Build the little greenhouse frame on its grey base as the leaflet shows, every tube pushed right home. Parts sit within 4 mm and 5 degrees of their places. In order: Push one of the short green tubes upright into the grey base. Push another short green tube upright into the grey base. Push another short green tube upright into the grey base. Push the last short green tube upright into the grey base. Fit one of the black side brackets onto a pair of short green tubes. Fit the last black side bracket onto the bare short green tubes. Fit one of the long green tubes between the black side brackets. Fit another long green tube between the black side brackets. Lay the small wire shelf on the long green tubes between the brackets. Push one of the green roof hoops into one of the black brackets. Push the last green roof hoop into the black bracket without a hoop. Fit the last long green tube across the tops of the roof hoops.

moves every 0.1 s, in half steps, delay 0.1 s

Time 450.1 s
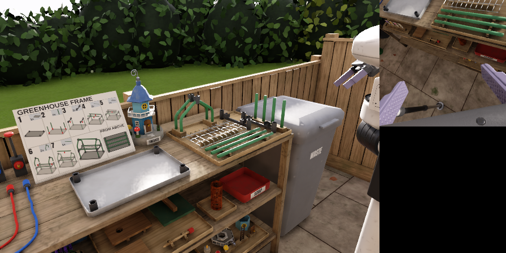C522 R635560479430572505525518595110e724571419

hold
R500494500
R500480500e500480500
R500464500e500464500
R500458500e500458500
R500462500e500462500
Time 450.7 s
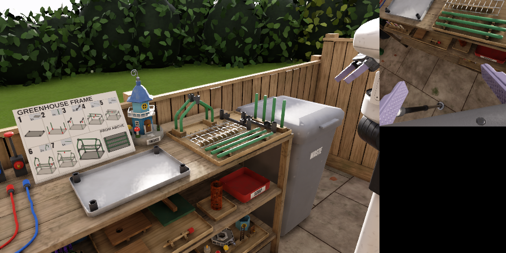C522 R635555479430572505525518595110e724566420

R500472500e501472498
Re500486500
hold
hold
hold
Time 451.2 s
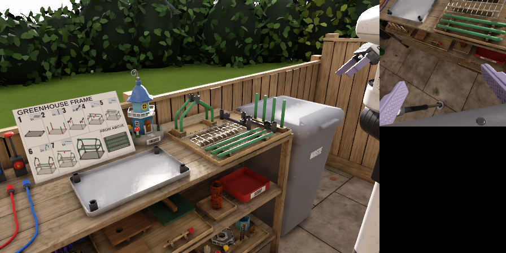C522 R635550479430572505525518595110e724560420

hold
B501501500
B504505500
B508513500
B514521500
B519529500
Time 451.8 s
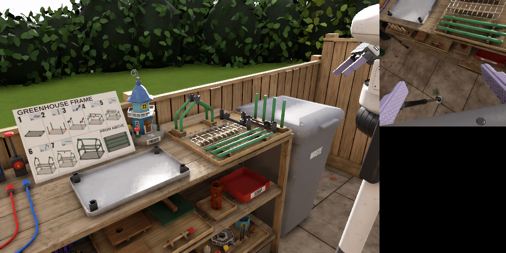C522 R632550480430571505525518595110e721560420

B523534500
B524537501
B525538501
B525537500
B524535500
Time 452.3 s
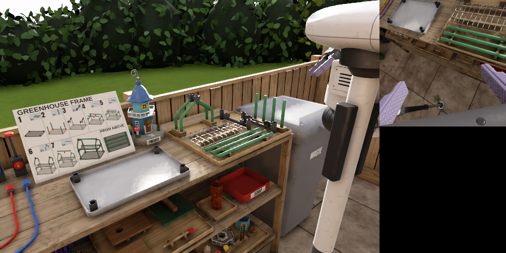C522 R609550485430572505525518595110e700560425

B521531500
B517525500
B512518500
B506510500
hold
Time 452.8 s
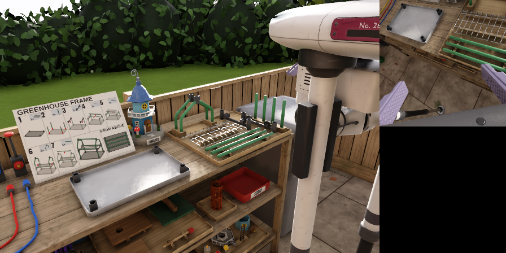C522 R592550489431572505525518595110e682560429

hold
hold
hold
hold
hold
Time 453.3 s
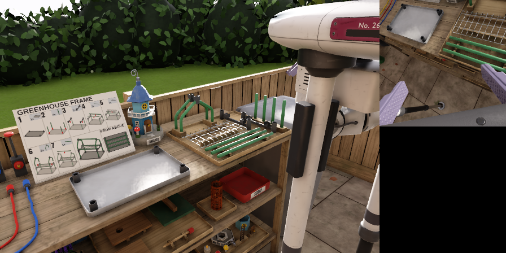C522 R592550489430572505525518595110e681560429

hold
R502508520500506500500
R503518544503512500460
R507532570504520498460
R511542587504528498460
R513548594505532497500
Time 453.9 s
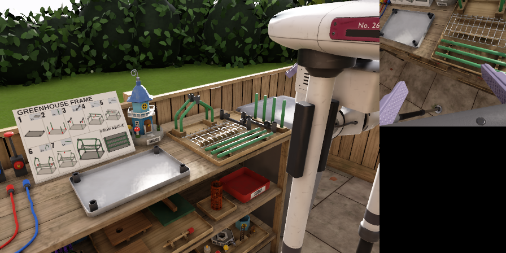C522 R593554498432572512533516593110e681561431

R518550595507534498460
R521550590507536498460e501490493
R524552584507536498473e500486490
R524552577508536496500e499488494
R525554573508536496500
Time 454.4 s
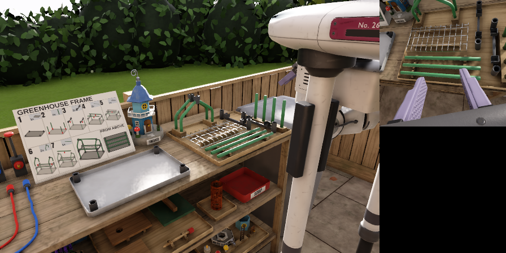C522 R598567522440572535560511579045e681559432

R528554567507538498500
R530554561507538498500
R531554557507536498500
R532556552505536497500
R534556546505536497500
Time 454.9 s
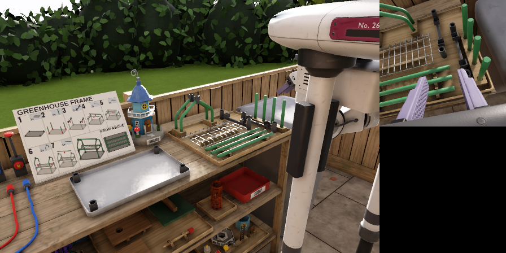C522 R605582540458570557583505555045e680556432

R534556541507536498500
R533558535507536498500e500510516
R534556531507534498500e502520517
R531544523504528498500e500526518
R520532514503520497500e503522513
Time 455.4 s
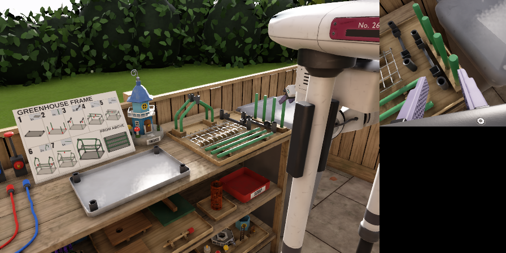C522 R615598551480567572597501526045e680555435

R509516508
R503506503
hold
hold
R499512514502502501500
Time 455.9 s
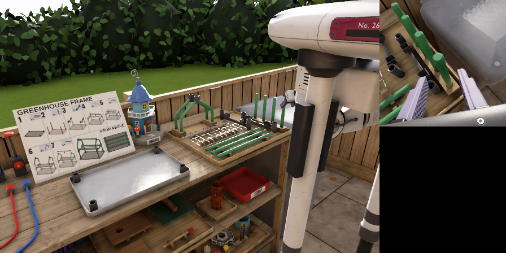C522 R617602553488566574599499517045e680558437

R495526532
R491538545
R492540548500500500460
R494530536500500500460
R497520523500500500460
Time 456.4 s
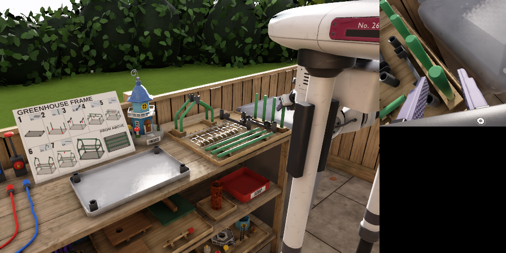C522 R616610562488566574599500516043e679564446

R498510512500500500464
hold
hold
hold
hold
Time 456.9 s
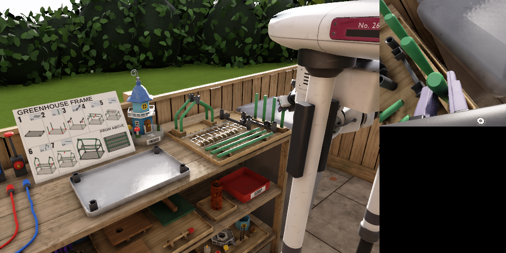C522 R615612564488566574599500516015e678566449

R500478500
R500452500e497464500
R498428499e498444493
R494418495501498498500
R476416482500486500500
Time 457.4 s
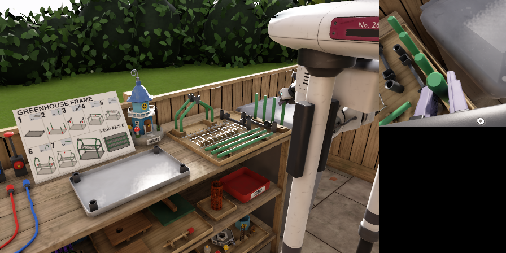C522 R615600564488566574599500516015e677559448

R454418467500474500500
R433426455502468501500
R416436451502464501500
R405454452500466500500
R398472454500468500500
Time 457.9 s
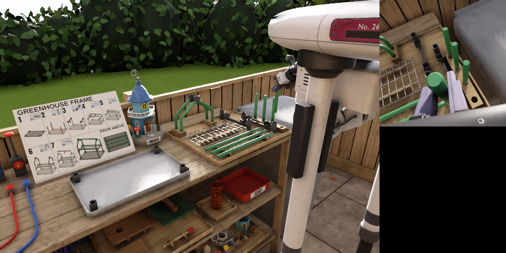C522 R599581554469566569591500541015e677549445

R392488455500470500500
R391498456500474500500e487490541
R391508459500476503500e478486549
R393512461500478503500e473488555
R394516462500480500500e469492563
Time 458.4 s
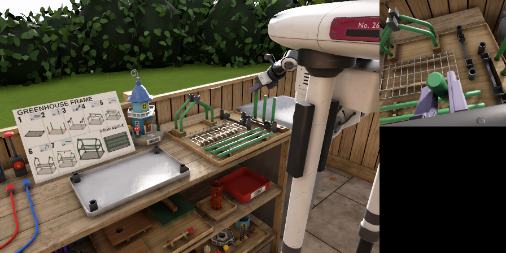C522 R569579542453565559578500562015e672546455

R394520462500482500500
R393522463500484500500
R393522463500486500500
R394522462500486500500
R394520462500486500500
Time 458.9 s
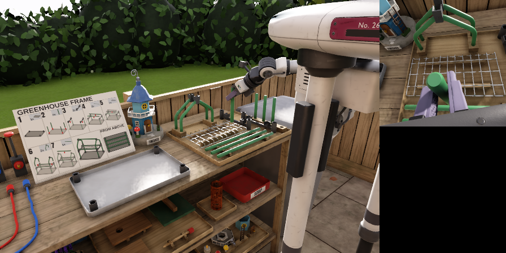C522 R540585533444565551568500574015e661543474

R396520463500488500500e425496575
R396518463500490500500e417496572
R395518460500490500500e410502568
R395514460500492500500e402504565
R395510460502492501500e399502557
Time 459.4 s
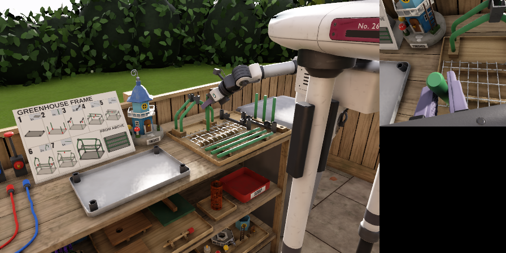C522 R511590522439565545559499580015e640543495

R395508457502492501500e395500548
R398506457500494500500e393502541
R398502454499494502500e388502532
R398500454500494500500e387500524
R398498454500496500500e386498515
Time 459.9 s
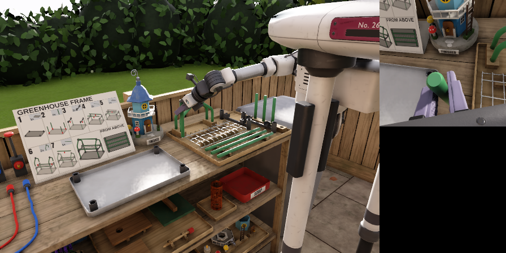C522 R482591511436565542554500584015e610543507

R399494453500496500500e388498506
R400494451e389500499
R400492451500498500500e388500491
R397492452e393500485
R399494453502498501500e393504476
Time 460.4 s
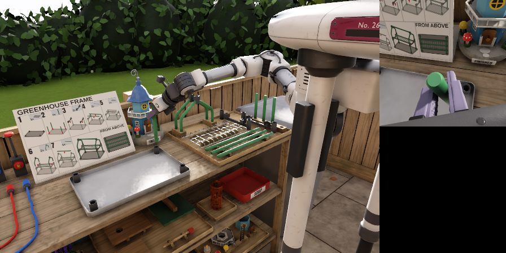C522 R454590498435565540552500585015e579543508

R400496451e396508472
R400500451e397510464
R399504453e398514457
R398506454e403516451
R402508455
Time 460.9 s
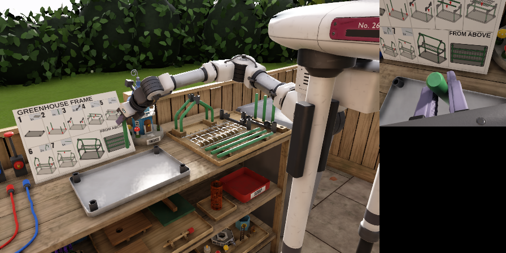C522 R426590485435565540552499586015e550545500

R421508463
R444506474499498502500
R471504489
R491500498
hold
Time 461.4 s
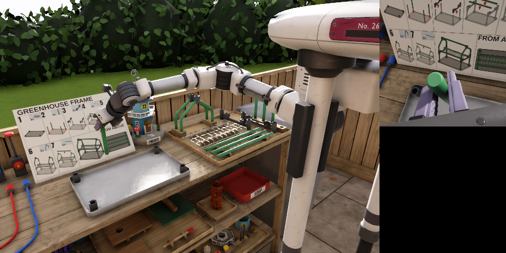C522 R411591478434565539551500586015e533550489

hold
R482502490
R463504479
R441506464
R426508454
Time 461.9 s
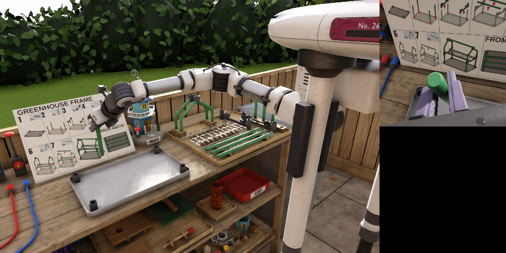C522 R405592475434565539551500586015e530551486

R416508448502500501500
R417506450
R433510458
R453514472
R475530487
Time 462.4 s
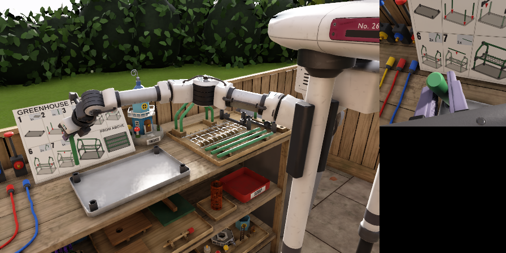C522 R386594463435565539551500586015e513557465

R491544495
R500550500
R502546501
R500540500
R500538500
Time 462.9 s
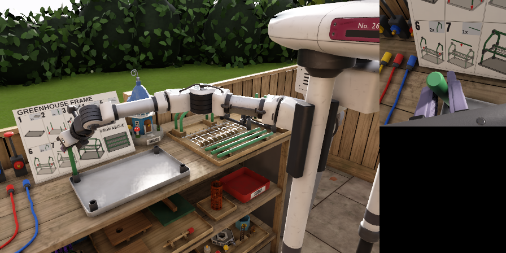C522 R384606462434564539551500586015e510563461

R500534500
R500528500
R500516500
R500510500
hold
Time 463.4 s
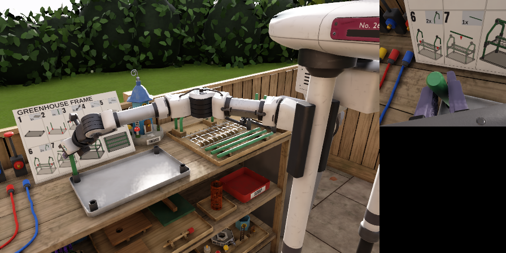C522 R383611461434564539551500586015e510566461

hold
R500508500498500499529
R500504500
hold
hold
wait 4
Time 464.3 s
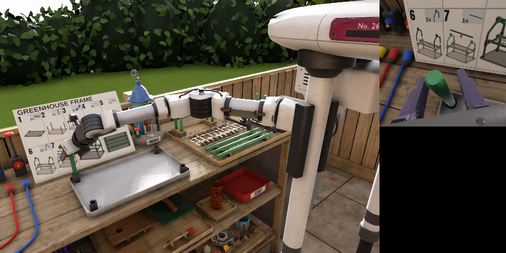C522 R383612461434564539551500586044e510566461

hold
hold
hold
hold
hold
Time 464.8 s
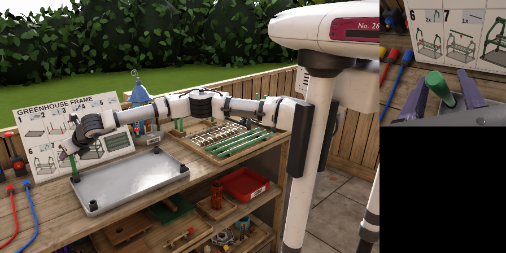C522 R384612461434564539551500586044e510566461

hold
hold
hold
hold
hold
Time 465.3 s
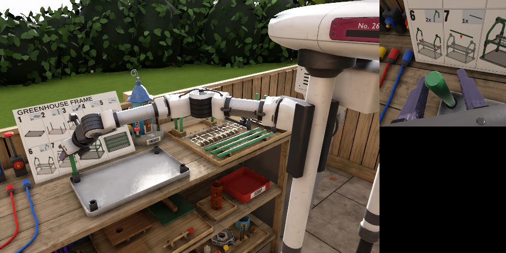C522 R384612461434564539551500586044e510566461

hold
R515484491
R532470483
R548456477
R560450477500502500500e531448544
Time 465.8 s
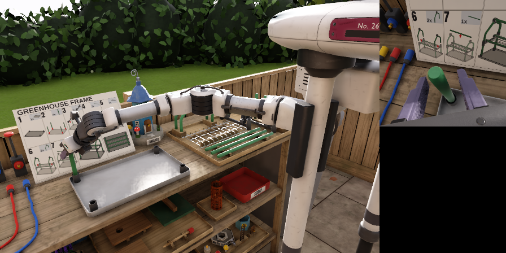C522 R387609460434564539551500586044e512564465

R576456493500508500500e537446549
R591470513501514498500e545458555
R597482533501516498500
R598488545501516498500
R599492553501516498500
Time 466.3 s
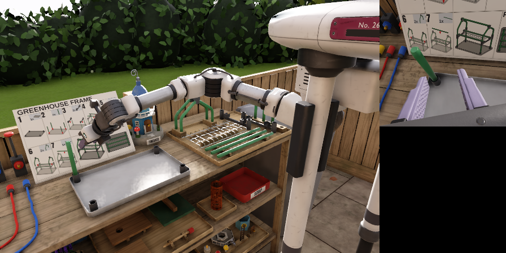C522 R408599460437563545558500582044e523552479

R599494556500516500500
R597496559500516500500
R595498561501516498500e568476546
R597498562501516498500e572474541
R597498562501518498500
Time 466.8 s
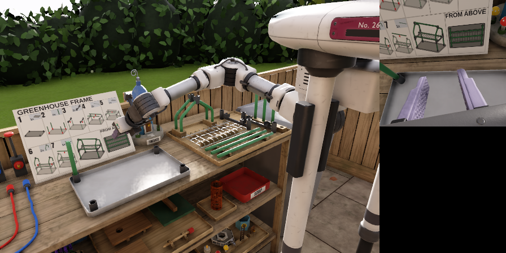C522 R434597475444563554569499573044e541546494

R597500562501518498500
R595498561500518500500
R597498562500518500500
R597500562501520498500
R595500561501520498500
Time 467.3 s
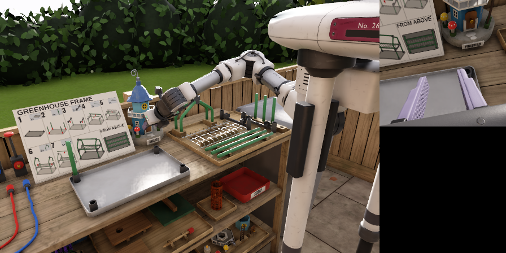C522 R460596491453562562579499561044e562542504

R595498558503520500500e582516526
R597498559502520501500e583524522
R598500560500520500500e588508513
R597500559501522498500
R596500556503522500500
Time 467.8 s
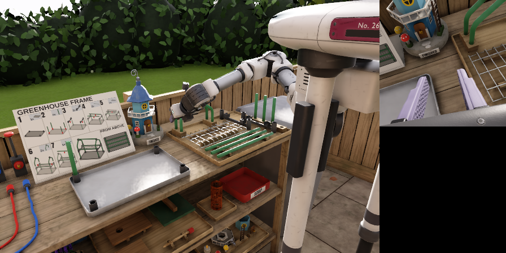C522 R487596507465561571589499546044e585544509

R598500555503522500500
R599500556502522501500
R599500556502524501500e585492485
R600502554501524498500
R600502552501524498500
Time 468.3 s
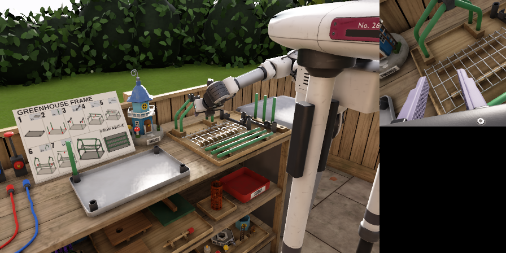C522 R514596522480560578597499526044e609543507

R600502552502524501500
R600502552502526501500
R601504550501526498500e571496468
R601504550501526498500e568494465
R603504548503524500500e565500463
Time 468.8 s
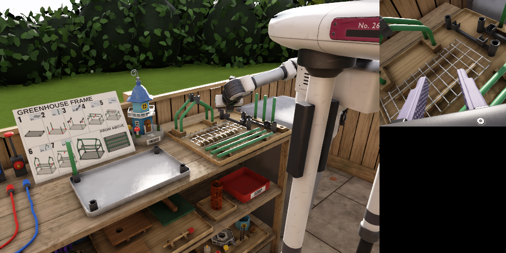C522 R541597536498559581600498503044e630542500

R603506548503524500500e563504461
R603508548502524501500e557504459
R601508547502524501500
R602508546503524500500
R602510546503524500500
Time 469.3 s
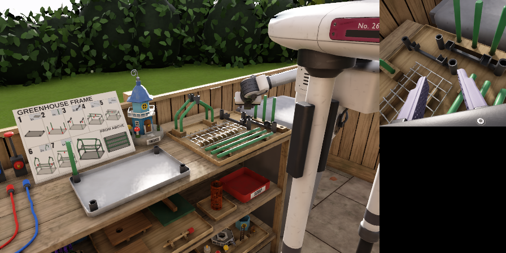C522 R569598549516558580598499481044e647543489

R601510547502524501500e539506465
R600512546500522500500e531504469
R596510543501522498500e527506473
R579508537503518500500e522508479
R556508526502512501500
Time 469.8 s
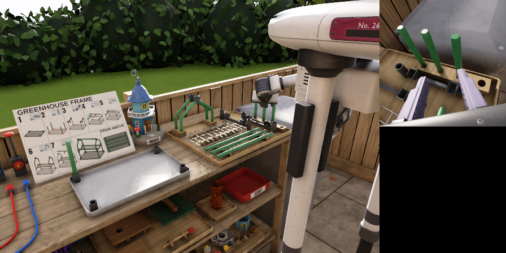C522 R597601561533556576592499460044e657545480

R528504513500506500500
R507500504
R500498500
hold
R500502503
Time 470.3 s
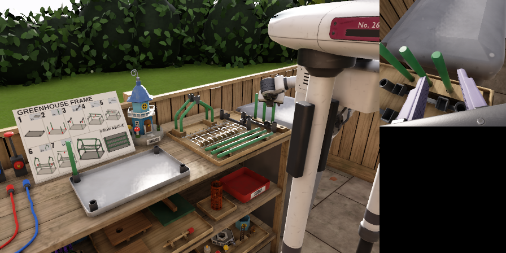C522 R605602565537556574589500455044e659546478

R504510517
R513522531
R518530541
R521534543502500501460
R518526535502500501460
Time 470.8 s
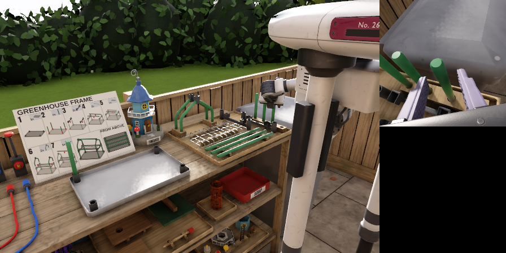C522 R608607572537556574589500455044e659550480

R511518522500498500460
R504508511
R502502504500500500500
R500500500500500500471
hold
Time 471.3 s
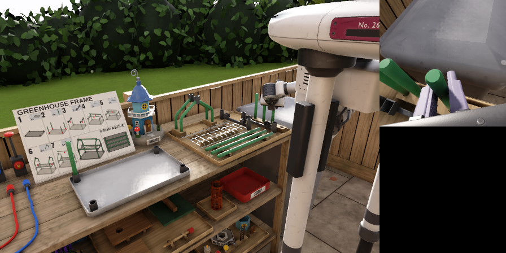C522 R610610576537556574590500455015e659553481

hold
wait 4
R500478500
R500454500e499470492
R498432499e497456487
R494424498500498500500
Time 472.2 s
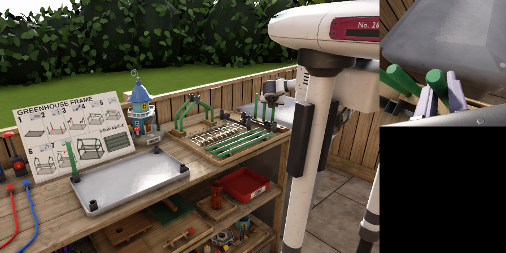C522 R610606576537556574590500456015e659550480

R474432494500488500500
R451446488500478500500
R428456480500470500500
R415464474500464500500e500480490
R408474470500462500500e498488496
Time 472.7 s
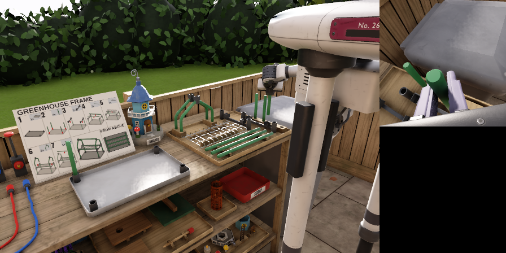C522 R600589573526556579595500469015e659541476

R403482467500462500500e502524510
R398492463502462501500e499534517
R395498460502464501500
R392500458500464500500
R394504456500464500500
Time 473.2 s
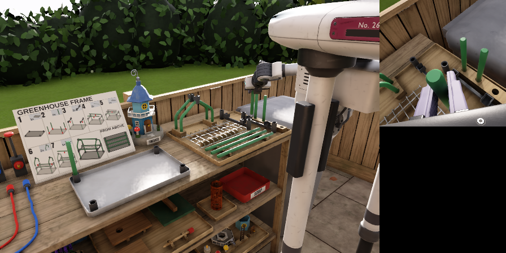C522 R573585564497556583600500504015e658544479

R395506455500466500500e472504531
R395508455500468500500e466500534
R396510453500468500500e464500535
R397510452499468502500e464504535
R398510447499468502500e457508537
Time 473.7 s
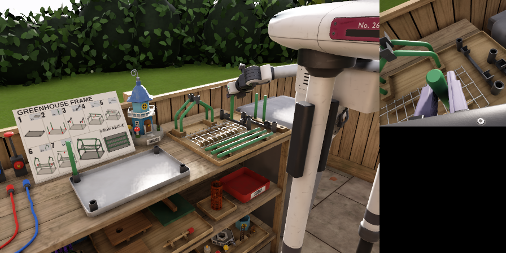C522 R544587552472556578594499534015e649545488

R398512447500468500500e453510539
R400512446500468500500e451508537
R402510445500470500500e447506536
R402508443500470500500e441510537
R402508443500470500500e438508534
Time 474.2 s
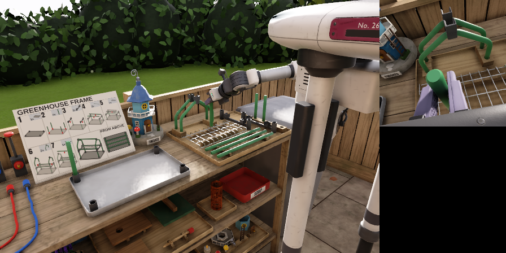C522 R517590538451556566580499560015e636547498

R402506440500468500500e438506532
R404504437500468500500e436502527
R407504436499470502500e433502525
R409502435499470502500e431502521
R410500430500470500500e425502519
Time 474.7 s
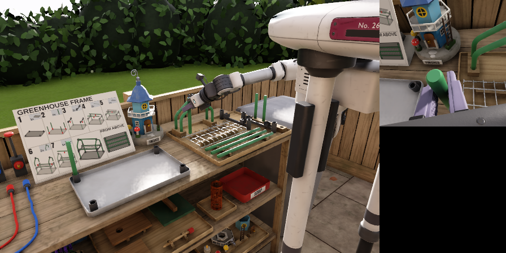C522 R490592521434556549560499580015e618548506

R411498429500470500500e428500515
R414494429500470500500e426498511
R416494426500470500500e427496507
R419494423502470501500e425494503
R420494421502470501500e425496500
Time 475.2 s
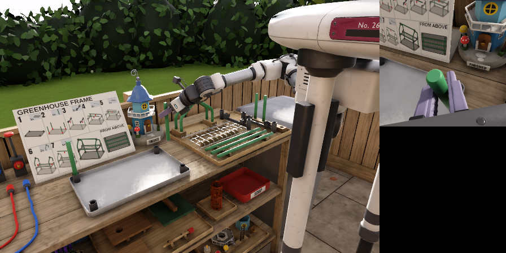C522 R466591502423557529535499594015e598547510

R423492418500472500500e423494496
R427490416499472502500e424494492
R429490413499472502500
R433492411500472500500
R436496408500474500500
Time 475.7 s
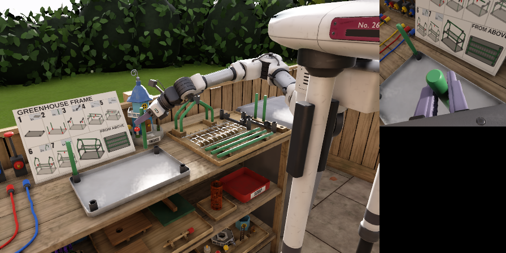C522 R445589480418556507509499600015e577546509

R439500408500474500500e425498477
R443506406500476500500e424500473
R447508407500478500500e429502473
R459508424500482500500
R472508446500488500500
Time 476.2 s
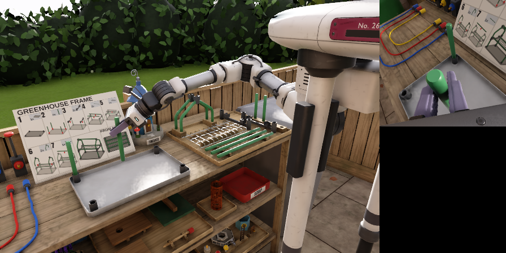C522 R428590454419557488485499599015e556546503

R486504473500494500500
hold
hold
hold
hold
R492502481
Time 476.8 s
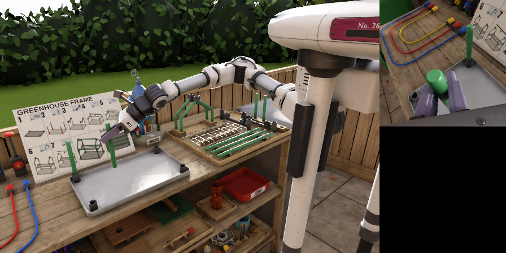C522 R424591447420557484479499598015e550547500

R486504457
R478508432
R472508415499500502500
R468508404e435512456
R468510406
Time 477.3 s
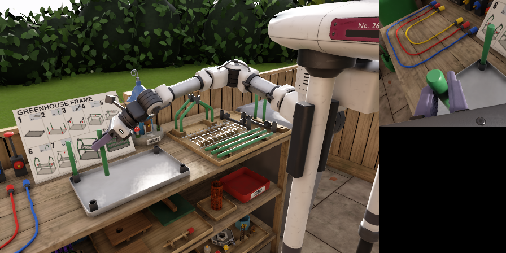C522 R419592434419557483479499598015e541550495

R474510421
R482514441
R490528468
R498544490
R502552501e494528501
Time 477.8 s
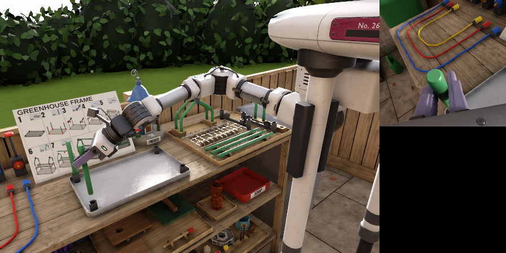C522 R413596415419556483480499598015e528554485

R502548501
R500542500
R500538500
R500534500
R500530500
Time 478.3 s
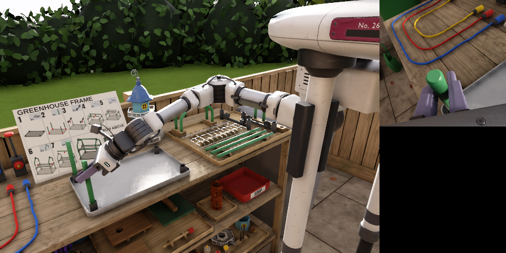C522 R413609415419556483480499598015e527562486

R500518500
hold
hold
R500508500500500500529
R500504500
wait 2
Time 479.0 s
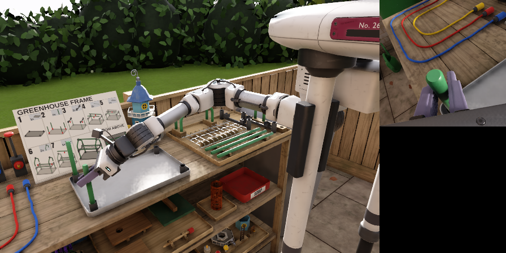C522 R413611415419556483479499598015e527565486

hold
hold
hold
hold
hold
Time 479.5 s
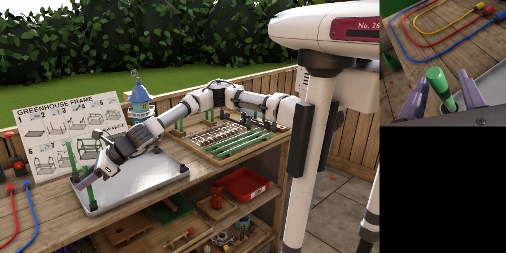C522 R413612415419556483479499598044e527565486

hold
hold
hold
hold
hold
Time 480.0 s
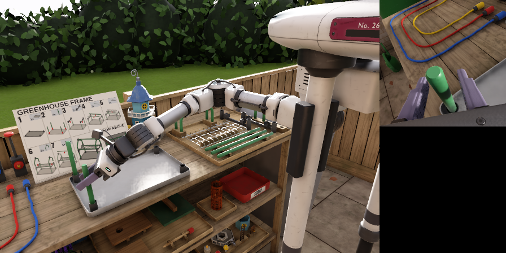C522 R413612415419556483479499598044e527565486

hold
R519486505
R541472510e528474526
R558460517500502500500e540462533
R569454523498504499500
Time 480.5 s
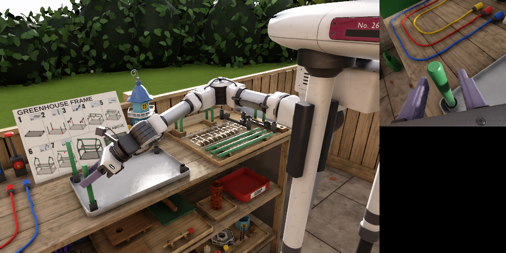C522 R417609416419556483480499598044e530562489

R575458544500512497500
R577462564500520497500e567468542
R576470578498524499500e574474543
R573476584498526499500e578480541
R570482591498528499500e580484538
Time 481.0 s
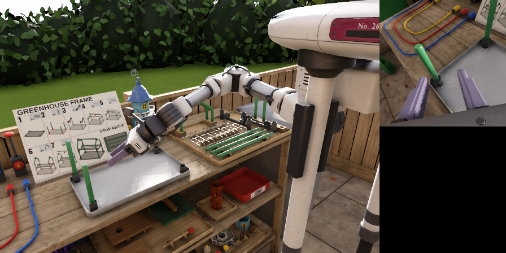C522 R437598430418556494493500600044e547554500

R567486594498528499500e581488533
R568490597498528499500e585488529
R568492597497530497500
R568494597498530496500
R565496598500530497500e585488516
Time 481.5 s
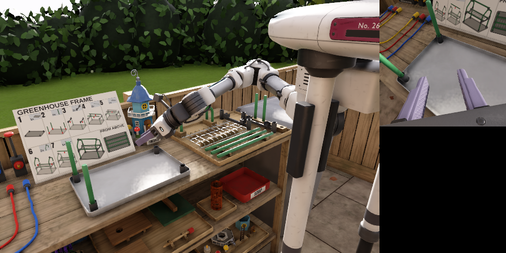C522 R456594455419557514519502598044e569551508

R566498599498530499500e583492509
R569498596498530499500e586494506
R570498594498530499500e582496501
R570498594498532499500e582494498
R573500594498532499500
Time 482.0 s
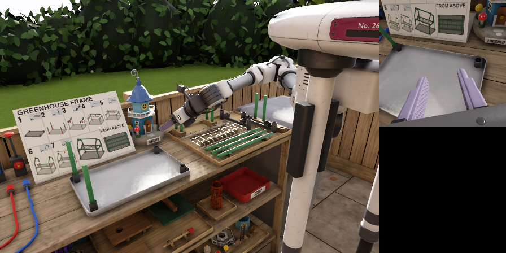C522 R475593481427558535545503589044e593549511

R575500591498532496500
R577500589498534496500
R579500586498534499500e569494482
R581502585498534499500e571494480
R585500583498534499500e566496477
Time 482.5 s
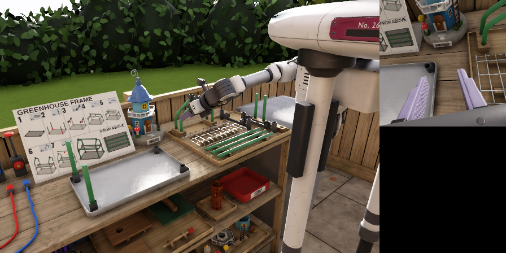C522 R496593505441560554570504571044e614549508

R586500581498534499500e564496475
R587500580498534499500e561494473
R590502577500534497500
R592502574498534496500
R594502572497534497500
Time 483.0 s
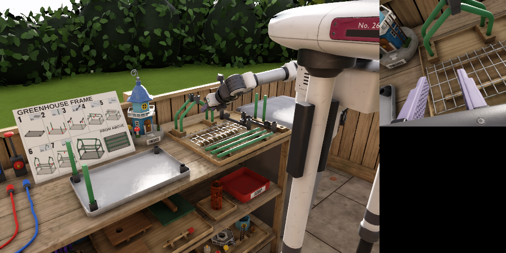C522 R520593527462562569589504546044e632548501

R595502571498534499500e548498470
R596504569498536499500e541496472
R597504567498534499500e536500472
R597508565498534499500e534502474
R598508563500534497500e529502477
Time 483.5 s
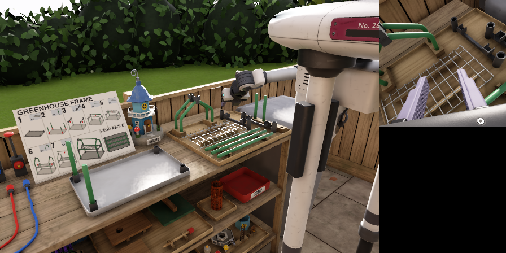C522 R546594546486564576599503515044e645548493

R598508563500532497500e526502478
R600510562498532499500e525504479
R598514560497532497500e521506484
R597516559497532497500e515508489
R595518561498530499500e513510490
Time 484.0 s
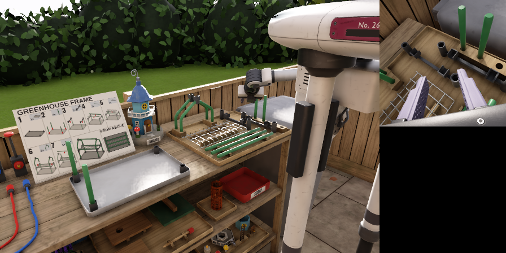C522 R573597563510565575599502485044e652549487

R592516558498528499500
R577514548500524497500
R554512535501518498500
R527504517
R509500505500502500500
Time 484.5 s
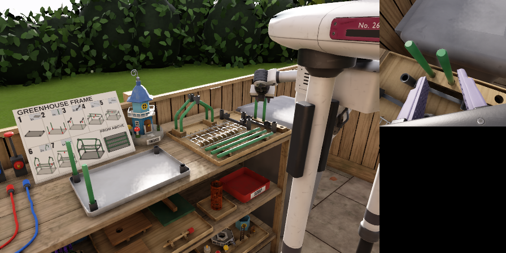C522 R595601576529566570592500462044e654552486

hold
hold
hold
R504514514
R510528529
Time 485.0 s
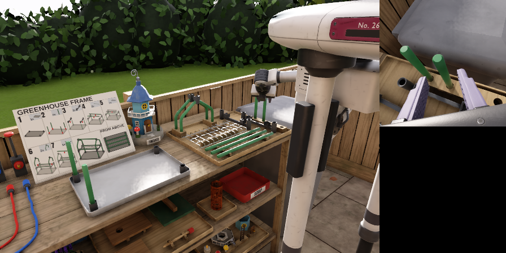C522 R597601577529566570592500461044e654552485

R517538540
R517540542500500500460
R512532533500500500460
R508520522500500500460
R505508509
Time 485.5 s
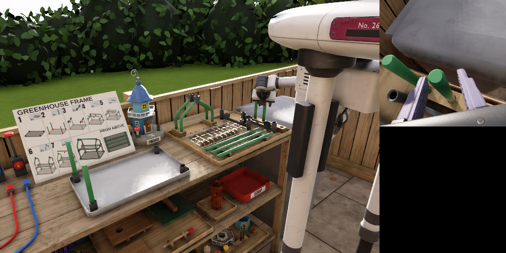C522 R600611587529566569592500461043e653558488

R502504501500500500463
hold
R500500500
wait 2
R500480500
R500456500
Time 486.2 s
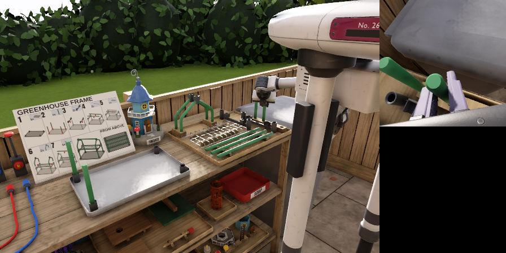C522 R601611587529566569592500461015e652559489

R498434499
R493422496500496500500e496452492
R472426490500486500500
R448438481500476500500
R424456473500468500500
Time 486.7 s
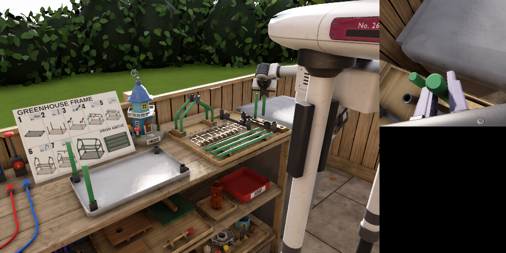C522 R598595586526566570594500465015e652550487

R405468468500464500500
R397480464500464500500
R395486460500464500500
R395492460500462500500
R395496460500462500500e482498516
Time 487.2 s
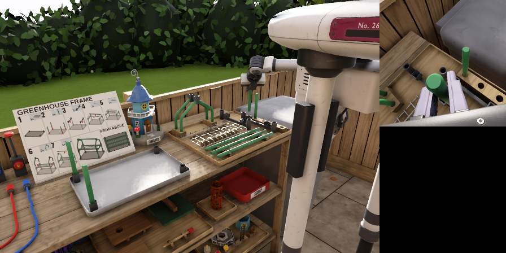C522 R573586577503566575600500496015e650546488

R395498457499464502500e478496518
R395498455499464502500
R396500456502464501500
R398502454502464501500
R397504452500462500500
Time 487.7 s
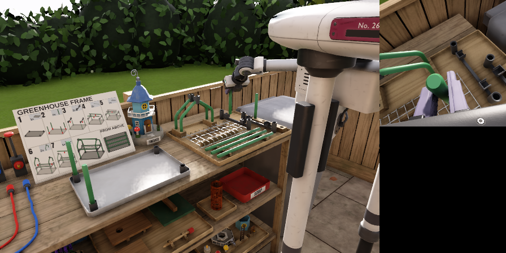C522 R545586566478566572595500530015e643547493

R399504453500462500500
R402504453500464500500e461504525
R401506450499464502500e456504526
R401506450499464502500e456508526
R403508448500462500500e453510526
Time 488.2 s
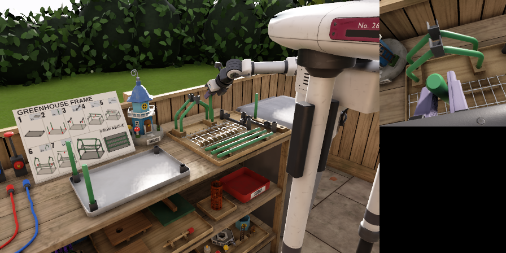C522 R517587553455566559579500561015e633549500

R404510447500462500500e448510525
R404510447500464500500
R405510445500464500500
R410510446500466503500
R425510456500474503500
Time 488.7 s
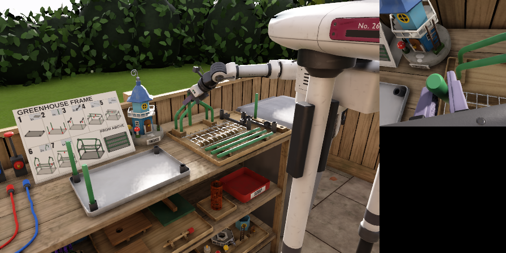C522 R490590539438567540554499584015e618552507

R447508469500482500500
R474504484500490500500
R493500496
hold
hold
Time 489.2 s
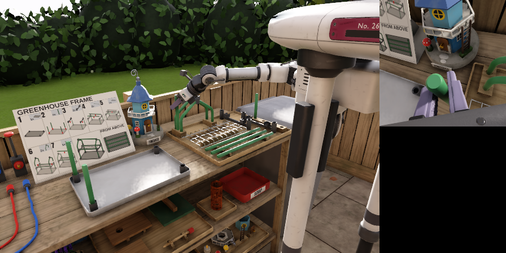C522 R478592532432566531541500591015e609554510

R485502487
R468504473
R446506458
R431508448e430492507
R423510442
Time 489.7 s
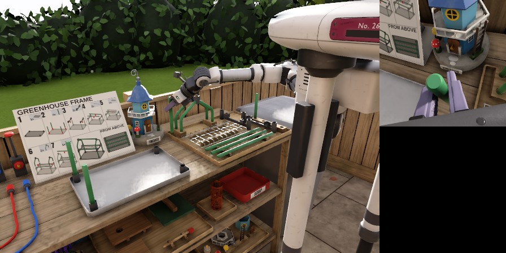C522 R469593525432566530541500591015e603554511

R425508443
R440512456
R459516468
R480530483
R495544493
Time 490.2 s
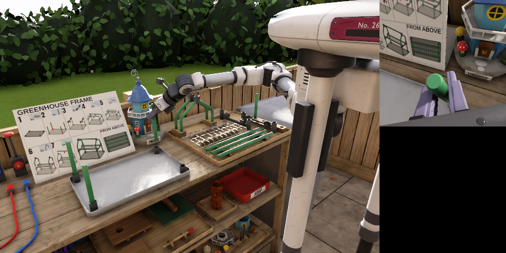C522 R453596513432566531541500591015e584555512

R500550500
R502546501
R502540501e499518502
R500536500
R500534500
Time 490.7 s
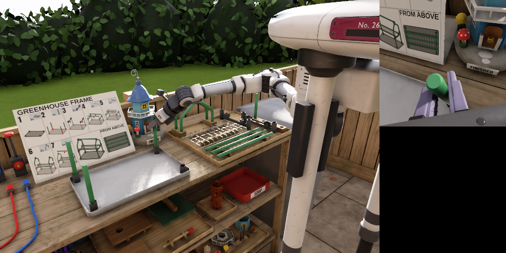C522 R453608513431566531541500591015e583562512

R500530500
R500516500
R500512500498500499500
hold
hold
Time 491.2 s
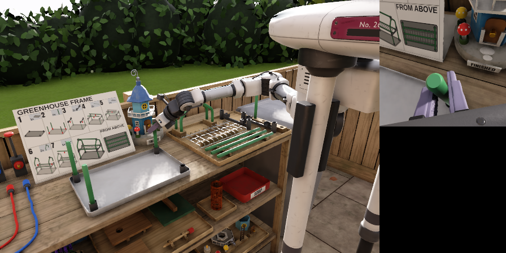C522 R453612513431566531541500591015e582565513

R500508500498500499529
R500504500
hold
hold
hold
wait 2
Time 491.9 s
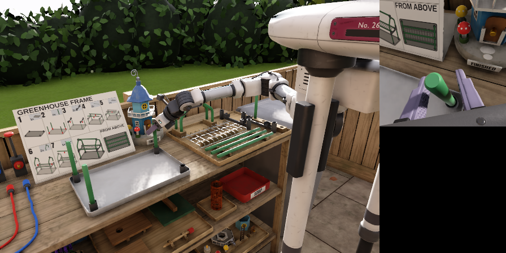C522 R453613513432566531541500591044e582565513

hold
hold
hold
hold
hold
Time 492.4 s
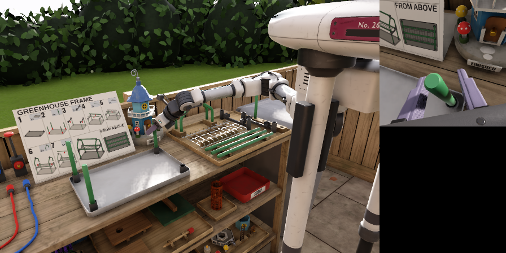C522 R453613513432566530541500591044e582565513

hold
R516484493
R534468487
R551454482
R561448483500502500500e557460497
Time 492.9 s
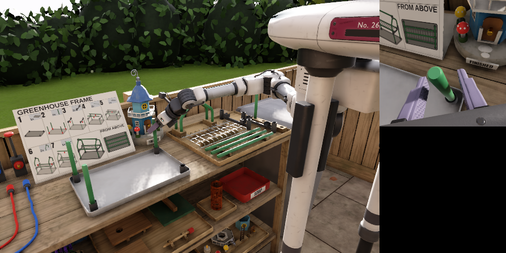C522 R457609512431566531541500591044e586563513

R577454498500508500500e572460495
R590464517498514499500
R598474535498516499500
R600484546498516499500
R597490552500516500500e597490477
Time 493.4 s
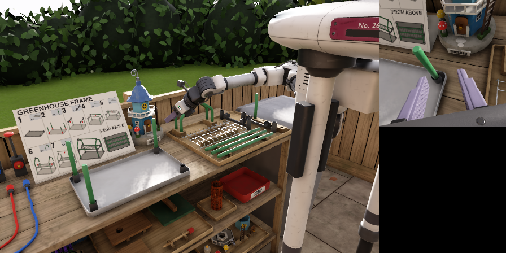C522 R478598514434566536548500587044e606555511

R598494555500516500500
R596496556498516499500
R595498558498516499500
R594500559501516498500e577494460
R594502559501518498500
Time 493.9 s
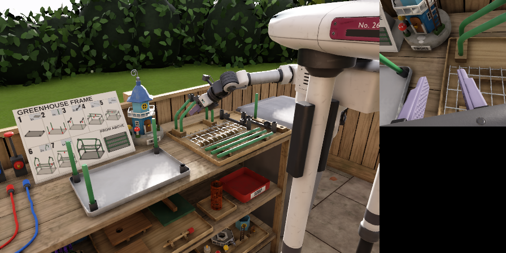C522 R505596528441567545561501579044e631554503

R595502561498520499500
R595502561498522499500
R597502559500522500500e554500456
R597502559501524498500e547496459
R598502560500526497500e543496460
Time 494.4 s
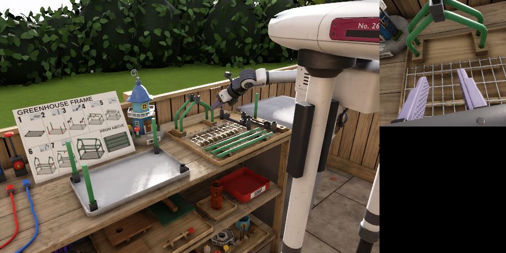C522 R531597544450567555575501567044e649554491

R597504562498526499500e538502464
R594504562500526500500e532502467
R593504564500524500500
R590506567498520499500
R589508568498516499500
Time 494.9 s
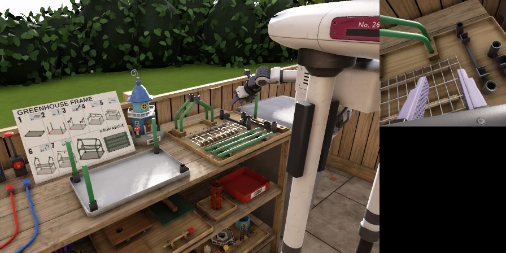C522 R558598561465568565588500547044e659554481

R588508570501512498500
R585510570501510498500e511506486
R584510572500508500500e506506492
R578510569500508500500e507512495
R565510556e503512500
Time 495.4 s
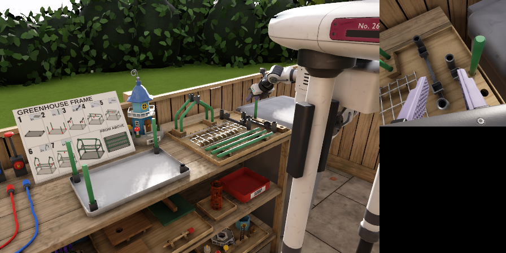C522 R581600579473569568593500537044e663557477

R545508540500504500500e499504502
R525502520e499504502
hold
hold
hold
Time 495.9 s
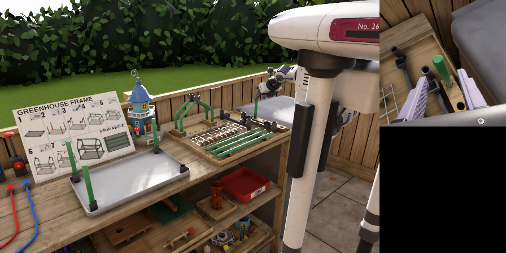C522 R592602588475569568594500535044e663559477

R493516515
R489530529
R485538540501500498500
R484540541501500498460
R486532533500500500460
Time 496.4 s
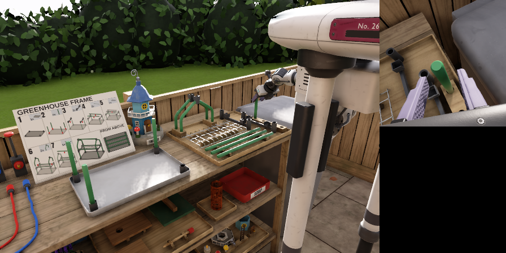C522 R590607594475569568594499535044e660562481

R492522519500500500460
R498510509
R500502503502500501466
hold
R498500499
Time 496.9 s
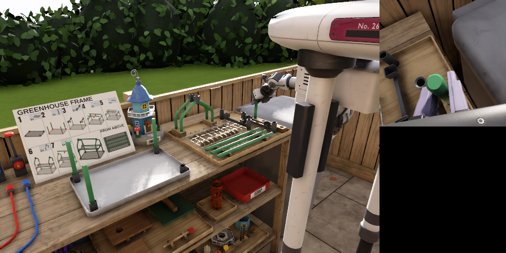C522 R588612599475568569594499535015e656565485

hold
hold
hold
R500478500
R500454500
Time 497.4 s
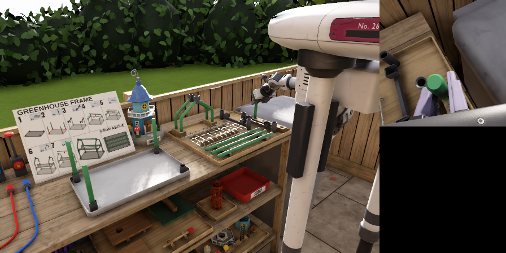C522 R588612599475568569594500535015e656566485

R498432499
R492422494500498500500
R469430475500490500500
R442444457500480500500
R425462443500472500500
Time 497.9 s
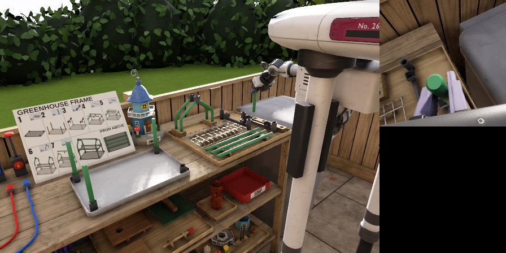C522 R583594595471568567592500539015e656557484

R414476434500468500500
R410486430500466500500
R409492428500466500500e496498505
R411496426500464500500e495500506
R413498423500464500500
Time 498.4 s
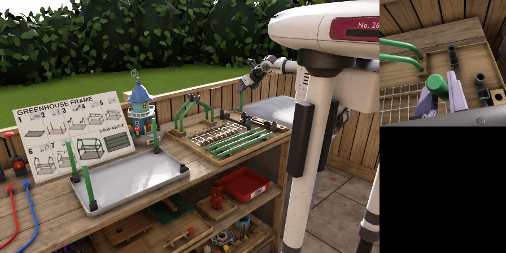C522 R560589577453568556576499565015e656555484

R414500421499464502500
R416500420499464502500
R418500420500464500500
R420502418500462500500
R422502415500462500500
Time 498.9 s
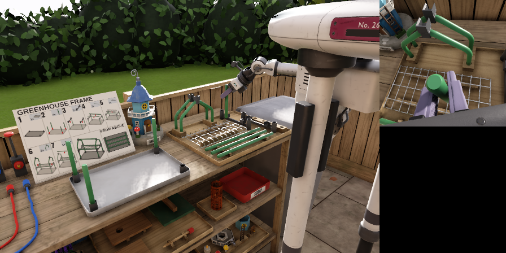C522 R537589555437568537550499587015e653557488

R424504414500464500500
R428504412500464500500
R429506410499462502500
R429506410499464502500
R430504409500464500500
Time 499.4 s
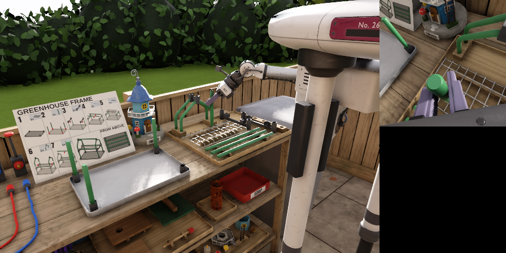C522 R516590532428568513517500599015e645562495

R434504407500464500500
R436506405500464500500
R437506407500466500500
R440506409500468500500
R453504425500474500500
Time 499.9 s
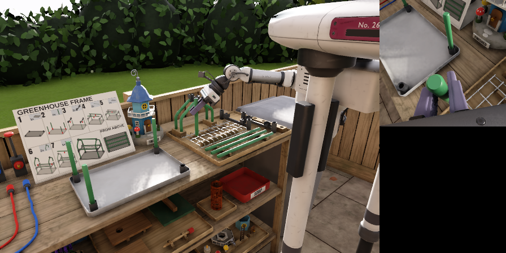C522 R498592506428569489484499599015e631565504

R466504446500482500500
R483502473
R495500491
hold
R500500500500498500500
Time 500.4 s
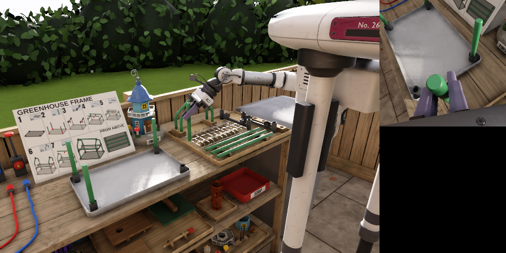C522 R492593496430569481474499596015e623565507

hold
hold
R497500482
R491502461
R484506435
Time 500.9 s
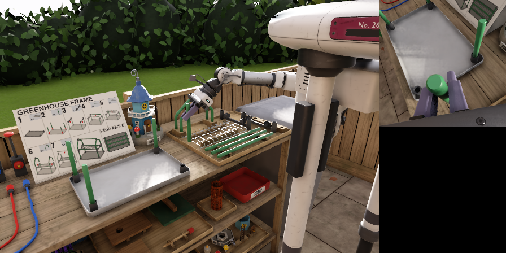C522 R491593494430569480473499596015e623565507

R481510417497500500500
R478510407
R479510410
R483512429
R490518453
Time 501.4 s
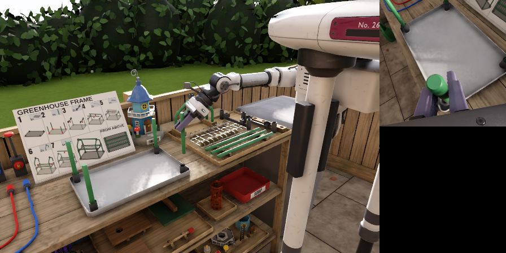C522 R485595472430568480473500596015e615558509

R496532476
R499544492
R500548500
R499544502
R500540500
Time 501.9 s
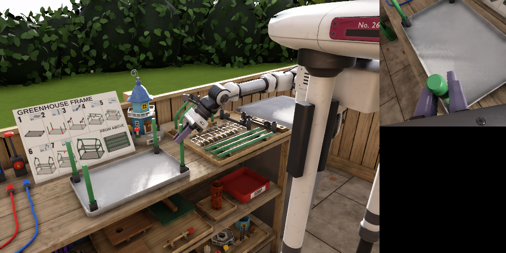C522 R484605467429568480473500596015e611560510

R500536500
R500532500
R500528500
R500518500
hold
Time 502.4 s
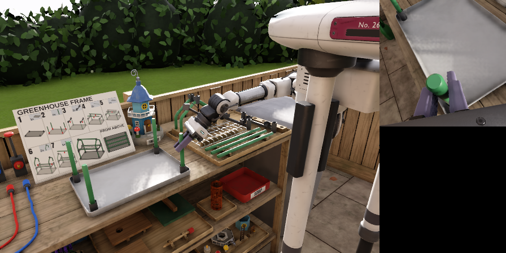C522 R484613467429568480473499596015e610565511

hold
R502508501500502497529
R502504501
hold
hold
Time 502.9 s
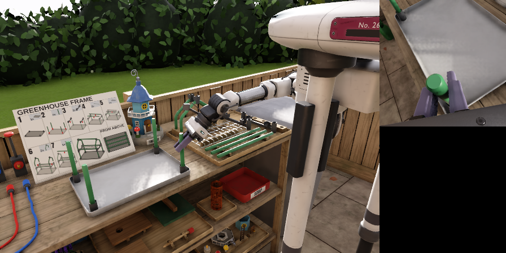C522 R484613467429568481474500597020e610565511

hold
hold
hold
hold
hold
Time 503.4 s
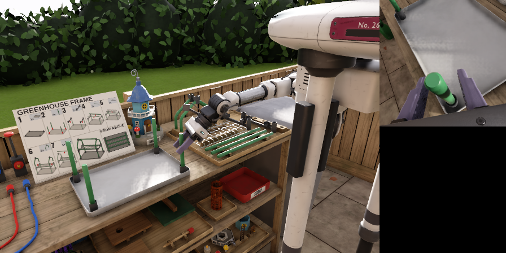C522 R485613468430568481474500597044e610565511

hold
hold
hold
hold
R515484504
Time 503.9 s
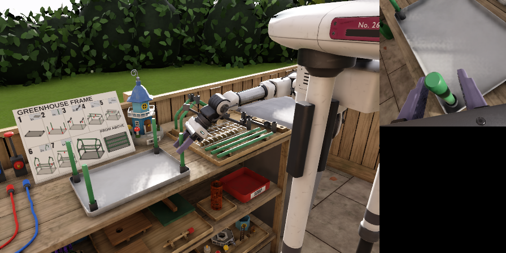C522 R485613468430568481474500597044e610565511

R534466510
R551452516
R562448525
R571456540500502500500
R577468558499506502500
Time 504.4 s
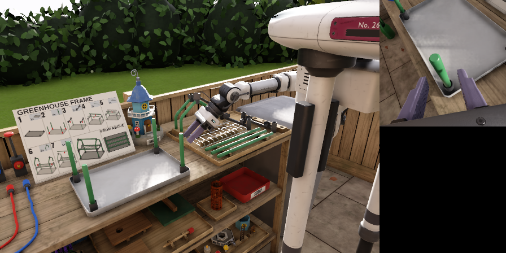C522 R497603472430569481474500597044e623560507

R576486571499510502500
R574500580500516503494
R571512584502522501500
R568520587502526501500
R567522589500528503500
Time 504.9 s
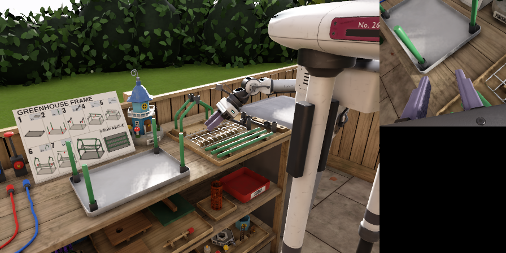C522 R517602493427567492488499599038e649565492

R568522590500530503500
R570524591502534504500
R568522590502536504500
R568522590500536503500
R568522590502536501500
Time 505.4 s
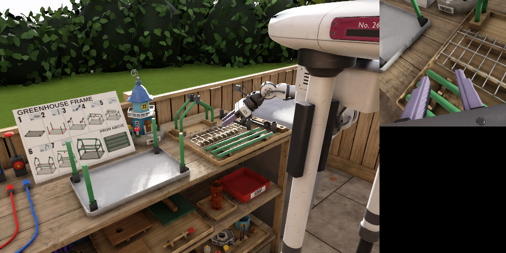C522 R536608517425564515519499598038e664570476

R570524591503536503500
R570524591502536504500
R569524593502538504500
R566526593502538504500
R564528592502538504500
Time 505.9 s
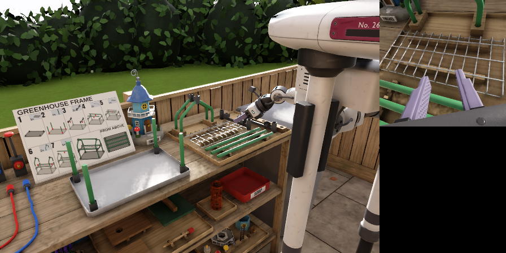C522 R555614542433562541551499586038e670574467

R564530592502538504500
R563534593502536504500
R560534591503534503500
R548528574502528501500
R533520551502522501500
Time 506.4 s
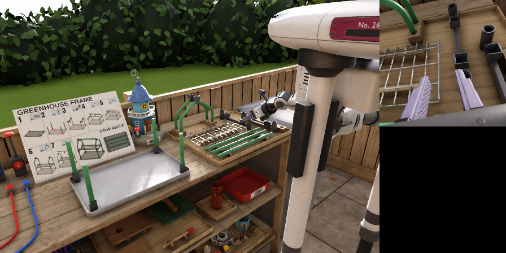C522 R572623566447559562576500565038e669584467

R517510527
R504508508500504500500
hold
hold
hold
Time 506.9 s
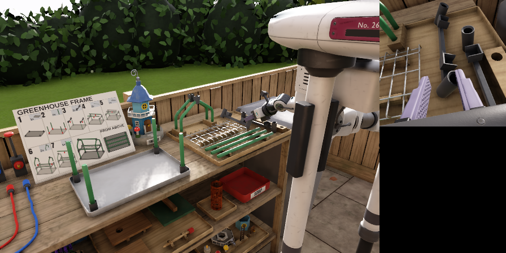C522 R576625571452558566581500559038e668588467

hold
hold
R494498498
R489498494
R488498493
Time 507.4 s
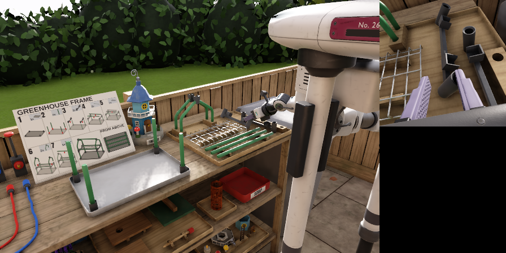C522 R575625571452558566581500559038e667588468

R488498493
R488498493
R488500493
hold
hold
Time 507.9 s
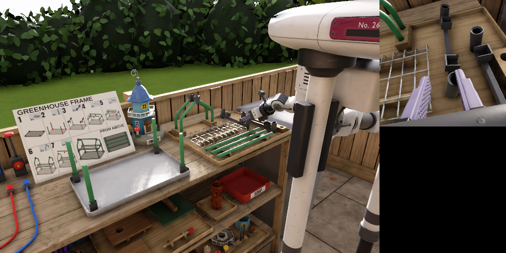C522 R572624569452558566581499559038e667590468

hold
R498496499
R497492497e502486504
R504490495499504502500e504488498
R512490495500506500500e505500491
R518492494498508499500
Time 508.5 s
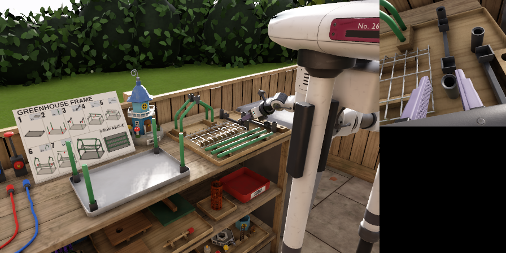C522 R572623568453558566581500558038e667589468

R516496493498510499500
R509498495500506500500
hold
hold
hold
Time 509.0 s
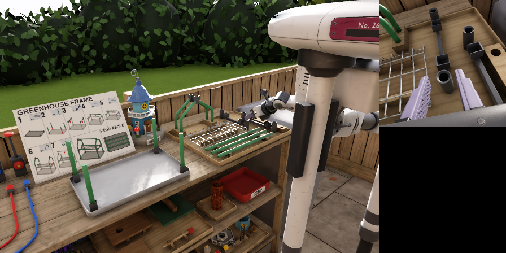C522 R575621567457558569584500554038e668590466

R493512512
R485522524
R478530533
R475534539
R473534540
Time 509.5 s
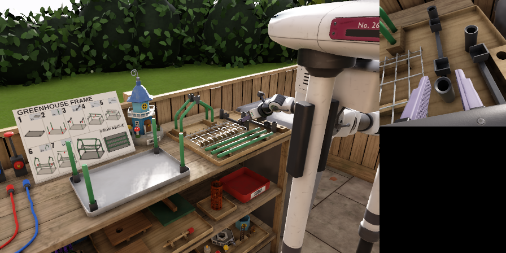C522 R571626572456558569584500554038e665592470

R475532536
R483524527
R489514517e487500515
R495506509e495494509
Re500496503
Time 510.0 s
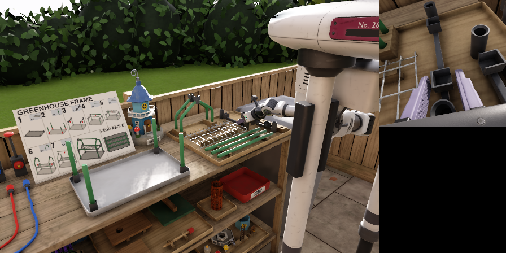C522 R566633580456558569584500554038e658596477

hold
R500500500500500500462
hold
hold
hold
hold
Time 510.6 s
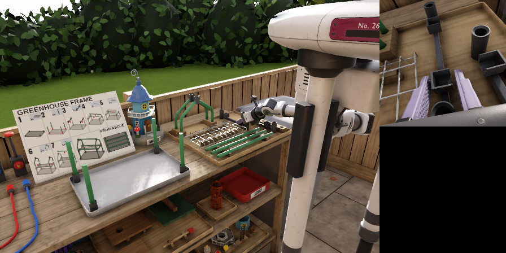C522 R566633580457558569584500554028e658596478

hold
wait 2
R500476500
R498452499
R495430493
R492416488
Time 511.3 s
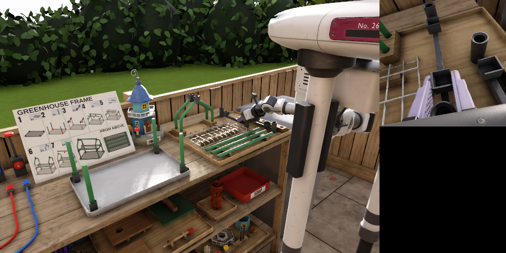C522 R566628580457558569584500554026e659593478

R480410473
R468408460e506450508
R461410453
R458412447500498500500
R453418443
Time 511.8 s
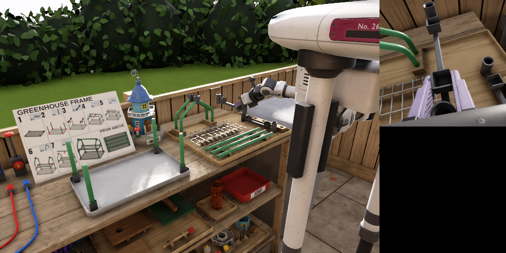C522 R560604572457558569585500553026e660581481

R448426441
R443434437
R438438433
R436446429e466454532
R431454427e461452535
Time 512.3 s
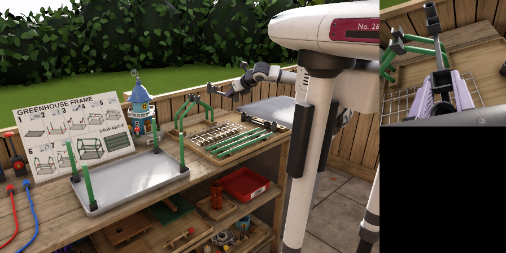C522 R545584555456558569584500554026e655569487

R429462426e453458539
R427468425e443458541
R425476425500498500500e434458542
R423482424
R422486425
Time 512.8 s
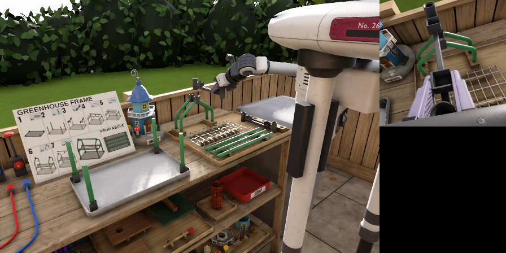C522 R526574535456558569584500554026e641557497

R422490425
R420494424
R419498425500498500500
R419502425
R421506427
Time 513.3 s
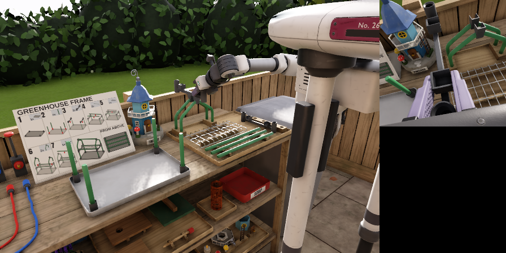C522 R504572515455557569584500555026e614547507

R419508428502498501500
R419510428
R419512428
R419514425
R418514427499498502500
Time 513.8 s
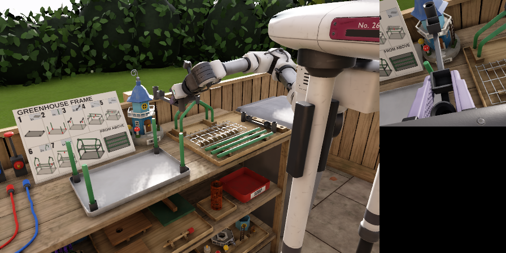C522 R482574495454557569583500555026e582541508

R419514428
R421514429500498500500
R421514427
R421514427
R419514425500498500500
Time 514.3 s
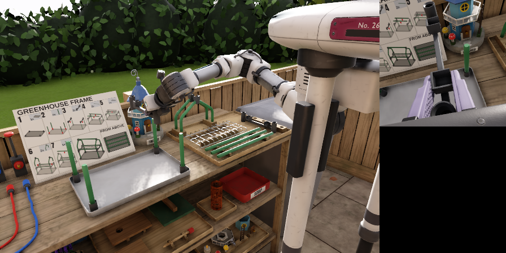C522 R460578475454557568583501556026e552541499

R422512425
R423512424
R423510424
R422510422499498502500
R423508421
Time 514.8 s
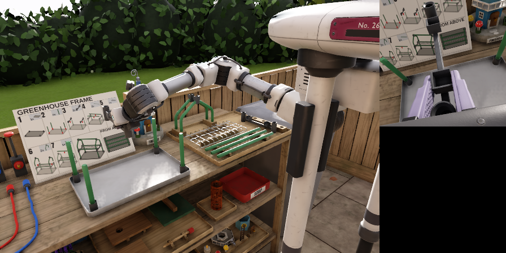C522 R438581455454557568583500556026e527544481

R426508420
R427506419502496501500
R430506421
R443504437
R459502456
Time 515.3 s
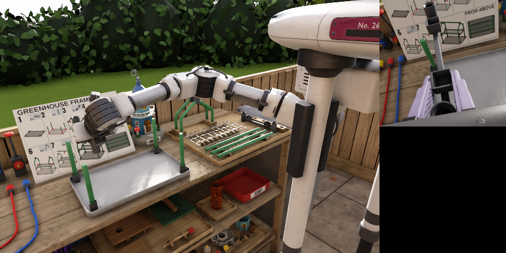C522 R418584433452557567582501557026e510548457

R479500478
R494500492
hold
hold
R499512502
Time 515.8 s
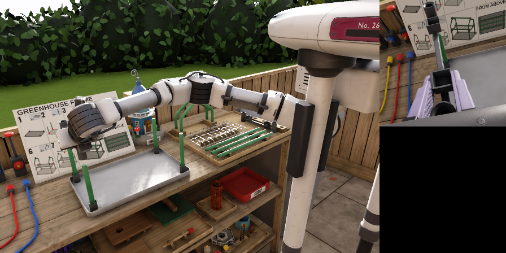C522 R412584427452557567581501558026e507550449

R499524502
R499530502
R500530500
R500530500
R500532500
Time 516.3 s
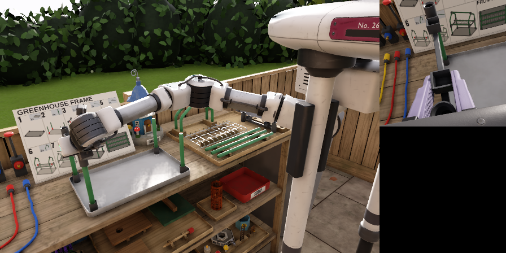C522 R412591427452557567581501558026e507553450

R500534500
R500530500
R500518500
hold
hold
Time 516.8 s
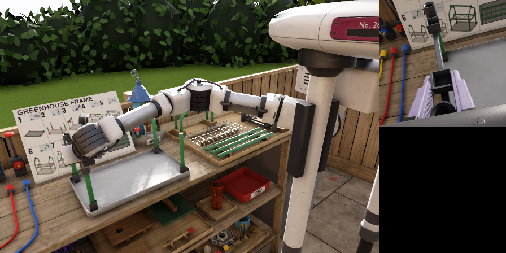C522 R412596427452557567581501558026e506556450

hold
R500508500500502500512
R499504502
R499504502
hold
hold
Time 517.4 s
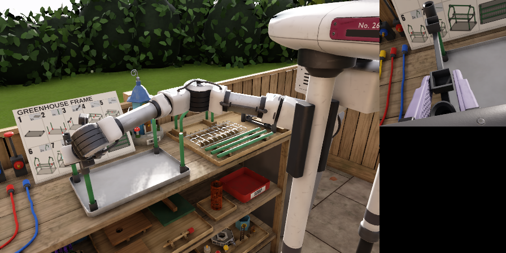C522 R412597427452557567582501557037e506556450

R500498500
hold
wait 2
R511488486
R524472468
R534460453
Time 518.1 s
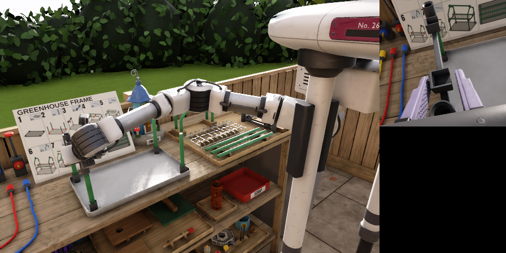C522 R413596426452557567582501557038e506556449

R539452447
R540454458
R541460479
R545474524
R547488562
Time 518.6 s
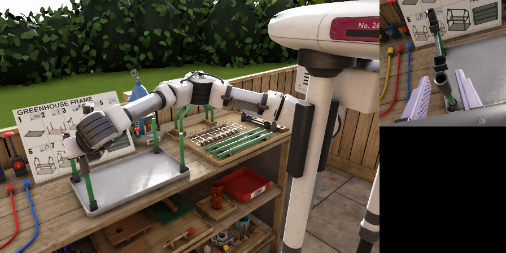C522 R423584415452557567582501557038e507549448

R550498588498498499500
R552504595
R553506596
R553510596
R553510596
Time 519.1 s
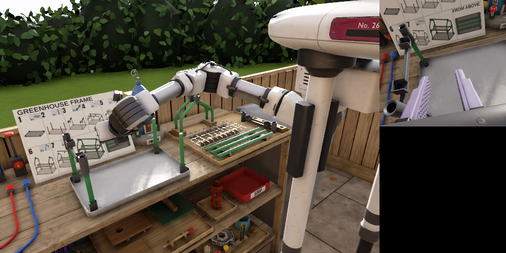C522 R437583437451557566581502558038e519546471

R554510594
R556510593
R557510591
R560510591e587492561
R561512589
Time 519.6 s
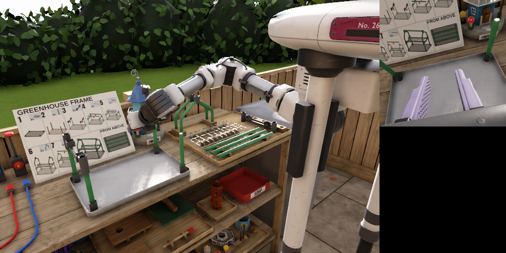C522 R452586462451557566581501558038e539546492

R562512588501500498500
R562512588
R565512588
R568512584
R569512583
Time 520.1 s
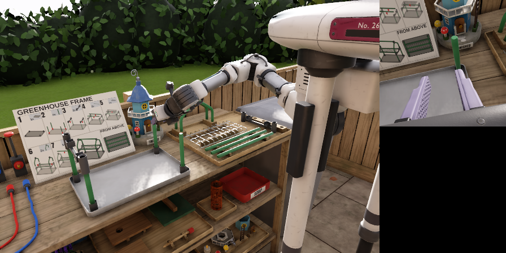C522 R469589486452557566581501559038e566546506

R570512581
R572512580e616506510
R573512578e614504501
R576512578e617506493
R578514575
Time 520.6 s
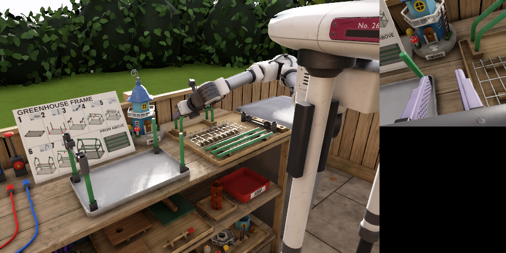C522 R489593508452557567581500558038e597548510

R581514572
R582514570
R582514568e606510463
R583514566e601508456
R587516564e596508450
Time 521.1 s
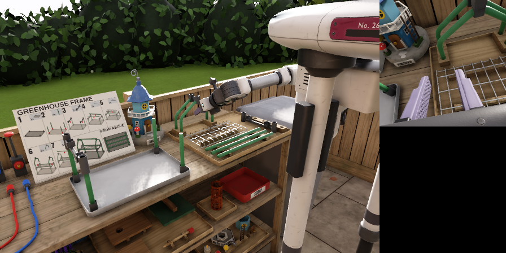C522 R511597528452557567581500558038e628552504

R588518563e589512446
R588516560e584508442
R589518558e575502440
R591520557e564500441
R591522557e557500443
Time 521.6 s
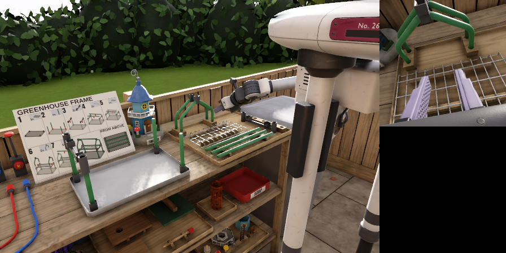C522 R535601545452558566581500559038e651554489

R589524555e545496449
R589524555e535492454
R588528557e526490462
R585532560e519486471
R581534562e510484482
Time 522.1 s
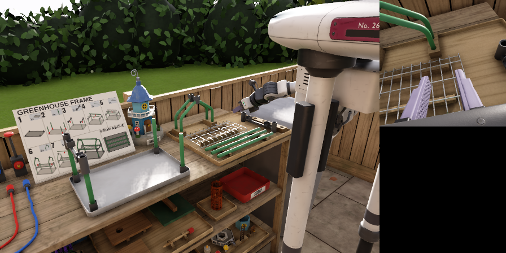C522 R560608560452558566581499559038e663553475

R579534565e495476496
R573538568
R569538567
R555532556
R539522540500500500500
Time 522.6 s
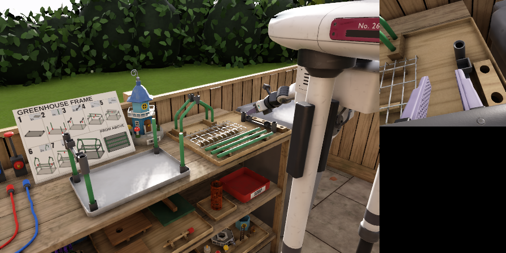C522 R581618577452558566581500559038e661546475

R521512522
hold
R500500500
hold
R499502502
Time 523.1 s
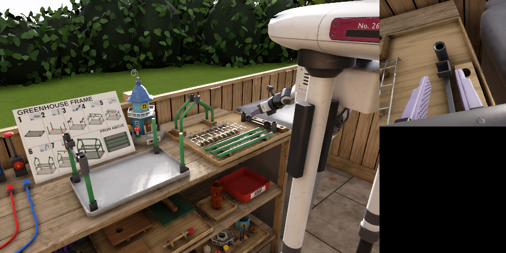C522 R586621583452558566581500559038e656541479

R491510511
R481520523
R475528534
R472532537
R479524529
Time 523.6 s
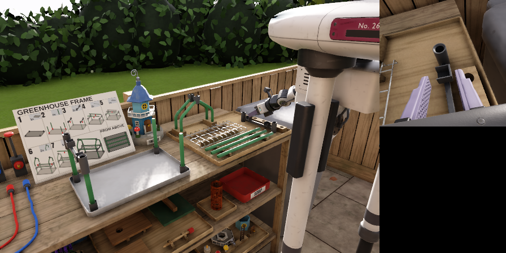C522 R583625587452558566581500559038e654545483

R485516519
hold
R497502503
R502500501
R500500500500500500462
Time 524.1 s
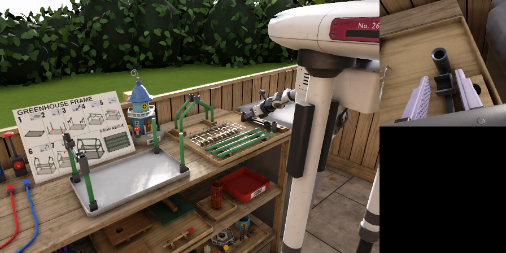C522 R579629592452558566581500559038e651550488

hold
hold
hold
hold
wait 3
R500478500
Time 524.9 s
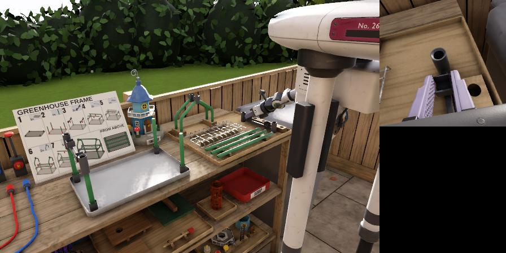C522 R579629592452558566581500559025e651550488

R501456498
R498448493
R494454485
R483482468e535518477
R471502450e563576471
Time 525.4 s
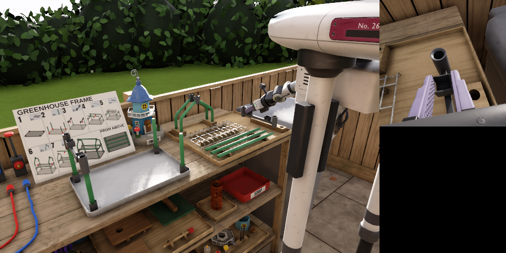C522 R578619590452558566581500559025e648538486

R453486443e558578470
R439462439e529538480
R429448439e509506492
R427446444e493494505
R426446449e484488513
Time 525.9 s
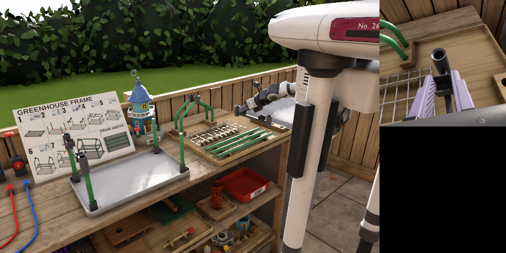C522 R565612575452558566581499559025e659551480

R423448449e482484516
R421450448e474482522
R420452447e468480526
R418456445e459480531
R417462444e451478535
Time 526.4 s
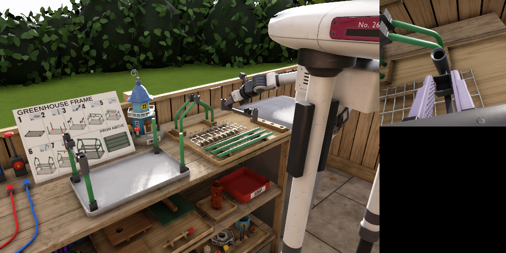C522 R544598561452558566581500559025e653547485

R417466444500502500500e445480538
R415468443e437486542
R415472443e434480539
R415476443e427480538
R412480440
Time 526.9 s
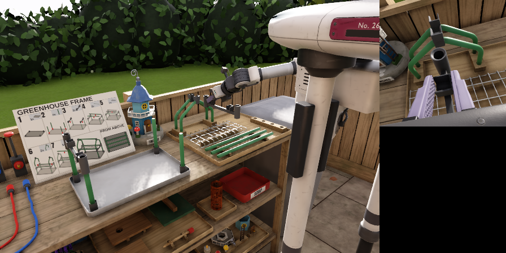C522 R521589546453557567582500558025e638542495

R412484440e416514545
R412486440e410518543
R413490439
R414492437
R416492436
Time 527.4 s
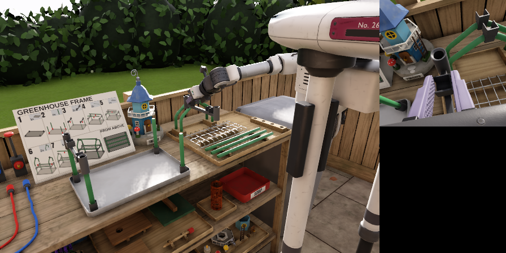C522 R497584530453557567582500558025e614542506

R416492436e396486507
R417492437e396486500
R419490435e396488494
R421488435497500500500
R437488445e418510492
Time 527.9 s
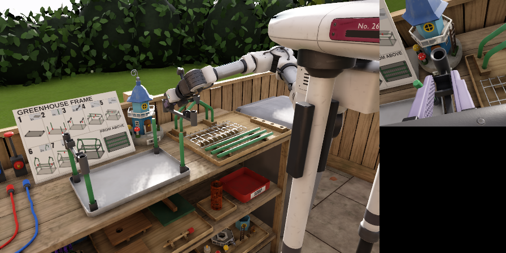C522 R474582512452557567582500558025e585539508

R457492462e442528498
R478494482e470524501
R494498495
hold
R500500500
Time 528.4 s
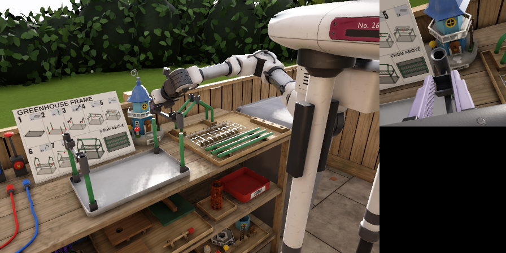C522 R464580504452558566582501557025e572543507

R500502500
R499512502
R499524502503500500500
R499530502
R500532500
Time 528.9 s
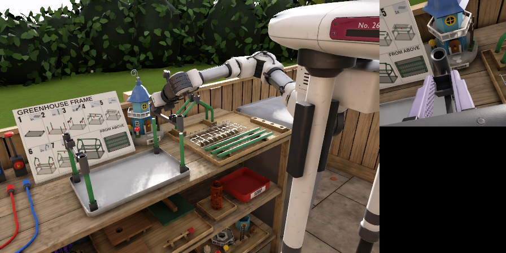C522 R463584504452557567582500558025e571544507

R501534498
R501534498
R500532500
R500530500498498499500
R500518500
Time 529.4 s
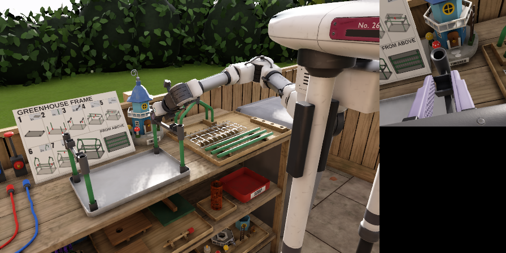C522 R463593504452557567582500558025e570548508

hold
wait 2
R500508503500500500513
R500504503
hold
R500504500
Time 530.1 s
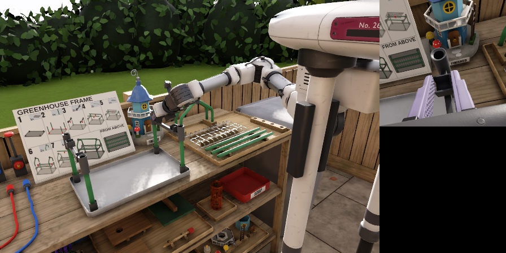C522 R464593504452557567581501558025e571549508

hold
hold
hold
hold
hold
R511486486
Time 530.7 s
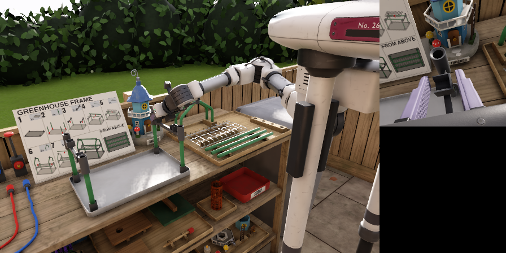C522 R463593504452557567581501558038e571549508

R525472469
R536462457500498497500
R539460452501494493500
R541470463503486487500
R542484478504480483500
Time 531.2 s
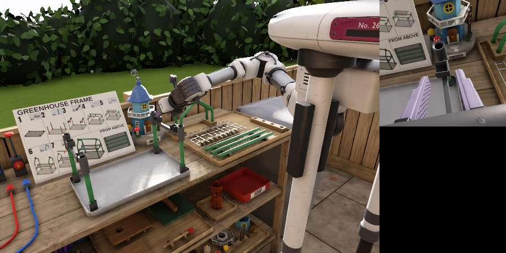C522 R471585494451558565579498561038e574544508

R550496492505474478500
R561502504505472475500
R570510516505472475500e595488501
R576516524505472475490e605494496
R581522528505472475500e613502492
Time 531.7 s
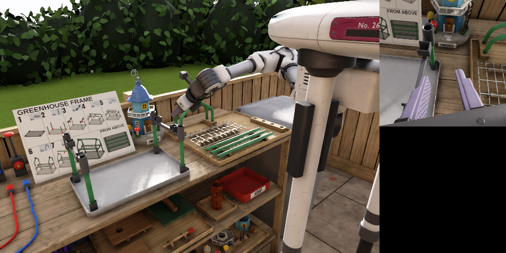C522 R487585495450566556559479578038e592540508

R584524530505472475500
R586528534505472475500
R587530536505470475500
R587532533505470475500
R587532530505472475500
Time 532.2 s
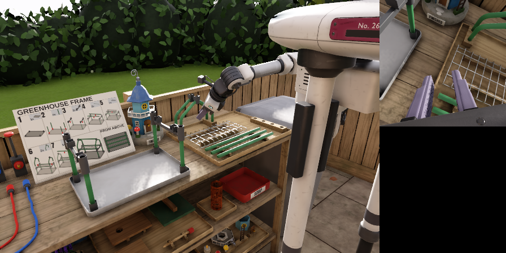C522 R511593503453575546530465589028e623542503

R585536529505472475500
R584538528505472475500
R582538523505470475500
R580538519506470474500
R578540515506472474500
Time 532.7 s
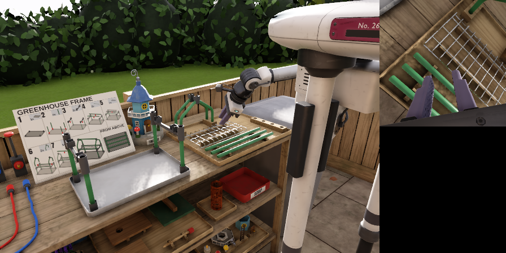C522 R534603511460584537496458591028e646545490

R575544513505472475500
R575548510505470475500e540498458
R572552507506470477500e532496461
R569558505506472477500e527498468
R566560505505474475500e519502477
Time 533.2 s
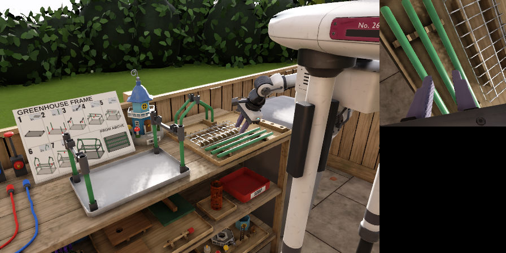C522 R554616513471590532462458583028e658545479

R554552503504478480500
R540538502504484485500
R520522501502490491500
hold
R500500500
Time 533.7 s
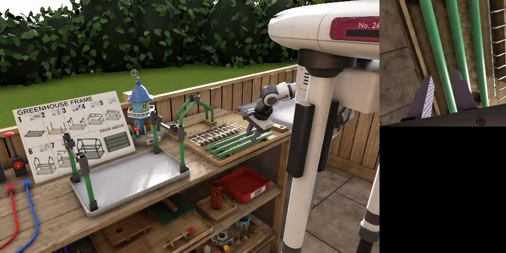C522 R565626514479593531444463574028e662546474

hold
hold
hold
R496514505
R492528509
R490536512
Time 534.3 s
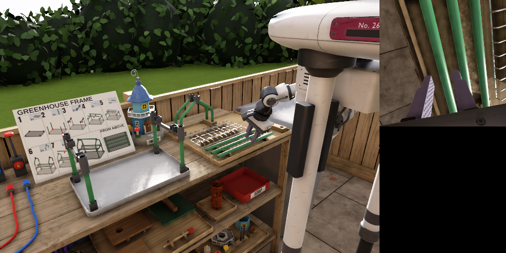C522 R565628515479593531445463574028e662547475

R490538512
R494530511
R495518506
R497508503
hold
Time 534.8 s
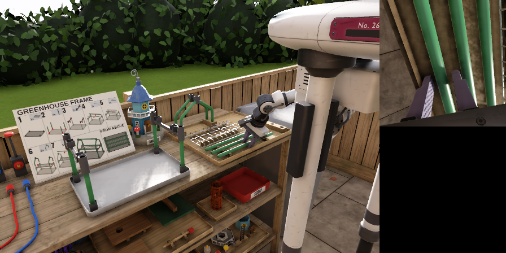C522 R563636517479593531444463574028e659552480

hold
R500500500500502500472
hold
hold
hold
hold
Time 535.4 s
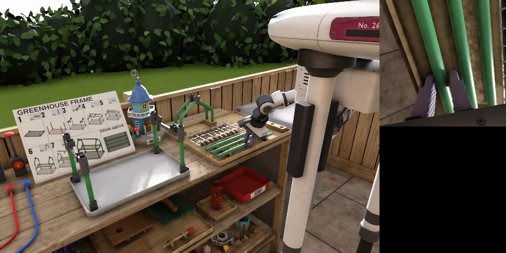C522 R563636517479593531445463575016e659553480

hold
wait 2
R500478500
R496456505502500501500
R479448522505500504500
R462450543508500506500
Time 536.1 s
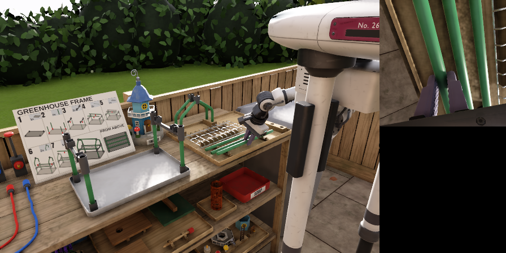C522 R562631518479593531445462575015e659550479

R442456564512500510500
R430458572517500511500
R425456573517500511500
R421452570515500513500
R419450563515500513500
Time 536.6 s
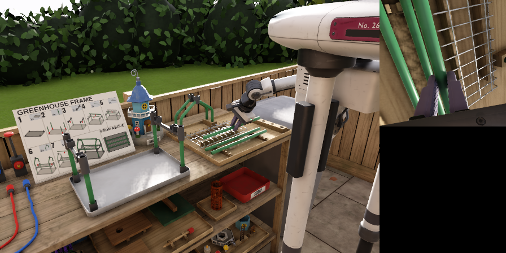C522 R547619534471586541449450570015e650549489

R418444559518500512500
R417440551517500511500
R414438541515500513500
R412436531514500511500
R410436521515500510500
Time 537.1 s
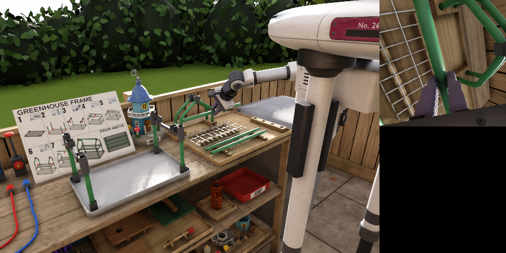C522 R524604549462576553455435562015e635548499

R407436512514500509500
R406440500511500509500
R404442491511500509500
R404446481509500508500
R405452471508500506500
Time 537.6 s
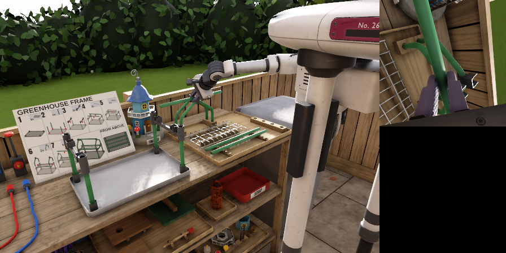C522 R499587551456566561461425554015e615544506

R406458464508500506500
R408466455508500506500
R408474448506500505500
R410480439506500502500e408502499
R414486434504500501500e408518499
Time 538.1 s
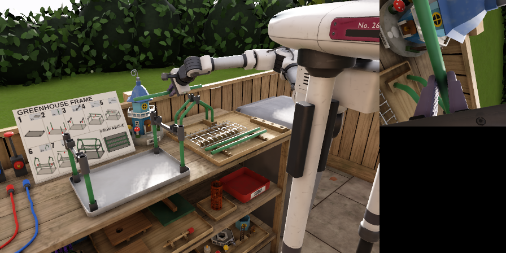C522 R473576540453559565466420549015e591540508

R416494428503500503500e410516493
R420500424
R426504420503500503500
R431508417
R436514414
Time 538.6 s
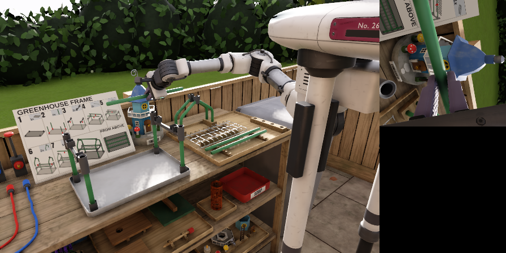C522 R450575520452557567468418546015e566542505

R440518409
R447524407
R454526405502498501500
R461526403
R468526404
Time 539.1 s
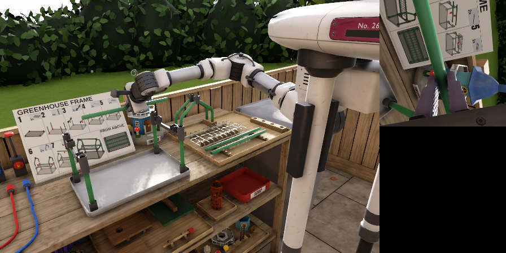C522 R435580496451556567468417546015e545544496

R475522420
R483516442
R493508471
R499502492
hold
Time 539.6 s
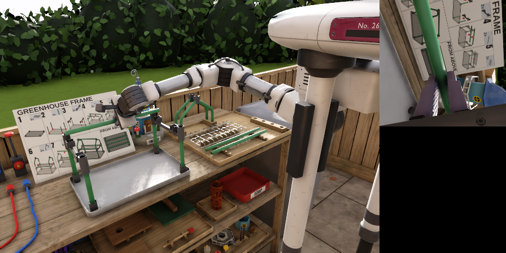C522 R429585477451555567468417545015e533546488

R500498500
hold
hold
R500512500
R500526500
R500532500501500498500
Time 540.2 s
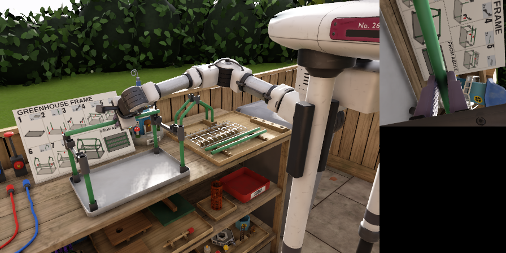C522 R429587477451555567468417545015e533546488

R500532500
R500532500
R500530500
R500518500
R501510498
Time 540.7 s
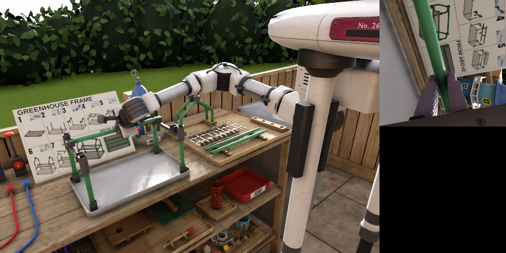C522 R429594478451555568468416544015e532550488

hold
hold
R500506500497500497513
R500504500
hold
hold
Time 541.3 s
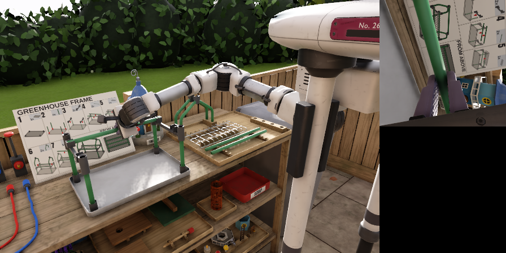C522 R429594477451555568468417545017e532550488

hold
hold
hold
hold
R511488486
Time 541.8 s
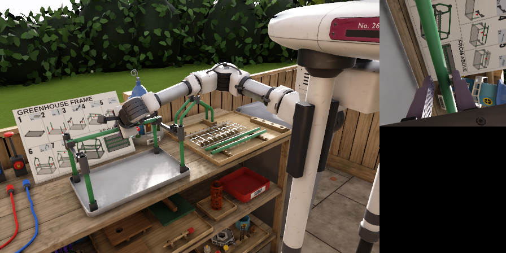C522 R429595477452556567467417545028e532550488

R524474471
R541462463497500497500
R556456463492502494500
R574458483486502489500
R587462507479500485500e564482542
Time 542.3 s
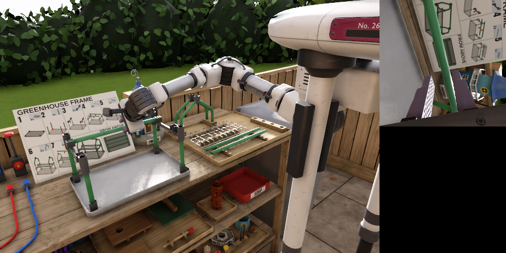C522 R439586469453560565465420549028e535545489

R591474534477500484500e580494553
R589486553480500483500e588502554
R586498563481500485500
R585506567483500486500
R585514567485500487500
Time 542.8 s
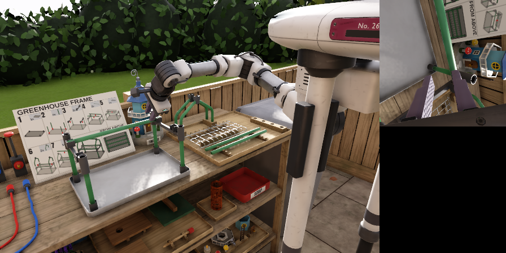C522 R463582481463577552455436562028e556543502

R583518563485500490500
R585522557486502491500
R588526554489502491500e595532524
R589530550491500492500
R591534547491500492500
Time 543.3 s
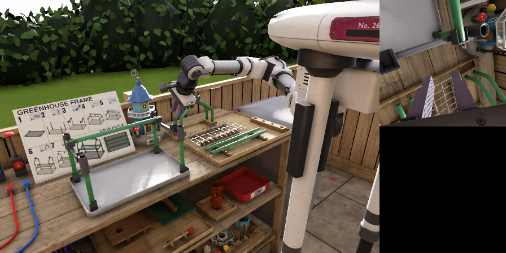C522 R486588497470586542450448569028e582550511

R593536541491500492500
R592538537492500494500
R593540532494500495500
R592542530494500495500e595540482
R592544530494500495500
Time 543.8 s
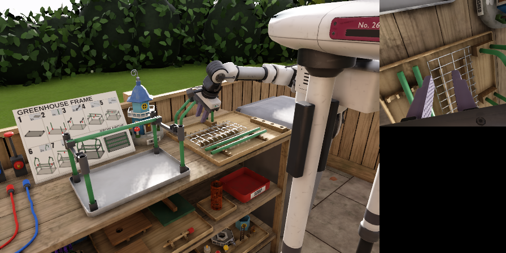C522 R512598507475590536447456573028e610558510

R592546527497500495500
R591548525497500495500
R589550524
R591552525497502497500
R588552526
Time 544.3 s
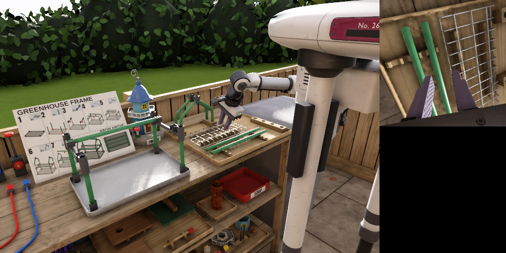C522 R537611514478592532445461574028e637569501

R585554526498500499500
R581554528498500499500e569538435
R565544522498500499500e549534447
R546532517
R524516509
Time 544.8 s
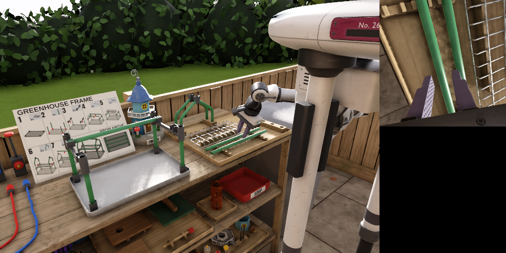C522 R557625521479593531445463575028e657579484

hold
R500500500
hold
R499502502
R496514505
R494526508
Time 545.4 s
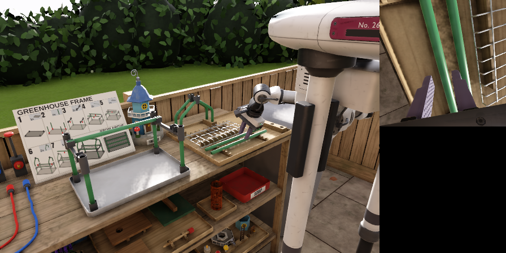C522 R559627522479593531445463575028e659580482

R491534514
R491538514
R492532509
R495520506
R497510503
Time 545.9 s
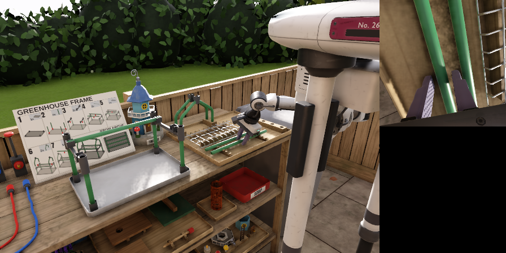C522 R557635525479593531445463575028e657584483

R499502502
hold
R500500500500500500472
R500500500
hold
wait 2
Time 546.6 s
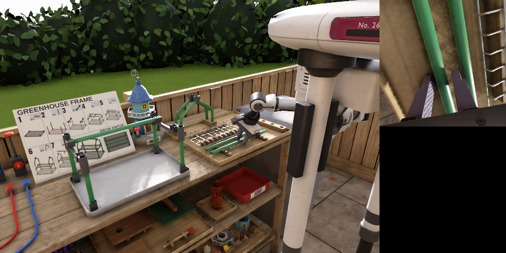C522 R557636525479593531445463575024e657585483

hold
hold
hold
R500478500
R498454499
R489430494
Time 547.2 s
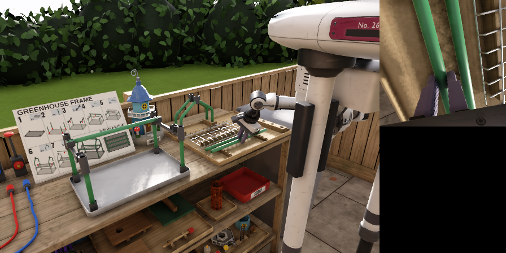C522 R557633525479593531445463575015e657584484

R479414488502500501500
R468406482e476458529
R461406478503500503500
R452410473
R446416468503500503500
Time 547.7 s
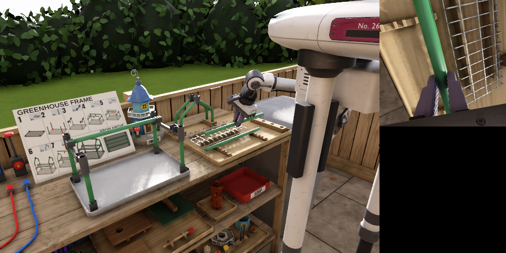C522 R549609521478592532446461574015e652572490

R437422463505500504500
R431428461505500504500
R427436460505498504500
R422442456505500504500
R416452454506500505500
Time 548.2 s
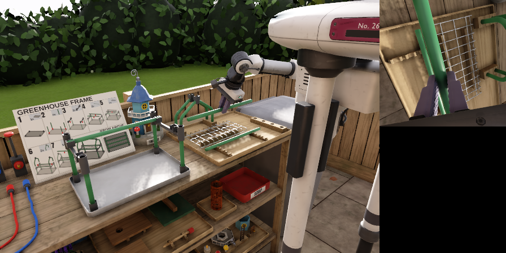C522 R531589510475590536447456573015e635557501

R413460451506500505500e403456529
R411468450508500506500e400460524
R410476449508500506500e398460517
R410484446509500508500e394462509
R410490446509500508500
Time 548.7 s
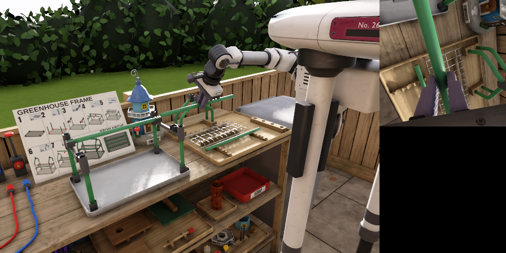C522 R506580497471586542450449570015e609544508

R409496443508498506500
R411500442508498506500
R413504439509500508500
R414508437509500508500
R417510437508500506500e392492471
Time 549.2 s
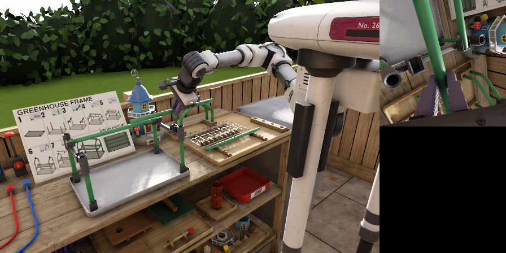C522 R482580481465580549453440565015e579536506

R419512435508500506500
R417514434508500506500
R418514432508500506500
R421514432508498506500
R427514435508498506500
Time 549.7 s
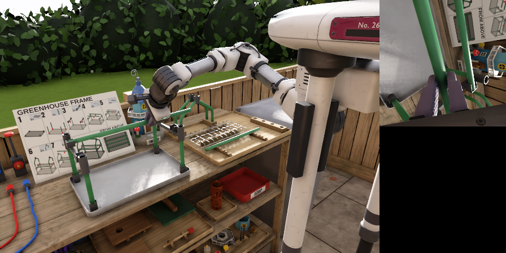C522 R459583463462574555457433560015e550534495

R441512446505500507500
R457508462502500504500
R477504481
hold
hold
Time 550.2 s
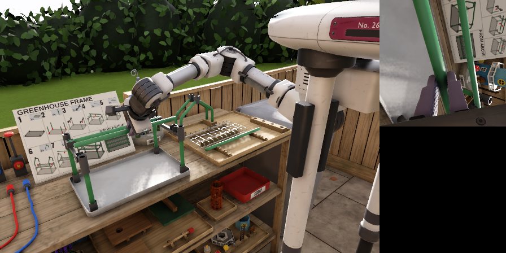C522 R447586452459571558459429558015e534535484

hold
R503512500503500500500
R503526500503498500500
R500532500
R500532500
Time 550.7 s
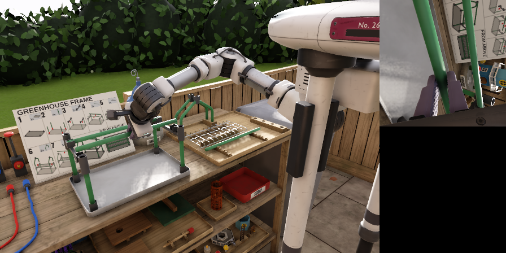C522 R448589452458570558459429557015e534536484

R500532500
R500530500
R500518500
hold
hold
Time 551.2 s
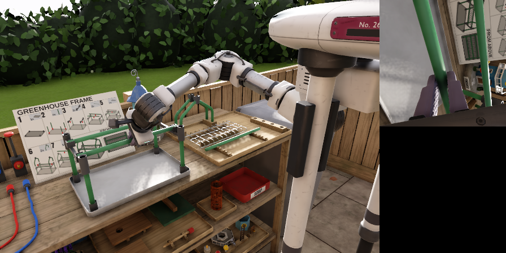C522 R447595452458569558460428556015e532539484

R502508501498500499513
R502506501
hold
R499504502
hold
hold
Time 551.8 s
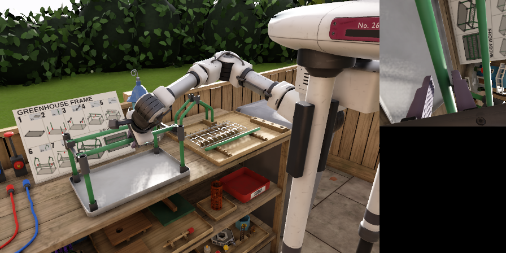C522 R447595452458570558459428556028e532540484

hold
hold
hold
R511484486
R522468474
R527454473500502500500e504482493
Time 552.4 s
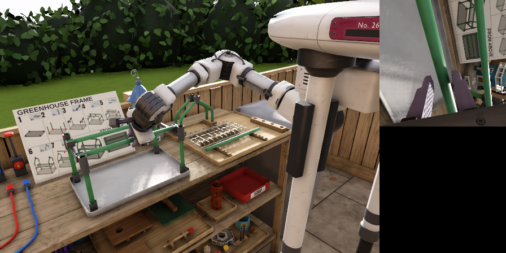C522 R449593450458570558459429557028e533539484

R528446485497506500500
R521448522493512502500
R514452561489516507500
R515456588488520508500
R518460598487522510500
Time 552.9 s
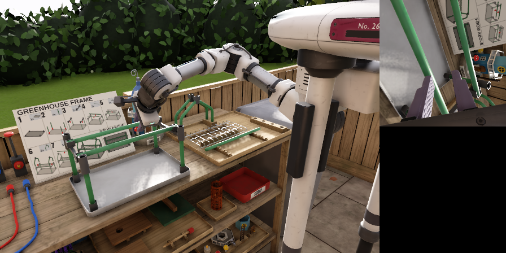C522 R455580456461572558467431564028e539534487

R524470600485526511500
R530482602485526511500
R537498600485526511500
R545510597485528511515
R551524592485528511500e571534543
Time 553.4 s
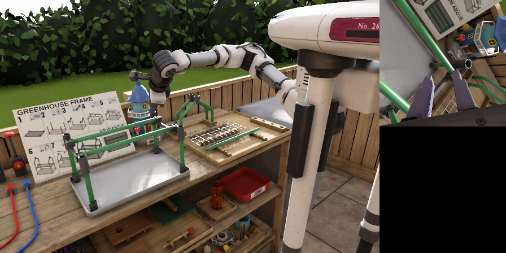C522 R463575483467576556491439579028e557535499

R558534587484528510500
R562540579484528510500
R565546575485528511500
R569548570485526511500
R572550567483526512500
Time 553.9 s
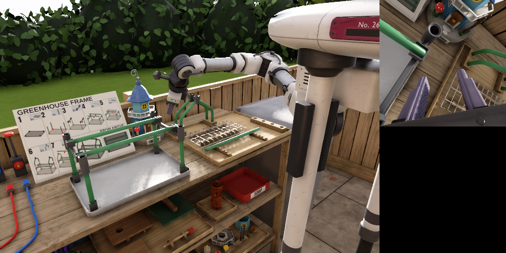C522 R480585506473581552519451585043e577544509

R571548564483528512500
R573548563483530512500
R574548564483530512500
R573548565484530513500
R571548564484530513500e573556493
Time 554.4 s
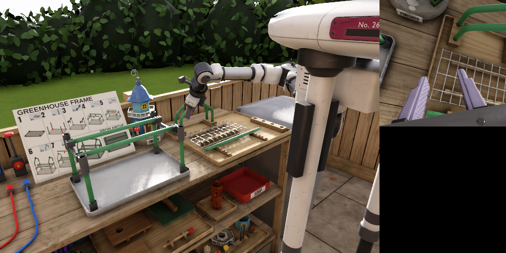C522 R500598523476586545546469583043e601557512

R569550564483530512500
R567554566483530512500
R565556566483530512500
R561560564483528512500
R557560560484528513500
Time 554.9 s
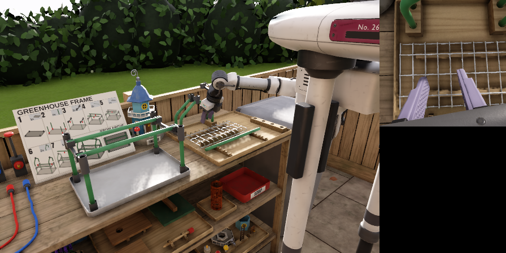C522 R519613541478590537571488570043e620571509

R546552548487522510500
R532538534492516506500
R516518518496508502500
hold
R500500500500500500500
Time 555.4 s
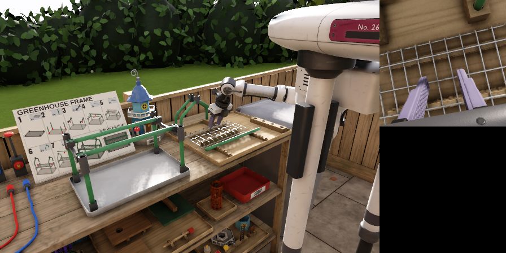C522 R528623551477592533581499559043e628580505

hold
R500502500
R496514505
R491526511
R489536514
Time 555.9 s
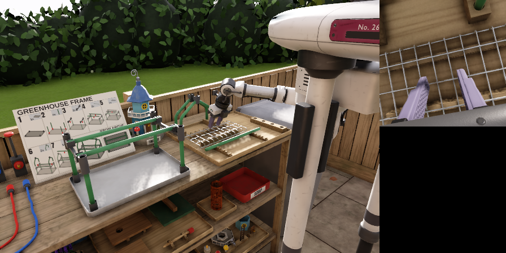C522 R527625551477592533581499559043e627581505

R490538515502500501500
R491532514
R494522508
hold
hold
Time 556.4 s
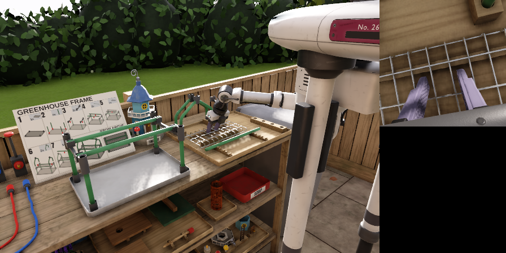C522 R525633554477591533581499559043e625585505

R500500500500500500460
R500500500500500500460
R500500500500500500460
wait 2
R500500500500500500470
hold
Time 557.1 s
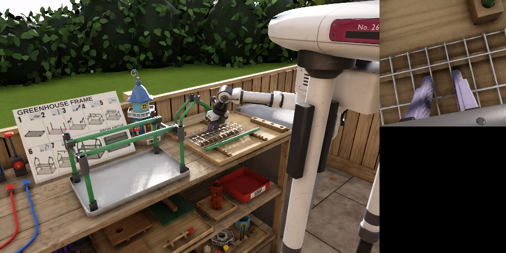C522 R525633554477591533581499559030e625585505

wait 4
R500476500
R498452499
R494426495
R487412487
R477404478
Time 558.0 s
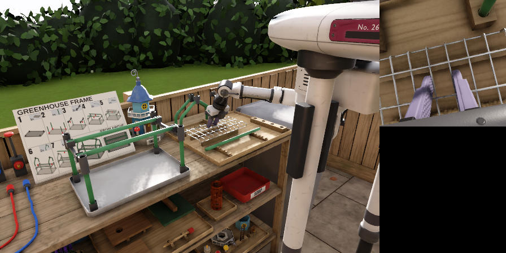C522 R524624554477591533581499559030e624581506

R465402471
R455404463
R451410459
R443418456
R436426452e436458512
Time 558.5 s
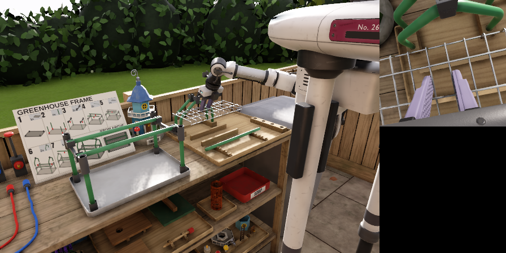C522 R514599545476591533581499559030e615566510

R428438443e427464510
R422450438
R419462435
R418472432
R418480430
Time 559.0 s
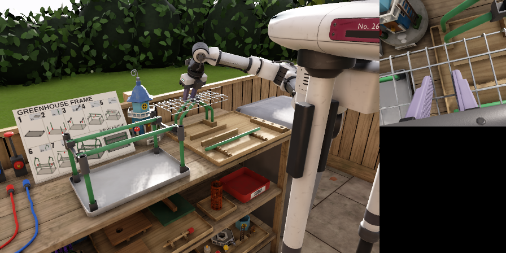C522 R495583530476591534581499559030e596555512

R418484430
R419490425
R420492424
R422494422e410492477
R423494421
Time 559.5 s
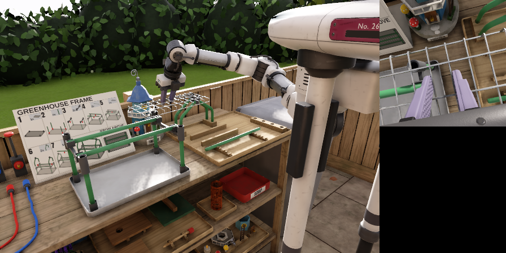C522 R472579510476591534581499559030e572549509

R424498419
R425500418
R429502416
R431506414
R432514416
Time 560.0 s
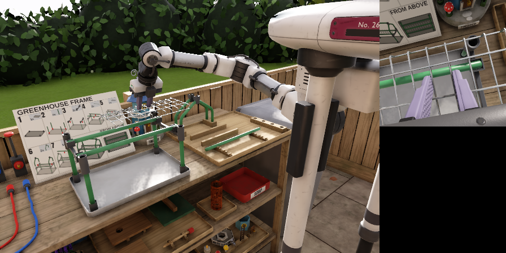C522 R452579488476591534581499559030e548547499

R437518417
R450518432
R464514452
R482508475
R495502491
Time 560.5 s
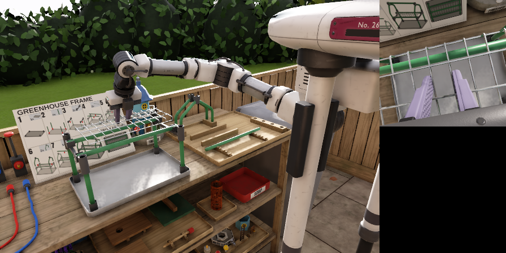C522 R436583469476591534581499559030e531547487

hold
hold
R502510501500502500500
R502522501
R500530500
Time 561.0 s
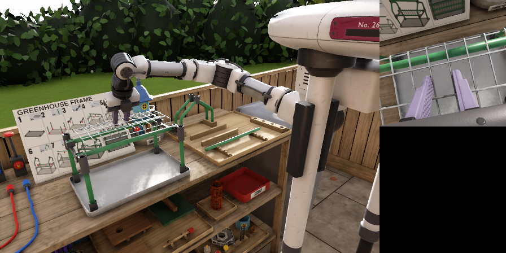C522 R436584468476591534581500558030e531548486

R500530500
R502528501
R502524501
R500514500
hold
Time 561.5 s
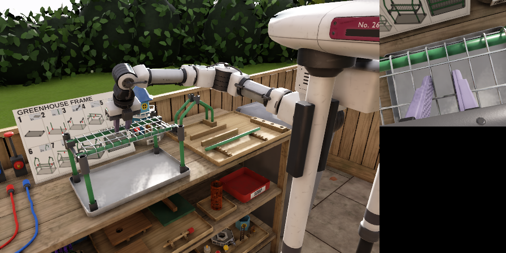C522 R436592468476591534581500558030e531551488

hold
R500504500500500500513
hold
hold
hold
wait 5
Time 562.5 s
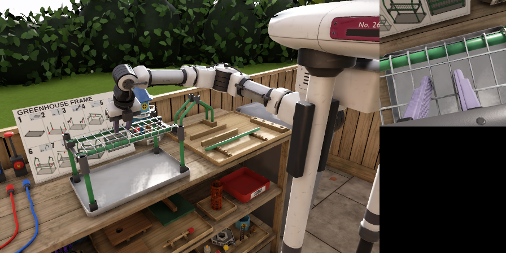C522 R436593468476591534581500558041e531552488

hold
hold
hold
R505480494
R511458486
R522438482500496500500e512476502
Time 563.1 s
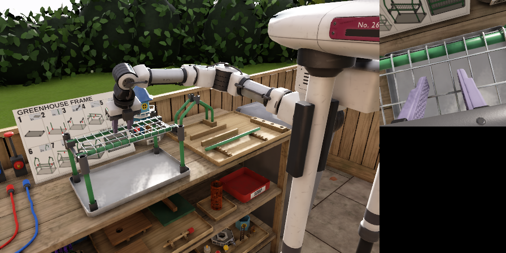C522 R436590467476591534581500558043e531551487

R533428488500492503500e524474512
R549436512504484508500
R565448538507476511500
R570466560508472512500
R568480572507470514485
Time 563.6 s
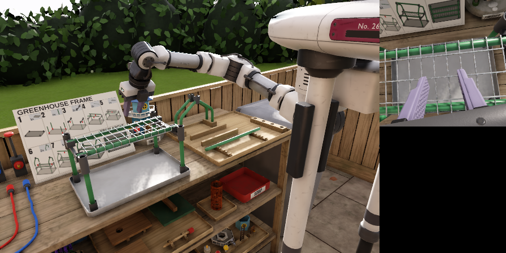C522 R449574470465588533572502569043e542544494

R566492578507470514500
R563496581507470514500
R560498581507470514500
R560500581507470514500
R559502582507470514500
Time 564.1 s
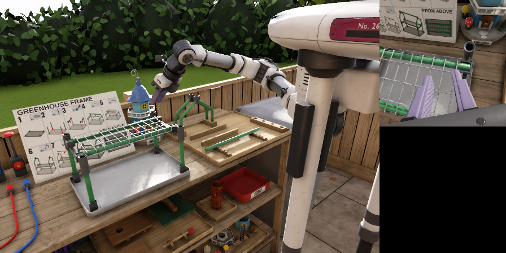C522 R467572492446580526549505587028e574552510

R559502582510470513500e608572514
R559502582509470515500e598572503
R559504582507470514500e595570495
R559504582507470514500e584568489
R557504581510468513500e567566485
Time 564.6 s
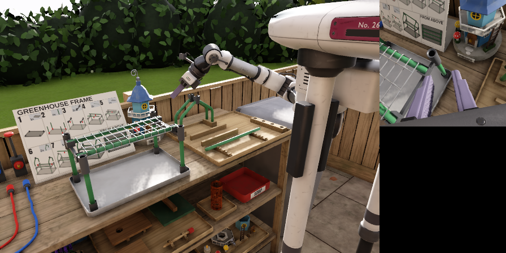C522 R483573514431571514522503597028e603570512

R557504581510468513500
R557504581509468515500
R559508582509468515500
R558510584509470515500
R556512583510470513500
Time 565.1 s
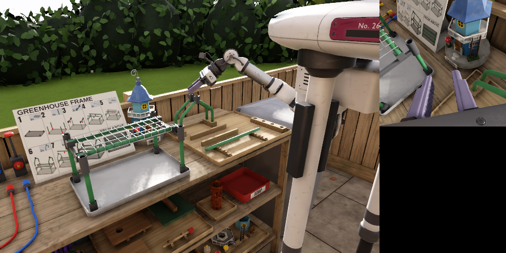C522 R499575536420560496492496600028e617586508

R555516581510470513500
R552522582508470512500
R549530582508472512500
R545538581508474512500
R540546580507478511500
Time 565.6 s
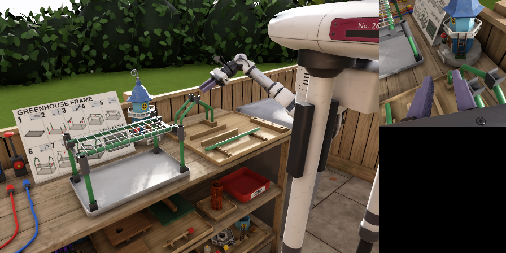C522 R514581558417551477466487593028e614591508

R533558576506482508500
R525566570505486507500
R517558555503490503500
R511542540503494500500
R505522519503498500500
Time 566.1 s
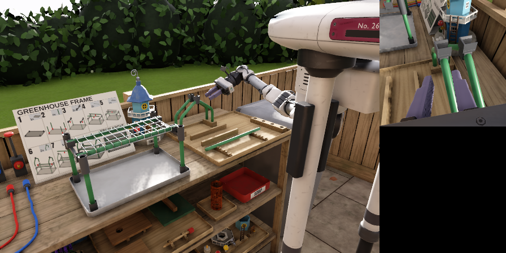C522 R521596576418546466454481587028e600586511

R501508506
hold
hold
R487508494
R471516489
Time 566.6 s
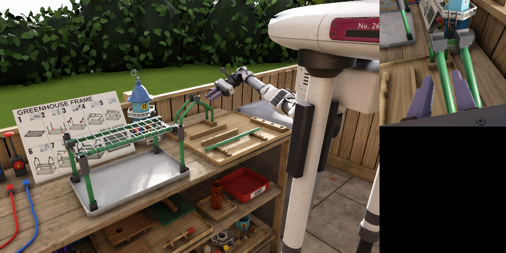C522 R521598577418546466453480586028e597584512

R459522484
R457522483
R467518486
R479512491
R490506497
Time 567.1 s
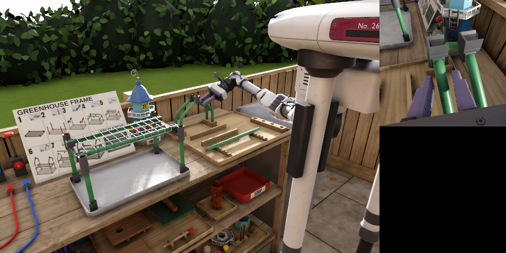C522 R512603573418546466453481586028e595589511

hold
hold
R500500500500500500472
hold
hold
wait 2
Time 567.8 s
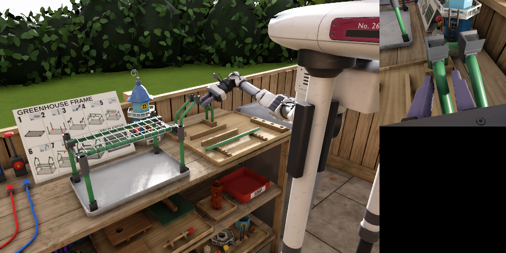C522 R511603573418546466453481586020e595590511

hold
hold
hold
R500478500
R500454500
R500430497
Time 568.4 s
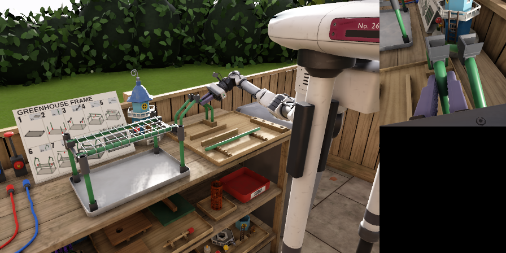C522 R511600573418546466453481586015e595589511

R496418492
R491412477500502500500
R483408460
R477408450499504502500
R472410446499504502500
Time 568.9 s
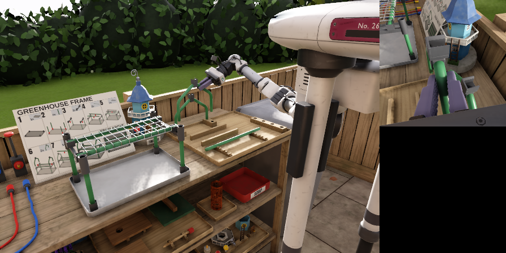C522 R508578567418547468455480587015e598582512

R469414443500506500500
R466418438500506500500
R461424434499508502500
R457432433499512502500e506492499
R451440428502514501500
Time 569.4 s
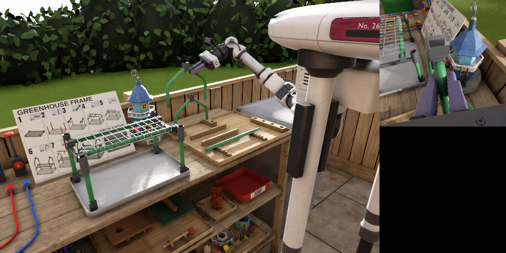C522 R498556551416547474461481590015e602577512

R446446424502514501500
R443454424499518502500
R440460425499520502500
R436468424500520500500
R433474424500522500500
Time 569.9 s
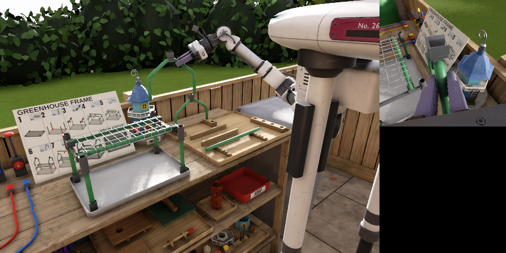C522 R483543531412547489477480595015e603572512

R433480424499524502500
R432482426499526502500e470444499
R429486426500526500500e459442497
R429490426500528500500
R429492426499528502500
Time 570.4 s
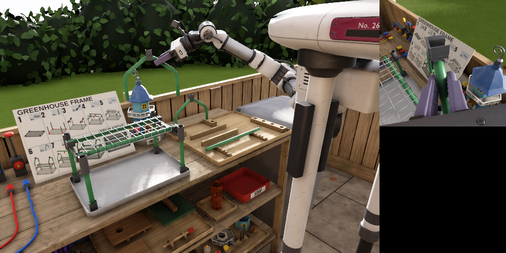C522 R464538511412547511501479598015e596557512

R429492426499528502500
R429496426498530499500
R429498429498532499500
R429498429500532500500e392452458
R431498427500532500500e378480453
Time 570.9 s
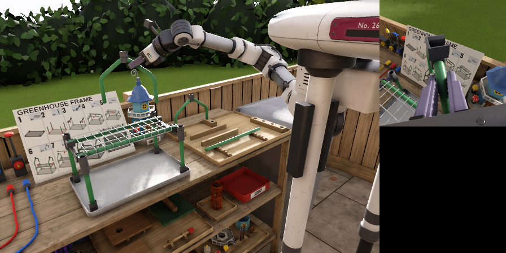C522 R444536491418546535528479594015e574539506

R432498426499532502500e366502446
R433502424499532502500e369504433
R434506422500532500500e378490415
R437504422500534500500e388482400
R440506419502534501500
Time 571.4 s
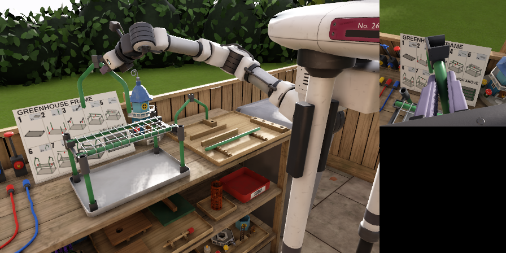C522 R426537470433546558555480581015e540535489

R442510416502534501500
R448514415500534500500
R453520412500532500500
R463530410500532500500
R472536412500530500500
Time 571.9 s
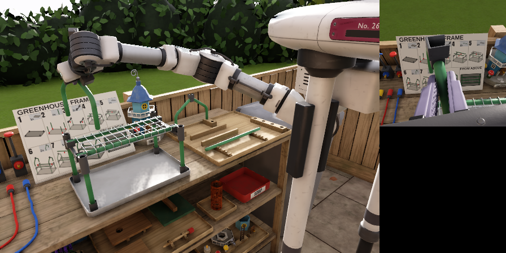C522 R412541447455546576578480559015e514534455

R480534427500524500500
R488526446503518500500
R496512473
R499504492500502500500
hold
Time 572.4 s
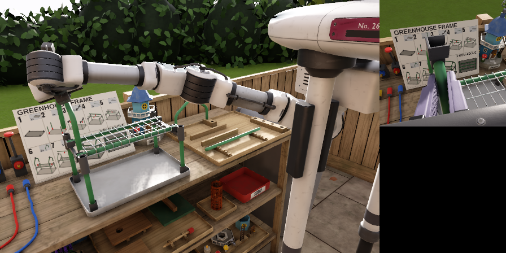C522 R408547433469545584587479544015e505541424

hold
R500512497
R501524498
R500530500
R499530502
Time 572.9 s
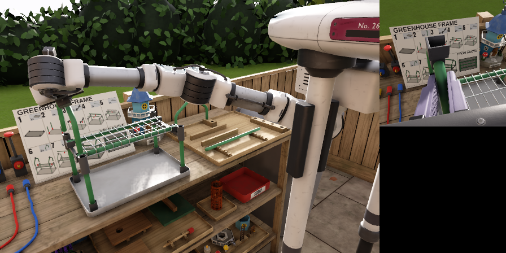C522 R409550433469545583587479544015e505542425

R500532500
R500532500
R502532501
R502530501
R500520500
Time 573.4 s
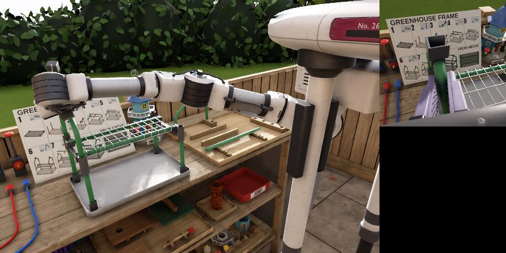C522 R408559433469545583587479544015e504546429

hold
hold
hold
R499508502500498500514
R497504500
hold
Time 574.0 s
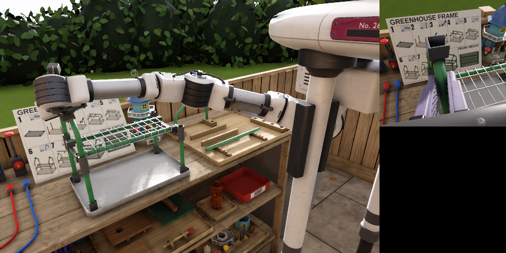C522 R409559433468545583587480544015e504546430

hold
hold
hold
R502498501
hold
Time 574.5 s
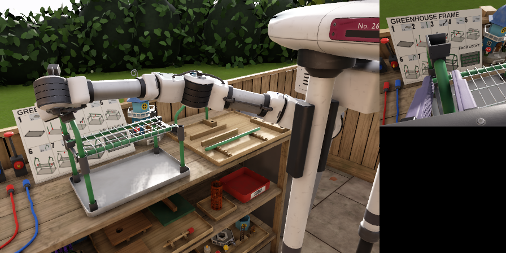C522 R408560433468545583587480545029e504546430

hold
hold
hold
R508490481
R515478460
R519470448497502503500
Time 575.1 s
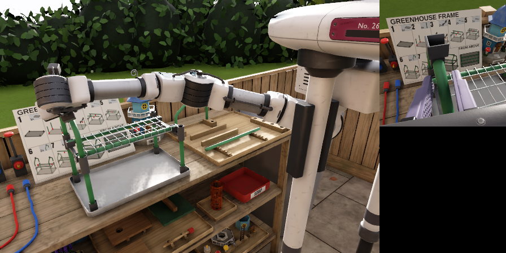C522 R409559432468545583587480545029e504546430

R522470451495504506500
R519476474490506515500
R515484497488508524500
R514490517484510528500
R515492526483510530500
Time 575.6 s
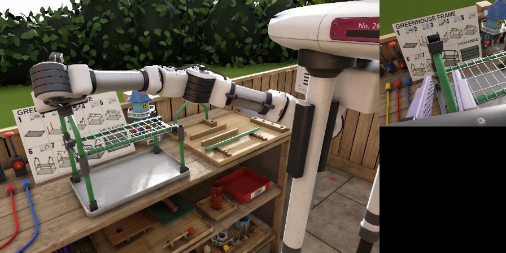C522 R414552423466546582590492542029e505542428

R518494541482512532500e515486570
R523498558482512532500e524480584
R530504577483510530500e531486601
R535510589483510530500
R536514597484510526500
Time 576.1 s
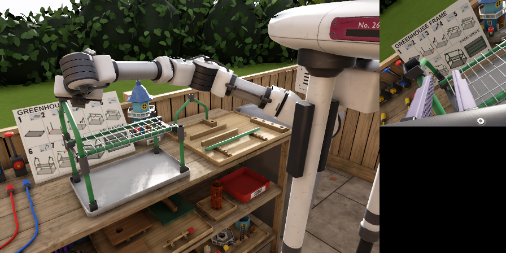C522 R420551436459548578591526532029e511539449

R537514600487510523500
R539512600488508521500
R542512600489506520500
R542514600489506517500e571496584
R543514598490506515500e575490575
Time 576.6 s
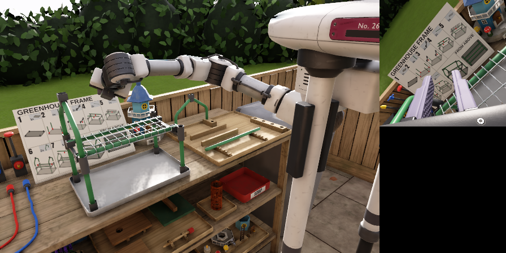C522 R430555463454548575585549521029e525542477

R546514598491506514500
R546514598493504512500
R549512598494504511500
R552512595494504511500
R553512593494504511500
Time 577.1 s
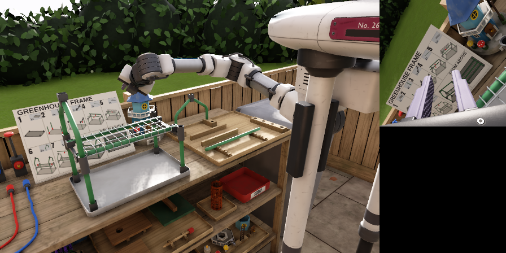C522 R443558489451547574578561513029e546544497

R554512594494504511500
R559512592495504509500
R561512589496504507500
R562510588496504507500
R565512585495502506500e593524522
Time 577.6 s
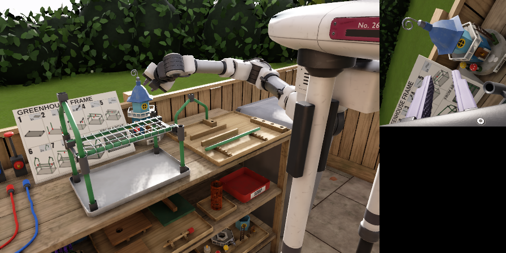C522 R459562515450546573573568507029e569552509

R569516583495502506500e595524516
R572518583498502506500
R572522580498502506500
R571528577
R569538573497502503500
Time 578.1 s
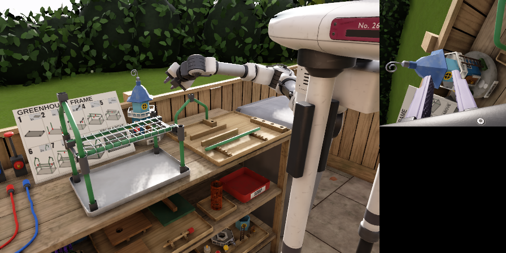C522 R477566537448546572569573503029e595560513

R566548570497502503500e574540491
R556560567497502503500
R546572567
R533580564500500503500e539556488
R523584560500500503500e527550489
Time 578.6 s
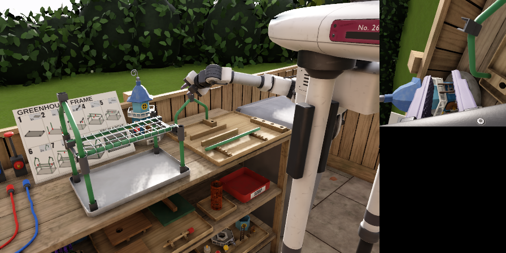C522 R494581556448546572567574501029e613573510

R516570547499500502500
R510552532
R504526517
hold
R500500500
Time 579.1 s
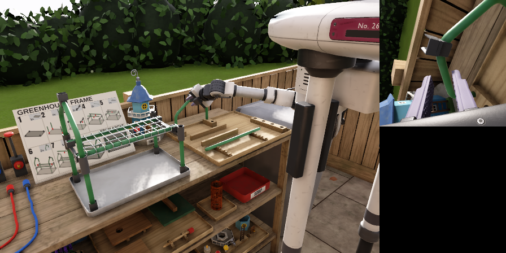C522 R498597567447546572566575501029e617583508

hold
R499502502
R490508512
R480514525
R475520534499502502500e471504507
R474522538e468502507
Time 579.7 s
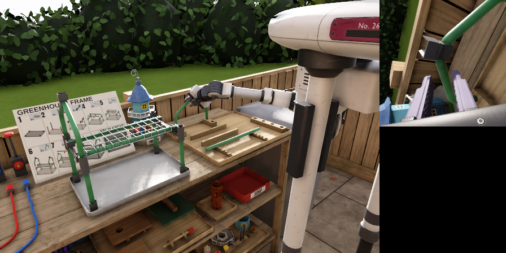C522 R495599571448546572566575501029e615584509

R479518529
R485512519
hold
hold
R500500500
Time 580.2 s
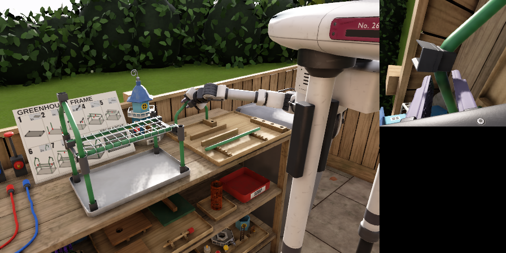C522 R491603577448546572566575500029e609584510

R502500501500500500472
hold
R500500500
hold
hold
hold
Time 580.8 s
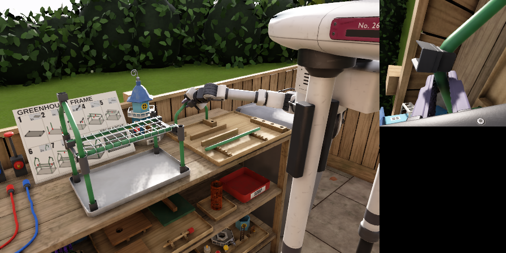C522 R491603577448546572566575500015e609584510

hold
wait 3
R500478500
R500454500
R500434497500498500500e501458506
R498422493500496500500e501450506
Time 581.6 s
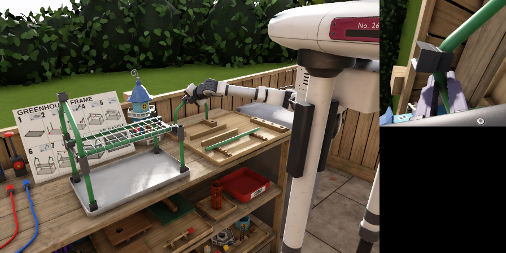C522 R491596577448546572566575500015e609582511

R496418483500484500500e512448502
R493420471502472501500e523450498
R494422456502466501500
R495428447500464500500
R495430437500464500500
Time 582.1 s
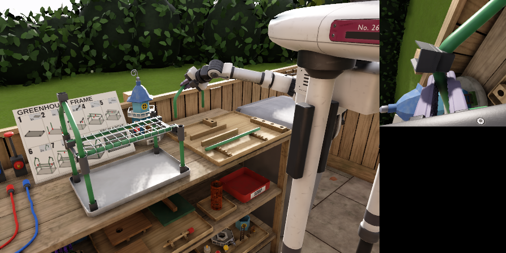C522 R490575569434546559564575514015e613569510

R498436431500464500500
R498440423500464500500
R498444418500464500500
R498450415500464500500
R497454412500464500500
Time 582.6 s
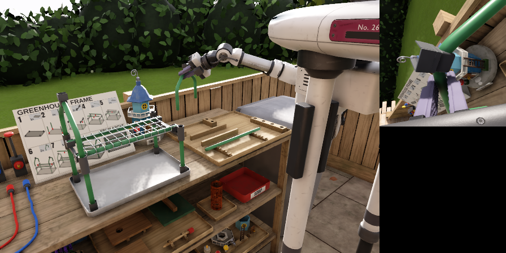C522 R489559549418546534556575534015e620562508

R497456409500462500500
R496460408500462500500
R493466411500464500500
R490470411500464500500
R489474413500462500500
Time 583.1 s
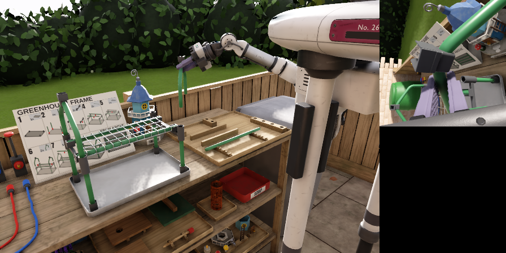C522 R487548524411546504542575551015e619563508

R486478413500462500500
R484484416500464500500
R482490418500464500500
R480496421500464500500
R478502423500464500500
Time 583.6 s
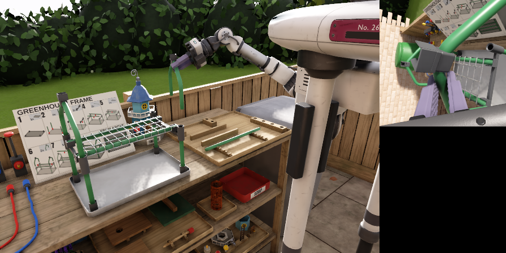C522 R483544501416546473522575562015e610565511

R477512424500464500500
R477518427500466500500
R482518441500472500500
R487514456500480500500
R493506476500490500500
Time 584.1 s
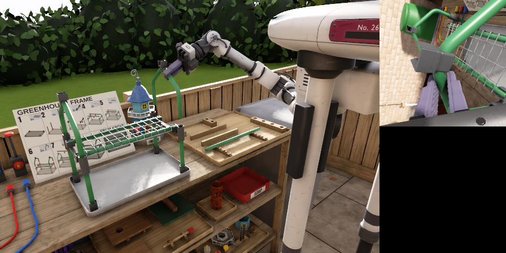C522 R477547483427547450502575566015e596570513

hold
hold
hold
R502512501499498502500
R502526501
R500532503
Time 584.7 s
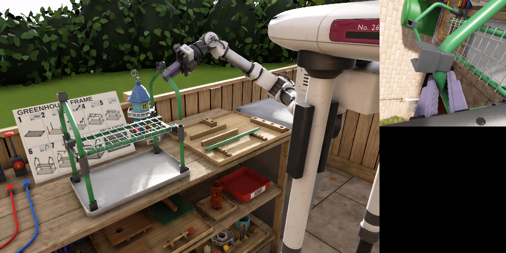C522 R477549481429546447500575566015e594572513

R500530500
R500532500
R500534500
R502534501
R502530501
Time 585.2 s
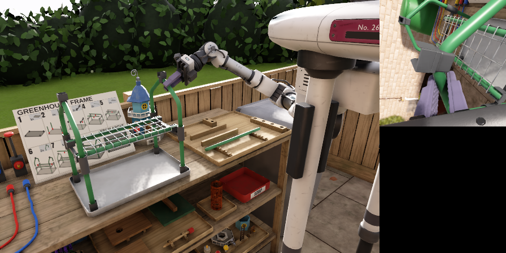C522 R477558481429546447500576565015e596578513

R500518500
hold
hold
hold
hold
R497508500501500498514
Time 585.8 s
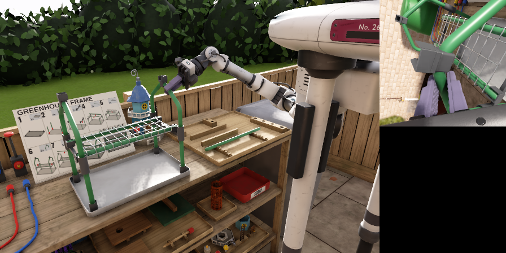C522 R477560481428545447499576565015e597580512

R497504500
hold
hold
hold
hold
hold
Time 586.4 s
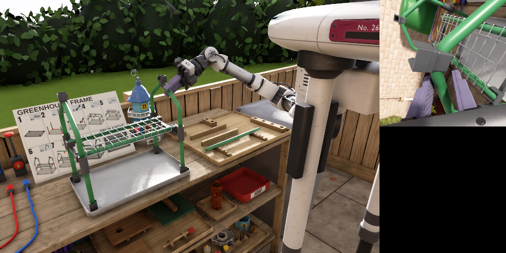C522 R477561481429546447499576566029e597580512

hold
R515490513
R534480525
R546472535500504497500
R548472539500508497500
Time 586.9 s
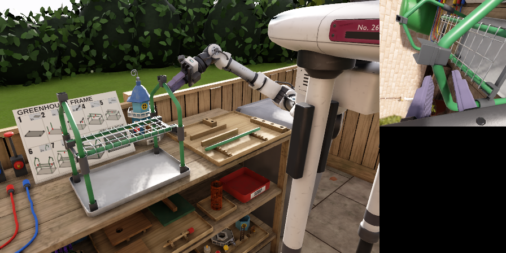C522 R482558484429546447500576566029e600580512

R539482540499518494500
R528496536500528490500e548476493
R522504533502532488500e548472493
R520510535502534488500e549470494
R521518538502536488500
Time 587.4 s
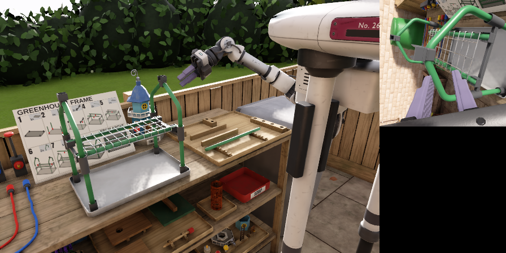C522 R491556495422552464520574564029e612574511

R521520538502536488500
R522534536502534488500
R523546538502534488500
R526560537502536488500
R530568535502536488500
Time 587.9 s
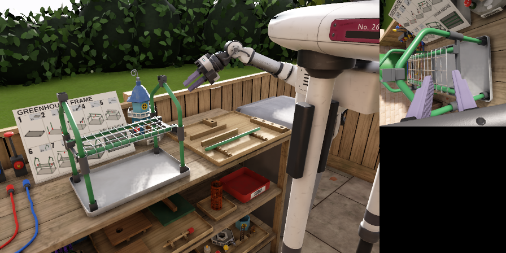C522 R497565505421560492548570553029e625566507

R536574532502534488500
R540576527500534487500e539496481
R542574524500536487500e534492481
R543568523502536488500
R543562520503534487500
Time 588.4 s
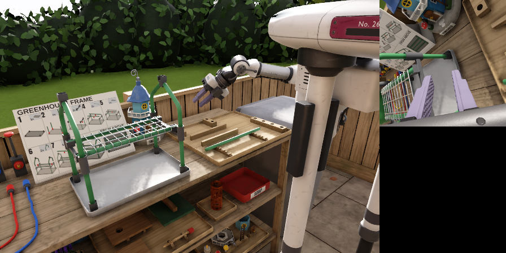C522 R507584513429569518570563534029e636563501

R542556519503534487500
R542552519502536488500
R540548517500536487500
R538546516500536487500
R537542515502534488500
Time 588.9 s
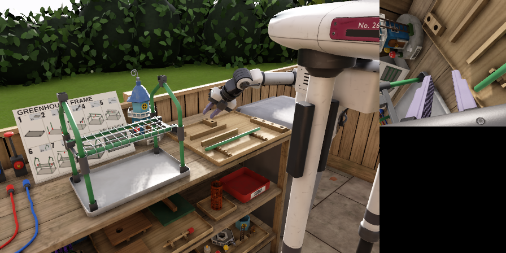C522 R518598518447575540584554510029e640560498

R538540513502534488500
R537538512500536487500
R534534512500536487500
R534532512502536488500
R534532512502536488500
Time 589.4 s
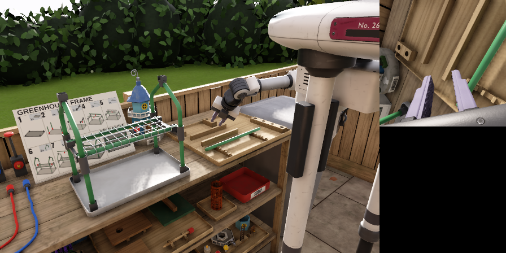C522 R528609522471578555587545482029e636558501

R531530510502534488500
R531528510501534486500
R531528510501536486500e456490518
R529526509502536488500
R528524507502536488500
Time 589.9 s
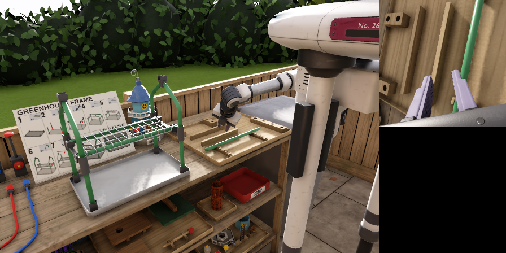C522 R537616525499579562581537454029e626556505

R526526506500534487500
R526526506500534487500
R526524506502534488500
R525524505502534488500e460498511
R520518504500528490500e468486507
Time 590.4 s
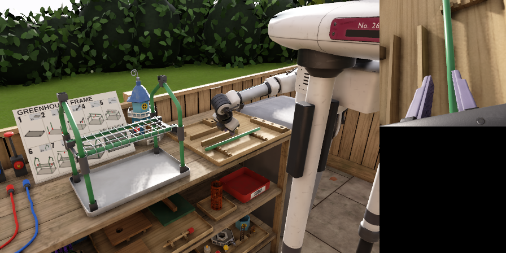C522 R544623526527577558565530430029e616559509

R514512501501520493500e473484504
R507506501500510497500e486490501
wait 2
R500500500500500500500
R502502501
R508514509
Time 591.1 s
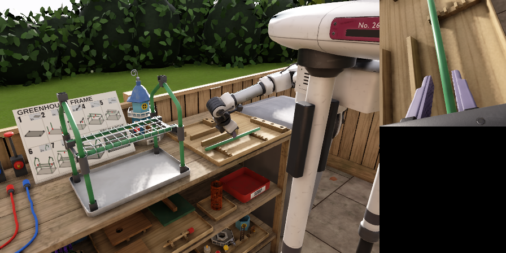C522 R547625527537575554557527423029e611556510

R513526519
R516534524
R518538525
R515530520500500500500
R510520513
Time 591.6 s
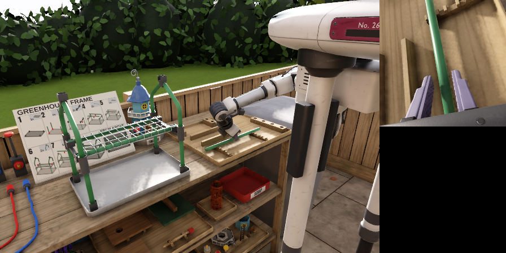C522 R550632532537575554557527423029e613559510

R505508507
hold
R500500500
R500500500500500500472
hold
R500500500
hold
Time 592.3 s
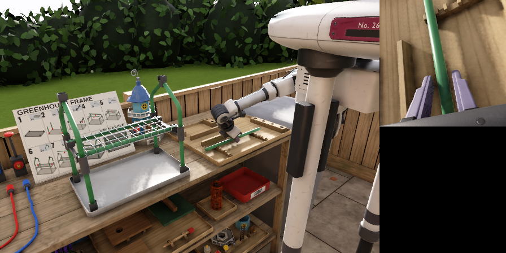C522 R552635534538575554557527423029e615560510

hold
hold
hold
hold
R500478500
R496454499500498500500
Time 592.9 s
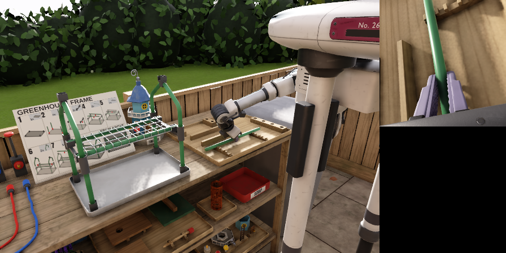C522 R552634533538575554557527423015e615560510

R487438497503490497500
R473432496506480492500
R461434494509472489500
R457438493507468488500
R457440493507466488500
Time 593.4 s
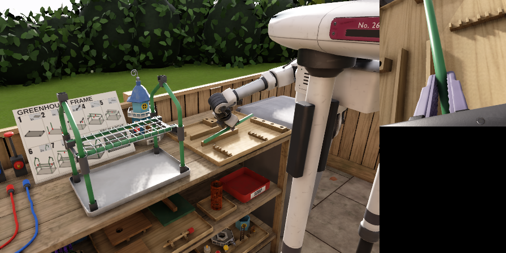C522 R545618532532571563571526434015e612550509

R455440491509466489500
R455440491510466488500
R454440490510466488500
R454442490509466489500
R454442490509466489500
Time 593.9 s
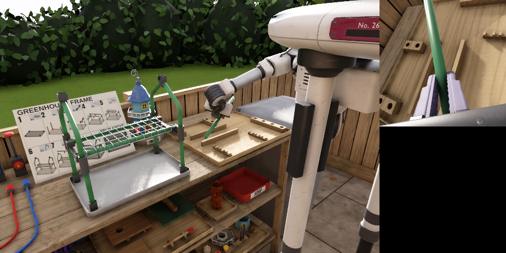C522 R532601530517562577590521462015e607538506

R455444489509466489500e495484493
R453444487509466489500e500494497
R453444487509466489500e500494497
R453444487510466488500e502502501
R455446486510466488500e502510504
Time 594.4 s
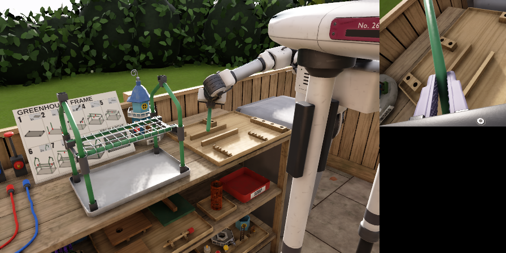C522 R520586526498555584599512494015e605533504

R453446485509466489500e502516507
R454446483509466489500e503504503
R454448483509466489500e502504501
R454448483510466488500e501512506
R453450482509466489500e499510504
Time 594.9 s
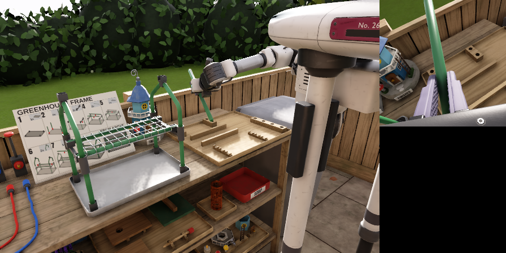C522 R507571522477549584596500526015e605535505

R454450480509464489500e498516506
R455450479510464488500e495516506
R455452479510466488500
R454454477509466489500
R455454476509466489500
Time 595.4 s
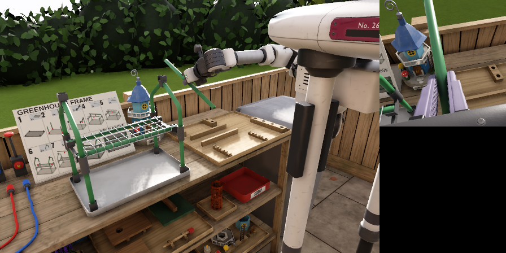C522 R495558516456547577582486555015e604538506

R455454476509466489500e486506504
R455456473509466489500e478522511
R453458472509466489500e476512507
R452458471509466489500
R453458466509466489500
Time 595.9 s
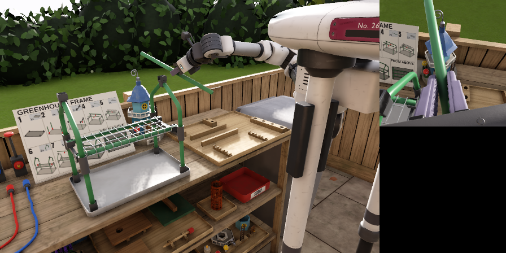C522 R482546509439547564558472576015e600538507

R453462466509466489500
R450462464509466489500
R448464460509466489500
R447468454509466489500
R444472451509466489500e447500498
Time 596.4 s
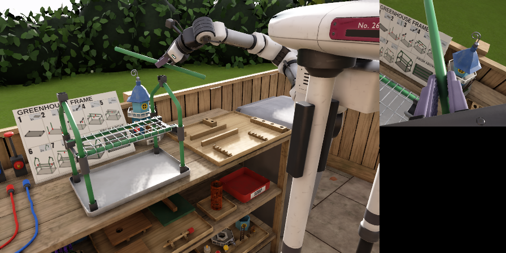C522 R469536499427551546528461588015e592535506

R441478449509464489500e431518502
R441488446507464488500e430518500
R443494443509466489500e437506492
R446500440509466489500
R449508440509466489500
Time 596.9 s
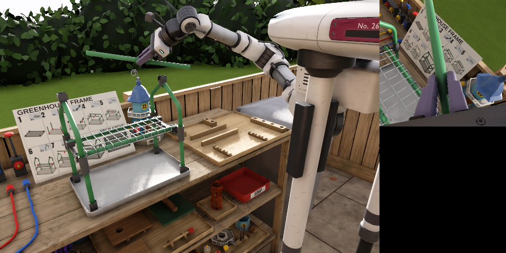C522 R453532485421557525494452588015e576536505

R453516443509466489500
R458522444509466489500
R462524445509466489500
R465528448509468489500
R473524457508474491500
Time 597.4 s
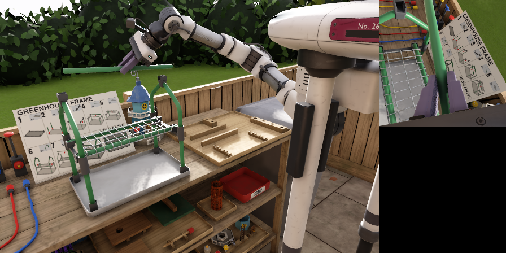C522 R441538469423564505461448576015e562538502

R481516469505482494500
R491508485503490497500
hold
hold
hold
R501512498
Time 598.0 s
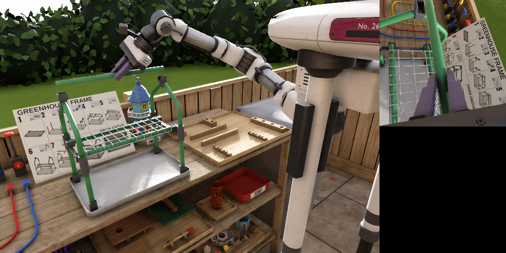C522 R437541464426567498450448569015e555539500

R501526498500498500500
R502532501
R500532503
R500532500
R501530498
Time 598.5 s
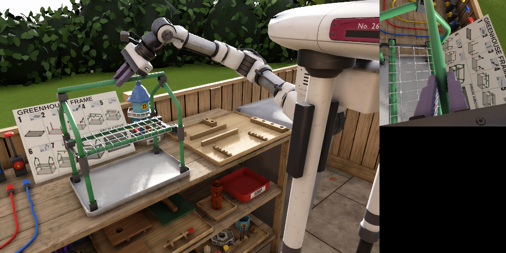C522 R437547464426567497450448569015e557543502

R500518500
R500510500
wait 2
R499508502498500499513
R499504502
hold
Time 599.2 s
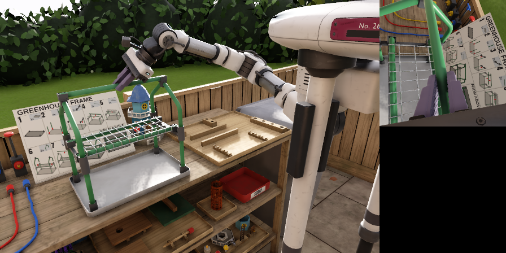C522 R438550463426567497450447568015e557544502

hold
R497502500498500499500
hold
hold
hold
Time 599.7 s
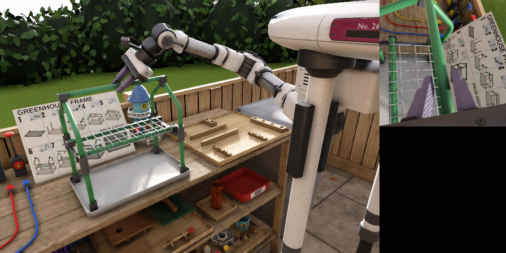C522 R437551464426568497449448569028e557544502

hold
R514488501500500500540
R530476501500500500540
R547458503500500500540
R560446503500500500540e539482509
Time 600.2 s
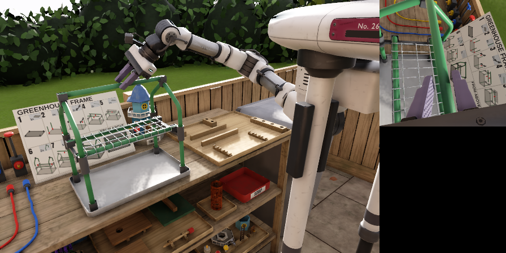C522 R442547464426568497449448569033e559543503

R567440504501500498540e540480508
R564442504
R551454501
R536468501
R517484501
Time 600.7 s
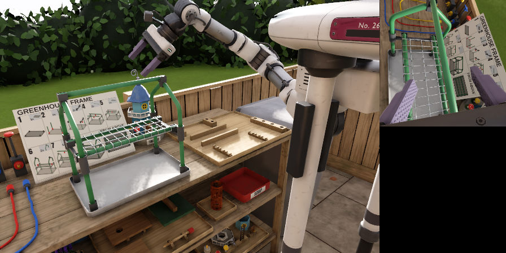C522 R457533464427568497449448569080e569538504

hold
hold
hold
hold
hold
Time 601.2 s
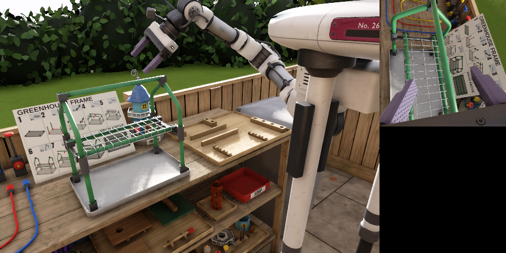C522 R459531464427568497449448569080e571537504

hold
hold
hold
hold
hold
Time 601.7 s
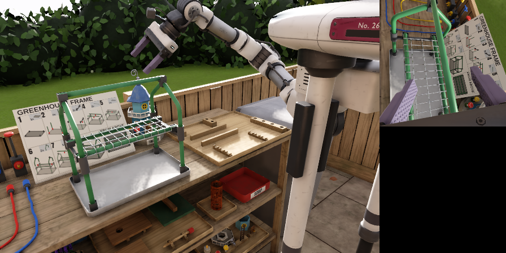C522 R459532464427568497449448569080e571537505

done
